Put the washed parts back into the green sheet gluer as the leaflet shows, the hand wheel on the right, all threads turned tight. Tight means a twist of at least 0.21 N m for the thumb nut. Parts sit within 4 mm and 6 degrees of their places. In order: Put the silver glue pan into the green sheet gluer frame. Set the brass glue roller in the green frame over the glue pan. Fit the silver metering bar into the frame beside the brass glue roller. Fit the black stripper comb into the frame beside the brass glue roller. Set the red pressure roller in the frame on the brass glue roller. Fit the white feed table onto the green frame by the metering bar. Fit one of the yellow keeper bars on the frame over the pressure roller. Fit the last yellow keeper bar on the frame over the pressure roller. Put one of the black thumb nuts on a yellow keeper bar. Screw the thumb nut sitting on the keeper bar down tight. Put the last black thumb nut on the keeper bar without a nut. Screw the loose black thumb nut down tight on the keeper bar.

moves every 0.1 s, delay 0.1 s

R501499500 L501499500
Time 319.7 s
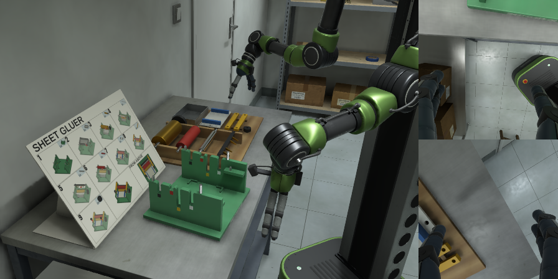C528 R540654669493599508570500572126t500425646i512574647m488574647e607593607 L547653443494600497534505594126t500575645i512426647m488426647e617578471

R506497506501501501500 L507502504500499501500
R513493515501503503500 L517508511501496502500
R519491523502505504500 L529514520501493503500
R521490526502506504500 L538517527501491504500
R517492520502505503500 L543518531500491506500
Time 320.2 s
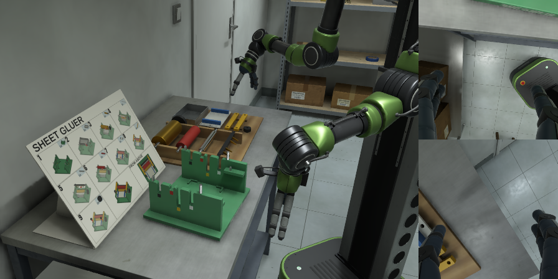C528 R544652674490599510572501569126t500425646i512574647m488574647e608593608 L552656447492600497529505596126t500575645i512426647m488426647e623582474

R510495512 L544518532499491507500
L541516530498491507500
L534512525498492506500
R501499499 L523508517
R501499499 L512504509
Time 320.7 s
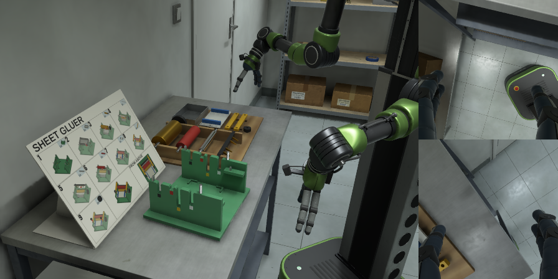C528 R547650679488599511575501567126t500425646i512574647m488574647e608593609 L569663460483598494516509598126t500575645i512426647m488426647e647592489

L505501503500499501500
hold
hold
hold
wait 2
R502499500 L502500500
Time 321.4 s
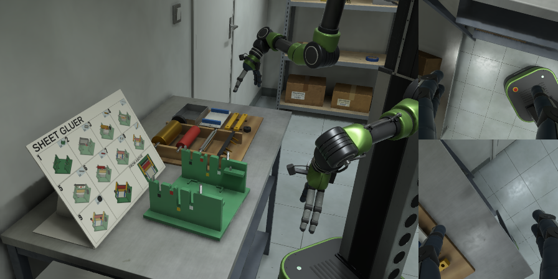C528 R547650679488599511575501567126t500425646i512574647m488574647e608593608 L571664461482598493514510599126t500575645i512426647m488426647e651593491

hold
hold
R502499500
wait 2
B499499500
B496495500
B489487500
B481477500
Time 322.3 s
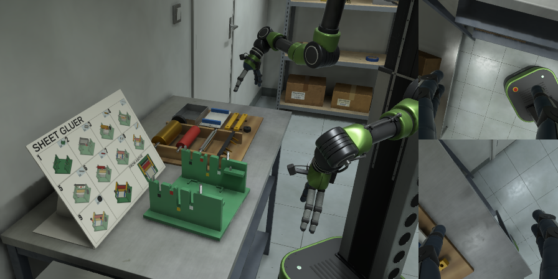C528 R548650680488599512575501567126t500425646i512574647m488574647e608593609 L571664462482598493514509599126t500575645i512426647m488426647e651593492

B473468501
B467461501
B463455500
B460451500
B458449501
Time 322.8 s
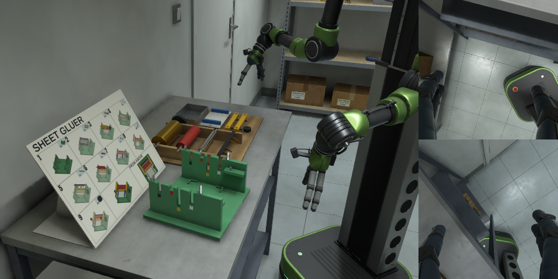C528 R554650705488599511575501567126t500425646i512574647m488574647e614593631 L578664487482598493514509599126t500575645i512426647m488426647e657593514

B457449501
B458450501
B461453501
B465458500
B470464500
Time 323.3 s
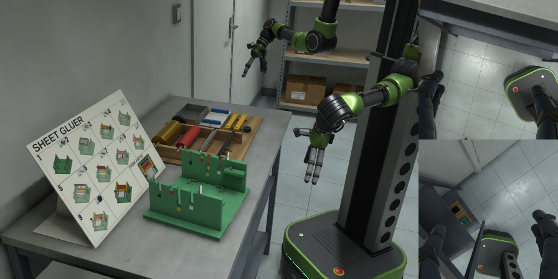C528 R561650738488599511574501567126t500425646i512574647m488574647e622593664 L586663520482598493514510599126t500575645i512426647m488426647e665593548

B476471500
B483480500
B490489500
hold
L500501497
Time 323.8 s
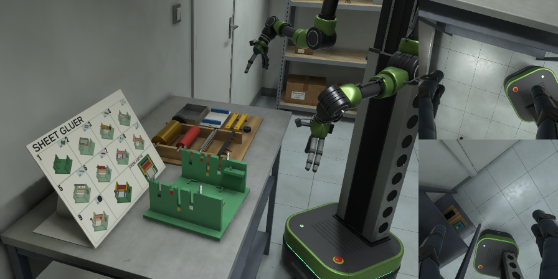C528 R565650752488599511574502567126t500425646i512574647m488574647e626593681 L590663535482598493514510599126t500575645i512426647m488426647e670593565

hold
hold
R501500502
hold
hold
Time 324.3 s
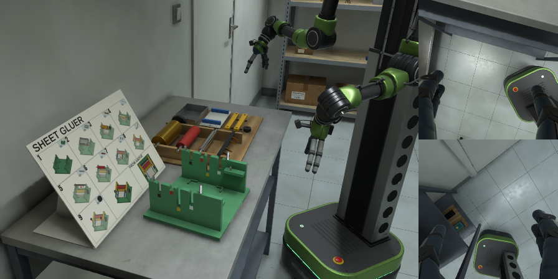C528 R565650751488599511574501567126t500425646i512574647m488574647e626593681 L589664534482598493514509599126t500575645i512426647m488426647e670593565

hold
hold
R497499494502494501500t500504500i500496500m500496500 L501500499
R493499491504488501500t500505500i500495500m500495500
R488500487506482501500
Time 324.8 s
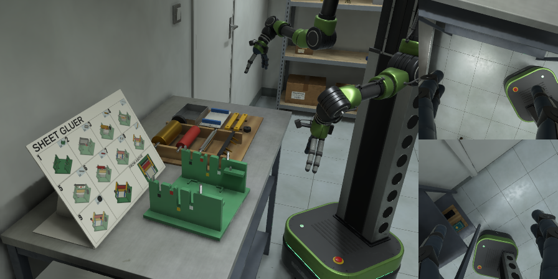C528 R564650751487598512572501569126t500427646i512571647m488571647e626593681 L589664534482598493514509599126t500575645i512426647m488426647e670593565

R486500484507479501500t500504500i500496500m500496500
R485499482507478502500t500508502i500494501m500494501
R484499482507477502500t500502500i500498500m500498500
R484499482507477502500t500511502i500492502m500492502
R484499482507477502500t500498499i500501499m500501499
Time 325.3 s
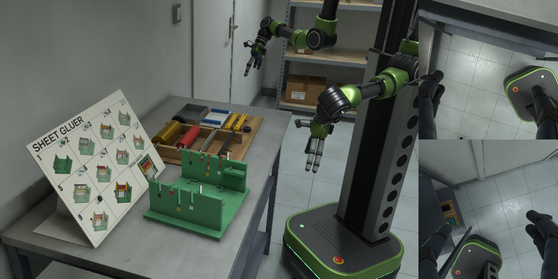C528 R558650744481597517547494588113t500435647i512565647m488565647e626593679 L590664534482598493514510599126t500575645i512426647m488426647e670593565

R485499482507477502500
R485499482507477502500
R485499482507476502500
R485499482507476502500
R485499482507477502500
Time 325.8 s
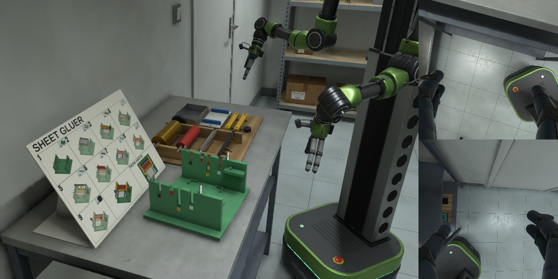C528 R550650736472594519514484598115t500433646i512566647m488566647e626593678 L590664534482598493514510599126t500575645i512426647m488426647e670593565

R485499482507477502500
R485499481507477502500
R485498481507476502500
R486498481507476502500
R486498482507477502500
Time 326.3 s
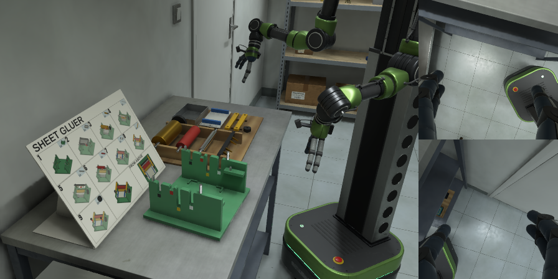C528 R543649728463591518481474595115t500433646i512566646m488566646e625593677 L590664534482598493514510599126t500575645i512426647m488426647e670593565

R486498482506477502500
R485498482506477502500
R485498482507477502500
R485497482507477502500
R485497481507476502500
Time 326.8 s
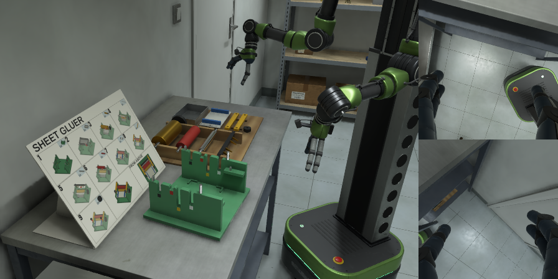C528 R536649720455588512451464579115t500433646i512566646m488566646e623593677 L590664534482598493514510599126t500575645i512426647m488426647e670593565

R485497482507476502500
R486497482507477502500
R486497482507477502500
R486496481507477502500
R485496481507477502500
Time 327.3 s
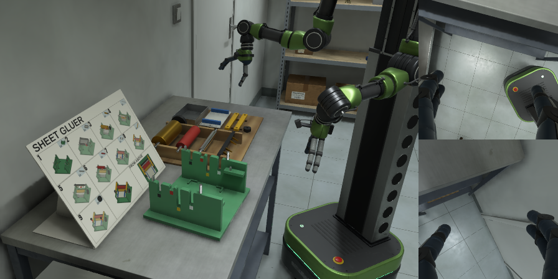C528 R530648712449586504429455554115t500433646i512566646m488566646e621593677 L590664534482598493514510599126t500575645i512426647m488426647e670593565

R485496482507477502500
R485496482507476502500
R485495482507476502500
R486495482507477501500
R486495481507477501500
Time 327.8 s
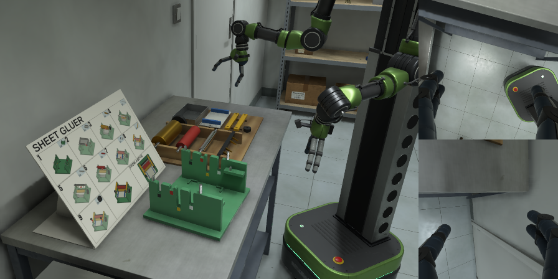C528 R523646704447585495417449521115t500433646i512566646m488566646e618593677 L590664534482598493514510599126t500575645i512426647m488426647e670593565

R486495481507477502500
R485494481507477502500
R486494482507477502500
R486494481507476502500
R486494481507476501500
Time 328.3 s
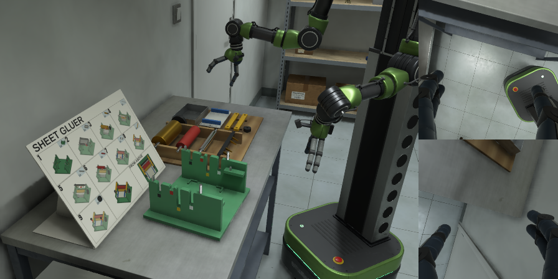C528 R516644696449585486417447486115t500433646i512566646m488566646e613592677 L590664534482598493514510599126t500575645i512426647m488426647e670593565

R486494481507477501500
R486494481507477501500
R487494481507477502500
R487493481507477502500
R488493480507477502500
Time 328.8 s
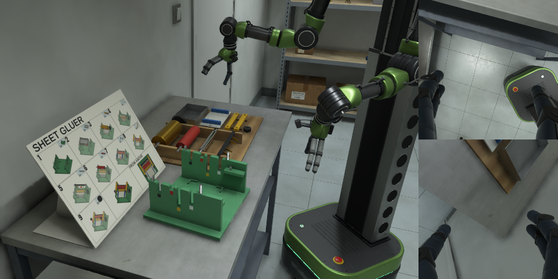C528 R510642687454586477428449453115t500433646i512566646m488566646e609591676 L590664534482598493514510599126t500575645i512426647m488426647e670593565

R488493481507477501500
R487493480507476501500
R487493480507476501500
R488493480507477501500
R488493480507477501500
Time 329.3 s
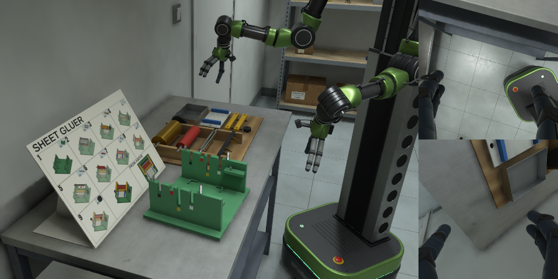C528 R504640679462588471451454426115t500433646i512566646m488566646e604589674 L590664534482598493514510599126t500575645i512426647m488426647e670593565

R488493480507477502500
R488493479507477502500
R488492480507477502500
R489493479507477501500
R489493479508477501500
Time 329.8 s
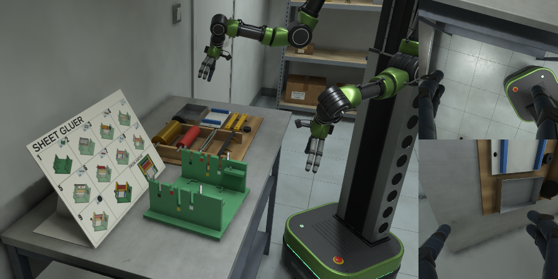C528 R499637670470590469481462409115t500433646i512566646m488566646e599588671 L590664534482598493514510599126t500575645i512426647m488426647e670593565

R489493479508477501500
R489494479507477502500
R489494479507477502500
R489495479507477502500
R489496479508477501500
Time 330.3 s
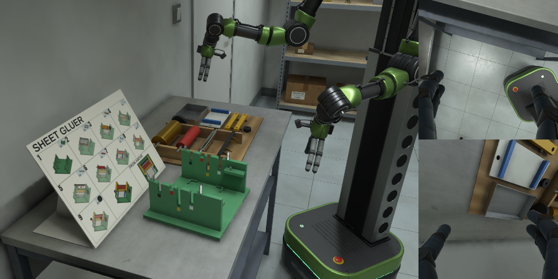C528 R494635661480593470514473405115t500433646i512566646m488566646e594586668 L590664534482598493514509599126t500575645i512426647m488426647e670593565

R489497479507476501500
R489497478507476501500
R490499478507477502500
R491500478508477502500
R491501478508477502500
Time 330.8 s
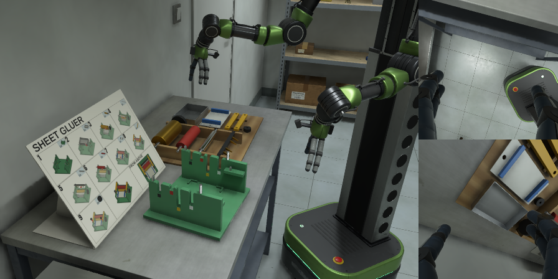C528 R489634651488596475547483413115t500433646i512566646m488566646e590584664 L590664534482598493514509599126t500575645i512426647m488426647e670593565

R491502478507477501500
R491504478507477501500
R491505478507477501500
R492507477507477501500
R493508477507477501500
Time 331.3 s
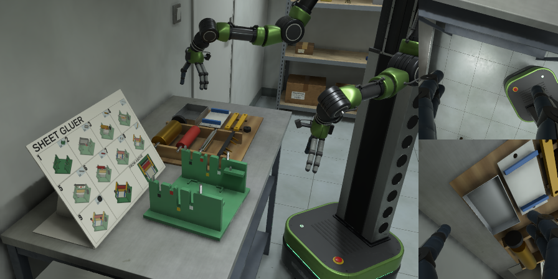C528 R485636642494598483574493433115t500433646i512566646m488566646e586581660 L590664534482598493514509599126t500575645i512426647m488426647e670593565

R494510477507477501500
R495512478507477501500
R496512480506480501500
R497511484504483501500
R499507490502490501500
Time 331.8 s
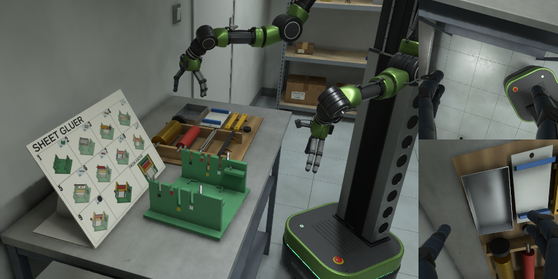C528 R482641633498600492592499460115t500433646i512566646m488566646e583579656 L590664534482598493514509599126t500575645i512426647m488426647e670593565

R500502495501495501500
hold
hold
hold
R503512501
R505524502
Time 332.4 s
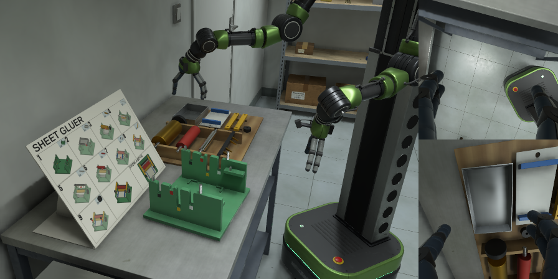C528 R482643631498600494594500467115t500433646i512566646m488566646e582578655 L590664534482598493514509599126t500575645i512426647m488426647e670593565

R507535503
R506537503
R505533503
R504527502
R503522501
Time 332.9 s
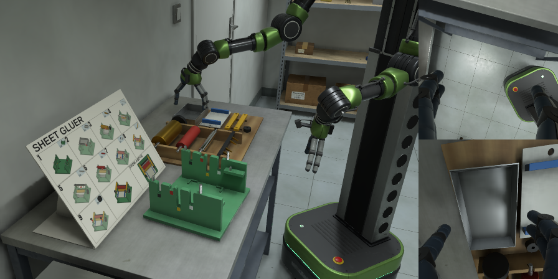C528 R484656631498600494594500467115t500433646i512566646m488566646e582578655 L590664534482598493514509599126t500575645i512426647m488426647e670593565

R502519500
R502512500
R501505500
hold
hold
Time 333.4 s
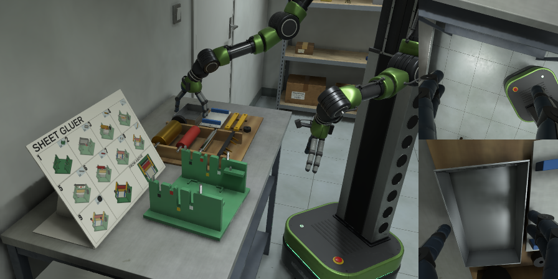C528 R484663632498600494594500467115t500433646i512566646m488566646e579576654 L590664534482598493514509599126t500575645i512426647m488426647e670593565

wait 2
Rt500503500i500495500m500495500
Rt500504500
Rt500504500i500495500m500495500
Rt500504500i500495500m500495500
Rt500504499i500495500m500495500
Rt500504499i500495500m500495500
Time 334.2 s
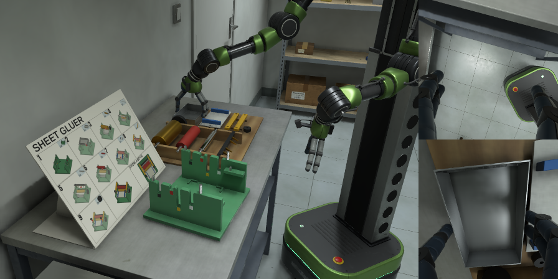C528 R484663632498600494594500467104t500438646i512560646m488560646e579576654 L590664534482598493514509599126t500575645i512426647m488426647e670593565

Rt500504500i500499500m500499500
Ri500497501m500497501
Rt500510501i500492501m500492501
Rt500516501i500486501m500486501
R501497500t500518501i500484501m500484501
R501490500t500519501i500483501m500483501
R502480499500500501500
R506469495500500503500
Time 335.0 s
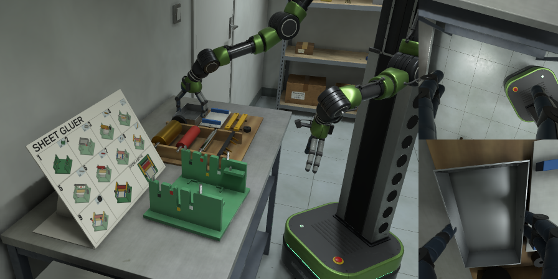C528 R484663632498600494594500467096t500443645i512556647m488556647e579576654 L589664534482598493514509599126t500575645i512426647m488426647e670593565

R512461489501501506500
R521456480501502511500
R528453472501503514500
R533452466501503511500
R534452463500503505500
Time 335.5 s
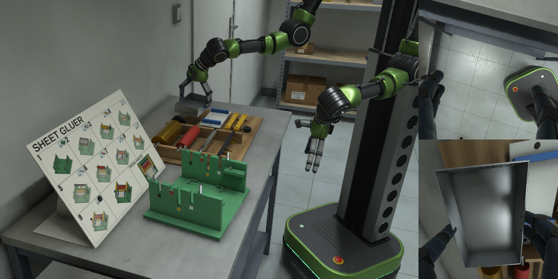C528 R489647626487599494593511465096t500443645i512556647m488556647e593584655 L590664534482598493514509599126t500575645i512426647m488426647e670593565

R533453461499503495500
R532456461498502488500
R529466464499501486500
R524478470499500488500
R516489482
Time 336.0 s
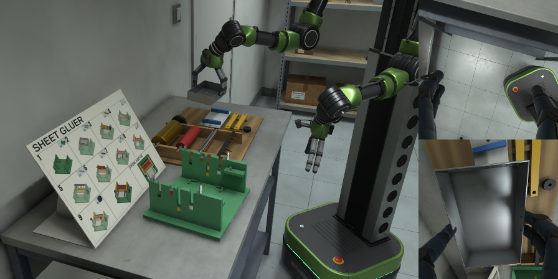C528 R503629610491599494592506461096t500443645i512556647m488556647e599586651 L590664534482598493514509599126t500575645i512426647m488426647e670593565

R508494491
hold
hold
R501499501
hold
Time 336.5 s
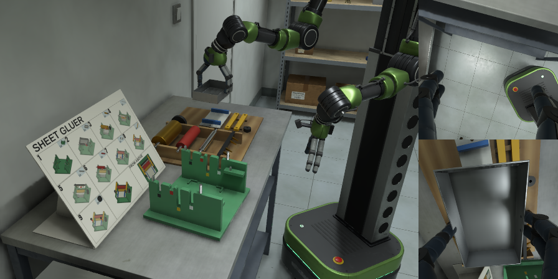C528 R508626605497600494592501461096t500443645i512556647m488556647e598585648 L590664534482598493514509599126t500575645i512426647m488426647e670593565

hold
R501499501
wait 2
B501502500
B504506500
B508513500
B513521500
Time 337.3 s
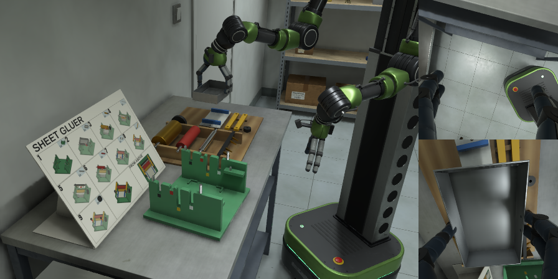C528 R508626605497600493592500461096t500443645i512556647m488556647e597585647 L590663533482598493514510599126t500575645i512426647m488426647e670593564

B518529500
B522536500
B525542500
R501498499 B528547499
B531551499
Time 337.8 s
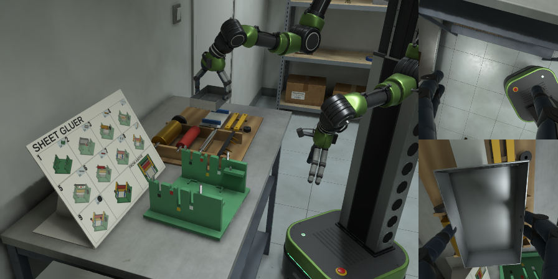C528 R506627586497600494592500461096t500443645i512556647m488556647e595584629 L588664514482598493514510599126t500575645i512426647m488426647e668593545

B534554500
B536558500
B537560500
B538562499
B538562500
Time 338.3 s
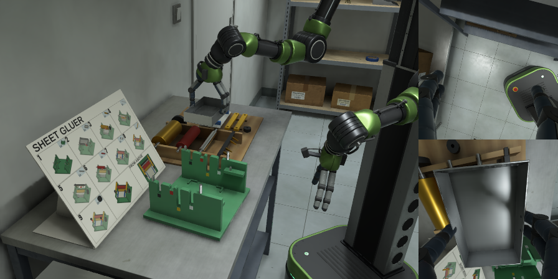C528 R502627552497600494592500461096t500443645i512556647m488556647e592584595 L584664480482598493514510599126t500575645i512426647m488426647e665593511

B538561500
B537560500
B535558499
B533554499
B531549500
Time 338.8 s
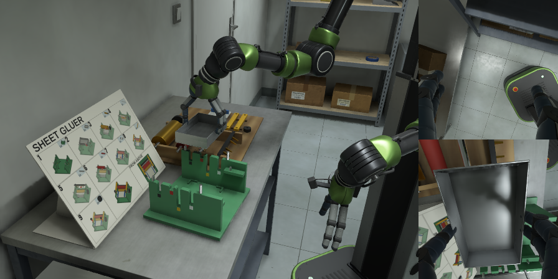C528 R499626514497600494592500461096t500443645i512556647m488556647e589585557 L581664442482598493514509599126t500575645i512426647m488426647e661593474

B528545500
B524540500
B520534500
B516527500
B512520500
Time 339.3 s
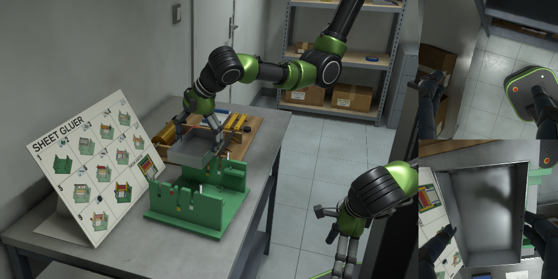C528 R496627487497600494592500461096t500443645i512556647m488556647e586585531 L578664416482598493514509599126t500575645i512426647m488426647e659593447

B508512500
hold
hold
hold
hold
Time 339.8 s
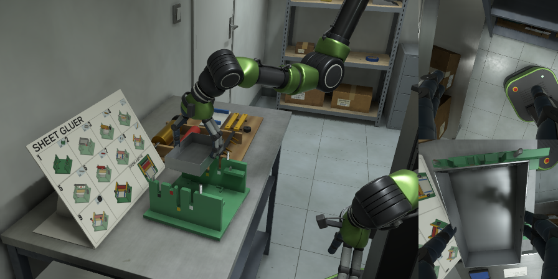C528 R495627481497600494592500461096t500443645i512556647m488556647e586585524 L577664409482598493514509599126t500575645i512426647m488426647e658593440

hold
hold
R500512498
R500526499
R501542500
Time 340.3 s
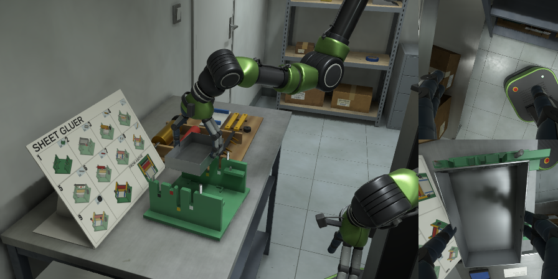C528 R495627481497600494592500461096t500443645i512556647m488556647e585584524 L577664409482598493514509599126t500575645i512426647m488426647e658593440

R501550500
R501555500
R501555500500500500500
R501547500
R501537500
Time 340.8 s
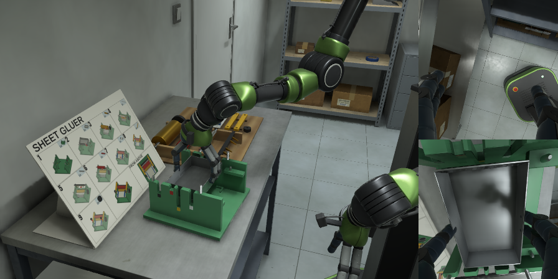C528 R495649481497600494592500461096t500443645i512556647m488556647e585584524 L577664410482598493514509599126t500575645i512426647m488426647e658593440

R501521501
R502510501
hold
R502499501
hold
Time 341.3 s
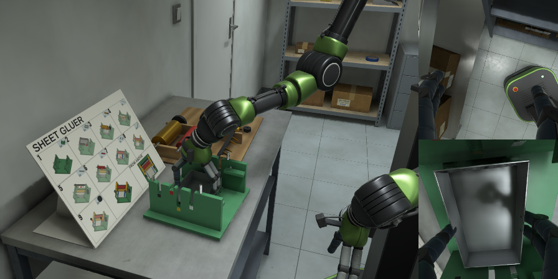C528 R495659481497600494592500461096t500443645i512556647m488556647e584584523 L577664409482598493514509599126t500575645i512426647m488426647e658593440

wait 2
R500500503
R499503504499500500500
R500505504
R500506503
Rt500520501i500485500m500485500
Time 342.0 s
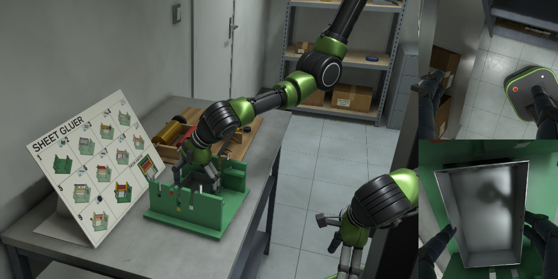C528 R495660481498600493592500461096t500443645i512556647m488556647e584584523 L577664409482598493514509599126t500575645i512426647m488426647e658593440

R501502501
hold
hold
R502499502
R503497502
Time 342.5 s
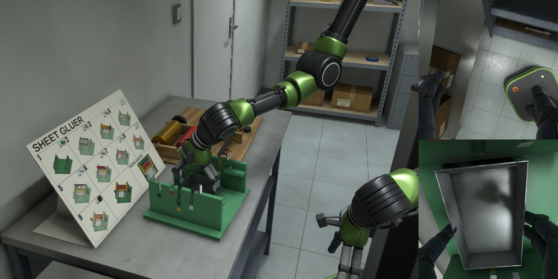C528 R494661482497600493592500461096t500443645i512556646m488556646e583583523 L577664409482598493514509599126t500575645i512426647m488426647e658593440

hold
hold
R501499501
R501501501
hold
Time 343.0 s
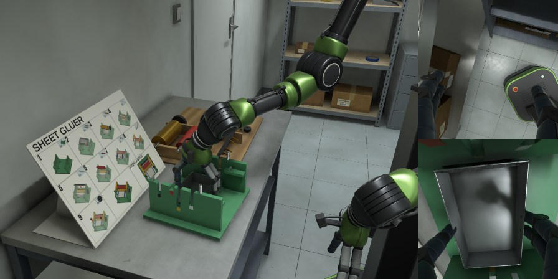C528 R495661482497600493592500461096t500443645i512556646m488556646e584584524 L577664409482598493514509599126t500575645i512426647m488426647e658593440

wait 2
R501500501t500515501i500489501m500488501
Rt500505501i500496501m500496501
R501499501t500499500i500501500m500501500
Rt500498500i500502500m500502500
R501499501t500497500i500503500m500503500
Rt500496500i500504500m500504500
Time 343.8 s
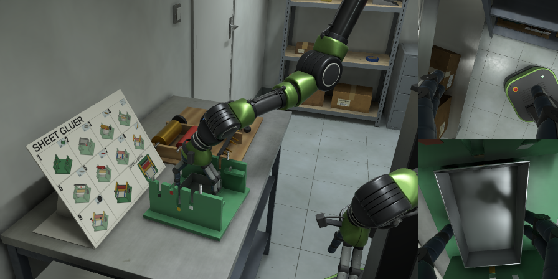C528 R495662482497600493592500461101t500440645i512558646m488559646e584584524 L577664409482598493514509599126t500575645i512426647m488426647e658593440

R501499501500501500500t500494500i500505500m500506500
Rt500496500m500504500
hold
hold
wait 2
R501490500t500509500i500491500m500491500
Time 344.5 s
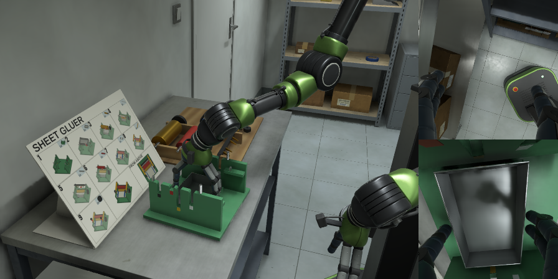C528 R495662482497600493592500460112t500435645i512564647m488564646e584584524 L577664409482598493514509599126t500575645i512426647m488426647e658593440

R501478500t500513500i500488500m500488500
R500462501t500512500i500488500m500488500
R500450504500499501500t500501500i500499500m500499500
R497444513501499504500t500508501i500494501m500494501
R495445525502499507500t500509500i500493500m500493500
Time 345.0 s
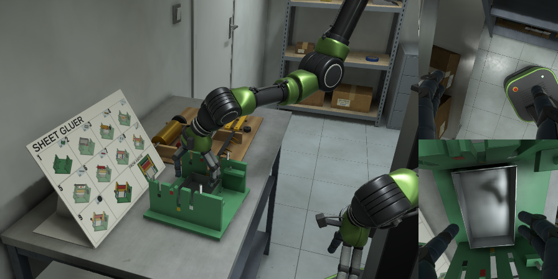C528 R495649483496600493592501461090t500446645i512553647m488553647e586585525 L577664409482598493514509599126t500575645i512426647m488426647e658593440

R491453538504499510500t500505500i500495500m500495500
R488464549505499512500t500503500i500496500m500496500
R485476557507499513500t500505500i500496500m500496500
R483485560507499513500t500512499i500491500m500491500
R483493562508499512500t500503500i500498500m500498500
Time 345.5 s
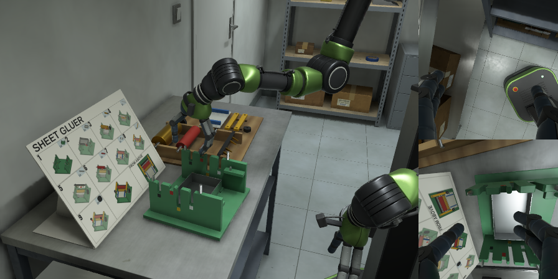C528 R489632501481598499591517463072t500456646i512545647m488545647e592589532 L577664410482598493514509599126t500575645i512426647m488426647e658593440

R483498563508499510500t500496500i500502500m500501500
R483502563508499506500
R482504563507499502500i500502500m500502500
R481506562505499497500
R480507562504499493500
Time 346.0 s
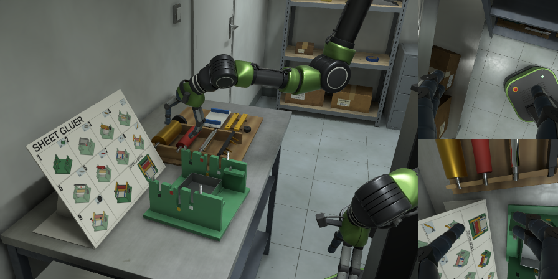C528 R481632528471595509589530467073t500455646i512545647m488544647e596591539 L577664410482598493514509599126t500575645i512426647m488426647e658593440

R480508562504499490500
R481510562503499488500
R481511562502499487500
R482512562501499487500
R482515561501499488500
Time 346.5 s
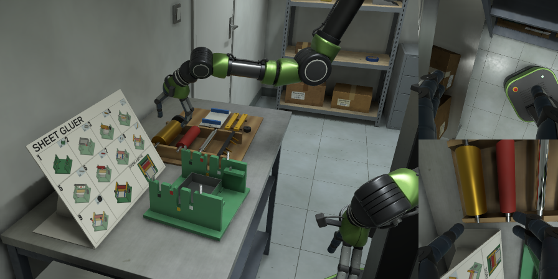C528 R472637554487598513594516469073t500454646i512545647m488544647e584587544 L577664410482598493514509599126t500575645i512426647m488426647e658593440

R483519558500499490500
R487524544500500494500
R493526527
R498520512
hold
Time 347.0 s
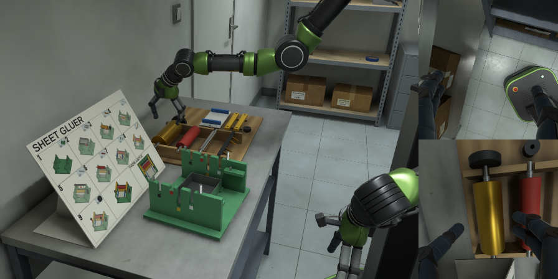C528 R465647574499599513595505470073t500454646i512545647m488544647e568578552 L577664410482598493514510599126t500575645i512426647m488426647e658593440

hold
hold
hold
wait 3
R502498499
hold
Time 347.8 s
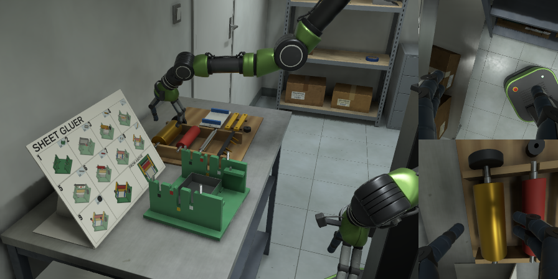C528 R465648575498599513595505470073t500454646i512545647m488544647e568578552 L577664410482598493514510599126t500575645i512426647m488426647e658593440

hold
hold
R501510499
R501521499
R502527499
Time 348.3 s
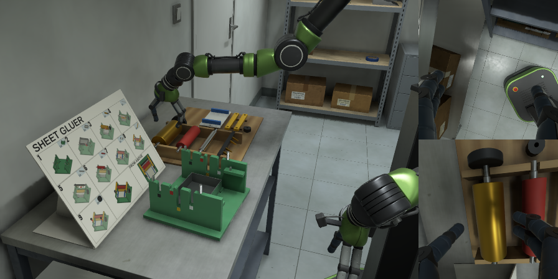C528 R465650574498599513595506470073t500454646i512545647m488544647e568578552 L577664410482598493514510599126t500575645i512426647m488426647e658593440

R502526499
R502523500500500500500
R501519500
R502513500
hold
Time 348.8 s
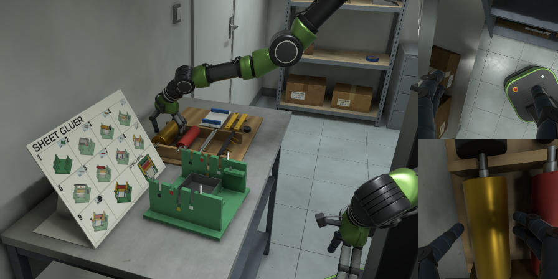C528 R465661574499599513595505470073t500454646i512545647m488544647e564575553 L577664410482598493514510599126t500575645i512426647m488426647e658593440

hold
hold
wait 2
Rt500505500i500495500m500495500
hold
Rt500505500m500495500
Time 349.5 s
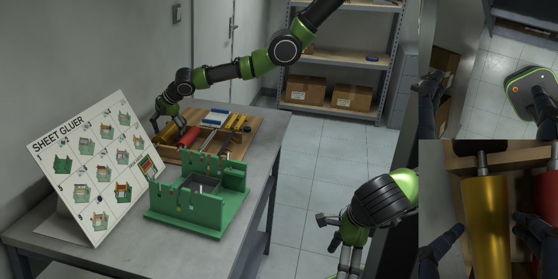C528 R466662574499599513595505470069t500456646i512543647m488543647e563574553 L577664410482598493514510599126t500575645i512426647m488426647e658593440

Rt500505500i500495500m500495500
Rt500505500i500495500m500495500
Rt500505500i500495500m500495500
Rt500505500i500495500m500495500
Rt500505499i500496499m500496499
Rt500515497i500489498m500489498
Rt500525493i500481496m500481496
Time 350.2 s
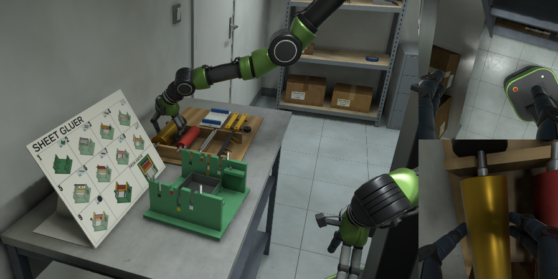C528 R466662574499599513595505470055t500464645i512536647m488536647e563574553 L577664410482598493514510599126t500575645i512426647m488426647e658593440

R501493500t500528491i500479495m500479495
R501485499t500528492i500477495m500477495
R502473497
R503458493501500502500
R507451483502500506500
R512450471503500511500
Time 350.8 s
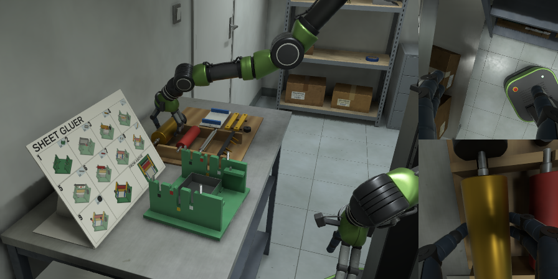C528 R465656574499599513595505470053t500465645i512536647m488535647e567577552 L577664410482598493514510599126t500575645i512426647m488426647e658593440

R516457459504500516500
R518464451505499519500
R520471447505500521500
R520475446504500523500
R521478445504500523500
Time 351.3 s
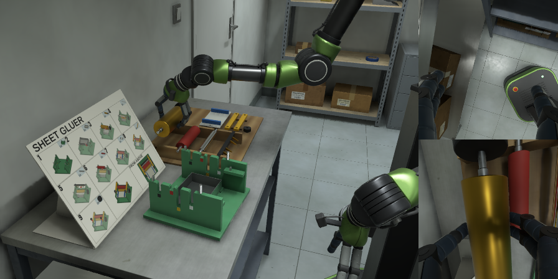C528 R471640557477595519592528471053t500466645i512536647m488536647e587588545 L577664410482598493514509599126t500575645i512426647m488426647e658593440

R522481443503499522500
R523482440502500517500
R522483439499500510500
R520483439497502500500
R519484440495502490500
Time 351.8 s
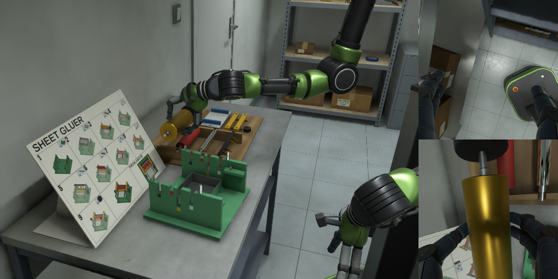C528 R480633533451584522580554472053t500466645i512536647m488536647e604592541 L577664410482598493514510599126t500575645i512426647m488426647e658593440

R518485440494503483500
R517487442494503479500
R517488443494503477500
R517489443495503477500
R518493442496503477500
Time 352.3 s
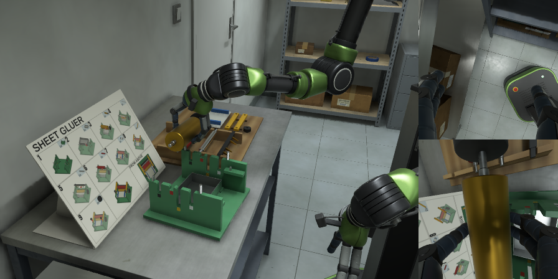C528 R487628508470594517587534465053t500466645i512536647m488536647e596590533 L577664410482598493514510599126t500575645i512426647m488426647e658593440

R518498441497502478500
R516508450497502482500
R511518466498501489500
R507520483499501494500
R504513494
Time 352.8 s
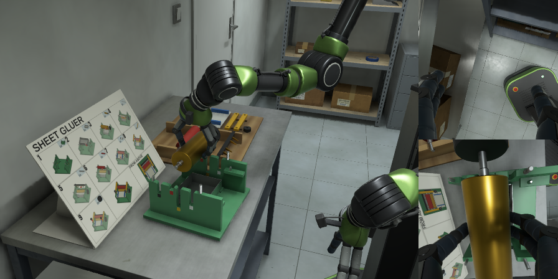C528 R495631485498599513592507461053t500466645i512536647m488536647e583583521 L577664409482598493514509599126t500575645i512426647m488426647e658593440

hold
hold
hold
hold
R501496500
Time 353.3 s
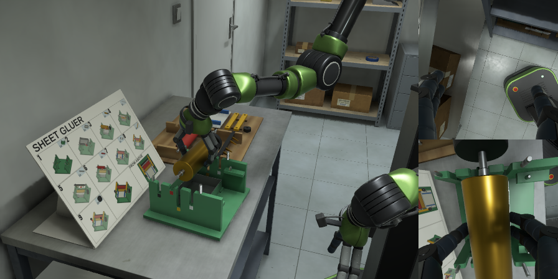C528 R495635483500599513592505461053t500466645i512536647m488536647e582582520 L577664410482598493514509599126t500575645i512426647m488426647e658593440

R501497500
R501506500501500500500
R501515501
R501518501502500500500
R501514501
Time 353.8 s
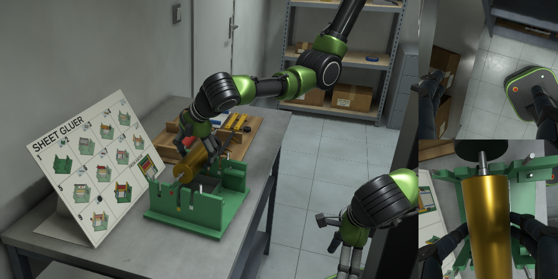C528 R495638483501599514592505461053t500466645i512536647m488536647e582582519 L577664409482598493514509599126t500575645i512426647m488426647e658593440

R501510500
R501509500
R501513500
R501518500
R502523501
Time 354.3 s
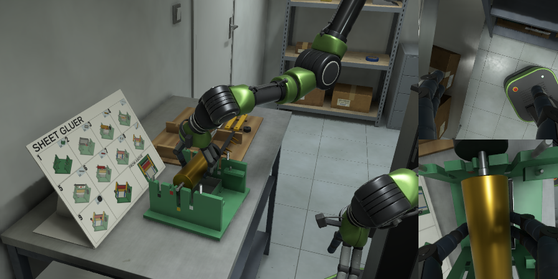C528 R495645483500599515592506461053t500466645i512536647m488536647e581581519 L577664409482598493514509599126t500575645i512426647m488426647e658593440

R502524501
R502521501
R501516501
R501508500
hold
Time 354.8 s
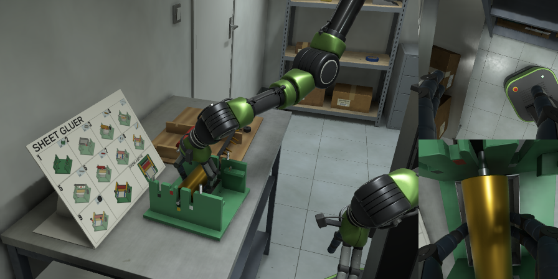C528 R495656484501599515592505461053t500466645i512536647m488536647e580580517 L577664409482598493514509599126t500575645i512426647m488426647e658593440

hold
hold
Ri500476494m500476494
hold
hold
R501496501
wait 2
R501498501t500513497i500487498m500487498
Rt500501500i500499500m500499500
Rt500499500i500502500m500501500
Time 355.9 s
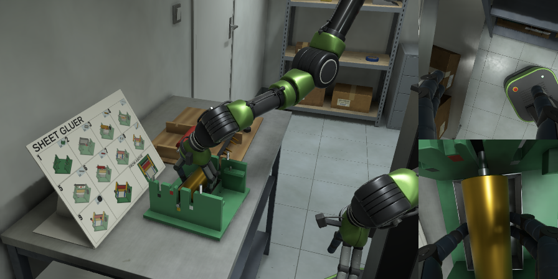C528 R495658484500599515592506461054t500465645i512537647m488536647e579580517 L577664409482598493514509599126t500575645i512426647m488426647e658593440

Rt500498500i500503500m500503500
Rt500497500i500503500m500503500
R502500501t500493500i500505500m500505500
Ri500503499m500503499
Rt500496500
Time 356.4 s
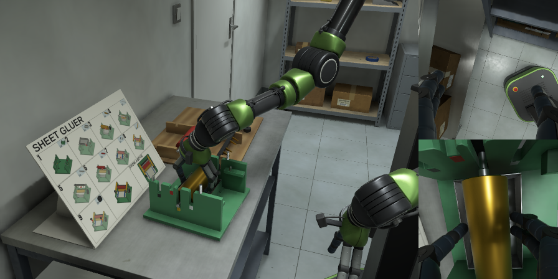C528 R495657484500599515592506461065t500459645i512542647m488541647e579579517 L577664409482598493514509599126t500575645i512426647m488426647e658593440

hold
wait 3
R501489501t500509500i500491500m500491500
R501477501t500512500i500488500m500488500
R501460501500500502500t500512500i500488500m500488500
R501450503500499504500t500504500i500500501m500499500
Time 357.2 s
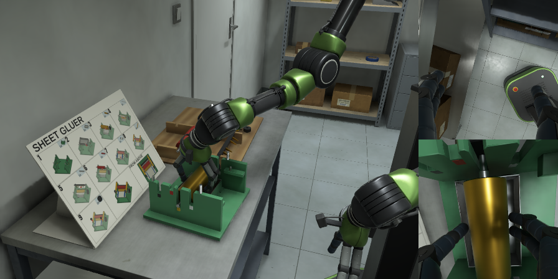C528 R495655484500599515592506461056t500464645i512536646m488537646e580580518 L577664409482598493514509599126t500575645i512426647m488426647e658593440

R503447509500499510500t500506499i500495500m500495500
R505452516501498516500t500507498i500494499m500494499
R507461524502498521500t500503500i500496499m500497500
R507470530502497523500t500501501i500495500m500496500
R508479535502497524500t500505500i500496500m500496500
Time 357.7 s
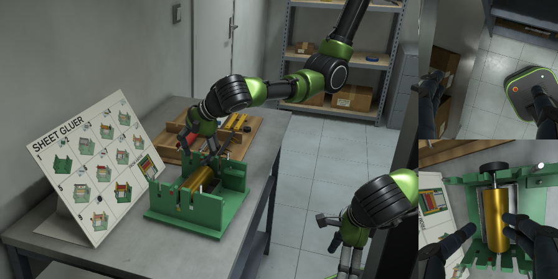C528 R496635488484598515590521463037t500474644i512528646m488528646e591587525 L577664409482598493514509599126t500575645i512426647m488426647e658593440

R508487538503497524500t500516495i500488497m500487497
R508494540504498524500t500502500i500499500m500498500
R507498542504498523500t500494502i500502501
R508503546505497523500t500491503
R509506551505497521500
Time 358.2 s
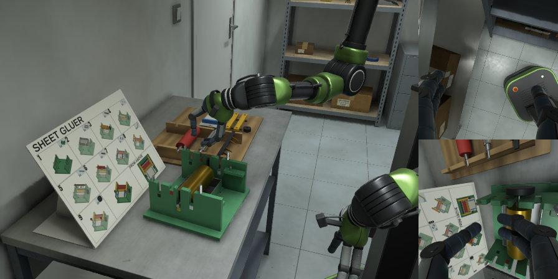C528 R498629504451586517579552467027t500479644i512523646m488523646e609593539 L577664410482598493514509599126t500575645i512426647m488426647e658593440

R510511556
R509514561502498504500
R508516564500498492500
R507517564498498484500
R507517561496498479500
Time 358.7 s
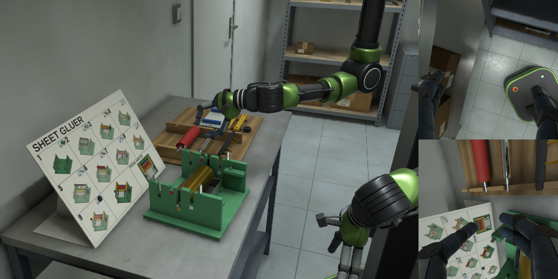C528 R500633528439577518572564472033t500474645i512525646m488524646e625594549 L577664410482598493514509599126t500575645i512426647m488426647e658593440

R506517559495498479500
R506519557495498479500
R505524553495498481500
R505529541496499486500
R504531526498499492500
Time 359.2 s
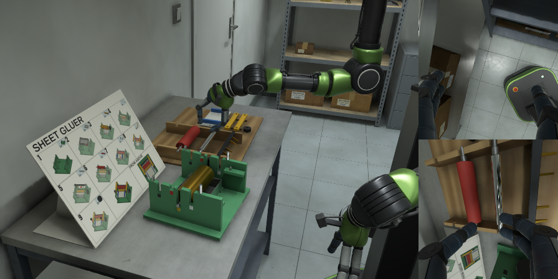C528 R503642553465593511588537471033t500474645i512525646m488525646e624594546 L577664409482598493514509599126t500575645i512426647m488426647e658593440

R503523512499500496500
hold
R501502501
hold
hold
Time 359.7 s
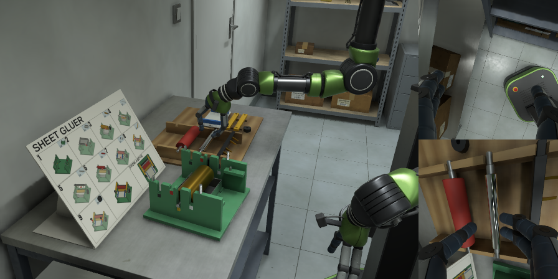C528 R504651560472596509591529471033t500474645i512525646m488525646e621594546 L577664410482598493514509599126t500575645i512426647m488426647e658593440

R501507500
R500515500
R500520500
R500519500
R501518500
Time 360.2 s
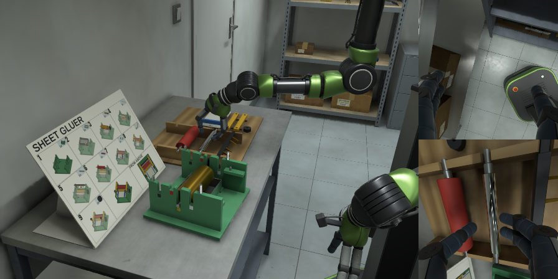C528 R503655560472596509591529471033t500474645i512525646m488525646e620594546 L577664410482598493514509599126t500575645i512426647m488426647e658593440

R502516500
R502511500
hold
hold
hold
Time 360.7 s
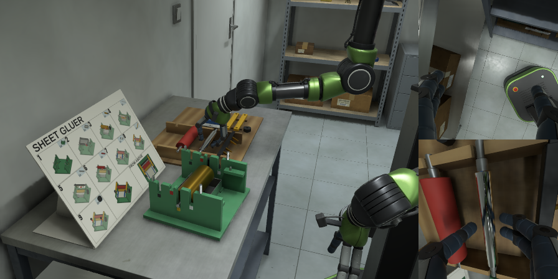C528 R503661560472596509591529471033t500474645i512525646m488525646e619594546 L577664410482598493514509599126t500575645i512426647m488426647e658593440

hold
Rt500505500i500495500m500496500
hold
Rt500505500i500495500
Rt500505500i500495500m500496500
Rt500505500i500495500m500496500
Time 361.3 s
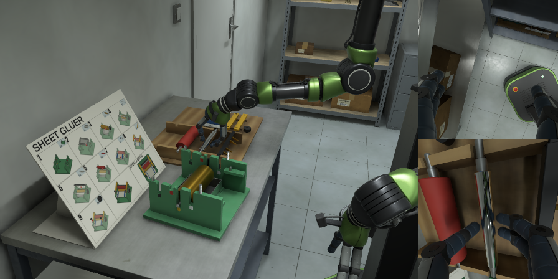C528 R503661560472596509591529471024t500479645i512520646m488521646e619594546 L577664410482598493514509599126t500575645i512426647m488426647e658593440

Rt500505500i500495500
Rt500505500i500495500m500496500
Rt500500499i500500499m500496501
Rt500502499i500498499m500501500
Rt500508497i500494498m500497498
Rt500514495i500489497m500492497
Rt500517493i500486496m500488496
R501494500i500487495
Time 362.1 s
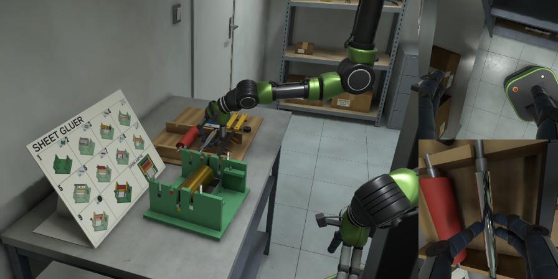C528 R503661560472596509591529471015t500484645i512516647m488517646e619594546 L577664410482598493514509599126t500575645i512426647m488426647e658593440

R501485500i500487495
R501471498501500502500
R502455494502500506500
R503446486503501511500
R503443477504501516500
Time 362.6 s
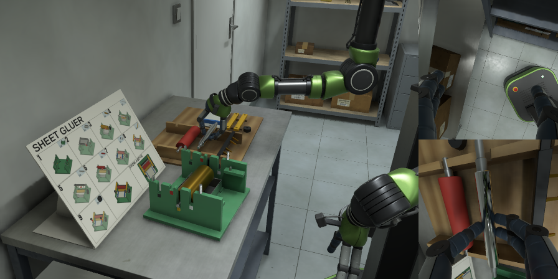C528 R503652559469595510590533471014t500485645i512516647m488516646e622594546 L577664410482598493514510599126t500575645i512426647m488426647e658593440

R503450468506501520500
R503459461507501522500
R503469457506502523500
R502476454506502524500
R502480451505502525500
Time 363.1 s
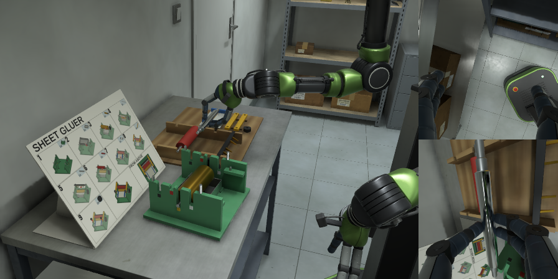C528 R504633544443580519576560473014t500485645i512516647m488517646e632593549 L577664410482598493514509599126t500575645i512426647m488426647e658593440

R501483446505501525500
R501485441504502522500
R501487435503502517500
R501489431502502510500
R501492429501503504500i500485495m500487495
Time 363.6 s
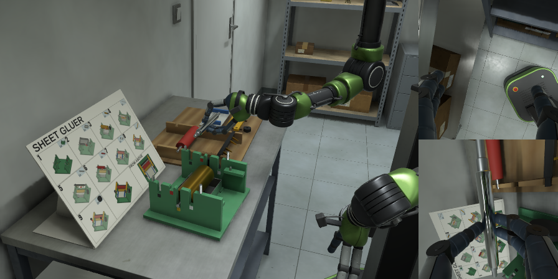C528 R504627520422557525552582475014t500485645i512517647m488517647e628593551 L577664410482598493514510599126t500575645i512426647m488426647e658593440

R500496429501503499500
R500499429502503496500
R500506431502502494500
R501514434502502493500t500514495i500485494
R501524446501501493500
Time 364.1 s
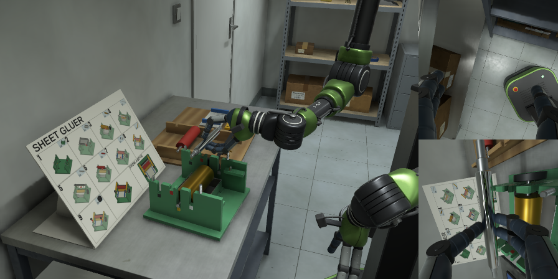C528 R504627489424558530552582476014t500486645i512517647m488517647e611593536 L577664409482598493514510599126t500575645i512426647m488426647e658593440

R501532465
R501529484500500497500
R501518496
hold
R502500501
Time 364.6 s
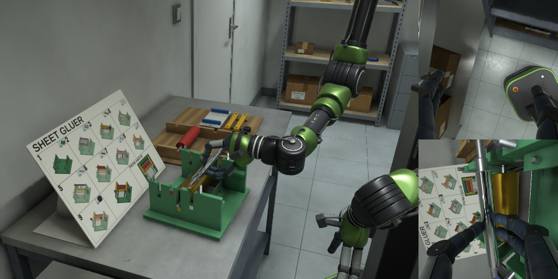C528 R504638477427561532556579476014t500485645i512517647m488517647e603589522 L577664409482598493514509599126t500575645i512426647m488426647e658593440

hold
hold
R501505500
R501510500
R501513501499501501500
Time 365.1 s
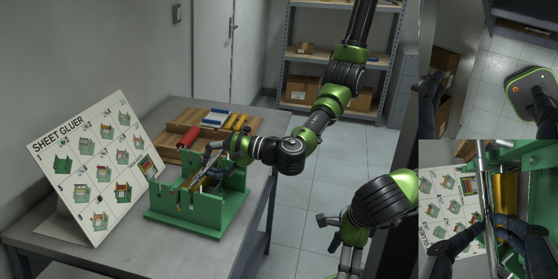C528 R504639477428562531557579476014t500485645i512517647m488517647e602589522 L577664409482598493514509599126t500575645i512426647m488426647e658593440

R501511501
R502511501
R502513501500500500500
R502518501
R501521500
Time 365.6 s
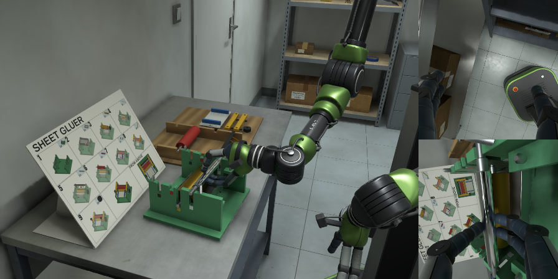C528 R504645477427561531556579475014t500485645i512517647m488517647e601588519 L577664409482598493514509599126t500575645i512426647m488426647e658593440

R501519500
R501515501
R501508501
hold
hold
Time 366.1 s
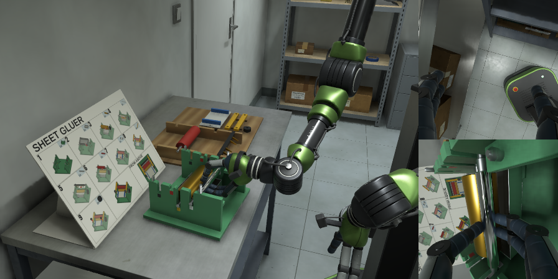C528 R504653477427561531556579475014t500485645i512517647m488517647e597586515 L577664409482598493514509599126t500575645i512426647m488426647e658593440

hold
R501499501t500510496i500488496m500490496
Rt500503499i500496499m500496499
R501499500t500499500i500501500m500501500
Rt500498500i500502500m500502500
Rt500497500i500503500m500503500
Rt500496500i500504500m500504500
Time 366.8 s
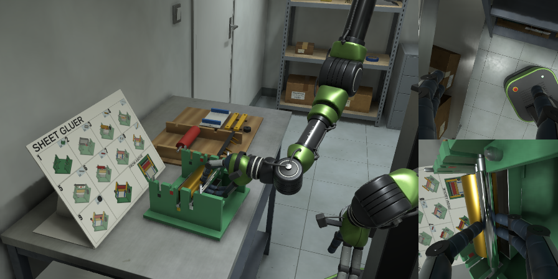C528 R504653477427561531556579475019t500483646i512519648m488519647e597585514 L577664409482598493514509599126t500575645i512426647m488426647e658593440

Rt500494500i500504499m500504500
Ri500502499m500501500
hold
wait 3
R502498501
R508494498
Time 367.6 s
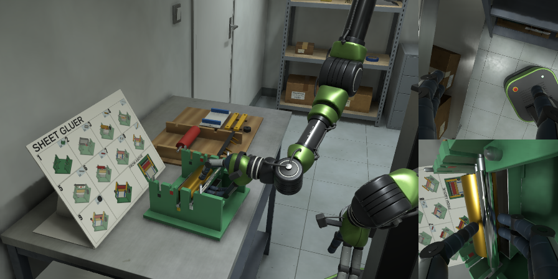C528 R504653477427561531556579475028t500477646i512522647m488522647e597585514 L577664409482598493514509599126t500575645i512426647m488426647e658593440

R513486495
R514472495
R511459498
R507447504499499502500
R505441512498499503500
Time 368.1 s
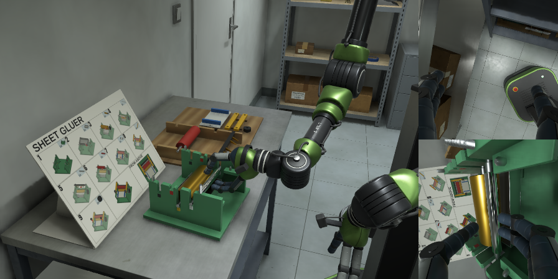C528 R508645475428561531556579475028t500477646i512522647m488522647e602588519 L577664409482598493514509599126t500575645i512426647m488426647e658593440

R505443525496498503500
R506450538495498502500
R508465551495497500500
R509479561496497499500
R510495566496497497500
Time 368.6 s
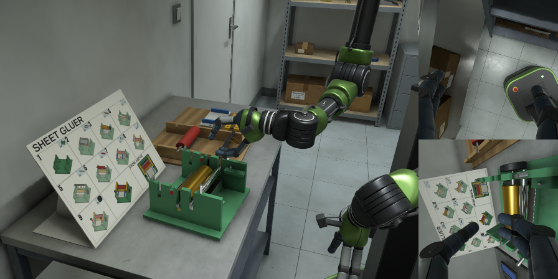C528 R510623486426562526556578472028t500477646i512522647m488522647e613593536 L577664409482598493514509599126t500575645i512426647m488426647e658593440

R511505567496496494500
R510512564496497488500
R509515559496497483500
R507515551496497480500
R507514544496498478500
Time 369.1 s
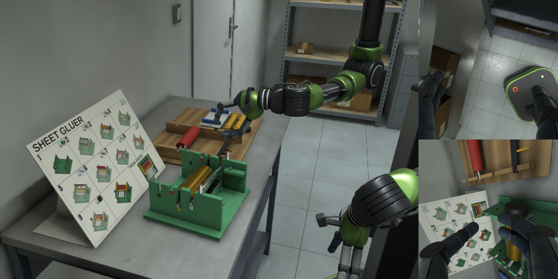C528 R514625513434573518567568471028t500477646i512522647m488522647e629593554 L577664410482598493514509599126t500575645i512426647m488426647e658593440

R506513539495498478500
R505513537495498478500
R504513537494498478500
R504514537494498478500
R505515538494498478500
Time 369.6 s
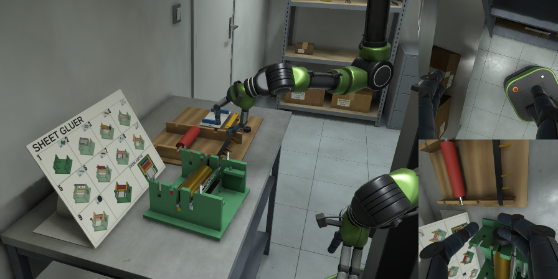C528 R516632531461592510586540469028t500477646i512522647m488522647e634593551 L577664409482598493514509599126t500575645i512426647m488426647e657593440

R505518539494498478500
R505523543495498478500
R506528545495499480500
R505533537496499486500
R504532524498500492500
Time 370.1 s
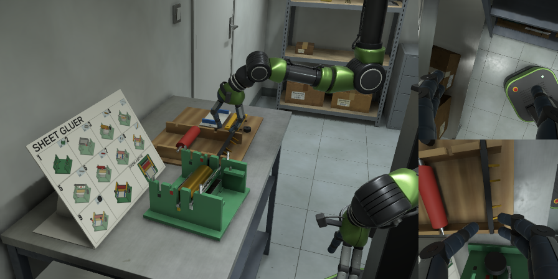C528 R519642548493600502595507470028t500477646i512522647m488522647e626594546 L577664409482598493514509599126t500575645i512426647m488426647e658593440

R503523512
hold
R502503501
hold
hold
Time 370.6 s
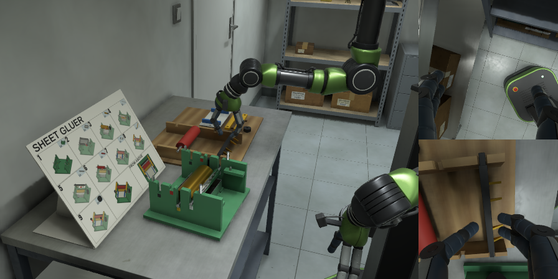C528 R520651555500600500595500470028t500477646i512522647m488522647e623594546 L577664410482598493514509599126t500575645i512426647m488426647e658593440

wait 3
R501500500
hold
hold
R500508501
R500515501
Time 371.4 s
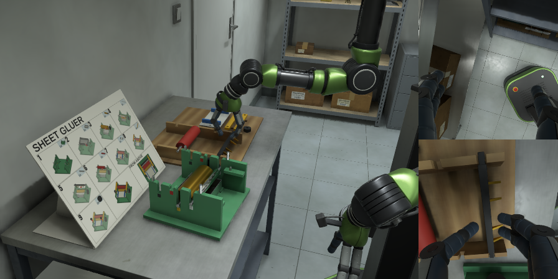C528 R520651554500600500595500470028t500477646i512522647m488522647e623594546 L577664410482598493514509599126t500575645i512426647m488426647e658593440

R501520501
R501519501
R501518500
R501516500
R501511500
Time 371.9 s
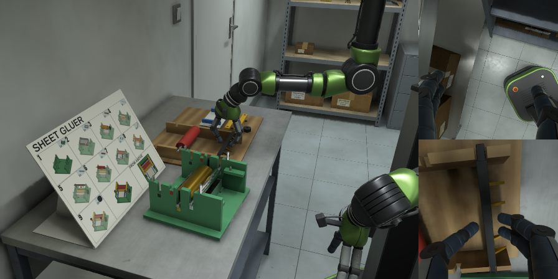C528 R520659555500600500595500470028t500477646i512522647m488522647e622594546 L577664410482598493514509599126t500575645i512426647m488426647e658593440

hold
hold
hold
Rt500504500i500496500m500495500
Rt500505500i500495500m500494500
Rt500505500i500495500m500494500
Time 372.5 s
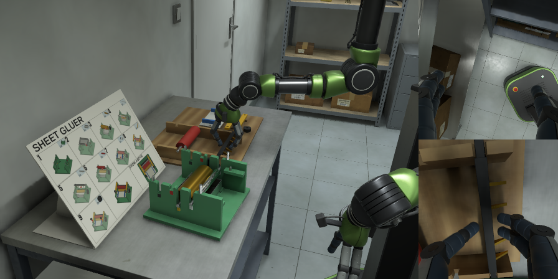C528 R520661555500600500595500470024t500479646i512521647m488520647e622594546 L577664410482598493514509599126t500575645i512426647m488426647e658593440

Rt500505500i500495500m500494500
Rt500505500i500495500m500494500
Rt500505500i500495500m500494500
Rt500505500i500495500m500499499
Rt500500499i500495500
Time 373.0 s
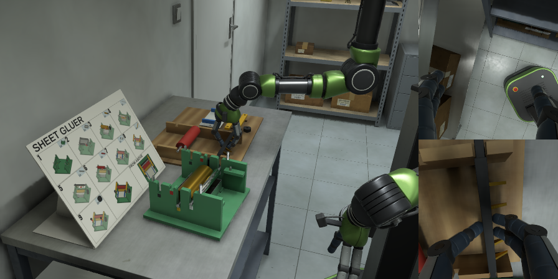C528 R520661555500600500595500470011t500485646i512514647m488513648e622594546 L577664410482598493514509599126t500575645i512426647m488426647e658593440

Rt500506497i500496498m500493497
Rt500512494i500492496m500488496
R501498500t500517493i500489495m500485495
R501491500i500489495
R501481499
R499467496501500503500
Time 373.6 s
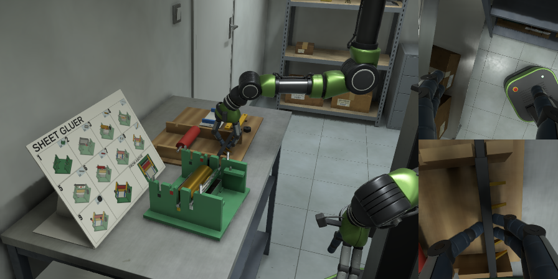C528 R520661555500600500595500470008t500487645i512512646m488512647e622594546 L577664410482598493514509599126t500575645i512426647m488426647e658593440

R497456491502500507500
R493453483503501513500
R488457475504501518500
R484466468504502521500
R481473463504502523500
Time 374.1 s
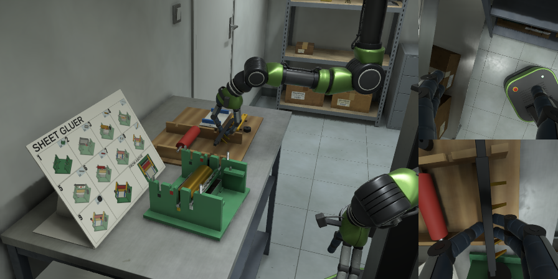C528 R517644550487599503594513469008t500487645i512513646m488512647e627594546 L577664410482598493514509599126t500575645i512426647m488426647e658593440

R479479459503502523500
R477483456502501523500
R474486451501501518500
R471489447499501512500
R469491446497501501500
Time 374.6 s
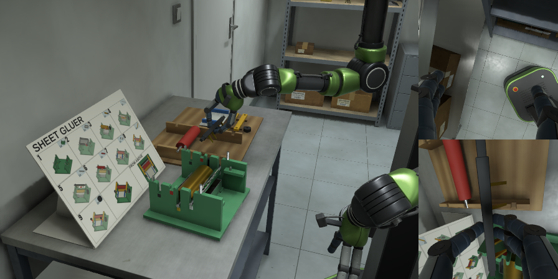C528 R507635532456590508584544468008t500487645i512513646m488512647e628594549 L577664410482598493514509599126t500575645i512426647m488426647e658593440

R469493448495502490500
R470494451494502482500
R471494453494502478500
R473495455495501477500
R473495455496501477500
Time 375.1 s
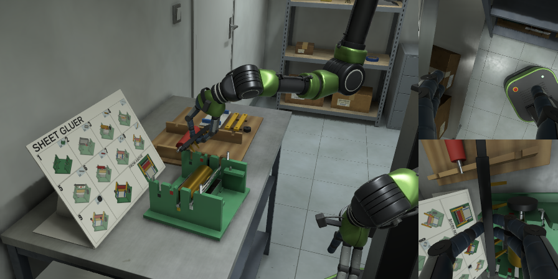C528 R494633510468595504587531463008t500487645i512513646m488512647e605592539 L577664409482598493514509599126t500575645i512426647m488426647e658593440

R473496455497501478500
R474499456497501480500
R479507464498501486500
R486514475
R494513487499500498500t500514494i500487495
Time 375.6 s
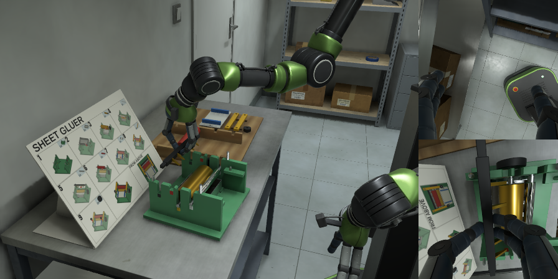C528 R483633491499600501592502461008t500487645i512513646m488512647e577580524 L577664409482598493514509599126t500575645i512426647m488426647e658593440

hold
hold
hold
hold
R501505501499500501500
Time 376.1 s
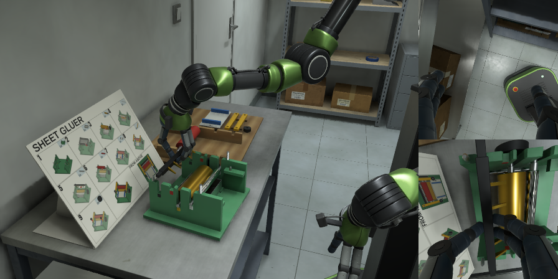C528 R481637487501600500592500461008t500487645i512513646m488512647e574578521 L577664410482598493514509599126t500575645i512426647m488426647e658593440

R501509501498499501500
R502513502498499501500
R502512501498499501500
R502511501
R501511501499500501500
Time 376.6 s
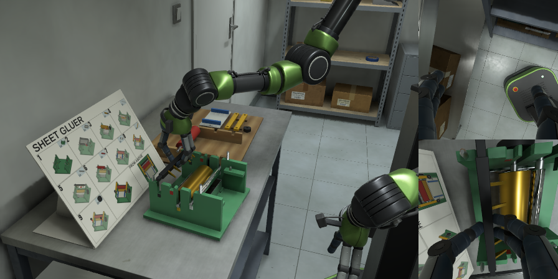C528 R481641487500600498592500462008t500487645i512513646m488512647e575579522 L577664409482598493514509599126t500575645i512426647m488426647e658593440

R501514501
R501518501
R501519500
R501516500
R501510500
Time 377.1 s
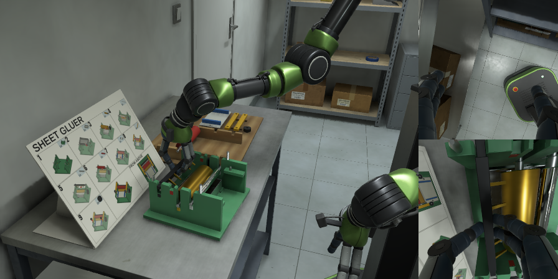C528 R481648487499600497592500462008t500487645i512513646m488512647e574579522 L577664409482598493514509599126t500575645i512426647m488426647e658593440

hold
hold
hold
Rt500511496i500490496m500489496
Rt500504499i500497499m500496499
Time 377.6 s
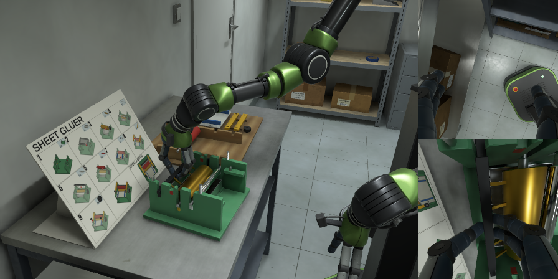C528 R481650487499600497592500462008t500487645i512513646m488512647e574578522 L577664410482598493514509599126t500575645i512426647m488426647e658593440

Rt500499500i500501500m500501500
Rt500498500i500502500m500502500
Rt500497500i500503500m500503500
Rt500496500i500504500m500504500
Rt500488500i500512500m500513500
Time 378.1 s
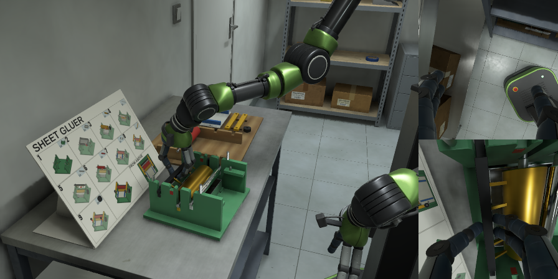C528 R481650487499600497592500462014t500484645i512515647m488515647e574578522 L577664410482598493514509599126t500575645i512426647m488426647e658593440

Rt500481500i500519500m500520499
hold
Rm500510499
Ri500506500m500505500
Ri500505500m500504500
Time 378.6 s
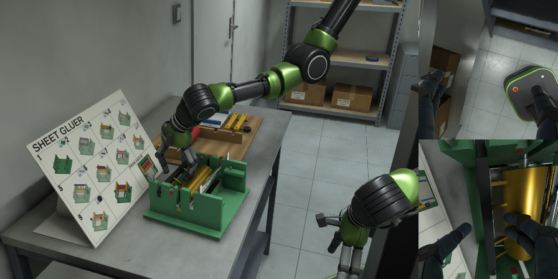C528 R481650487499600497592500462050t500465646i512532646m488532646e574578522 L577664410482598493514509599126t500575645i512426647m488426647e658593440

Rm500504500
Ri500505500
R502499500i500505501m500504501
R502490500i500505501m500504501
R503479501500501501500i500505501
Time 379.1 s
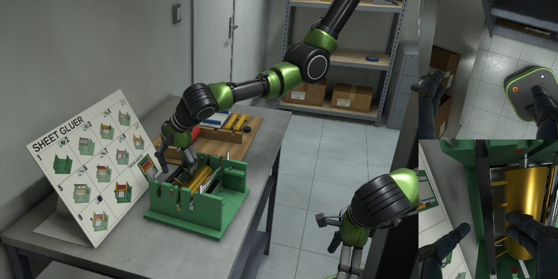C528 R481650487499600497592500462053t500464645i512534646m488534646e574578522 L577664410482598493514509599126t500575645i512426647m488426647e658593440

R502465505499504503500m500501500
R503457511498508506500i500499500m500499500
R504461517496513509500i500497500m500498500
R504469521495517511500
R504480523494519512500
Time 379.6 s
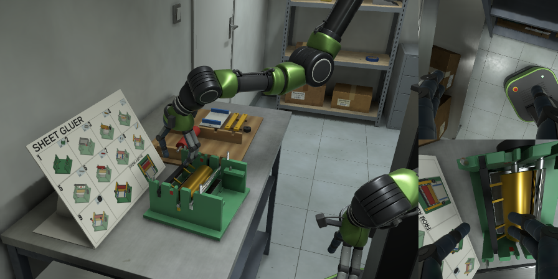C528 R482637490493600495589504454056t500464645i512537647m488536647e579582525 L577664409482598493514509599126t500575645i512426647m488426647e658593440

R503486522493520511500
R503491521492520511500
R503493520492520510500
R503495519491520510500
R504495519489519509500
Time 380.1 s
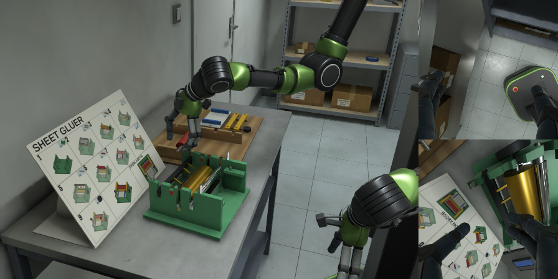C528 R482631499474596489571511430054t500464645i512535647m488535647e587587530 L577664410482598493514509599126t500575645i512426647m488426647e658593440

R504496519488518509500
R503497518486517509500
R503498518485516509500
R503499517484515509500
R503498518482514508500
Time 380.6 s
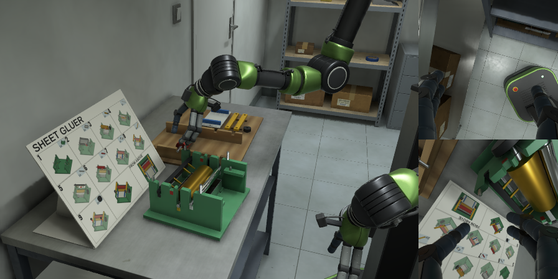C528 R483629507458588481548504412054t500464645i512535647m488535647e594590535 L577664410482598493514509599126t500575645i512426647m488426647e658593440

R503499517481512507500
R503499518479511505500
R503500517479510504500
R503500517478510502500
R503500517478511501500
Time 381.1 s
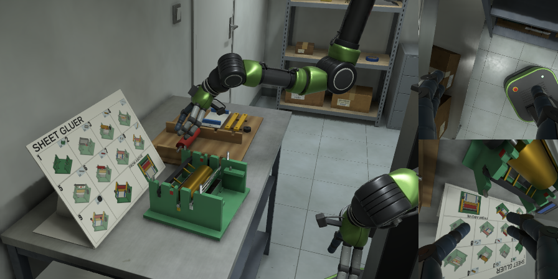C528 R483629514445576466532481407054t500464645i512535647m488535647e602592541 L577664410482598493514509599126t500575645i512426647m488426647e658593440

R503500518479511500500
R502500519480512499500
R503501519481513498500
R503501520481515498500
R503501520482516498500
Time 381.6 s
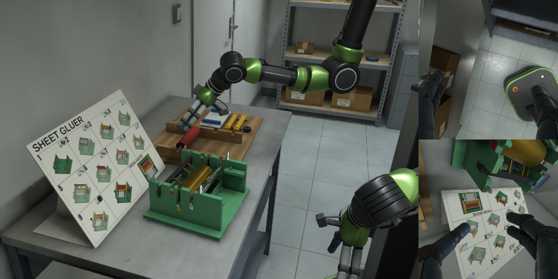C528 R484629521438564454516453413054t500464645i512535647m488535647e606593544 L577664410482598493514509599126t500575645i512426647m488426647e658593440

R503501521484517497500
R503502521486518496500
R504502521488520496500
R503502520489521496500
R503502519490522496500
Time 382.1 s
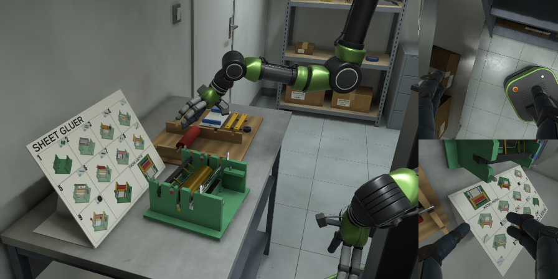C528 R484630530429556457492433426054t500464645i512535647m488535647e608593545 L577664410482598493514509599126t500575645i512426647m488426647e658593440

R503502519491522495500
R503502519492522495500
R503502519492522494500
R502502519492522495500
R502502518492522495500
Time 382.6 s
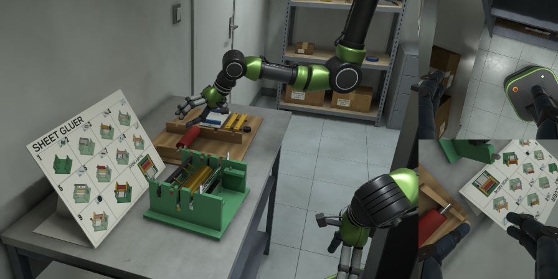C528 R485631538422557474465426443054t500464645i512535647m488535647e608593546 L577664410482598493514509599126t500575645i512426647m488426647e658593440

R503503518492522495500
R503503518492522495500
R503503518492522495500
R502503518492522495500
R501504517492522495500
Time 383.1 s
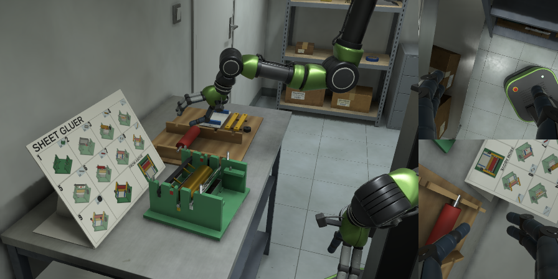C528 R485633547421561493444424467054t500464645i512535647m488535647e606593546 L577664410482598493514509599126t500575645i512426647m488426647e658593440

R502505518492522495500
R502506519492521495500
R502507521491521494500
R502509522491521493500
R502515525491521492500
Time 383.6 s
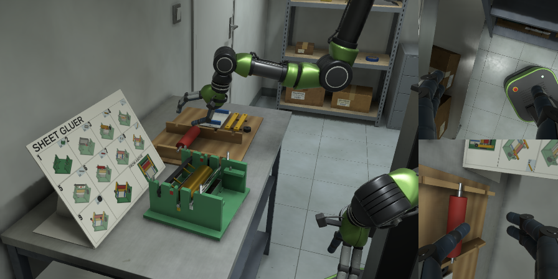C528 R486635555426567510432426497054t500464645i512535647m488535647e601592547 L577664410482598493514509599126t500575645i512426647m488426647e658593440

R502522527491519491500
R502530522493514493500
R502533514496509496500
R502525507
hold
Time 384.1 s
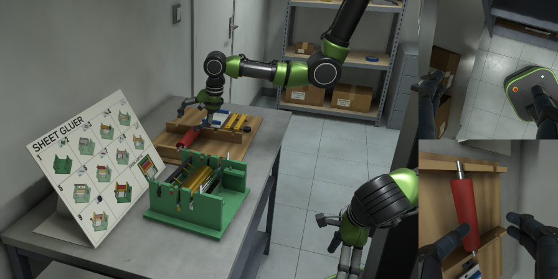C528 R486646565438576519427435522054t500464645i512535647m488535647e594590549 L577664410482598493514509599126t500575645i512426647m488426647e658593440

hold
hold
hold
hold
R501510499
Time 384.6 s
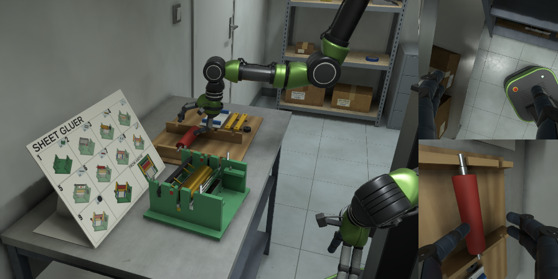C528 R486649566438576520427435523054t500464645i512535647m488535647e594590549 L577664410482598493514509599126t500575645i512426647m488426647e658593440

R501520499500500499500
R501525499
R501523500
R501521500
R501519500
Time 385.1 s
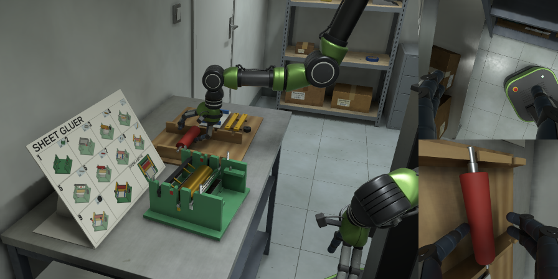C528 R486657565439577520427436523055t500464645i512535647m488535647e593590549 L577664410482598493514509599126t500575645i512426647m488426647e658593440

R501512500
hold
R501501500
hold
R501499500
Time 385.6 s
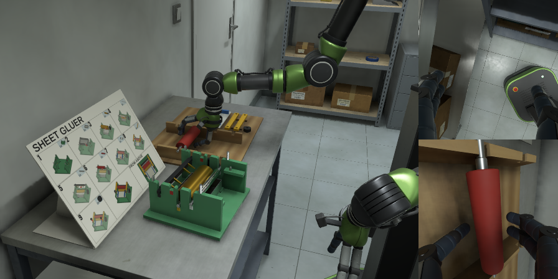C528 R486662565439577520427436523055t500464645i512535647m488535647e592589549 L577664410482598493514509599126t500575645i512426647m488426647e658593440

hold
hold
hold
R501498500
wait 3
Rt500504500i500495500m500495500
Rt500505500
Rt500505500i500494500m500495500
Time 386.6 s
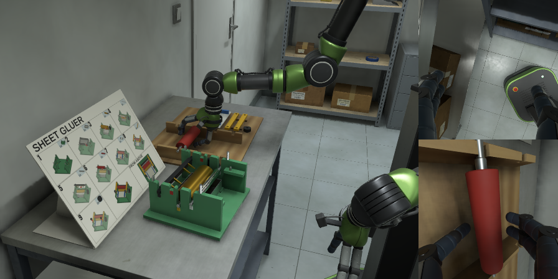C528 R486661565439577520427436523051t500465645i512533647m488533647e592589549 L577664410482598493514509599126t500575645i512426647m488426647e658593440

Rt500505500i500494500m500494500
Rt500505500i500494500m500494500
Rt500505500i500494500m500494500
Rt500505500i500494500m500494500
Rt500504499i500496499m500496499
Rt500512496i500490497m500491497
Rt500520493i500485495m500485495
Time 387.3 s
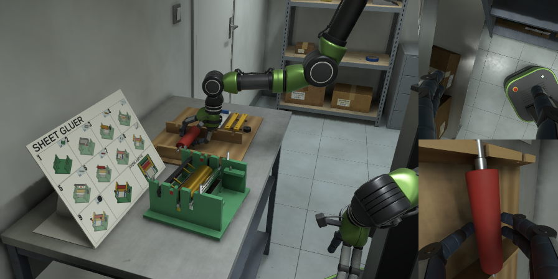C528 R486661565439577520427436523035t500473645i512525647m488525647e592589549 L577664410482598493514509599126t500575645i512426647m488426647e658593440

R501498499t500521492i500483494m500483494
R501490499t500521492i500482494m500482494
R501479499
R502462495501500503500
R503449489501500505500m500483495
R504444475502500509500
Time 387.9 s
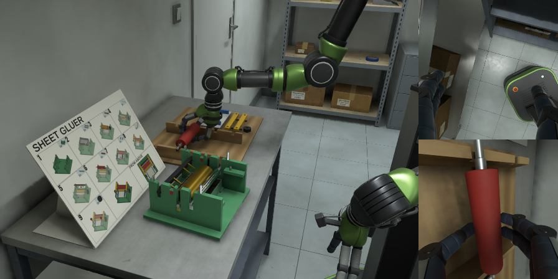C528 R486656565439577520427436523034t500473645i512524647m488524646e593590549 L577664410482598493514510599126t500575645i512426647m488426647e658593440

R505447462502501513500
R505457448502502515500
R504466441501502515500
R503474436500502513500
R502479434499501511500
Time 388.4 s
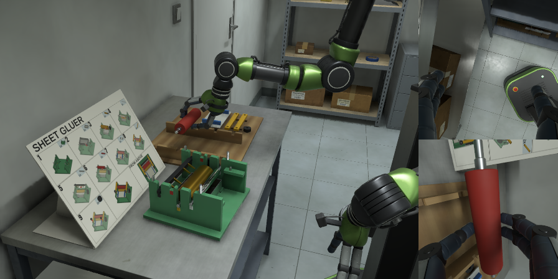C528 R487636549427564523440424523034t500473645i512524647m488524646e604592545 L577664410482598493514510599126t500575645i512426647m488426647e658593440

R501483433496501503500
R499486433494501495500
R497488437493501486500
R496490442493500481500
R496491448493500478500
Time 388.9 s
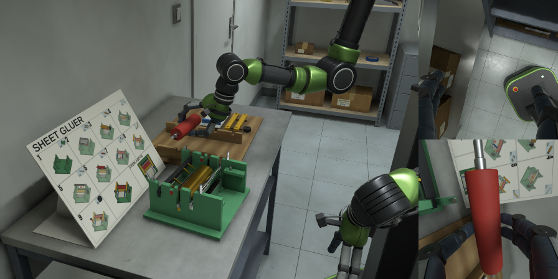C528 R487630520427564522442424528034t500473645i512524646m488524646e600591540 L577664410482598493514510599126t500575645i512426647m488426647e658593440

R497492450492501477500
R498494451492501476500
R500495450493502476500
R505500450494502477500
R511507451495501478500
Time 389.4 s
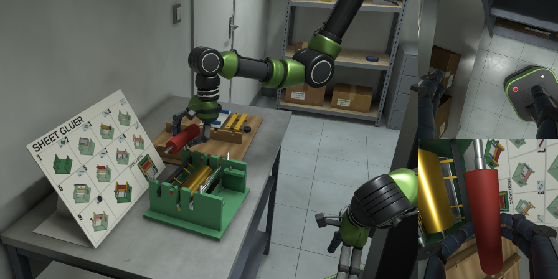C528 R486628498453587515421450536034t500473645i512524647m488524646e578582529 L577664410482598493514510599126t500575645i512426647m488426647e658593440

R512518464496500482500
R510525478498499488500
R506520491
hold
hold
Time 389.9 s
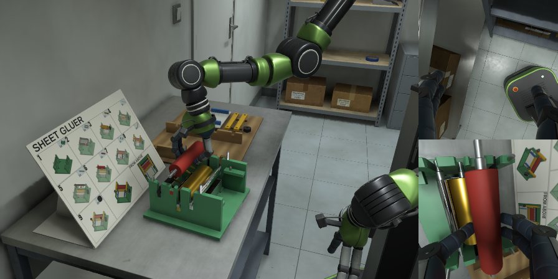C528 R490636483475596512412472538034t500473645i512524647m488524646e567573521 L577664409482598493514509599126t500575645i512426647m488426647e658593440

R502498501
hold
hold
hold
R501506501
R501513501
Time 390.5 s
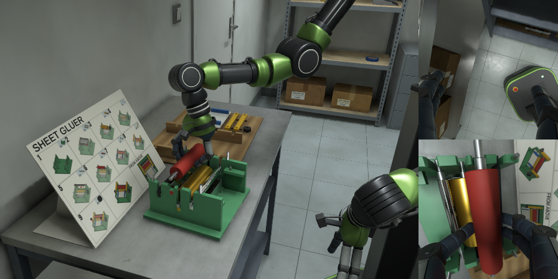C528 R490637483475596512412472538034t500473645i512524647m488524646e567574521 L577664409482598493514509599126t500575645i512426647m488426647e658593440

R501516502
R501513501
R501510501500500500500
R502509500
R501506500
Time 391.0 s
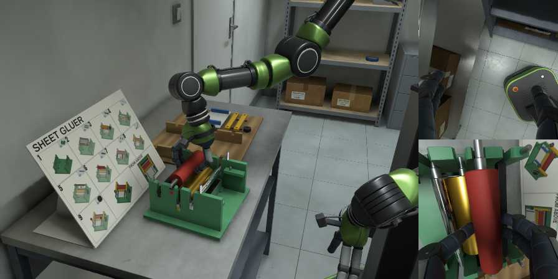C528 R490643484475596512412472538034t500473645i512524647m488524646e566573521 L577664410482598493514509599126t500575645i512426647m488426647e658593440

R502502500
hold
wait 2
R501499501t500517495i500487496m500488496
Rt500506499i500496499m500496499
Rt500499500i500501500m500501500
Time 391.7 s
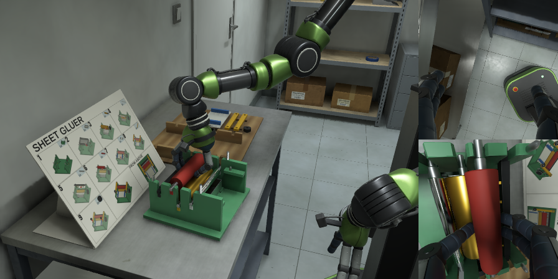C528 R490646483475596512412472538034t500473645i512524647m488524646e566573521 L577664410482598493514509599126t500575645i512426647m488426647e658593440

Rt500498500i500502500m500502500
R501499500t500497500i500503500m500503500
Rt500496500i500504500m500504500
Rt500487500i500513500m500512500
Rt500480500i500520500m500520500
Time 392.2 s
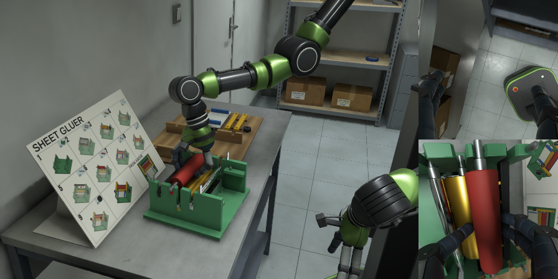C528 R490645483475596512412472538041t500469645i512528647m488528647e566572520 L577664409482598493514509599126t500575645i512426647m488426647e658593440

Rt500472500i500525500m500525500
Rt500483500
Rt500493500
Rt500495499
Rt500495499
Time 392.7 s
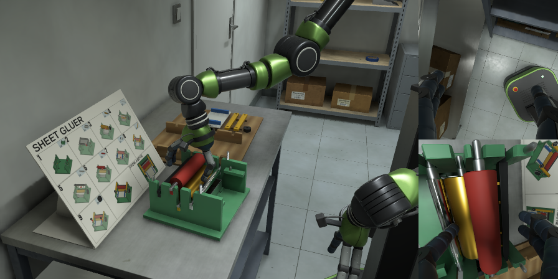C528 R490645483475596512412472538090t500447646i512554647m488554647e566572520 L577664410482598493514509599126t500575645i512426647m488426647e658593440

Rt500494499
R503498500t500493500
R503490500t500493499
R503479501t500492499
R502464507500502503500t500495499
R500454515499506506500t500501500
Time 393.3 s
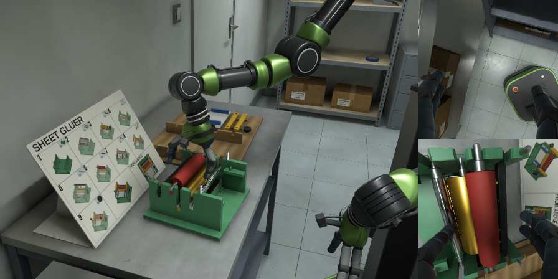C528 R490641483475596512412472538098t500440645i512555647m488555647e566573521 L577664409482598493514509599126t500575645i512426647m488426647e658593440

R500457528499511510500t500503501
R501467538499516512500
R504479544499519512500t500502500
R505488545498521511500
R506494542498521511500
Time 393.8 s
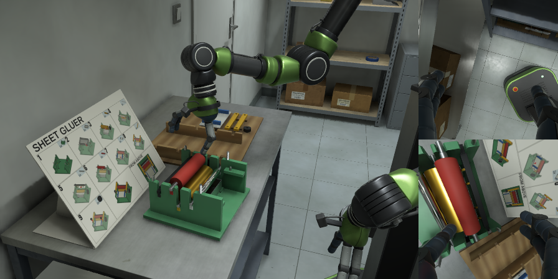C528 R490626497463592516426461554095t500443646i512555647m488555647e576581528 L577664410482598493514509599126t500575645i512426647m488426647e658593440

R506498538497522510500
R507499534496522510500
R508500533495522510500
R508501532494521510500
R508502532493520511500
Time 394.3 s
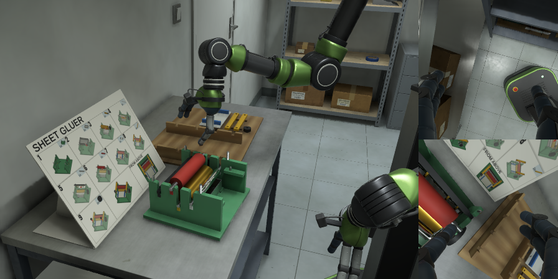C528 R492626513457587524453456577095t500443645i512555647m488555647e588588536 L577664409482598493514509599126t500575645i512426647m488426647e658593440

R508502532492519511500
R508502531491519511500
R508502531489518511500
R508503531487517511500
R508503530485515510500
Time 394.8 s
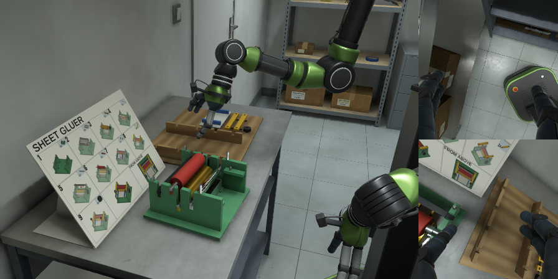C528 R495627526451583525484463592095t500443645i512555647m488555647e601592543 L577664410482598493514509599126t500575645i512426647m488426647e658593440

R507503529484514509500
R507503529482514508500
R507503529481514507500
R507503529481513506500
R507503529481513504500
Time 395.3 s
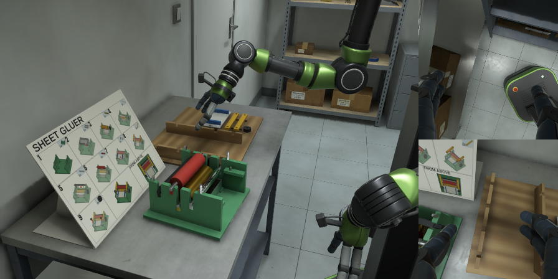C528 R497628538445583514508488599095t500443645i512555647m488555647e614594546 L577664410482598493514509599126t500575645i512426647m488426647e658593440

R507503530481513503500
R507504531481514501500
R507504532482515499500
R507504533482516498500
R507503534484517497500
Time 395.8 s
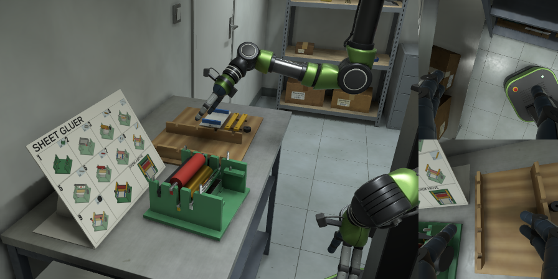C528 R499630551446584502528516595095t500443645i512555647m488555647e618594546 L577664410482598493514509599126t500575645i512426647m488426647e658593440

R507503535486518496500
R507504535488519495500
R507504534490520494500
R507504534491521493500
R507503533493522493500
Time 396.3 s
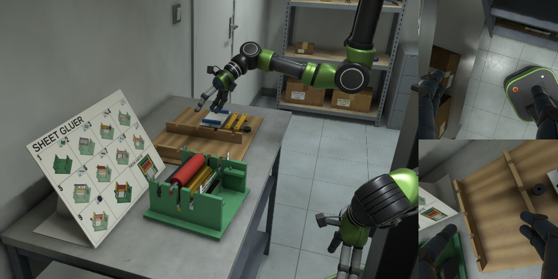C528 R502632566452588499554531578095t500443645i512555647m488555647e618594547 L577664410482598493514509599126t500575645i512426647m488426647e658593440

R507503533493522492500
R506503532494522492500
R506504533495522492500
R506504532496522493500
R506504532496523493500
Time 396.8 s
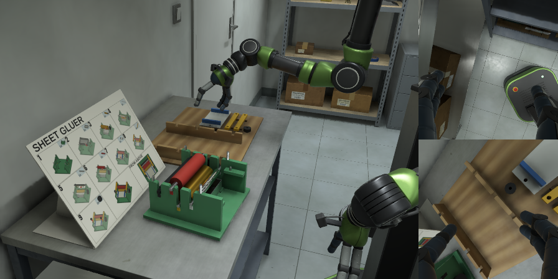C528 R504634580463593504579529553095t500443645i512555647m488555647e616594548 L577664410482598493514509599126t500575645i512426647m488426647e658593440

R506504532495523493500
R505504531495523493500
R506505531495522493500
R505505532496522493500
R506506532495522493500
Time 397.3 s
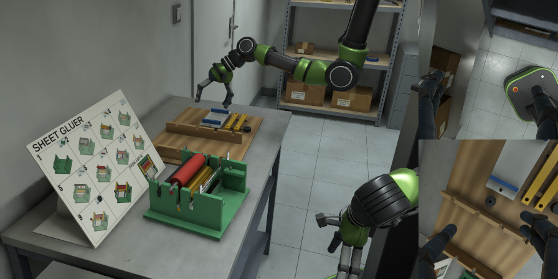C528 R507637594475597507595523522095t500443645i512555647m488555647e612593551 L577664410482598493514509599126t500575645i512426647m488426647e658593440

R506507534495522493500
R506508536495522493500
R506511539495522491500
R507514543495521490500
R507523548494519490500
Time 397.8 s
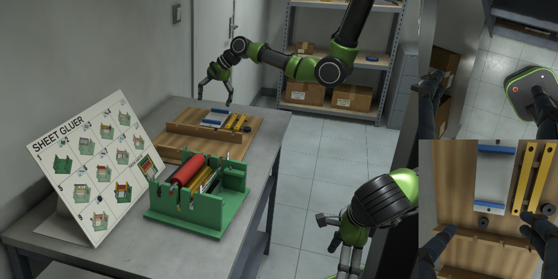C528 R509641610489599506599512488095t500443645i512555647m488555647e605592556 L577664410482598493514509599126t500575645i512426647m488426647e658593440

R508531549495516491500
R506536538497510494500
R505536522499505497500
R504525509500502499500
R502512502
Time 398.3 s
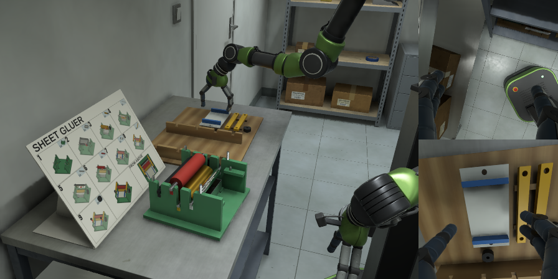C528 R511655626500600500595500470095t500443645i512555647m488555647e595588566 L577664410482598493514510599126t500575645i512426647m488426647e658593440

hold
hold
hold
R500507500
R498515500
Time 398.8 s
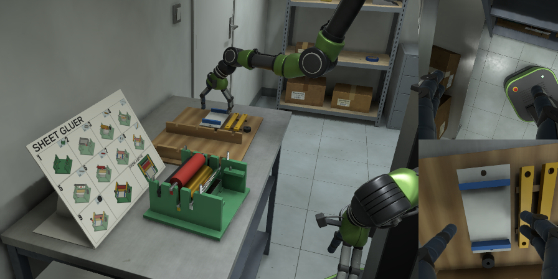C528 R511657626500600501595500470095t500443645i512555647m488555647e595588567 L577664410482598493514509599126t500575645i512426647m488426647e658593440

R498519499
R499518499500500500500
R501517499
R502515500
R502510500
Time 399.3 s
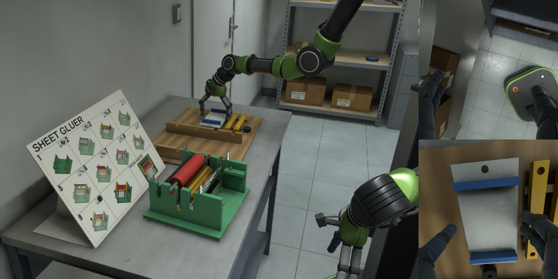C528 R510665626500600500595500470095t500443645i512555647m488555647e593587568 L577664410482598493514510599126t500575645i512426647m488426647e658593440

hold
hold
hold
Rt500505500i500497500m500497500
Ri500496500m500496500
Rt500506500i500496500m500496500
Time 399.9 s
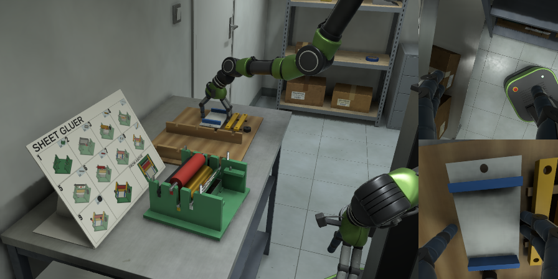C528 R510667626500600501595500470092t500446645i512554647m488554647e592587569 L577664410482598493514510599126t500575645i512426647m488426647e658593440

Rt500505500i500496500m500501500
Rt500506500i500496500m500501500
Rt500503500i500498500m500498500
Rt500509500i500493500m500492500
Rt500515499i500488500m500487500
R501497499t500518499i500485500m500486500
R501490499t500519499i500484500m500485500
R501481497
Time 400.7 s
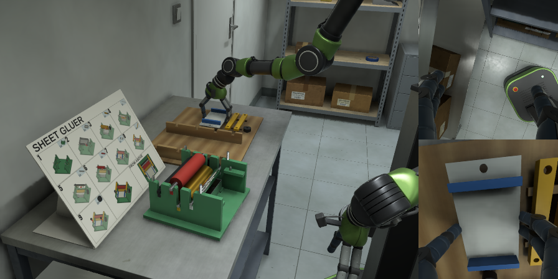C528 R510667626500600501595500470083t500452645i512552647m488552647e592587569 L577664410482598493514510599126t500575645i512426647m488426647e658593440

R501472486500499503500i500483500m500484500
R501467472500497506500
R500467458500495512500
R498470452501494517500
R496476452501493520500
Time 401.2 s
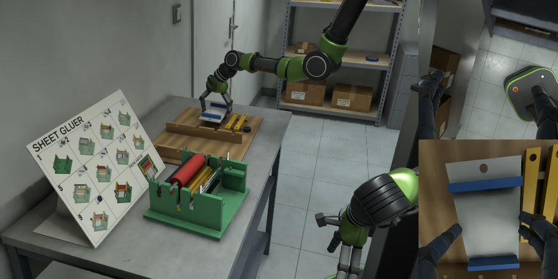C528 R510657619494600501596506472082t500452645i512551647m488552647e599590562 L577664410482598493514510599126t500575645i512426647m488426647e658593440

R494481457502493522500
R492485461502494522500
R490486463503495523500
R488486461503496523500
R486486458504498523500
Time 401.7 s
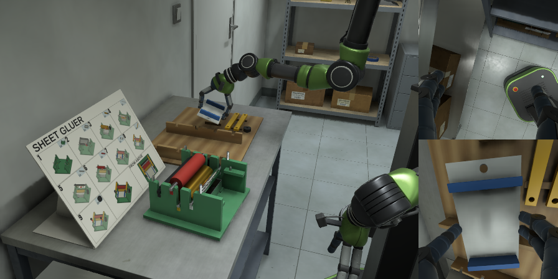C528 R506648600463593501591536482082t500452645i512552647m488552647e615594549 L577664410482598493514510599126t500575645i512426647m488426647e658593440

R483486451504500522500
R481485446504502521500
R482485441504504517500
R484485438503505514500
R489484436503506511500
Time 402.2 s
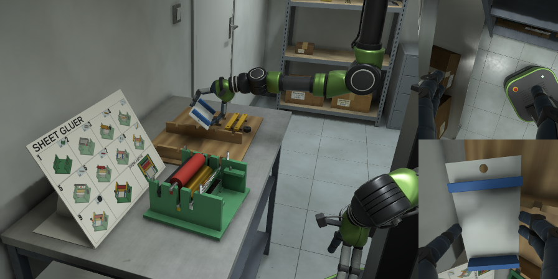C528 R497642579436577507575564485082t500452645i512552647m488552647e626594544 L577664410482598493514510599126t500575645i512426647m488426647e658593440

R494482434502506509500
R503482434500506505500
R509482435499506502500
R515483436498506496500
R518483437497506491500
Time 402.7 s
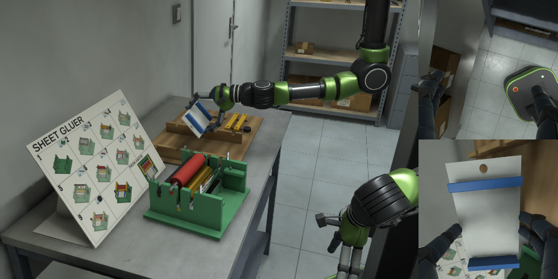C528 R495635551429569515566573481082t500452645i512552647m488552647e631593547 L577664410482598493514510599126t500575645i512426647m488426647e658593440

R520484437495506486500
R521484438494505482500
R519483439493504479500
R517483442493503477500
R515484444493502477500
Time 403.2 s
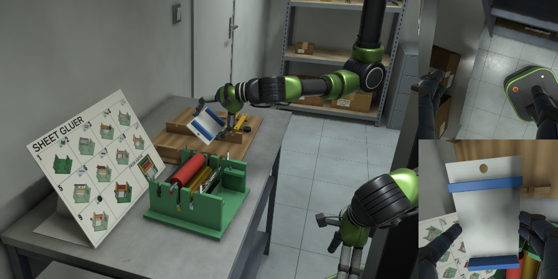C528 R504629524445582516576558470082t500452645i512552647m488552647e626594549 L577664410482598493514509599126t500575645i512426647m488426647e658593440

R513484446493502477500
R510485447492502477500
R508487446492502478500
R506490443492502479500
R504495439493502480500
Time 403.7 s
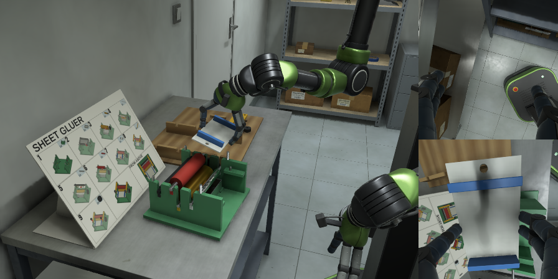C528 R511624500476597509589526463082t500452645i512551647m488552647e609593538 L577664409482598493514509599126t500575645i512426647m488426647e658593440

R502506439494501484500
R502518445496501488500
R502529462497500492500
R501532480
R501524494
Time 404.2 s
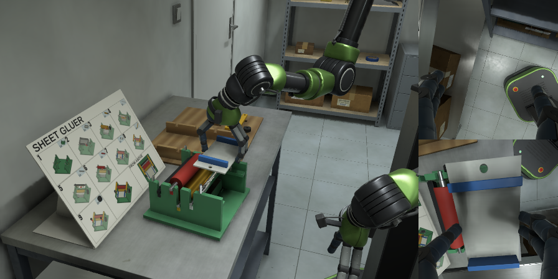C528 R513629475498600502592502461082t500452645i512551647m488552647e594588524 L577664409482598493514509599126t500575645i512426647m488426647e658593440

R501512500
R501503502499500500500
hold
hold
hold
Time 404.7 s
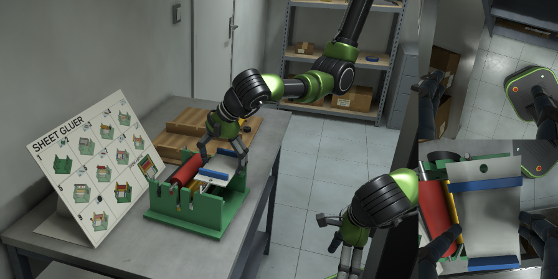C528 R513635474500600501592500461082t500452645i512551647m488552647e594587523 L577664410482598493514509599126t500575645i512426647m488426647e658593440

hold
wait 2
R500499501
R500499501
hold
hold
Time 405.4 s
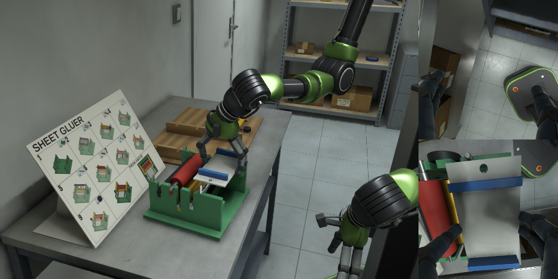C528 R512635474500600501592500461082t500452645i512551647m488552647e594587523 L577664409482598493514509599126t500575645i512426647m488426647e658593440

R501503501
R501508502
R500513502
R500514502
R500512501499500501500
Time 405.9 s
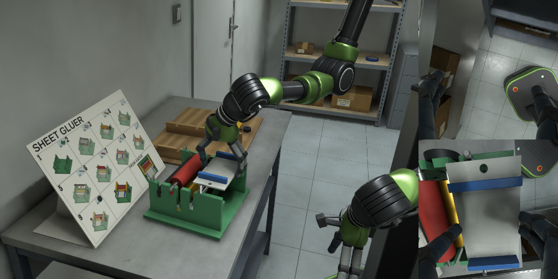C528 R512639474500600501592500461082t500452645i512551647m488552647e594587524 L577664409482598493514509599126t500575645i512426647m488426647e658593440

R500511501
R501510501
R501510501
R501510501
R501511500
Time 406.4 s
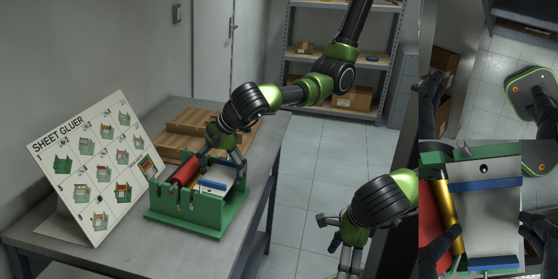C528 R512644474500600500592500461082t500452645i512551647m488552647e594588524 L577664409482598493514509599126t500575645i512426647m488426647e658593440

R501511500
R501511500
hold
R501503501
R501499501
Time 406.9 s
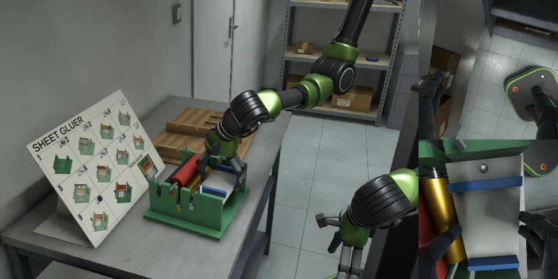C528 R512649474500600500592500461082t500452645i512551647m488552647e594588524 L577664409482598493514509599126t500575645i512426647m488426647e658593440

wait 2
R501499501t500509500i500492500m500492500
Rt500499500i500500501m500500501
Rt500499500i500502500m500502500
Rt500498500i500503500m500503500
Rt500497500i500503500m500503500
Rt500492500i500504500m500504500
Rt500494500i500502500m500502500
Ri500500499m500499500
Rt500497500i500499500m500499500
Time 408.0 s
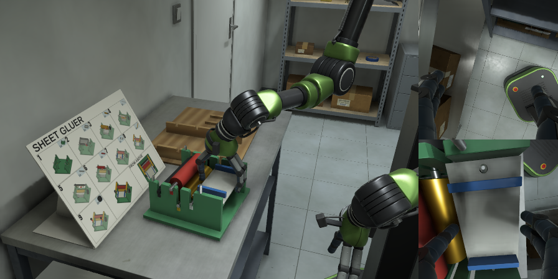C528 R512649474499600500592501461094t500445645i512557647m488557647e594588524 L577664409482598493514509599126t500575645i512426647m488426647e658593440

hold
Rt500497500
R500501501
hold
hold
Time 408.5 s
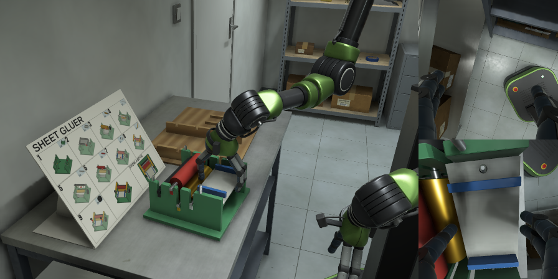C528 R512648474499600500592501461095t500443645i512556647m488556647e594588524 L577664409482598493514509599126t500575645i512426647m488426647e658593440

R500501501500500499500
R500495501t500508500i500492500m500492500
R500485501t500512500i500489500m500489500
R500469503500500501500t500512500i500489500m500489500
R502453507501500503500t500512500i500503500m500503500
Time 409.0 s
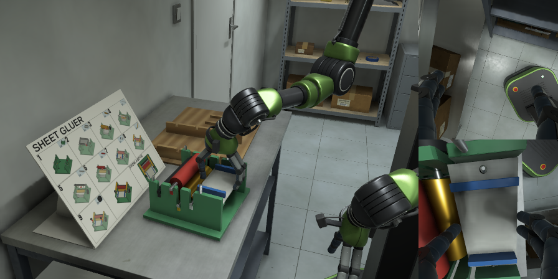C528 R512646474499600500592501461079t500452645i512548647m488548647e594588524 L577664409482598493514509599126t500575645i512426647m488426647e658593440

R503446517502499507500t500512500
R504447532503499512500t500512500
R504458545505498516500t500512500
R502471553506498520500t500505500i500499500m500500499
R499484555507497522500t500503499i500494500m500494500
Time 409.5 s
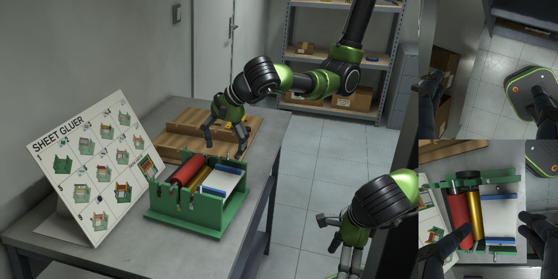C528 R512625485484599504591516463067t500469646i512553647m488553647e601590530 L577664409482598493514509599126t500575645i512426647m488426647e658593440

R496493554507497524500t500503500i500497500m500497500
R493499552506496524500t500505500i500491500m500490500
R490503551506496524500i500488500m500488500
R486505553506496524500m500488500
R483507556506496524500i500488500m500488500
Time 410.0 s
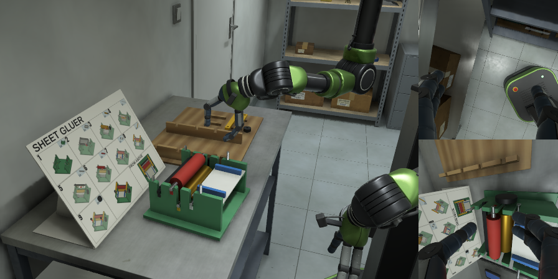C528 R508623508452587510582549470050t500474645i512542647m488541647e618594545 L577664410482598493514509599126t500575645i512426647m488426647e658593440

R479509559506494523500i500488500m500488500
R477511562505493521500i500488500m500488500
R476511563504492517500t500504499i500498499m500498499
R476512564503492512500t500510497i500495498m500495498
R479512566502492506500t500501500i500499500m500499500
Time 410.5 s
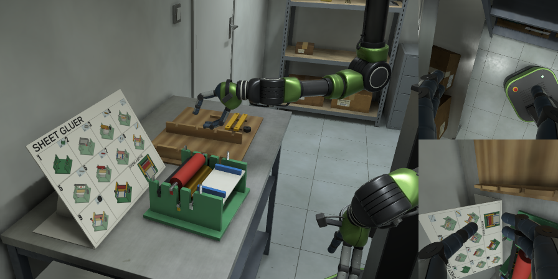C528 R497626533427568509565573481034t500477645i512529646m488528646e631593550 L577664410482598493514509599126t500575645i512426647m488426647e658593440

R483511568501491501500t500503499i500494499m500494499
R492511570500491497500t500494502i500499501m500499501
R503510570499491494500t500499500i500498500m500499500
R515510567499493490500t500496501i500499501m500500501
R526509563498495486500
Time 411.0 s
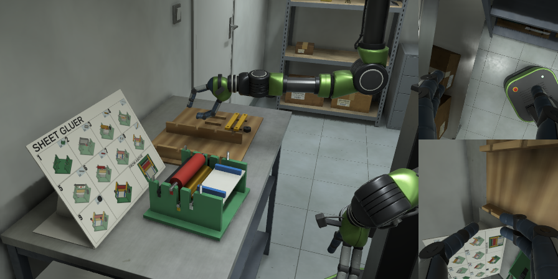C528 R492631562427569500568572490030t500478645i512525646m488525646e629593545 L577664410482598493514509599126t500575645i512426647m488426647e658593440

R536511558498497482500
R543511552498500479500m500499500
R546510546498503477500
R546510540499506476500
R544510535499508476500
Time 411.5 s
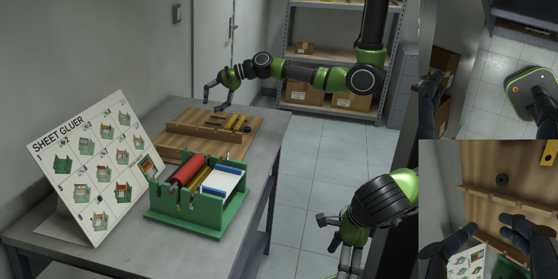C528 R508636586449586496586550490031t500476645i512524647m488524646e626594543 L577664410482598493514509599126t500575645i512426647m488426647e658593440

R541510532499508476500
R540511531499509476500
R539513533499509476500
R538519536500509478500
R534526542500508480500
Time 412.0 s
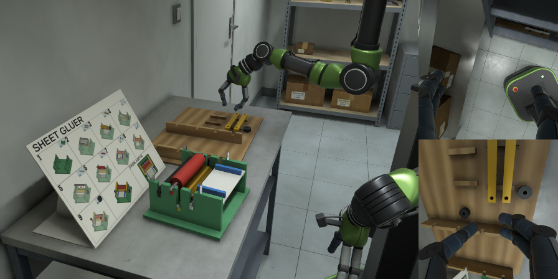C528 R526642600481598499596518477031t500476645i512524647m488524646e623594544 L577664410482598493514509599126t500575645i512426647m488426647e657593440

R527533538500506485500
R517536529500504490500
R509531516500502494500
R504519507501501497500
hold
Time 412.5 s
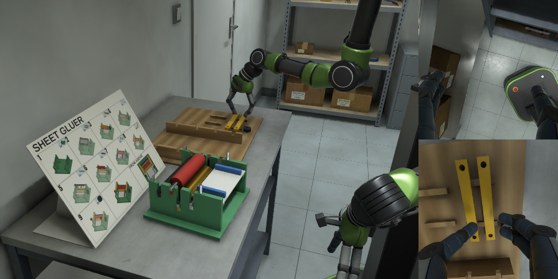C528 R536656613500600499595500470031t500476645i512524647m488524646e616594550 L577664410482598493514510599126t500575645i512426647m488426647e658593440

hold
hold
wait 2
R500499499
hold
hold
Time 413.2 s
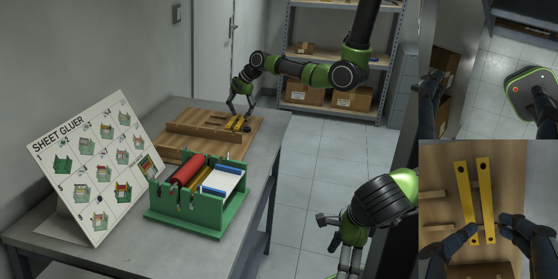C528 R536657614500600500595500470031t500476645i512524647m488524646e616594550 L577664410482598493514509599126t500575645i512426647m488426647e658593440

hold
R504508498
R507517498
R507521498
R505518499
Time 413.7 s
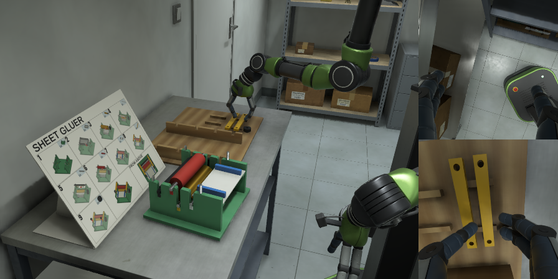C528 R537660613500600500595500470031t500476645i512524647m488524646e616594550 L577664410482598493514509599126t500575645i512426647m488426647e658593440

R504514499
R503512499
R504509499
R505507499
hold
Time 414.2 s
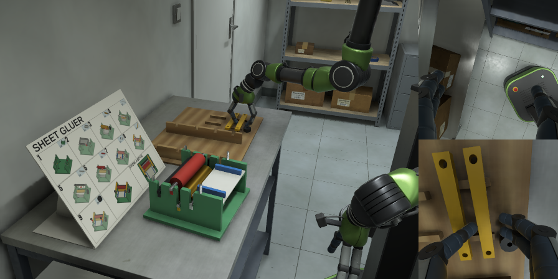C528 R538666613500600500595500470031t500475645i512524647m488524646e616594549 L577664410482598493514509599126t500575645i512426647m488426647e658593440

hold
R502500499
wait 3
R501499500t500504500i500495500m500496500
Rm500495500
Rt500504500i500495500
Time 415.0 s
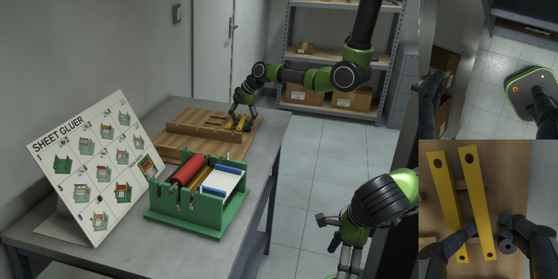C528 R538667612500600500595500470030t500476645i512523647m488523646e617594549 L577664410482598493514509599126t500575645i512426647m488426647e657593440

Rt500505500i500495500m500495500
Ri500495500m500495500
Rt500499500i500494500m500495500
Ri500494500m500501500
Ri500494500m500501500
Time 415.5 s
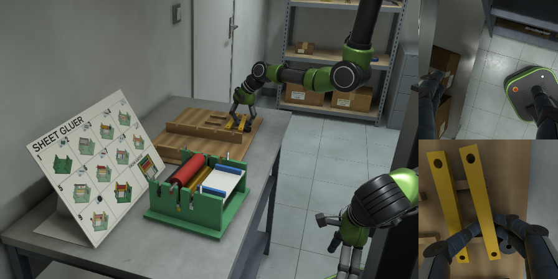C528 R538667612500600500595500470018t500481646i512515647m488517647e617594549 L577664410482598493514509599126t500575645i512426647m488426647e658593440

Rt500503499i500498499m500498499
Rt500510497i500494497m500492498
Rt500516494i500491495m500488496
Rt500516494i500488495m500488496
R501497500
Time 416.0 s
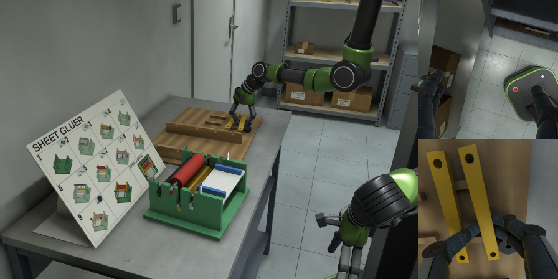C528 R538667612500600500595500470015t500481645i512513647m488515646e617594549 L577664410482598493514509599126t500575645i512426647m488426647e657593440

R501490500i500487495
R500480498
R495468489501498503500
R488460478503495506500
R480461468504491511500
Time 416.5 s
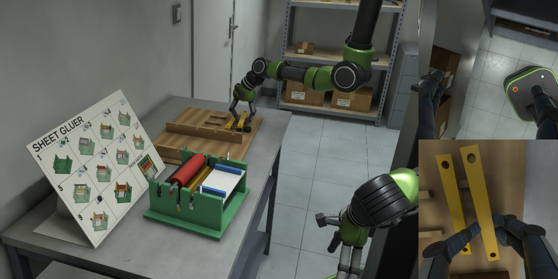C528 R538662612499600500595501470015t500482644i512513647m488515646e618594548 L577664410482598493514510599126t500575645i512426647m488426647e658593440

R473467463505488514500
R470475463505485516500
R468480465505483515500
R468483468504481515500
R469486469503480515500
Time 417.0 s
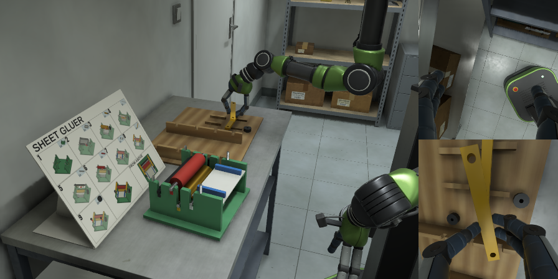C528 R526648597480598505597520488015t500482644i512513647m488515646e625594542 L577664410482598493514509599126t500575645i512426647m488426647e658593440

R471487469502480515500
R472488467501481515500
R475488463500480514500
R479489459500480513500
R484488454500478510500
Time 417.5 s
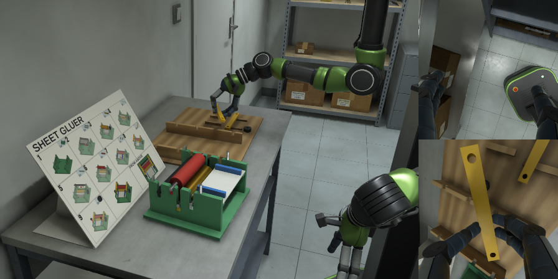C528 R513643582459591500590540517015t500482644i512513647m488515646e626594542 L577664410482598493514510599126t500575645i512426647m488426647e658593440

R489488448500477507500
R495487443501477502500t500514495m500488495
R500487441503477497500
R504488442504478492500
R506489445506479489500
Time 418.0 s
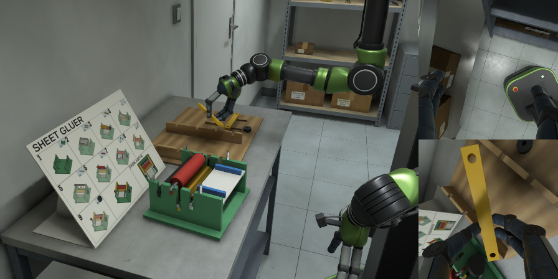C528 R508638560455588486576546545015t500482644i512513647m488515646e627594543 L577664410482598493514510599126t500575645i512426647m488426647e658593440

R506489447507481487500
R505489448507481487500
R503490449507481487500
R501490450508481488500
R499490449509481487500
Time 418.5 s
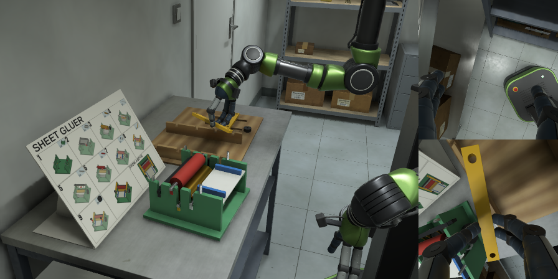C528 R511634536475596486566528570015t500482644i512513647m488515646e621594546 L577664410482598493514510599126t500575645i512426647m488426647e658593440

R497490446510482487500
R493490441510485487500
R490493439509488488500
R490501449507492491500
R493510464
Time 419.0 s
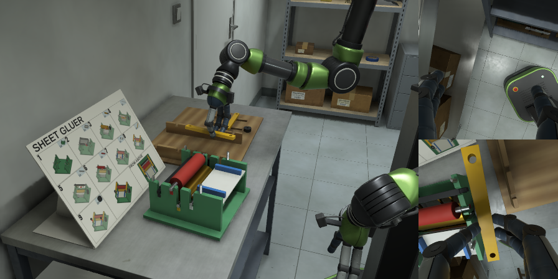C528 R509631513496600497549505587015t500482644i512513647m488515646e604592543 L577664410482598493514510599126t500575645i512426647m488426647e658593440

R497511481
hold
hold
R501499500
hold
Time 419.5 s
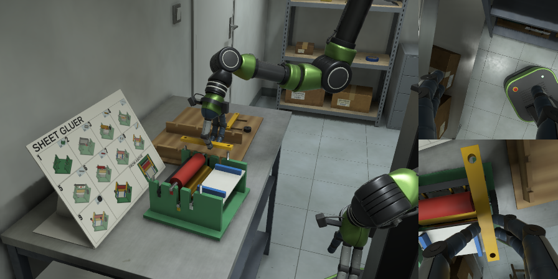C528 R507634503501600500546500589015t500482644i512513647m488515646e598591540 L577664410482598493514509599126t500575645i512426647m488426647e658593440

hold
R500501500503500501500
R501503500505501501500
R501506500
R502509500
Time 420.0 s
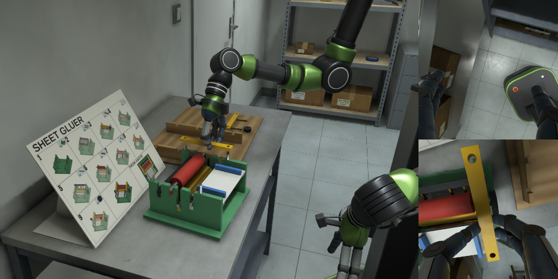C528 R507634503500600503546498589015t500482644i512513647m488515646e598591540 L577664409482598493514509599126t500575645i512426647m488426647e658593440

R501513500
R501515501
R501515501
R501514501
R501509500
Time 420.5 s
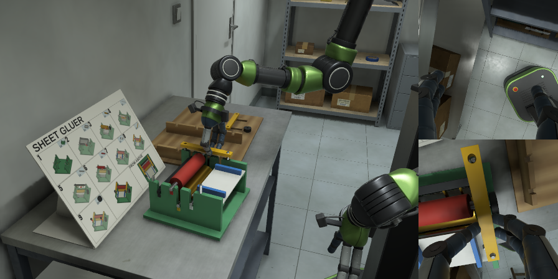C528 R507640503500600504547496588015t500482644i512513647m488515646e598591540 L577664410482598493514509599126t500575645i512426647m488426647e658593440

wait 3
Rt500507498i500493497m500494498
Rt500501500i500499500m500499500
Rt500499500i500502500m500501500
Rt500497500i500503500m500503500
Rt500496500i500504500m500504500
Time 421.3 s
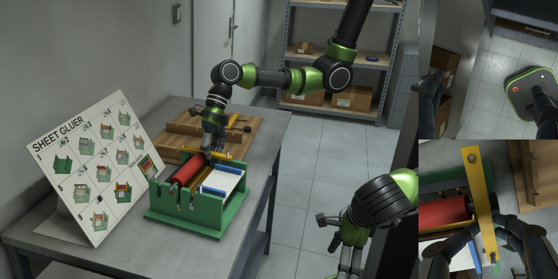C528 R507642503500600504547496588018t500480645i512514647m488516646e599591540 L577664410482598493514509599126t500575645i512426647m488426647e658593440

Rt500494500i500509500m500507500
Rt500496500
Rt500499500
hold
hold
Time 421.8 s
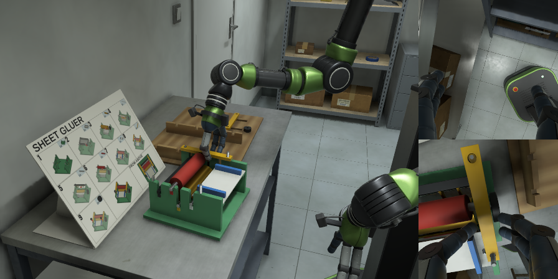C528 R507643503500600504547496588031t500475645i512523647m488523646e599591540 L577664410482598493514509599126t500575645i512426647m488426647e658593440

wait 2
R501494500
R501485500
R502478509500501501500
R505477525498502502500t500499500
R508483543495505504500
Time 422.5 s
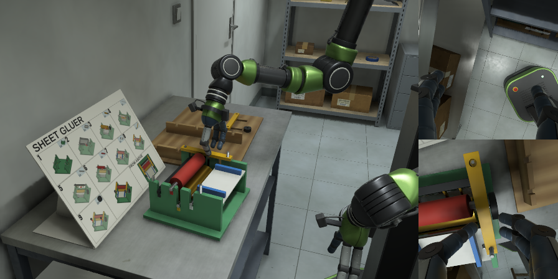C528 R507638504499600504547497588031t500475645i512524647m488523646e599591540 L577664409482598493514509599126t500575645i512426647m488426647e658593440

R510492554492509507500
R509500557490513509500
R508504554490516510500
R506505550490518510500
R504505547490519510500
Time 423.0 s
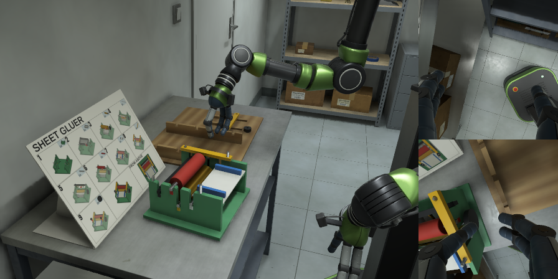C528 R510636526488599492560514579032t500475645i512524647m488523646e611594546 L577664410482598493514509599126t500575645i512426647m488426647e658593440

R503506545491519510500
R503506545491519510500
R503507546492519510500
R503507547492519510500
R503508548493520508500
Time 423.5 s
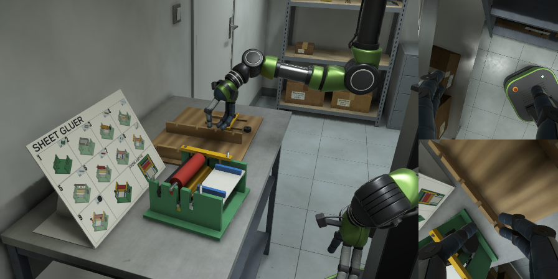C528 R510638546470594484576534556032t500475645i512524647m488524646e623594545 L577664410482598493514509599126t500575645i512426647m488426647e658593440

R503508550494521505500
R505508551495522502500
R508507550496522498500
R512507548497522495500
R514507545497521491500
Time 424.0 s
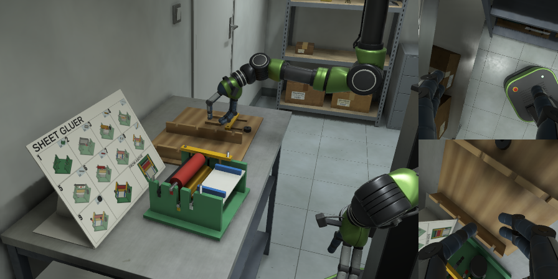C528 R511642567462591486587541526032t500475645i512524647m488524646e627594543 L577664410482598493514509599126t500575645i512426647m488426647e658593440

R515507543497520489500
R516507541496519488500
R517507540496519487500
R517508540495519487500
R516508542495518487500
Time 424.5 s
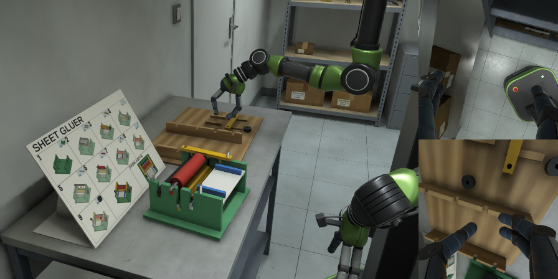C528 R518645585474596490596526497032t500475645i512524647m488524646e623594544 L577664410482598493514509599126t500575645i512426647m488426647e658593440

R516509544494517486500
R516510549494516486500
R516513554494513486500
R514518550495510489500
R510523539497505493500
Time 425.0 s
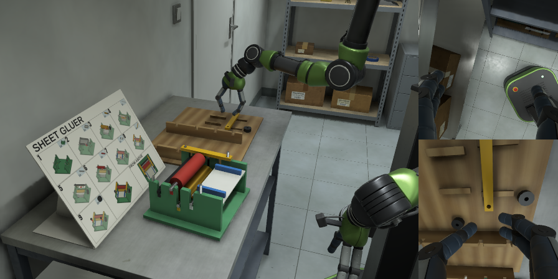C528 R524650606491599486596505473032t500475645i512524647m488524646e613594552 L577664410482598493514509599126t500575645i512426647m488426647e658593440

R507521523
R504513510500501499500
hold
hold
hold
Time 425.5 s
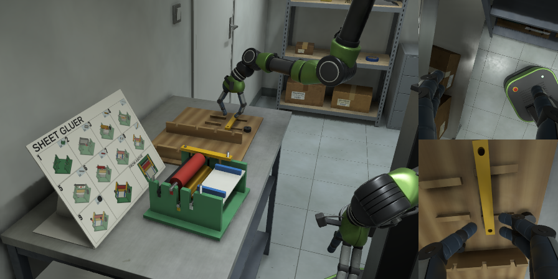C528 R526657614494599484595500469032t500475645i512524647m488524646e608592558 L577664410482598493514510599126t500575645i512426647m488426647e658593440

hold
R501507500
R501514500500500499500
R501519500
R501518499
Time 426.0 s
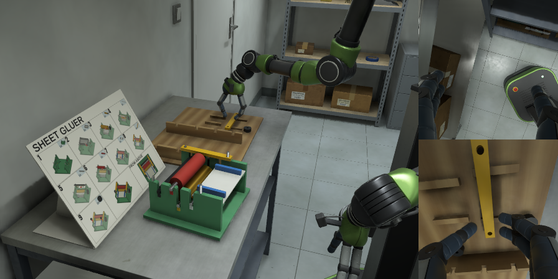C528 R526660614495599484595500469032t500475645i512524647m488524646e608592558 L577664410482598493514510599126t500575645i512426647m488426647e658593440

R501517499
R501515499
R501510500
R502505500
hold
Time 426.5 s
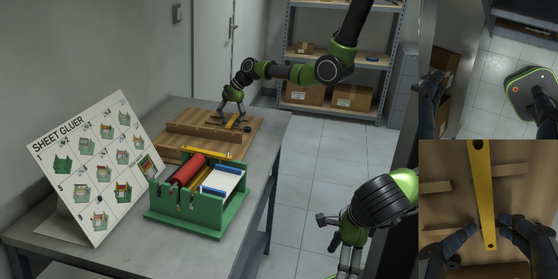C528 R526667614495599484595499469032t500475645i512524647m488524646e606592559 L577664410482598493514510599126t500575645i512426647m488426647e658593440

hold
Rm500501501
Rt500503501i500495500m500498501
Rt500504501i500494500m500497501
Rt500504501i500494500m500496501
Rt500506500i500494500m500495500
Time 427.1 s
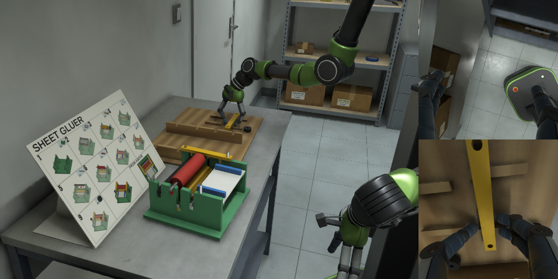C528 R526666614495599484595499469026t500477646i512519647m488522647e606592559 L577664410482598493514509599126t500575645i512426647m488426647e658593440

Rt500506500i500494500m500495500
R500501500t500506500i500494500m500494500
Rt500501499i500499499
Ri500499499m500495500
Rt500500499m500495500
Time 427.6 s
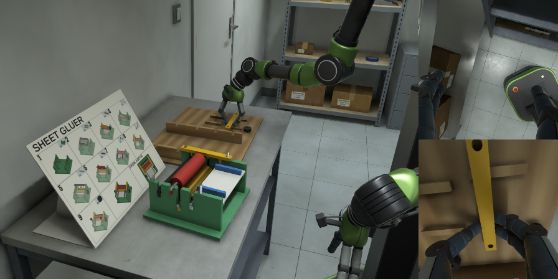C528 R526666614496599484595499469018t500482646i512516647m488517647e606592559 L577664410482598493514509599126t500575645i512426647m488426647e657593440

Rm500495500
Rm500499500
Rt500507498i500494498m500495498
Rt500513495i500490496m500491496
Rt500517493i500486495m500487495
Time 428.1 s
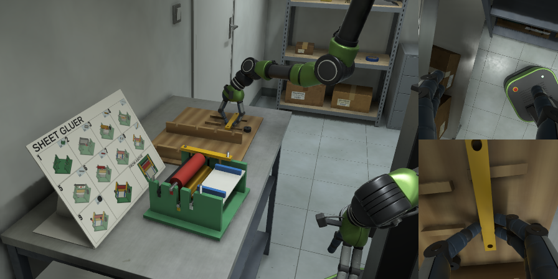C528 R526667614496599484595499469016t500482645i512515647m488516646e606592559 L577664410482598493514509599126t500575645i512426647m488426647e657593440

R501499500
R501491500t500514494
R500481499500500501500
R498466493501499502500
R497456484501498504500
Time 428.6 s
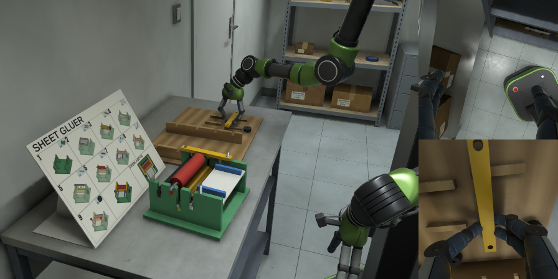C528 R526663614495599484595500469015t500483645i512515647m488515646e607592559 L577664410482598493514510599126t500575645i512426647m488426647e657593440

R492453470503496508500
R488456458504494511500
R483464449505491515500
R481471445505488516500
R479478445504486517500
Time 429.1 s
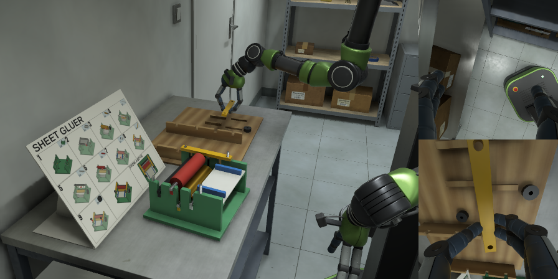C528 R521646599482598488596515478014t500483645i512515647m488515646e615594550 L577664410482598493514510599126t500575645i512426647m488426647e658593440

R479483446504484517500
R478487447503484517500
R479490447502483517500
R479491447500483516500
R480493447500483516500
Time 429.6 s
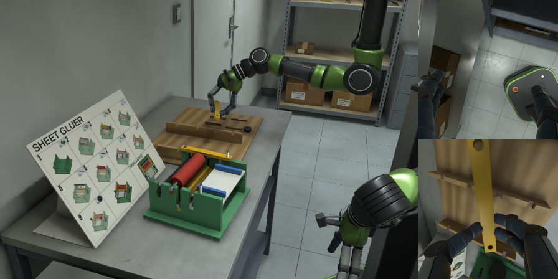C528 R511639575462591487592539502014t500483645i512515647m488515646e625594544 L577664410482598493514510599126t500575645i512426647m488426647e658593440

R481493445499482515500
R483494442499482515500
R486493439498481512500
R489494437499481508500
R491492436500480503500
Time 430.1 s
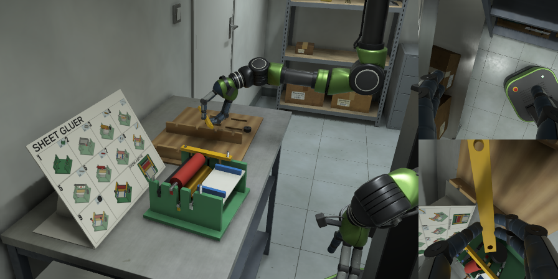C528 R503636550450582474579556524014t500483645i512515647m488515646e628594544 L577664410482598493514509599126t500575645i512426647m488426647e658593440

R492492435501479499500
R493492437503479494500
R494493441505479491500
R494493444507480489500
R494493446507481488500
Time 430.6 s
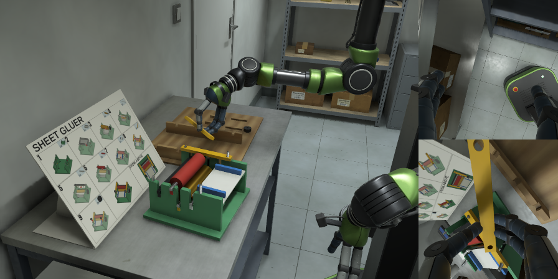C528 R500633523464586464571551549014t500483645i512515647m488515646e621594546 L577664410482598493514510599126t500575645i512426647m488426647e658593440

R494493447508482488500
R493493447509482489500
R493493447510482489500i500486494
R492492447510482489500
R491493446510482489500
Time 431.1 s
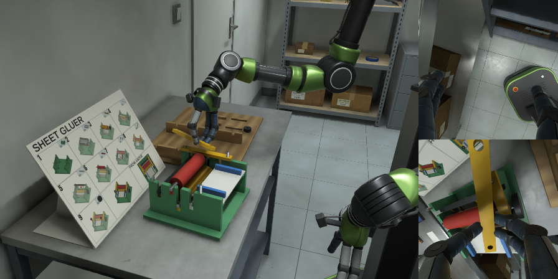C528 R498631500488595470561531573014t500483645i512515647m488515646e602592544 L577664410482598493514510599126t500575645i512426647m488426647e658593440

R490493444511482489500
R489493440511484489500
R487493437512486489500
R486495435511489491500
R487498437509491493500
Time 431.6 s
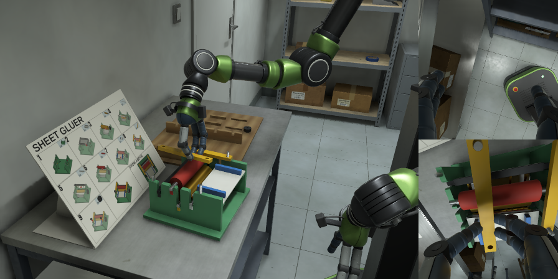C528 R493629475510599486545508589014t500483645i512515647m488515646e579583531 L577664410482598493514510599126t500575645i512426647m488426647e658593440

R490506450505495496500
R494513467502497498500
R498513485
R500507495500500501500
hold
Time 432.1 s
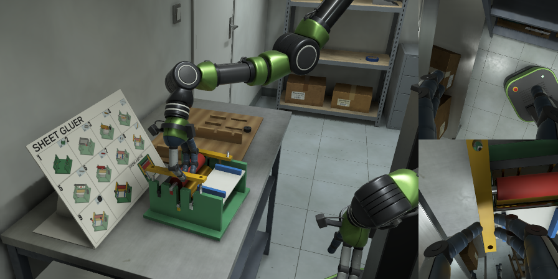C528 R490633458517598494539499592014t500483645i512515647m488515646e564570518 L577664409482598493514509599126t500575645i512426647m488426647e658593440

hold
hold
R501500501503500501500
R501501501505500501500
R502503501505500501500
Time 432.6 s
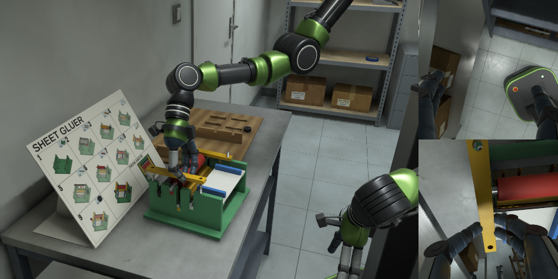C528 R490634458515599496539498592014t500483645i512515647m488515646e564570517 L577664409482598493514509599126t500575645i512426647m488426647e658593440

R502506501504500501500
R502508501
R501509501
R501511501
R501512501
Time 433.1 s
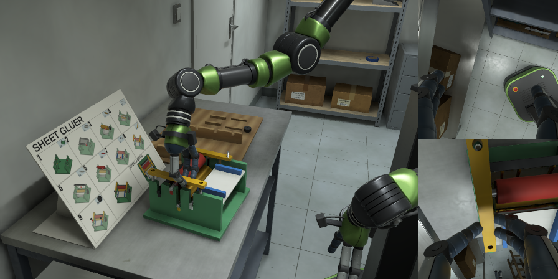C528 R490637458515599500539494592014t500483645i512515647m488515646e564569516 L577664409482598493514509599126t500575645i512426647m488426647e658593440

R501512501
R501511501
R501507500
hold
hold
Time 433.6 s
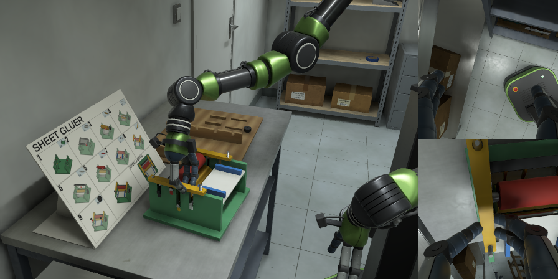C528 R490642458515599500539494592014t500483644i512515647m488515646e563568515 L577664409482598493514509599126t500575645i512426647m488426647e658593440

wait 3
Rt500507498i500493497m500494498
Rt500499500i500499500m500499500
Rt500498500i500501500m500501500
Rt500498500i500503500m500503500
R501500501t500497500i500504500m500504500
Rt500492500i500510500m500508500
Rt500489500i500512500m500511500
Rt500492500
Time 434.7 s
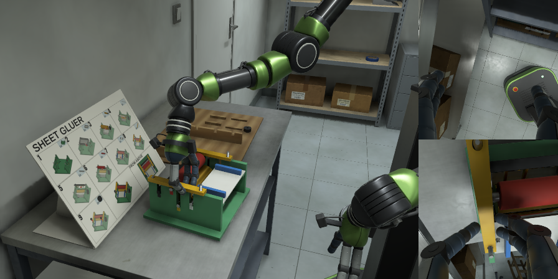C528 R490642458514599500539494592025t500478645i512520647m488520646e563568515 L577664409482598493514509599126t500575645i512426647m488426647e658593440

hold
hold
hold
hold
R501493501
R501483501
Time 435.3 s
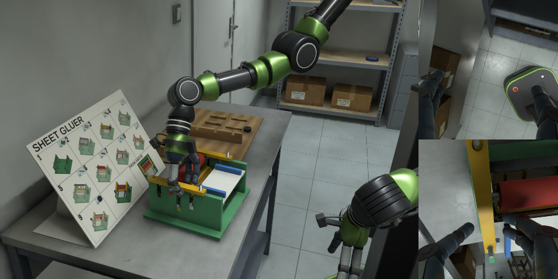C528 R490642458514599500539494592042t500470645i512530647m488529646e563568515 L577664409482598493514509599126t500575645i512426647m488426647e658593440

R503473505499500500500
R507466513498501501500
R511468526496502503500
R516476539494503505500
R519486550491505508500
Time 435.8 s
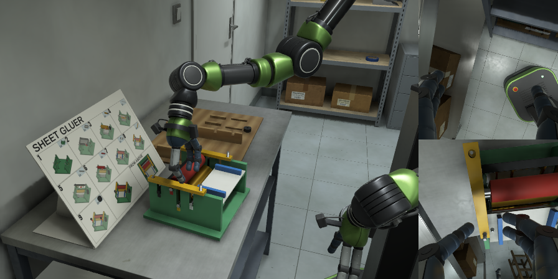C528 R491632461513599498540497592042t500470645i512530647m488529646e568573519 L577664409482598493514509599126t500575645i512426647m488426647e658593440

R520494557488508511500
R520499559486510513500
R519503559486511514500
R517505557486513515500
R515507557487513515500
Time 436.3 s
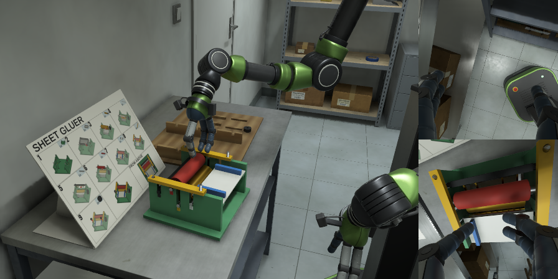C528 R498629484496598480549520585042t500470645i512530647m488529646e591589537 L577664410482598493514509599126t500575645i512426647m488426647e658593440

R513508556487514515500
R512509557488514516500
R510510557489514516500
R508511559490514516500
R506511561491515515500
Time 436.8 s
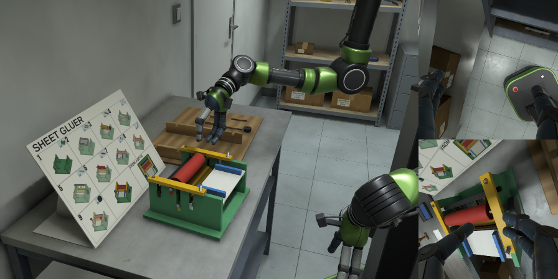C528 R502632508469588465556547568042t500470645i512530647m488529646e616594546 L577664410482598493514509599126t500575645i512426647m488426647e658593440

R505512564494515513500
R505511566497515509500
R505511567501515504500
R508511566504515497500
R511511565506514491500
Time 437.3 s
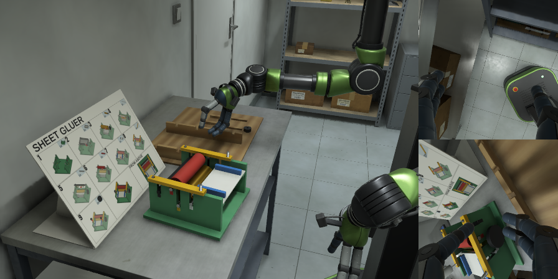C528 R503637535448578467560562551042t500470645i512530647m488529646e627594545 L577664410482598493514509599126t500575645i512426647m488426647e658593440

R516510562508514487500
R521509559508514484500
R527509556508514482500
R532509554508514480500
R537509551507513479500
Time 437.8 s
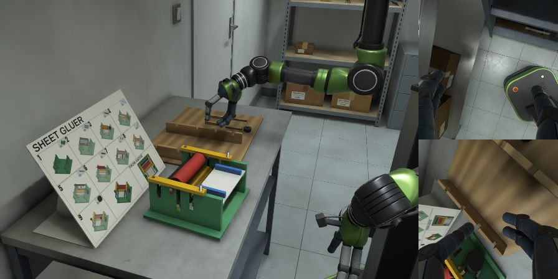C528 R510641562457589485579545542042t500470645i512530647m488529646e627594543 L577664410482598493514509599126t500575645i512426647m488426647e658593440

R541509549506513479500
R545510548504512479500
R547511547504511480500
R547513547503509481500
R545515549502507483500
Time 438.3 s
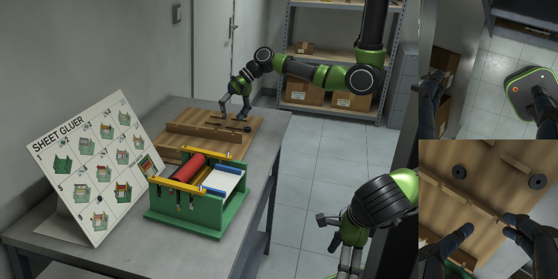C528 R528646584483598498594517529042t500470645i512530647m488529646e626594542 L577664410482598493514509599126t500575645i512426647m488426647e658593440

R538519545501505487500
R527524535501503491500
R515522522
R507514511
hold
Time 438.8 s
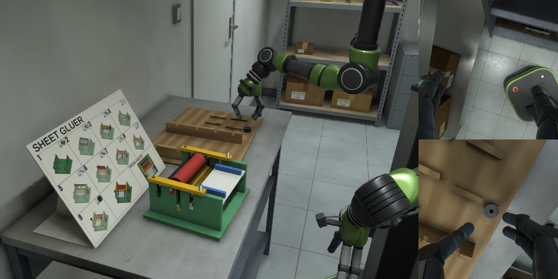C528 R542655601500600500598500522042t500470645i512530647m488529646e621594545 L577664410482598493514509599126t500575645i512426647m488426647e658593440

hold
hold
R501508499
R501517499500501500500
R501522500
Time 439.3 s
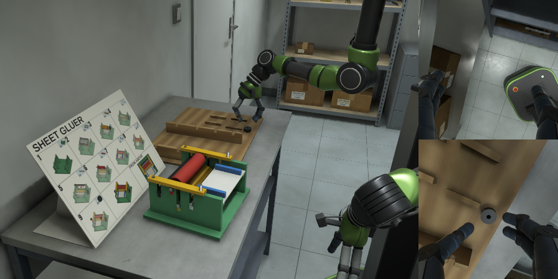C528 R542658601501600500598499522042t500470645i512530647m488529646e621594545 L577664410482598493514509599126t500575645i512426647m488426647e657593440

R501521500
R501519500500500501500
R501517500
R501511500
R501505500
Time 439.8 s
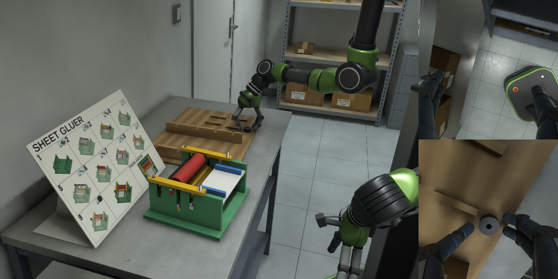C528 R542667601500600500598500521042t500470645i512530647m488529646e620594546 L577664410482598493514509599126t500575645i512426647m488426647e657593440

hold
R501500500
hold
Rt500503501i500495500m500497501
Rt500504501m500496501
Rt500504500i500494500m500495500
Rt500505500i500494500m500494500
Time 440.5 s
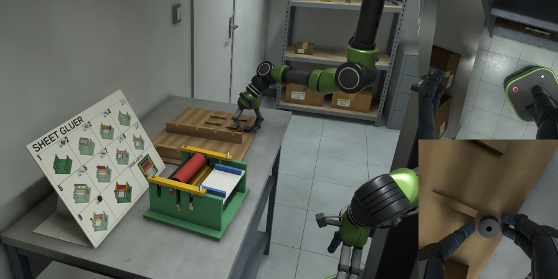C528 R542668601500600500598500521038t500472646i512526647m488527647e620594546 L577664410482598493514509599126t500575645i512426647m488426647e657593440

Rt500506500i500494500m500494500
Ri500494500m500495500
Rt500505500i500494500m500494500
Rt500501500i500494500m500499500
Rt500506498i500496498m500495498
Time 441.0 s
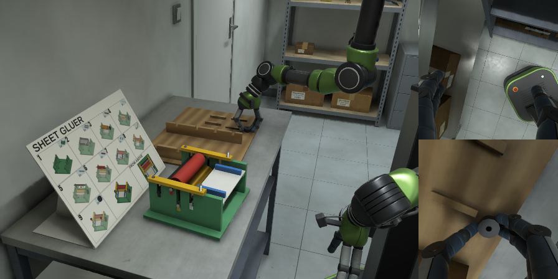C528 R542667602500600500598500521024t500478646i512519647m488520647e620594546 L577664410482598493514509599126t500575645i512426647m488426647e657593440

Rt500513495i500492496m500490496
R501498500t500515494i500490496m500489496
R501490500
R500480498t500514495i500489496m500488496
R495471488500498502500
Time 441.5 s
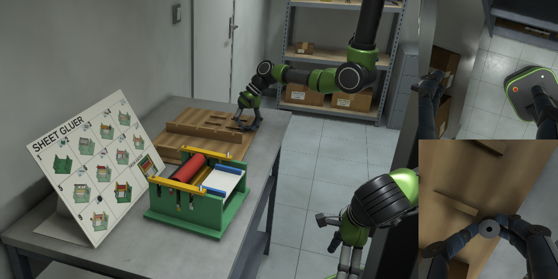C528 R542666602500600500598500521022t500480645i512518646m488520647e620594546 L577664410482598493514509599126t500575645i512426647m488426647e657593440

R489465476500495505500t500514495
R482468469500490510500m500487496
R478474467500486513500t500515495i500488496
R476481470500483514500
R478485473500481514500m500486495
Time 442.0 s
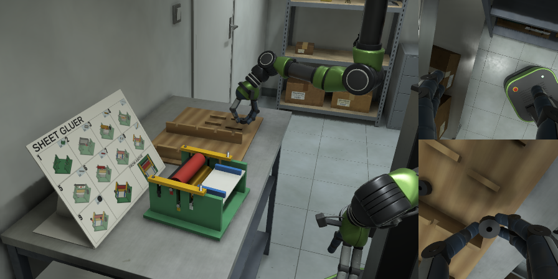C528 R536653591489599500594511533021t500480645i512518646m488520647e624594542 L577664410482598493514509599126t500575645i512426647m488426647e657593440

R480487476500480514500
R482488476500479513500
R484489475500479513500
R486489474500479513500
R488489473499480513500
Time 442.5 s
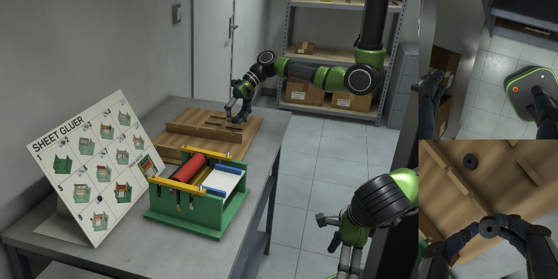C528 R527648580471595494576527559021t500480645i512518646m488520647e626594542 L577664410482598493514510599126t500575645i512426647m488426647e657593440

R489489472500480513500
R490490470500480513500
R491490469501479512500
R493490466502478511500
R495489464503478509500
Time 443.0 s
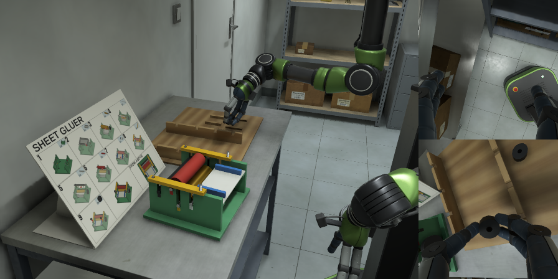C528 R522644567457589484548538579021t500480645i512518646m488520647e626594542 L577664410482598493514509599126t500575645i512426647m488426647e658593440

R497488461506478507500
R498488459508478504500
R500488458510479502500
R501489458512480499500
R503489460513481497500
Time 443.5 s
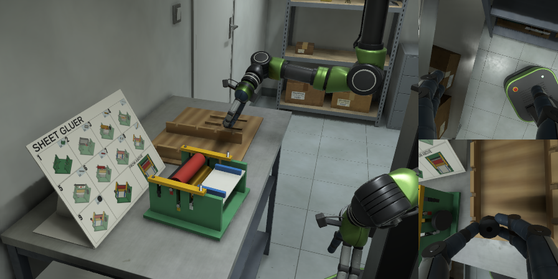C528 R520639549456588479518531593021t500480645i512518646m488520647e627594543 L577664410482598493514509599126t500575645i512426647m488426647e658593440

R503489461514481495500
R503489463514482495500
R502490463514482494500
R502491464513482493500
R501490464513481492500
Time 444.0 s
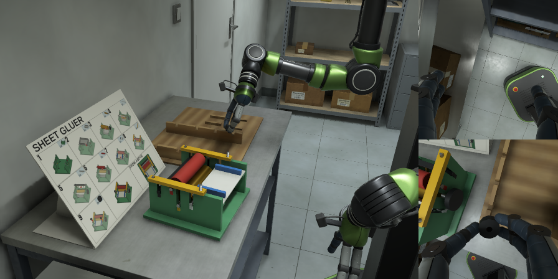C528 R521635533467594488492510599021t500480645i512518646m488520647e624594545 L577664410482598493514510599126t500575645i512426647m488426647e658593440

R500490464512481491500
R499490464511481491500
R498490462509481490500
R497490459507481488500
R494488452504482486500
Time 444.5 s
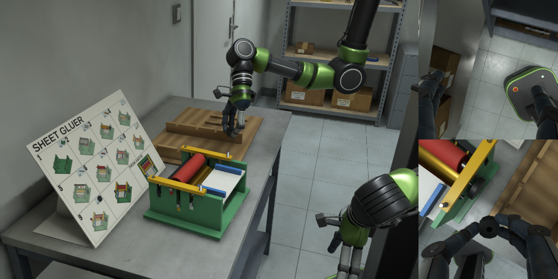C528 R521632517482598498465496594021t500480645i512518646m488520647e611593545 L577664410482598493514510599126t500575645i512426647m488426647e658593440

R492489448503484485500
R492498454501489488500
R494508466501493492500
R497510481
hold
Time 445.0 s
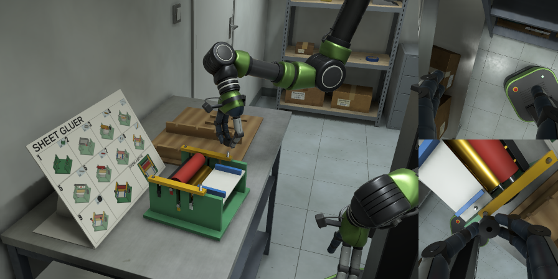C528 R518631499500600501448499585021t500480645i512518646m488520647e592589538 L577664409482598493514509599126t500575645i512426647m488426647e658593440

hold
hold
hold
R501504500
R500508500500499500500
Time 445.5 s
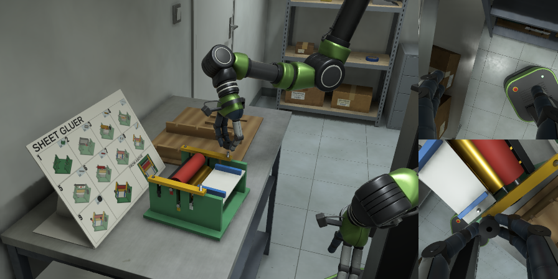C528 R518632497500600500448500585021t500480645i512518646m488520647e591589537 L577664410482598493514509599126t500575645i512426647m488426647e658593440

R501511500
R501510500
R501509501
R501508501500504500500
R501505501500521500500
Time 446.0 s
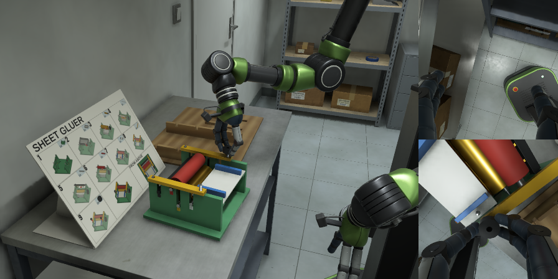C528 R518636497500600500447500585021t500480645i512518646m488520647e591589537 L577664410482598493514509599126t500575645i512426647m488426647e658593440

R501503500500540500500
R500500500500555501500
R500500501500561501500
R500500501499562501500
R501500501499562501500
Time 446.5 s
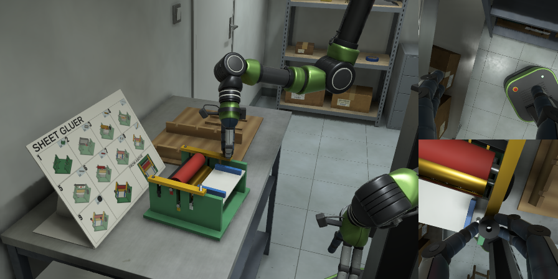C528 R518637498500600501509499600021t500480645i512517646m488519646e600592540 L577664410482598493514509599126t500575645i512426647m488426647e658593440

R501500501500562501500
R501500500500559501500
R500499500499542501500
hold
R501499500500507501500
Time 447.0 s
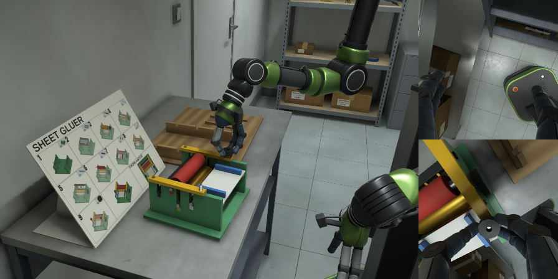C528 R518637498500600500578500563021t500480645i512517646m488519646e610593542 L577664410482598493514509599126t500575645i512426647m488426647e658593440

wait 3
Rt500511496i500491497m500490497
Rt500504499i500497499m500496499
Rt500499500i500501500m500501500
Rt500498500i500502500m500502500
Rt500497500i500503500m500503500
Rt500496500i500504500m500504500
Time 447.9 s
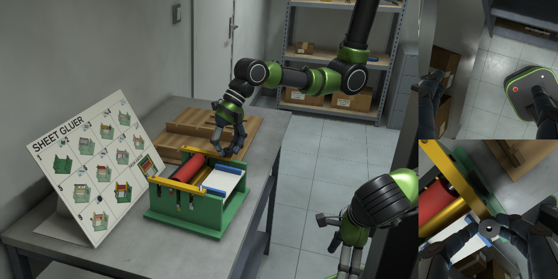C528 R518637498500600500580500561026t500478645i512520647m488522647e611593542 L577664410482598493514509599126t500575645i512426647m488426647e658593440

Rt500494500i500509500m500507500
Rm500505500
R501500501i500505500
Ri500501500
Rt500499500
hold
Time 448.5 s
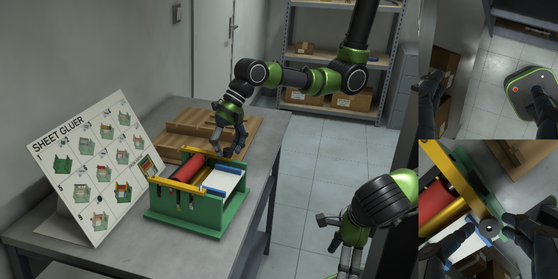C528 R518637498500600500580500560040t500471645i512528647m488528647e611593542 L577664410482598493514509599126t500575645i512426647m488426647e658593440

R501499501
R504498502
R506497506500499500500
R504497513500493500500
R499498520500486500500
R497499523500480500500
R499500524500478500500
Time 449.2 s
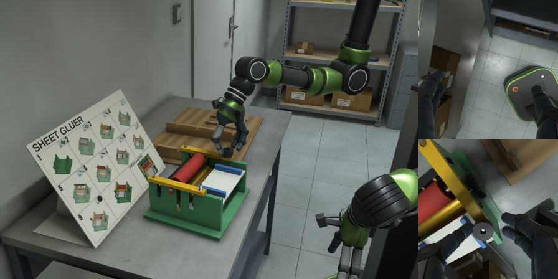C528 R519637501500600500575500566042t500469646i512528647m488528647e612594543 L577664409482598493514509599126t500575645i512426647m488426647e658593440

R505500521500477500500t500503500
R510500517500477500500t500504500
R515499510500477500500t500505500
R516499504500477500500
R517499496500477499500
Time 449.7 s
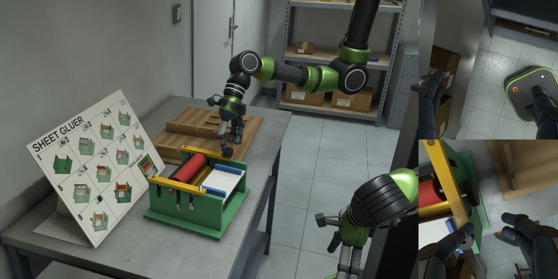C528 R520637510499600501550500587040t500471646i512528647m488528647e613594544 L577664410482598493514509599126t500575645i512426647m488426647e658593440

R515500490500477499500t500499500
R510500485500477499500t500496500
R504500483500477500500t500495500
R496500482500477500500t500493501
R489500482500477500500t500493501
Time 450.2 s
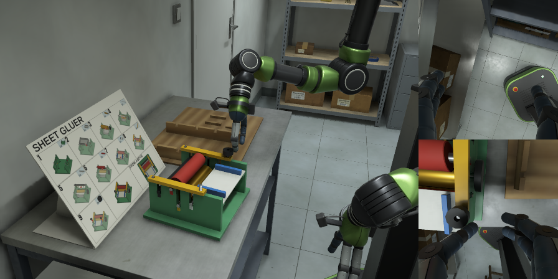C528 R525637506500600500518500598035t500476645i512528647m488528647e611593544 L577664410482598493514509599126t500575645i512426647m488426647e658593440

R482499485500477500500t500493501
R477499488500478500500
R473499493500478500500
R472499498500478500500
R475499504500478500500t500502500
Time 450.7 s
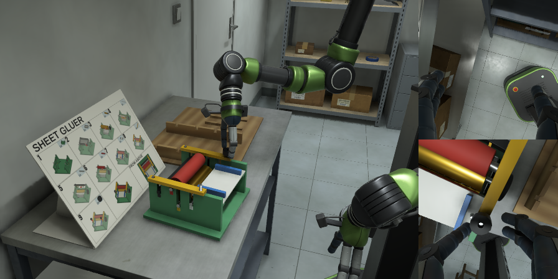C528 R518637500500600500484500599044t500467646i512528647m488528647e598591540 L577664409482598493514509599126t500575645i512426647m488426647e658593440

R480499509500478500500t500503500
R486498513500478500500t500504500
R492498516500479500500
R501499518500485500500t500503500
R511500519t500504499
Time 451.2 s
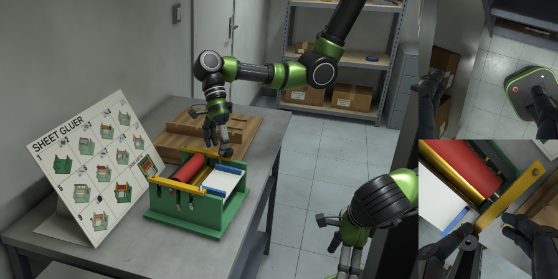C528 R509637503500600500453500588043t500468646i512528647m488528647e586587538 L577664409482598493514509599126t500575645i512426647m488426647e658593440

R521500517
R527501511
R527500501
R524501492t500495501
R517501483t500494502
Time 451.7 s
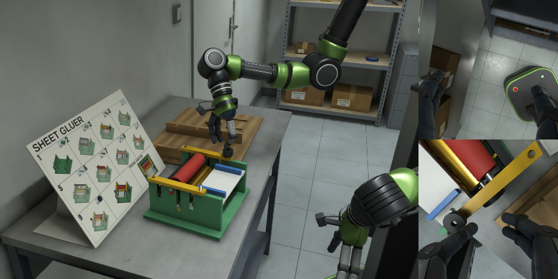C528 R515637510500600500447500585035t500476644i512528647m488528647e591589541 L577664410482598493514510599126t500575645i512426647m488426647e658593440

R508500478t500495501
R499500477t500495501
R490500478500500500500t500495501
R482499484
R477499490
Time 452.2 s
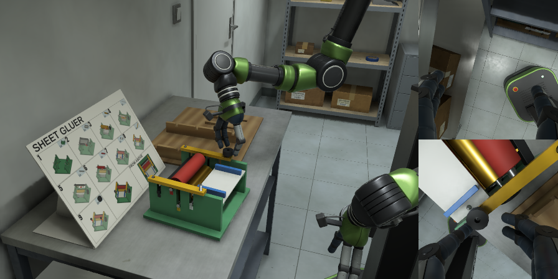C528 R519637502500600500447500585043t500468646i512528647m488528647e592589539 L577664410482598493514509599126t500575645i512426647m488426647e658593440

R477499500t500502500
R480499508t500503499
R487499516t500504499
R494499520t500504499
R504499522
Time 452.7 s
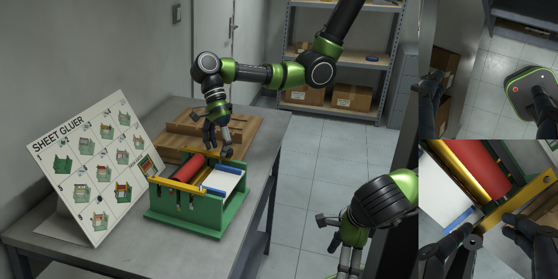C528 R510637501500600500447500585043t500468646i512528647m488528647e584586537 L577664409482598493514509599126t500575645i512426647m488426647e658593440

R512499522t500504499
R521500518t500503500
R527501511
R527501501t500497501
R524501492t500495501
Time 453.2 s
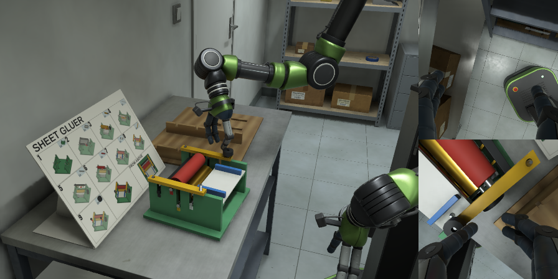C528 R513637509500600500447500585035t500476645i512528647m488528647e589588540 L577664410482598493514510599126t500575645i512426647m488426647e658593440

R517500483t500494501
R509500478t500494501
R499500477t500494501
R490500478
R482499483
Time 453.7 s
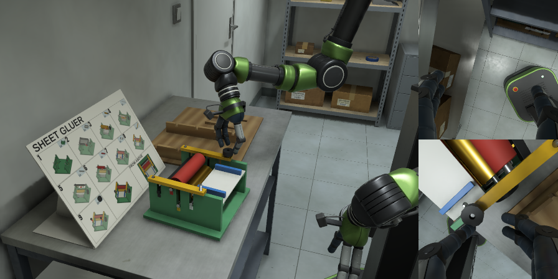C528 R520637504500600501447500585040t500471646i512528647m488528647e594590539 L577664410482598493514509599126t500575645i512426647m488426647e658593440

R477499490
R477499500t500502500
R480499508t500503499
R487499516t500504499
R495499520
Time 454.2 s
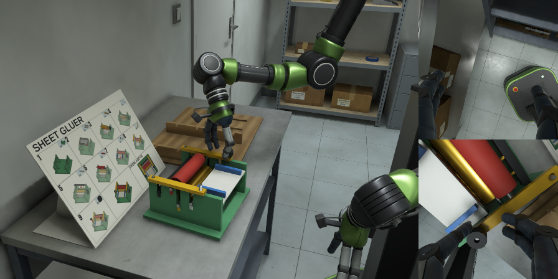C528 R511637500500600501447500585043t500468646i512528647m488528647e585587537 L577664409482598493514509599126t500575645i512426647m488426647e658593440

R504499522t500503500
R512500521t500504500
R521500517
R527501511t500499500
R528501501
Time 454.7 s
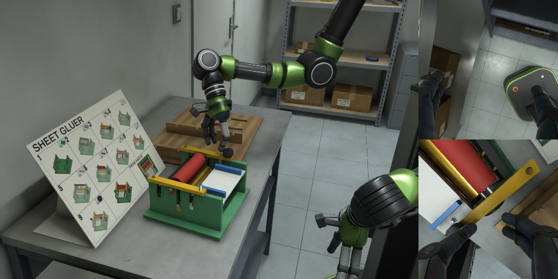C528 R511637508500600500448500585036t500475645i512528647m488528647e587588540 L577664410482598493514509599126t500575645i512426647m488426647e658593440

R525501492t500494501
R517500483t500493501
R509500478t500493501
R499500476t500493501
R492500478
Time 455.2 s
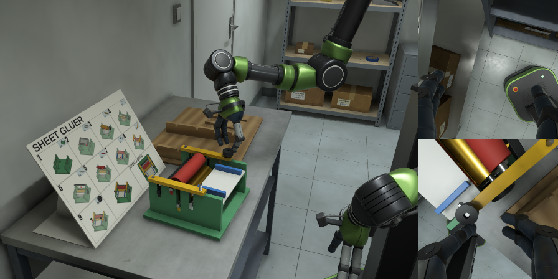C528 R520637506500600500447500585038t500473645i512528647m488528647e594590540 L577664410482598493514510599126t500575645i512426647m488426647e658593440

R493500481t500497501
R498500485
R504500491t500502500
R504499496t500503500
Rt500503499
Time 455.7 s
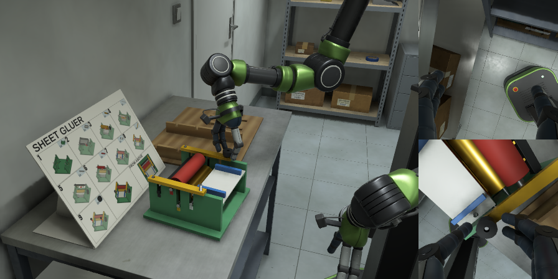C528 R518638498500600501447500585044t500467646i512528647m488528647e591589538 L577664409482598493514509599126t500575645i512426647m488426647e658593440

hold
hold
R499499503t500501500
R495498506
R488498506
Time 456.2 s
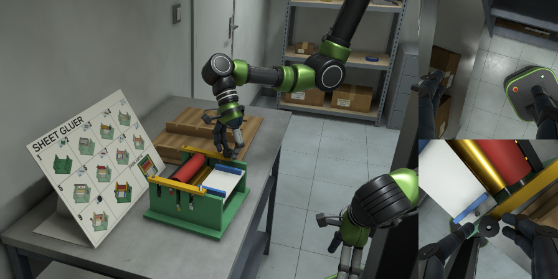C528 R518638498500600500447500585040t500470645i512528647m488528647e591589538 L577664410482598493514509599126t500575645i512426647m488426647e658593440

R482499503
R479499505
R479499509
R485499516
R493500521t500504499
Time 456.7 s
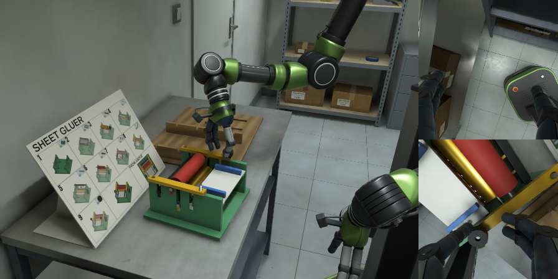C528 R511637500500600500447500585043t500468646i512528647m488528647e585587537 L577664409482598493514509599126t500575645i512426647m488426647e658593440

R503500524t500504499
R512500522
R521500517
R526500510
R527500500t500496501
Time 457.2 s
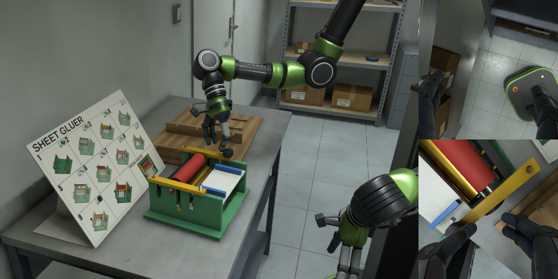C528 R511637508500600500447500585036t500475644i512528647m488528647e587588540 L577664410482598493514509599126t500575645i512426647m488426647e658593440

R523500492
R516500484t500494502
R509500479t500493502
R499500476t500493502
R491500477t500494501
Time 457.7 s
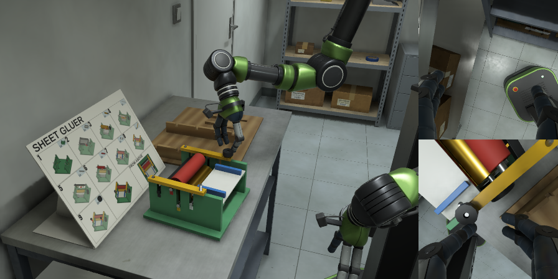C528 R520637506500600501447500585037t500474645i512528647m488528647e594590540 L577664410482598493514510599126t500575645i512426647m488426647e658593440

R481500482t500496501
R477500489t500499500
R477499499t500502499
R481499508t500503499
R487499516t500504499
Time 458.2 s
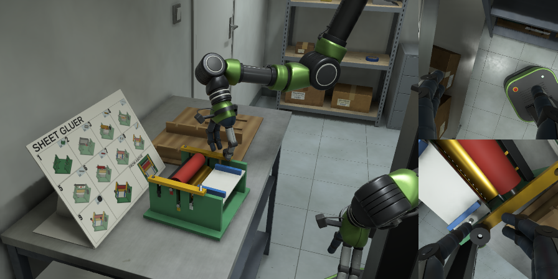C528 R513638499501600501447500585044t500467646i512528647m488528647e586587537 L577664409482598493514509599126t500575645i512426647m488426647e658593440

R494499520
R503499522t500504500
R512499522t500505499
R522500518
R527501511
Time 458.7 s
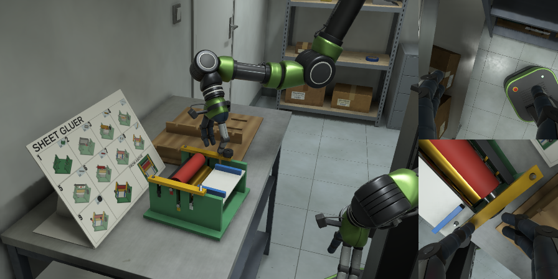C528 R509637506500600500448500585038t500473645i512528647m488528647e585587539 L577664409482598493514509599126t500575645i512426647m488426647e658593440

R527501501t500497501
R524501492t500495501
R518500483t500494501
R510500478t500495501
R500500474t500495501
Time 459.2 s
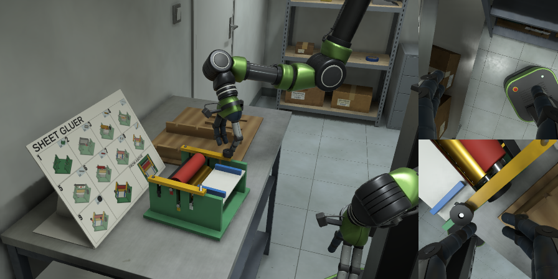C528 R519638507500600500447500585037t500474645i512528647m488528647e594590541 L577664410482598493514510599126t500575645i512426647m488426647e658593440

R494500474t500495501
R494499479
R497499487
R502500495t500502500
hold
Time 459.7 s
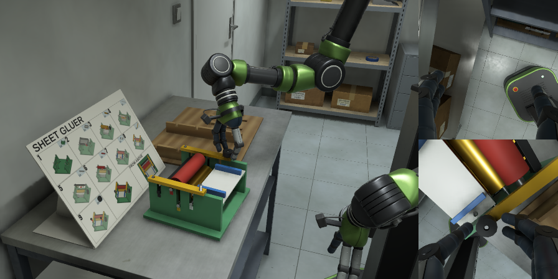C528 R518638498500600501447500585043t500468646i512528647m488528647e591589538 L577664409482598493514509599126t500575645i512426647m488426647e658593440

hold
hold
hold
Rt500505500i500496500m500495500
Rt500506500i500495500
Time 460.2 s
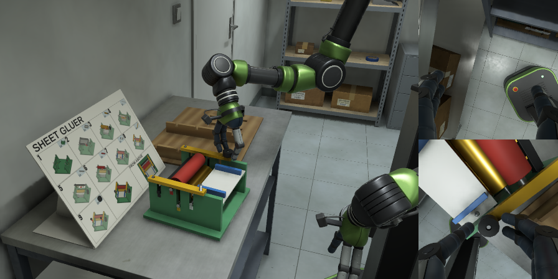C528 R518638498500600500447500585041t500470646i512528647m488528647e592589538 L577664410482598493514509599126t500575645i512426647m488426647e658593440

R501499500t500506500i500495500m500495500
R501499500t500506500i500495500m500495500
Rt500506500i500495500m500495500
Rt500506500i500495500m500495500
Rt500501499i500498500m500495500
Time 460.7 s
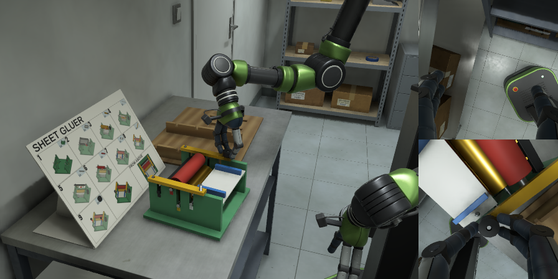C528 R518638497500600500447500585025t500479646i512521647m488520647e592589538 L577664410482598493514509599126t500575645i512426647m488426647e658593440

Rt500505498i500497499m500497499
Rt500513495i500491497m500492497
Rt500520492i500486495m500487495
R501499500500503500500t500521491i500485494m500486494
R501499501500520500500i500485495
R500499501500540500500m500486495
R500499501500555500500
R500499501500561501500
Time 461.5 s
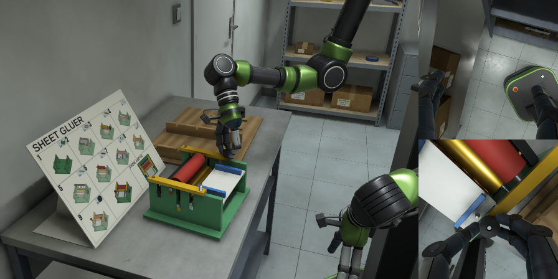C528 R518638497500600501464499593021t500480645i512519646m488518646e595590539 L577664409482598493514509599126t500575645i512426647m488426647e658593440

R501499501500563501500
R501499501500563501500
R500499501499563501500
R500499501499560501500
R500498502499543502500
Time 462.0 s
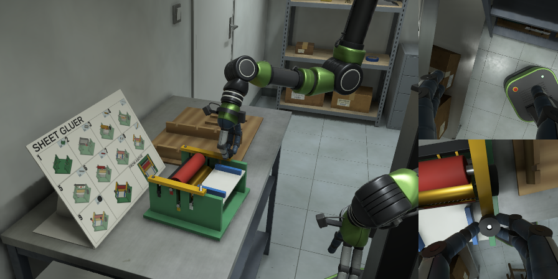C528 R518638497501600501551498586021t500480645i512519646m488518646e607593541 L577664409482598493514509599126t500575645i512426647m488426647e658593440

R501499501499524501500
R502499500500509501500t500519493i500489496m500483494
hold
hold
Rt500514495i500492497m500486496
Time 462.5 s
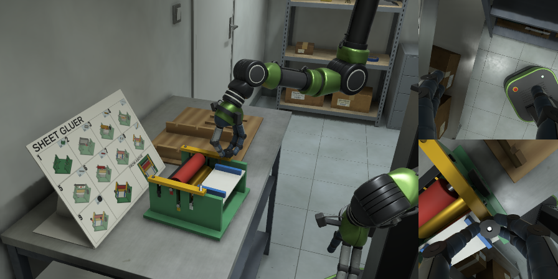C528 R518638498500600500579500561020t500481645i512517646m488520647e611593542 L577664410482598493514510599126t500575645i512426647m488426647e658593440

Rt500505499i500497499m500495499
Rt500499500i500501500m500501500
Rt500498500i500502500m500502500
Rt500497500i500503500m500503500
Rt500496500i500504500m500504500
Rt500491500i500511500m500507500
Rt500493500i500512500
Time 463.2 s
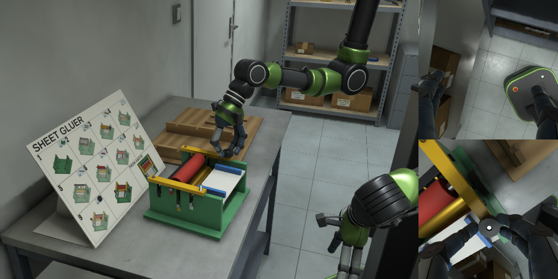C528 R518638498500600500580500560028t500477645i512521646m488524647e611593542 L577664410482598493514509599126t500575645i512426647m488426647e658593440

Rt500495500i500508500
Ri500502500
hold
hold
R501497500i500499500
R501489500
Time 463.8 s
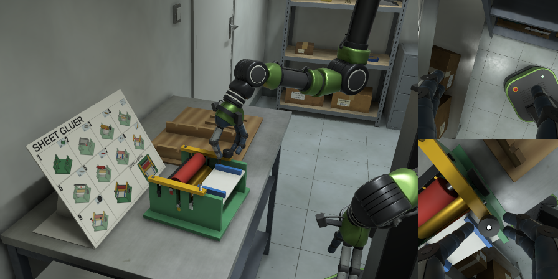C528 R518638498500600500580500560043t500470646i512530647m488530647e611593542 L577664409482598493514509599126t500575645i512426647m488426647e658593440

R500480503
R497477519498501503500
R493481537497502506500
R489492552494505511500
R486500557492507515500
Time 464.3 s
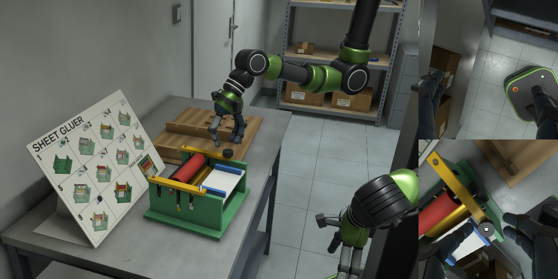C528 R516631505496600498581505559043t500470646i512530647m488530647e612594543 L577664409482598493514509599126t500575645i512426647m488426647e658593440

R485506557491510518500
R483508555492512519500
R482510554493513519500
R481511553494513519500
R481512555495514518500
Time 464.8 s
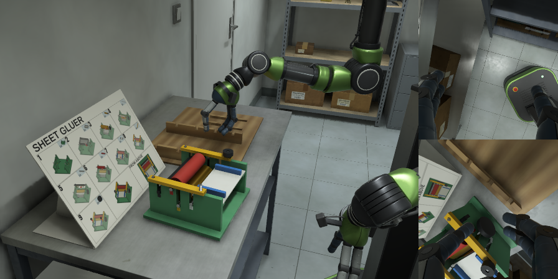C528 R508634528470594488584533544043t500470646i512530647m488530647e625594546 L577664410482598493514509599126t500575645i512426647m488426647e658593440

R483513558496515516500
R488513562499516510500
R493514564501517502500
R498513562502516493500
R500513558502515486500
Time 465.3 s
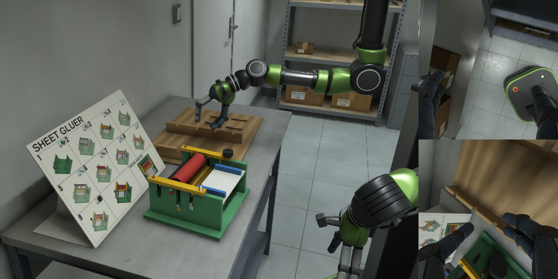C528 R501639554453588493585547524043t500470646i512530647m488530647e627594545 L577664410482598493514509599126t500575645i512426647m488426647e658593440

R501512555501514482500
R500512553501514480500
R499512553500513479500
R498512553499512479500
R496514556499510479500
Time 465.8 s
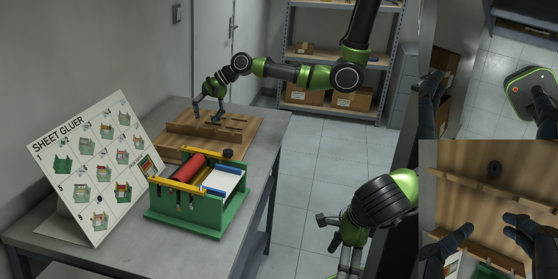C528 R501645577478598501597522505043t500470645i512530647m488530647e614594548 L577664410482598493514509599126t500575645i512426647m488426647e658593440

R494517556499508481500
R494522547499505486500
R496524532499503492500
R499518517
hold
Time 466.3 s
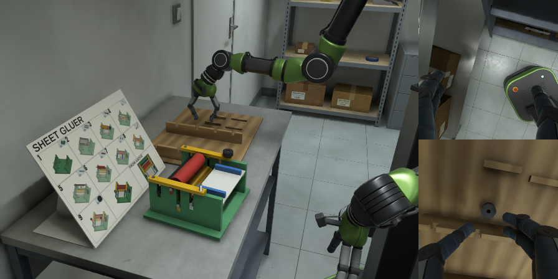C528 R499655597500600500600500496043t500470646i512530647m488530647e595590558 L577664410482598493514510599126t500575645i512426647m488426647e658593440

hold
hold
R501500499
hold
hold
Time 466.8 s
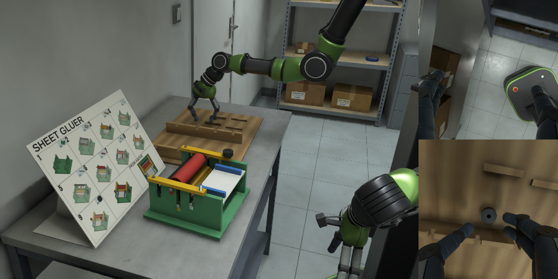C528 R499656598500600500600500496043t500470646i512530647m488530647e593589559 L577664410482598493514509599126t500575645i512426647m488426647e658593440

R501508499
R501517499
R501522499
R501521499
R501518499
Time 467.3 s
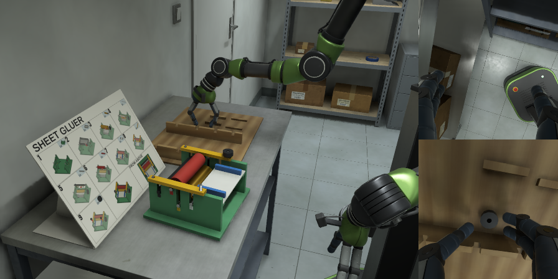C528 R498662598500600500600500496043t500470645i512530647m488530647e592589560 L577664410482598493514510599126t500575645i512426647m488426647e658593440

R501516500
R501511500
hold
hold
hold
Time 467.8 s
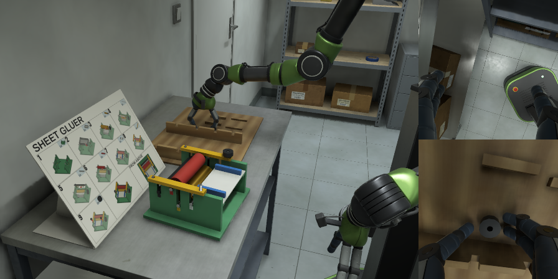C528 R498667598500600500600500496043t500470646i512530647m488530647e591588561 L577664410482598493514510599126t500575645i512426647m488426647e658593440

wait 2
Rt500505500i500495500m500494499
hold
Rt500505500i500495500m500494500
Rt500505500i500495500m500495500
Rt500505500i500495500m500495500
Rt500505500i500495500m500495500
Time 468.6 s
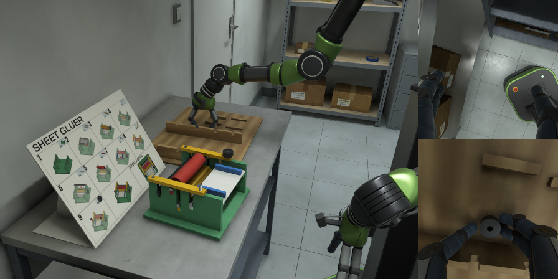C528 R498667598500600500600500496031t500475645i512524647m488523647e591588561 L577664410482598493514510599126t500575645i512426647m488426647e658593440

Rt500505500i500495500m500495500
Rt500501500i500499500m500499500
Rt500506497i500496498m500495498
Rt500512495i500491497m500491497
Rt500517493i500488495m500487495
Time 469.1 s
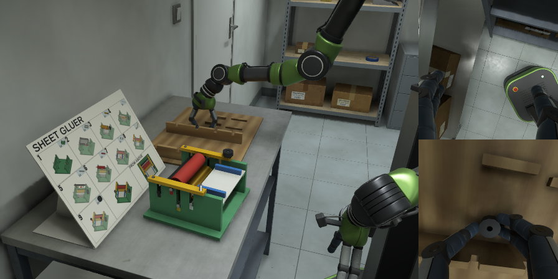C528 R498667598500600500600500496024t500479645i512520646m488520647e591588561 L577664410482598493514510599126t500575645i512426647m488426647e658593440

Rt500515494i500488496
R502494500
R502485500t500514495
R502472497500499501500
R501457492500498502500
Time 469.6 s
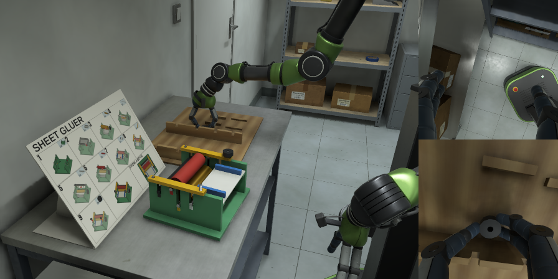C528 R498665598500600500600500496022t500481644i512520646m488520646e592588560 L577664410482598493514510599126t500575645i512426647m488426647e658593440

R501450481501495506500
R502451469502491510500
R503459460502486513500
R504468456501483515500
R503476457500481515500
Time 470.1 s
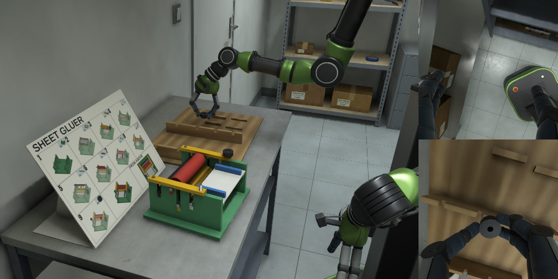C528 R498646587488599502599512508022t500481644i512520646m488520646e601592555 L577664410482598493514510599126t500575645i512426647m488426647e658593440

R502483460500481514500
R502487462500480513500
R502489464500480513500
R502491464500479513500
R502492464499479512500
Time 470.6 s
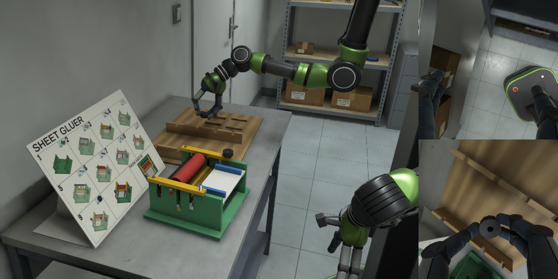C528 R499639570468595495588531535022t500481644i512520646m488520646e612594549 L577664410482598493514510599126t500575645i512426647m488426647e658593440

R502492465499479512500
R502493465499479512500
R501494465498479513500
R501495464498479513500
R501495464498479513500
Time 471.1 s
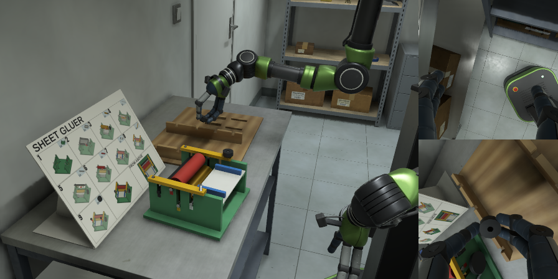C528 R499637554455588482566546560022t500481644i512520646m488520646e617594547 L577664410482598493514509599126t500575645i512426647m488426647e658593440

R502495463499479512500
R502495462500479511500
R501495460501479510500
R500494459502478509500
R500495458504478507500
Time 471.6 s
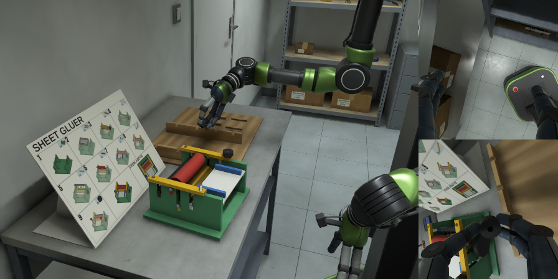C528 R499635538449580467536554576022t500481644i512520646m488520646e618594547 L577664410482598493514509599126t500575645i512426647m488426647e658593440

R501495458507478506500
R501494458509478504500
R500494459511479502500
R500494460513480501500
R500494461515481500500
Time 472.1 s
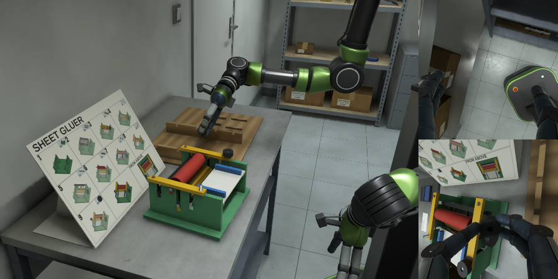C528 R499633519455581461506546589022t500481644i512520646m488520646e612594547 L577664410482598493514510599126t500575645i512426647m488426647e658593440

R500494463516482500500
R500494464516483500500
R501494465516483499500
R501494465517483499500
R500494465517483499500
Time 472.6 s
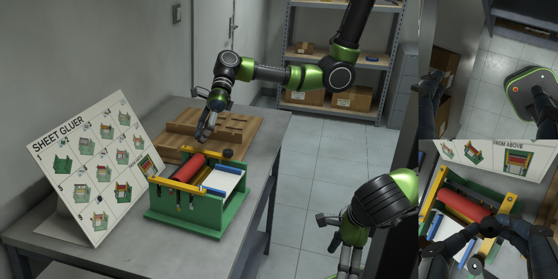C528 R499631504465589471481523595022t500481644i512520646m488520646e603592545 L577664410482598493514510599126t500575645i512426647m488426647e658593440

R500495465517483498500
R500495466516483497500
R500495466516482496500t500513496i500488496m500486495
R501495465515482495500
R501495463513482493500
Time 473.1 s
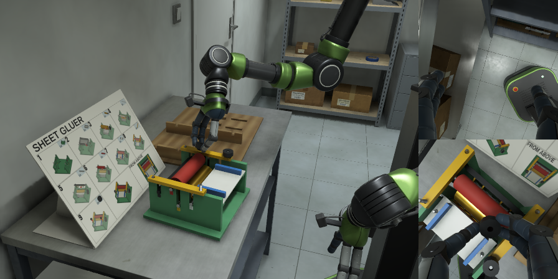C528 R499629489473595486457501590022t500480645i512520646m488520646e590589538 L577664410482598493514510599126t500575645i512426647m488426647e658593440

R500495460512482491500
R499495456510482489500
R499495452508482487500
R499496448506484487500
R500497445504487488500
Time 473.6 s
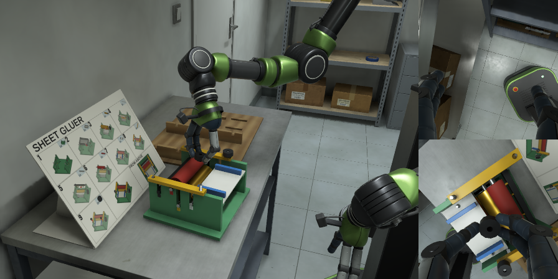C528 R499628471490599497434495575022t500480645i512519646m488520646e573579525 L577664410482598493514510599126t500575645i512426647m488426647e658593440

R501502451502491491500
R502510463
R502514478
hold
R501503497500500500500
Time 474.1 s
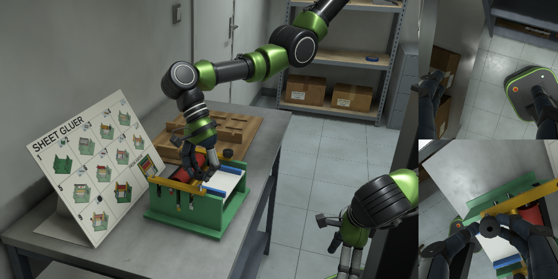C528 R499631453500600500427500568022t500480645i512519646m488519646e560563511 L577664409482598493514509599126t500575645i512426647m488426647e658593440

hold
hold
R501500501
hold
R502501502
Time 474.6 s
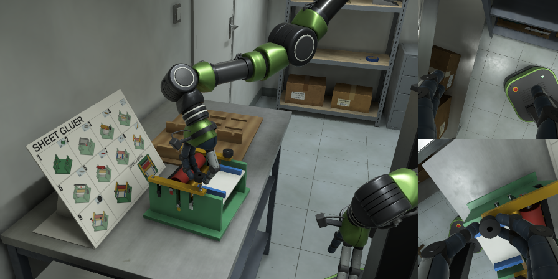C528 R499632453500600500427500568022t500480645i512519646m488519646e559562510 L577664409482598493514509599126t500575645i512426647m488426647e658593440

R503505502
R504508502
R503510501
R502510501
R501509501
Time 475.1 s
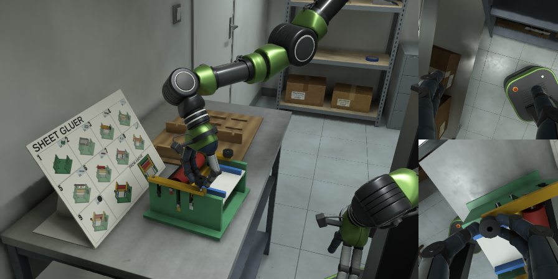C528 R500635453500600500427500568022t500480645i512519646m488520646e560562510 L577664409482598493514509599126t500575645i512426647m488426647e658593440

R501507501500512500500
R500504501500533500500
R501501501500552500500
R501500501500562501500
R501500501500566501500
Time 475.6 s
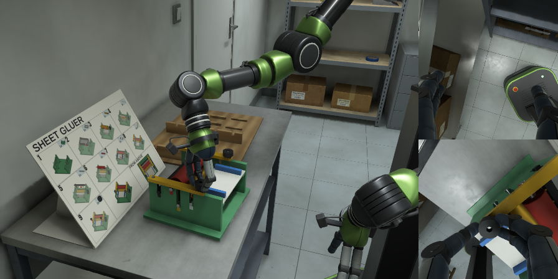C528 R500637453500600501458499591022t500480645i512519646m488519646e564568513 L577664409482598493514509599126t500575645i512426647m488426647e658593440

R501500501500566501500
R501500501499567500500
R501500502499567501500
R501500501499555501500
R501500501499534502500
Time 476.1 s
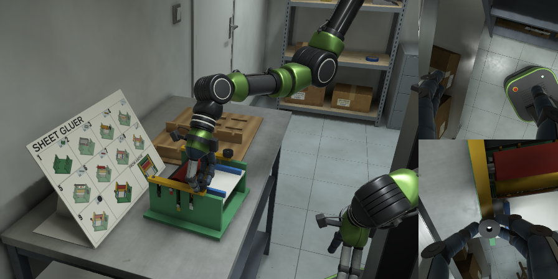C528 R499637453501600501552499585022t500479645i512518646m488519646e578579518 L577664409482598493514509599126t500575645i512426647m488426647e658593440

hold
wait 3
Rt500508498i500495499m500494498
Rt500499500i500499500m500499500
R501500501500500499500t500498500i500501500m500501500
Rt500497500i500503500m500503500
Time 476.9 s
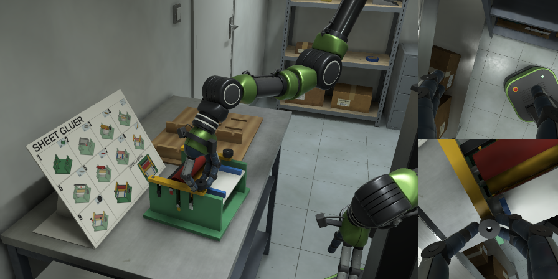C528 R499637453499600500568500573024t500479645i512519646m488520646e581581518 L577664409482598493514509599126t500575645i512426647m488426647e658593440

Rt500497500i500504500m500504500
Rt500495500i500507500m500506500
Rt500495500m500505500
Rm500504500
Ri500502500
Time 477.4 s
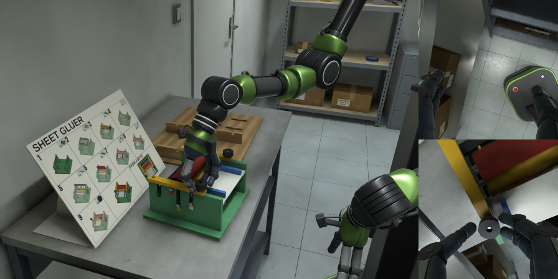C528 R499638453500600500568500573036t500473645i512525646m488525646e581581518 L577664409482598493514509599126t500575645i512426647m488426647e658593440

hold
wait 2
R503498502
R506497505
R504497511500496500500
R498498517500489500500
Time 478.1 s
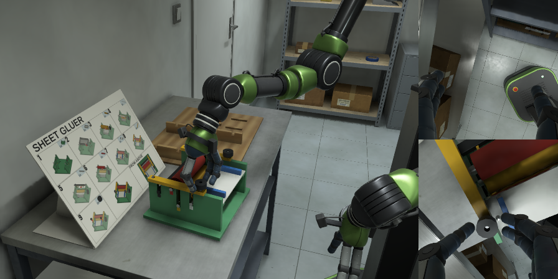C528 R500637454500600500568500573039t500471645i512527646m488528646e582581518 L577664409482598493514509599126t500575645i512426647m488426647e658593440

R493498522500482500500
R494499524500478500500
R498500523500477500500t500503500
R504500520500477500500
R510500516500477500500t500505499
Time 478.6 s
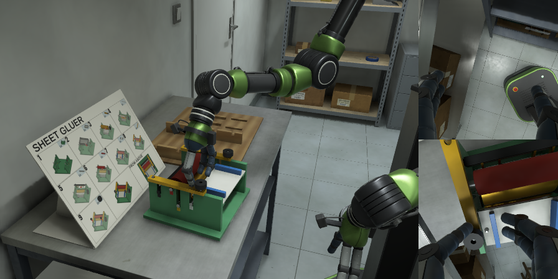C528 R498637463500600501546499589042t500468646i512527646m488528646e581582522 L577664409482598493514509599126t500575645i512426647m488426647e658593440

R515499510500477500500t500505499
R518499503500477500500t500505499
R518500496500477500500t500501500
R515500490500477499500
R510500485500477499500t500496501
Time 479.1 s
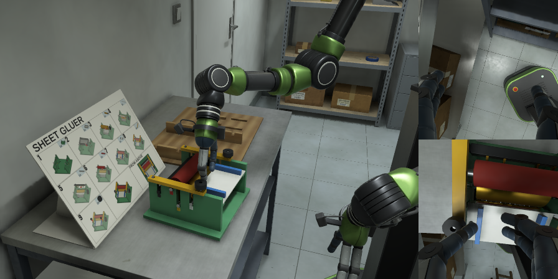C528 R503637466499600500514500599034t500476644i512527646m488528646e582583525 L577664410482598493514510599126t500575645i512426647m488426647e658593440

R503499482500477499500t500496501
R496499481500477500500t500495501
R488500482500477500500t500494501
R482499484500477500500t500495501
R477499488499478500500
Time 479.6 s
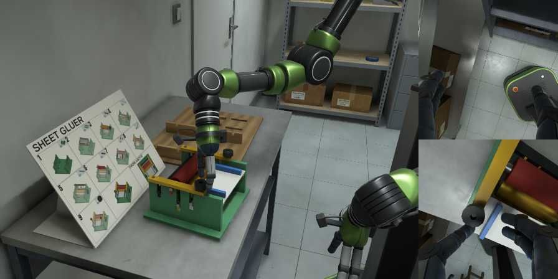C528 R503637458500600501479499598040t500471646i512527646m488528646e575578520 L577664409482598493514509599126t500575645i512426647m488426647e658593440

R474498492499478500500
R474498499499482500500
R477498506500489500500t500502499
R484498514t500503499
R492498520
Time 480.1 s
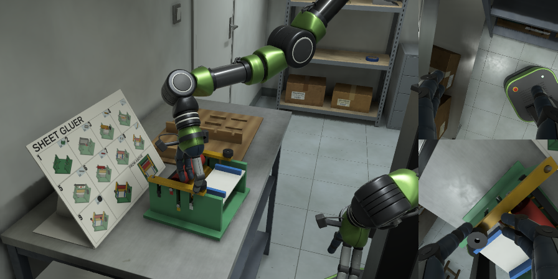C528 R492637456501600500455500589042t500468646i512527646m488528646e560564513 L577664409482598493514509599126t500575645i512426647m488426647e658593440

R501499523t500502500
R510499523t500503500
R519500519t500504500
R527500514
R529501504t500498500
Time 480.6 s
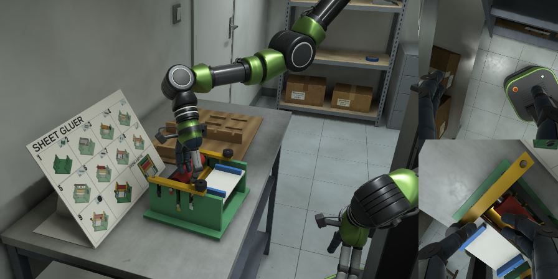C528 R493637465500600500455500589035t500475645i512527646m488528646e562568518 L577664410482598493514509599126t500575645i512426647m488426647e658593440

R527501494t500496500
R520501485t500495501
R511500480t500495501
R501500478t500494501
R492499478
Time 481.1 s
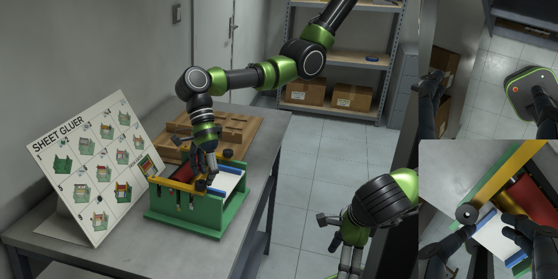C528 R502637461500600500454500589037t500473645i512527646m488528646e569574519 L577664410482598493514509599126t500575645i512426647m488426647e658593440

R484499483
R478499488t500499500
R477499497t500501500
R478498506t500503500
R484498514t500503500
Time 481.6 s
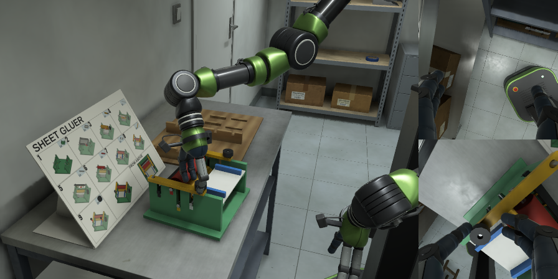C528 R494638455501600501454500589043t500467646i512527646m488528646e561565513 L577664409482598493514509599126t500575645i512426647m488426647e658593440

R491498520t500504500
R501499523
R510499522t500504499
R519500519
R526500513
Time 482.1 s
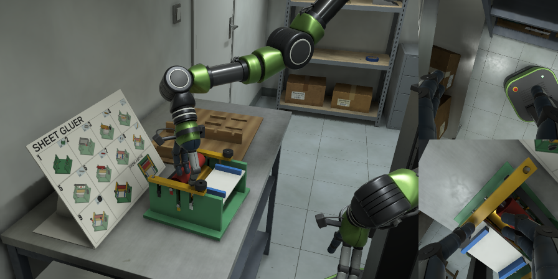C528 R491637463500600500455500589037t500473645i512527646m488528646e560566516 L577664409482598493514509599126t500575645i512426647m488426647e658593440

R528501504
R527501494t500496501
R520501486t500495501
R512500480
R502500477t500494501
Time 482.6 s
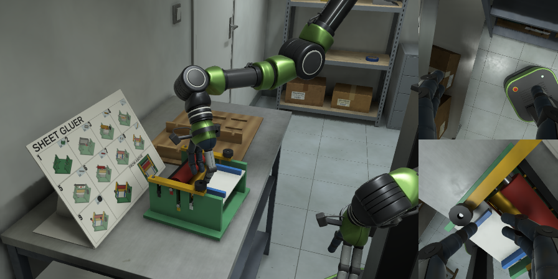C528 R501637464500600500455500589035t500475645i512527646m488528646e569574520 L577664410482598493514510599126t500575645i512426647m488426647e658593440

R493499477t500494501
R485499481t500495501
R478499487t500498501
R476499497
R478499506t500502500
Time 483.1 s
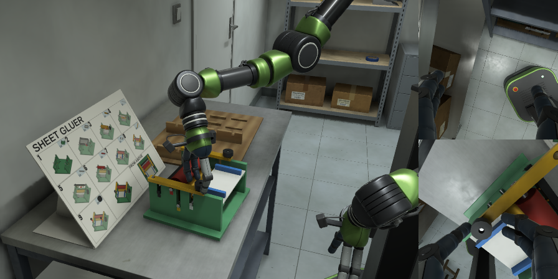C528 R496638455501600501454500589044t500467646i512527646m488528646e563568514 L577664409482598493514509599126t500575645i512426647m488426647e658593440

R485498514t500503499
R492498520t500504499
R501498522t500504499
R510499522
R519500519t500505499
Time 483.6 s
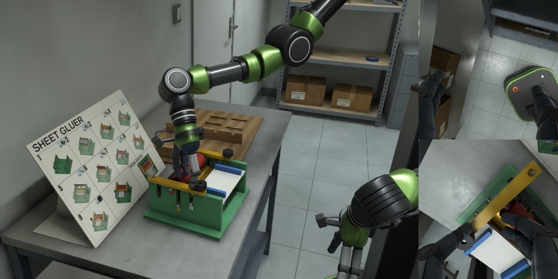C528 R490637461500600500455500589041t500469646i512527646m488528646e559564515 L577664409482598493514509599126t500575645i512426647m488426647e658593440

R527501514
R529501504t500498501
R527501494
R520500485t500495502
R511500480t500495501
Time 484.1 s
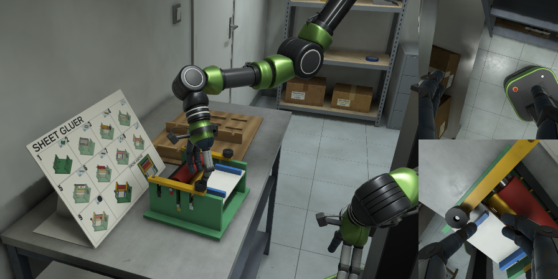C528 R500637465500600500455500589035t500475645i512527646m488528646e568574520 L577664410482598493514510599126t500575645i512426647m488426647e658593441

R501500477t500494501
R492500478
R490499480t500496501
R494499483
R500499488
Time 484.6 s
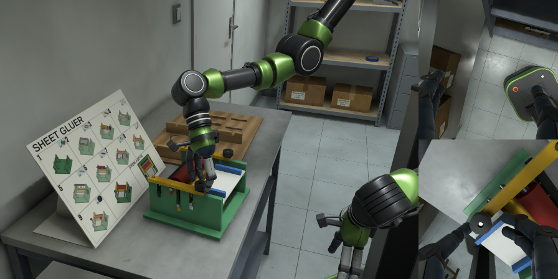C528 R499638456500600500454500589043t500468646i512527646m488528646e566570515 L577664409482598493514509599126t500575645i512426647m488426647e658593440

Rt500502499
Rt500503499
hold
hold
hold
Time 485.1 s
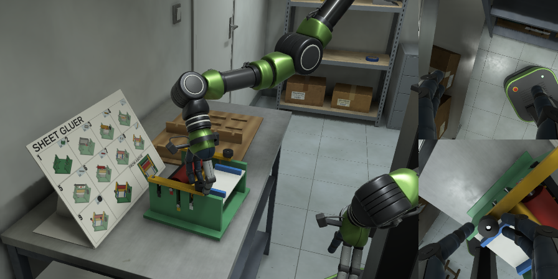C528 R500638454500600500455500589040t500471645i512527646m488528646e565569513 L577664410482598493514509599126t500575645i512426647m488426647e658593440

R499499503
R496498507
R489498507
R482498505
R479499507
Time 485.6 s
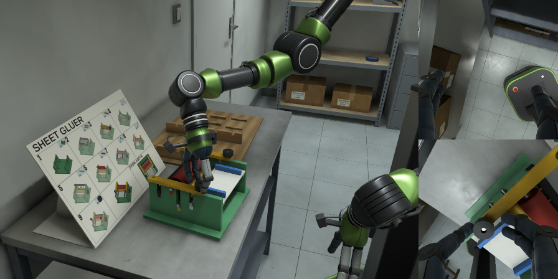C528 R497638455500600500455500589040t500470646i512527646m488528646e564568514 L577664409482598493514509599126t500575645i512426647m488426647e658593440

R481499512
R487500518
R495500523t500504499
R505499524
R514499522t500505499
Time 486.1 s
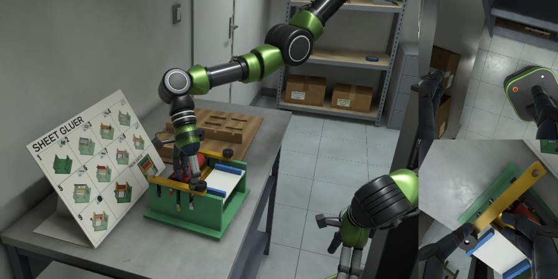C528 R490638460500600500455500589041t500469646i512527646m488528646e558563514 L577664409482598493514509599126t500575645i512426647m488426647e658593440

R523500517
R528501510t500500501
R527501499t500497501
R524501490
R515500483t500496501
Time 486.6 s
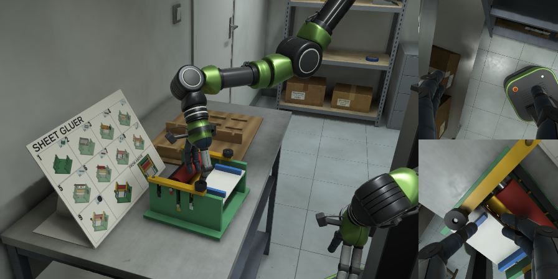C528 R499637465500600500455500589035t500475645i512527646m488528646e567573520 L577664410482598493514510599126t500575645i512426647m488426647e658593441

R507501479t500494501
R497500478t500493501
R489500479t500493501
R480499484
R476499492
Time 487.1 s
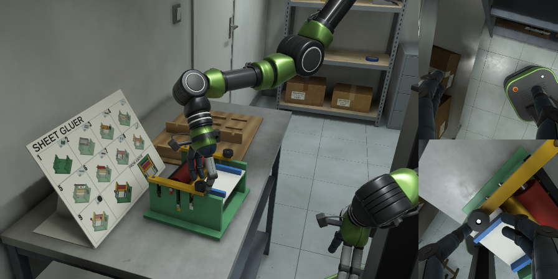C528 R500638457501600500454500589043t500467646i512527646m488528646e567571516 L577664409482598493514509599126t500575645i512426647m488426647e658593440

R477499502t500502500
R481498511t500503500
R489498518t500504500
R497498522
R506499523t500503499
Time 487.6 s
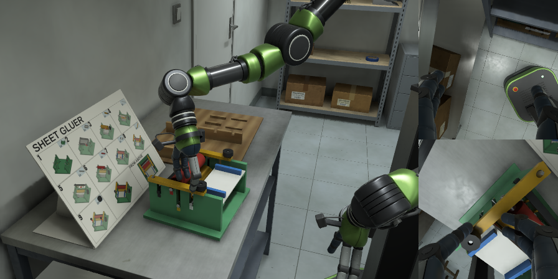C528 R491638458500600500455500589042t500468646i512527646m488528646e558562513 L577664409482598493514509599126t500575645i512426647m488426647e658593440

R515500521t500503499
R523501516
R528501509
R527501499t500497501
R524501490t500495501
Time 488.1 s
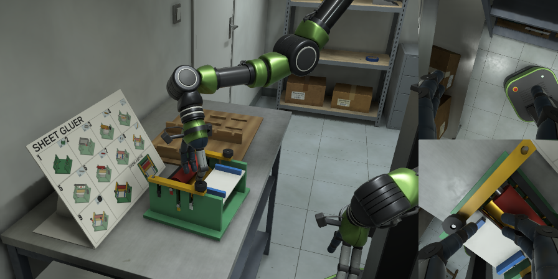C528 R496638466500600500455500589035t500475644i512527646m488528646e565571519 L577664410482598493514510599126t500575645i512426647m488426647e658593441

R516500482
R508501477t500494501
R498500476t500493501
R491499477t500494501
R491499481t500496501
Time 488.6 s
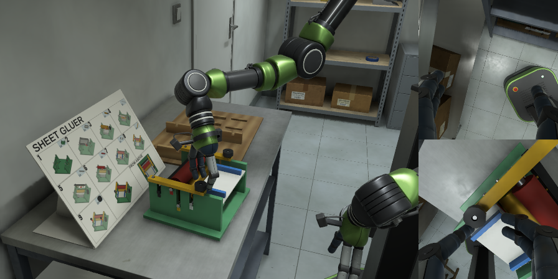C528 R501638458501600501454500589041t500469645i512527646m488528646e568573517 L577664409482598493514509599126t500575645i512426647m488426647e658593440

R497499485500497500500
R502500492500481500500t500502500
R503498497499465500500t500503499
R503498500499467500500t500503499
Rt500502500
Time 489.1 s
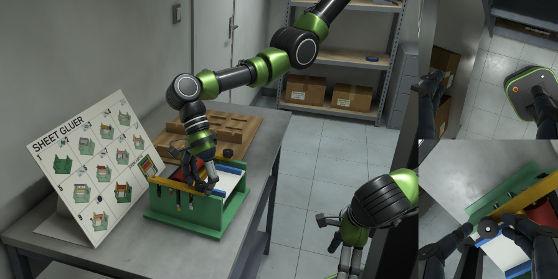C528 R499638453500600501434500575041t500469646i512527646m488528646e561565511 L577664409482598493514509599126t500575645i512426647m488426647e658593440

hold
Rt500501500
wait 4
R501499502
hold
hold
hold
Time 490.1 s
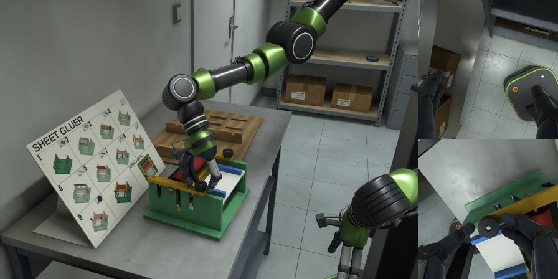C528 R500638454501600500427500568039t500471645i512527646m488528646e558560509 L577664409482598493514509599126t500575645i512426647m488426647e658593440

Rt500504500i500497500m500497500
Rt500505500i500496500m500496500
Rt500505500m500496500
Rt500505500i500496500m500496500
Rt500505500i500496500m500496500
Rt500499500i500496500m500496500
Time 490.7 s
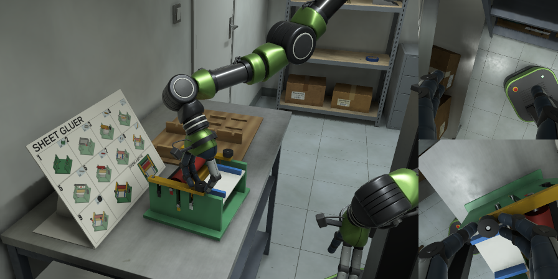C528 R500638454501600500427500568029t500476646i512523646m488523646e558561509 L577664409482598493514509599126t500575645i512426647m488426647e658593440

Rt500499500i500496501m500496501
Ri500496501m500496501
Ri500496500m500495500
Ri500499500m500494500
Rt500505499i500496499m500497499
Rt500513496i500491497m500492497
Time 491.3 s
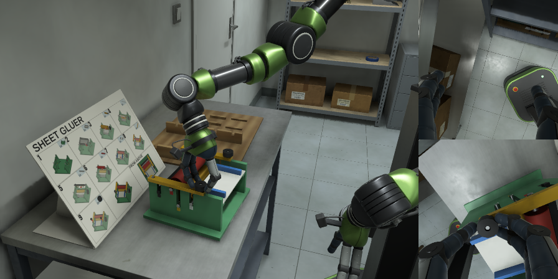C528 R499638454501600500427500568024t500476646i512518647m488517647e558561509 L577664410482598493514509599126t500575645i512426647m488426647e658593440

Rt500516495i500489496m500490496
Rt500514495m500490496
R502498501500503500500t500514495i500488496m500489496
R501499501500522500500
R501499501500543501500
R501499501500558501500
R501498501500564500500t500516494i500488495m500487495
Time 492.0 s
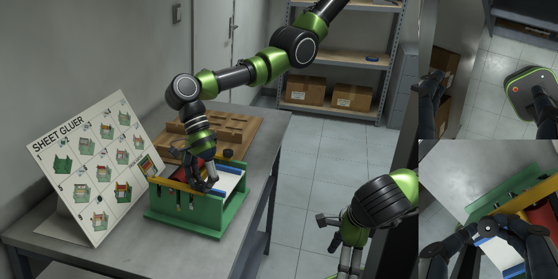C528 R499638454500600501443499582022t500477645i512517647m488517647e562566512 L577664409482598493514509599126t500575645i512426647m488426647e658593440

R501499501499566500500t500518494i500486495m500486495
R501499501499567500500t500520492i500485494m500484494
R501499501500567501500
R501498501500563501500i500486495
R502498500500544502500t500519493i500489496m500483493
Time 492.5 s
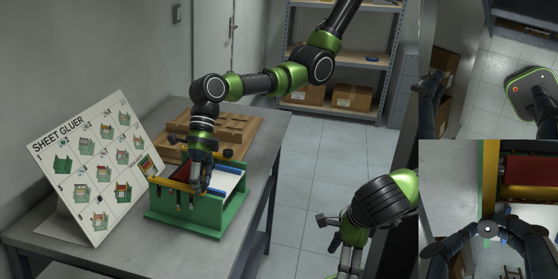C528 R499638454501600501535499594021t500478645i512515646m488517647e577579518 L577664409482598493514509599126t500575645i512426647m488426647e658593440

R502498499499524502500
hold
hold
hold
Rt500514495i500493497m500485494
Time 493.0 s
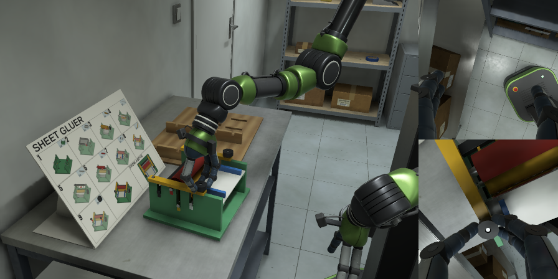C528 R499638454500600500568500573020t500479645i512514646m488519647e582581518 L577664410482598493514509599126t500575645i512426647m488426647e658593440

Rt500505498i500497499m500495498
Rt500499500i500501500m500501500
Rt500498500i500502500m500502500
Rt500497500i500503500m500502500
Rt500496500i500504500m500503500
R502499500t500488501i500517500m500512500
Rt500490500i500520499m500511499
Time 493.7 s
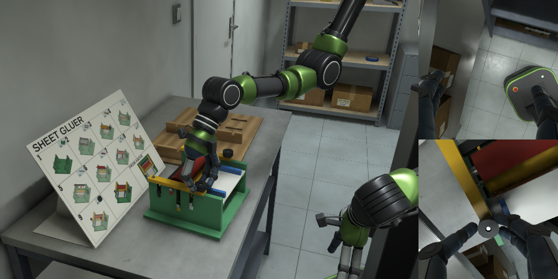C528 R499638454500600500568501573028t500475645i512518646m488522647e582581518 L577664410482598493514509599126t500575645i512426647m488426647e658593440

Rt500494500
Ri500505500
Ri500499501
Ri500497501
R501497501
R501484501500499500500
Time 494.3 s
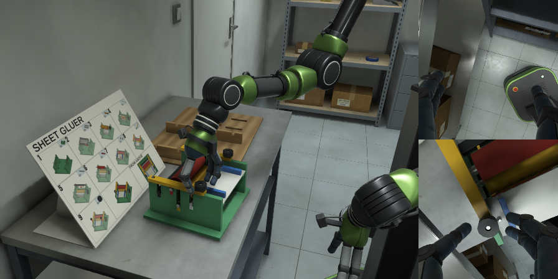C528 R499638454500600500568500573051t500466645i512534647m488533646e582581518 L577664409482598493514509599126t500575645i512426647m488426647e658593440

R502470502500498501500
R506464505498495506500
R511467508497492512500
R513475509495489516500
R513480509495488518500
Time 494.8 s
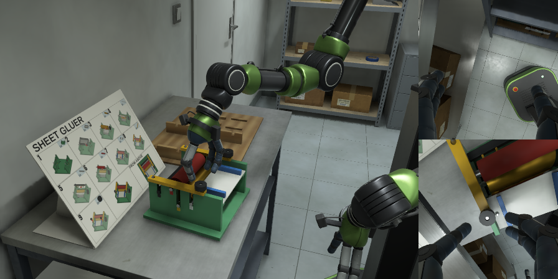C528 R500628455494600498564505576050t500466645i512533647m488533646e585583521 L577664409482598493514509599126t500575645i512426647m488426647e658593440

R513484509494487518500
R512485509494487518500
R512486509494488518500
R512487509494488519500
R512487510495488519500
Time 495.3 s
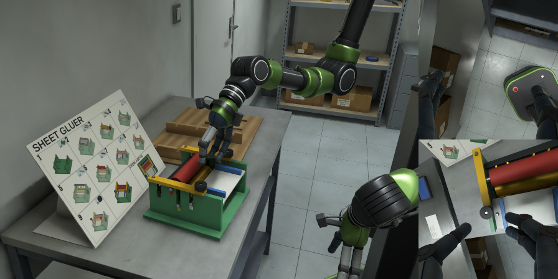C528 R505620458469594486545527585050t500466645i512533647m488533646e599590531 L577664409482598493514509599126t500575645i512426647m488426647e658593440

R513487510495488519500
R513487510494488518500
R513488510494487518500
R512488510494487518500
R512488510494488518500
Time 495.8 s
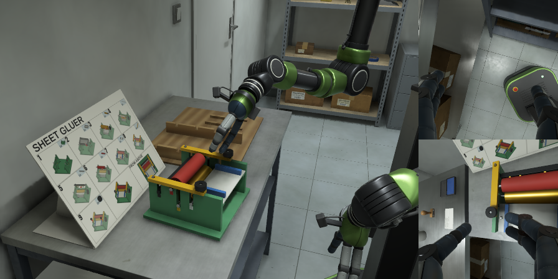C528 R510615462449581471519544588050t500466645i512533647m488533646e612593541 L577664409482598493514509599126t500575645i512426647m488426647e658593440

R513488510494488519500
R514488511495488518500
R516489512495490516500
R516492513496492512500
R512495509497495508500
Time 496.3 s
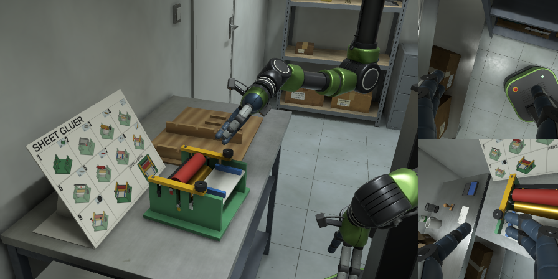C528 R515609466437563455491552585050t500466645i512533647m488533646e623594548 L577664409482598493514509599126t500575645i512426647m488426647e658593440

hold
R503499501
hold
hold
R501500501
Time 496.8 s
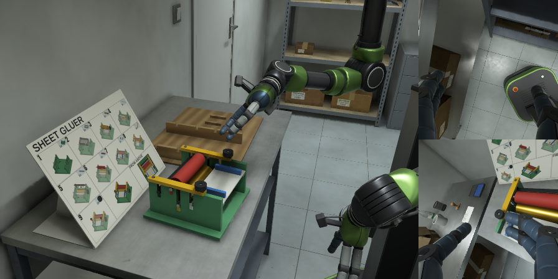C528 R518608468435557450483553583050t500466645i512533647m488533646e628594550 L577664409482598493514509599126t500575645i512426647m488426647e658593440

hold
hold
hold
hold
hold
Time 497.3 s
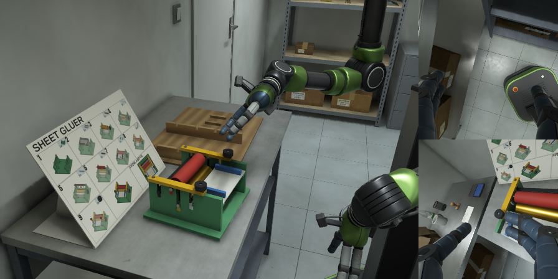C528 R518608468435557450483553583050t500466645i512533647m488533646e628594550 L577664410482598493514509599126t500575645i512426647m488426647e658593440

hold
hold
hold
hold
hold
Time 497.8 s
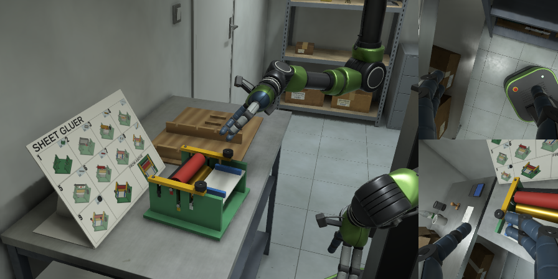C528 R518608468435557450483553583050t500466645i512533647m488533646e628594550 L577664409482598493514509599126t500575645i512426647m488426647e658593440

done
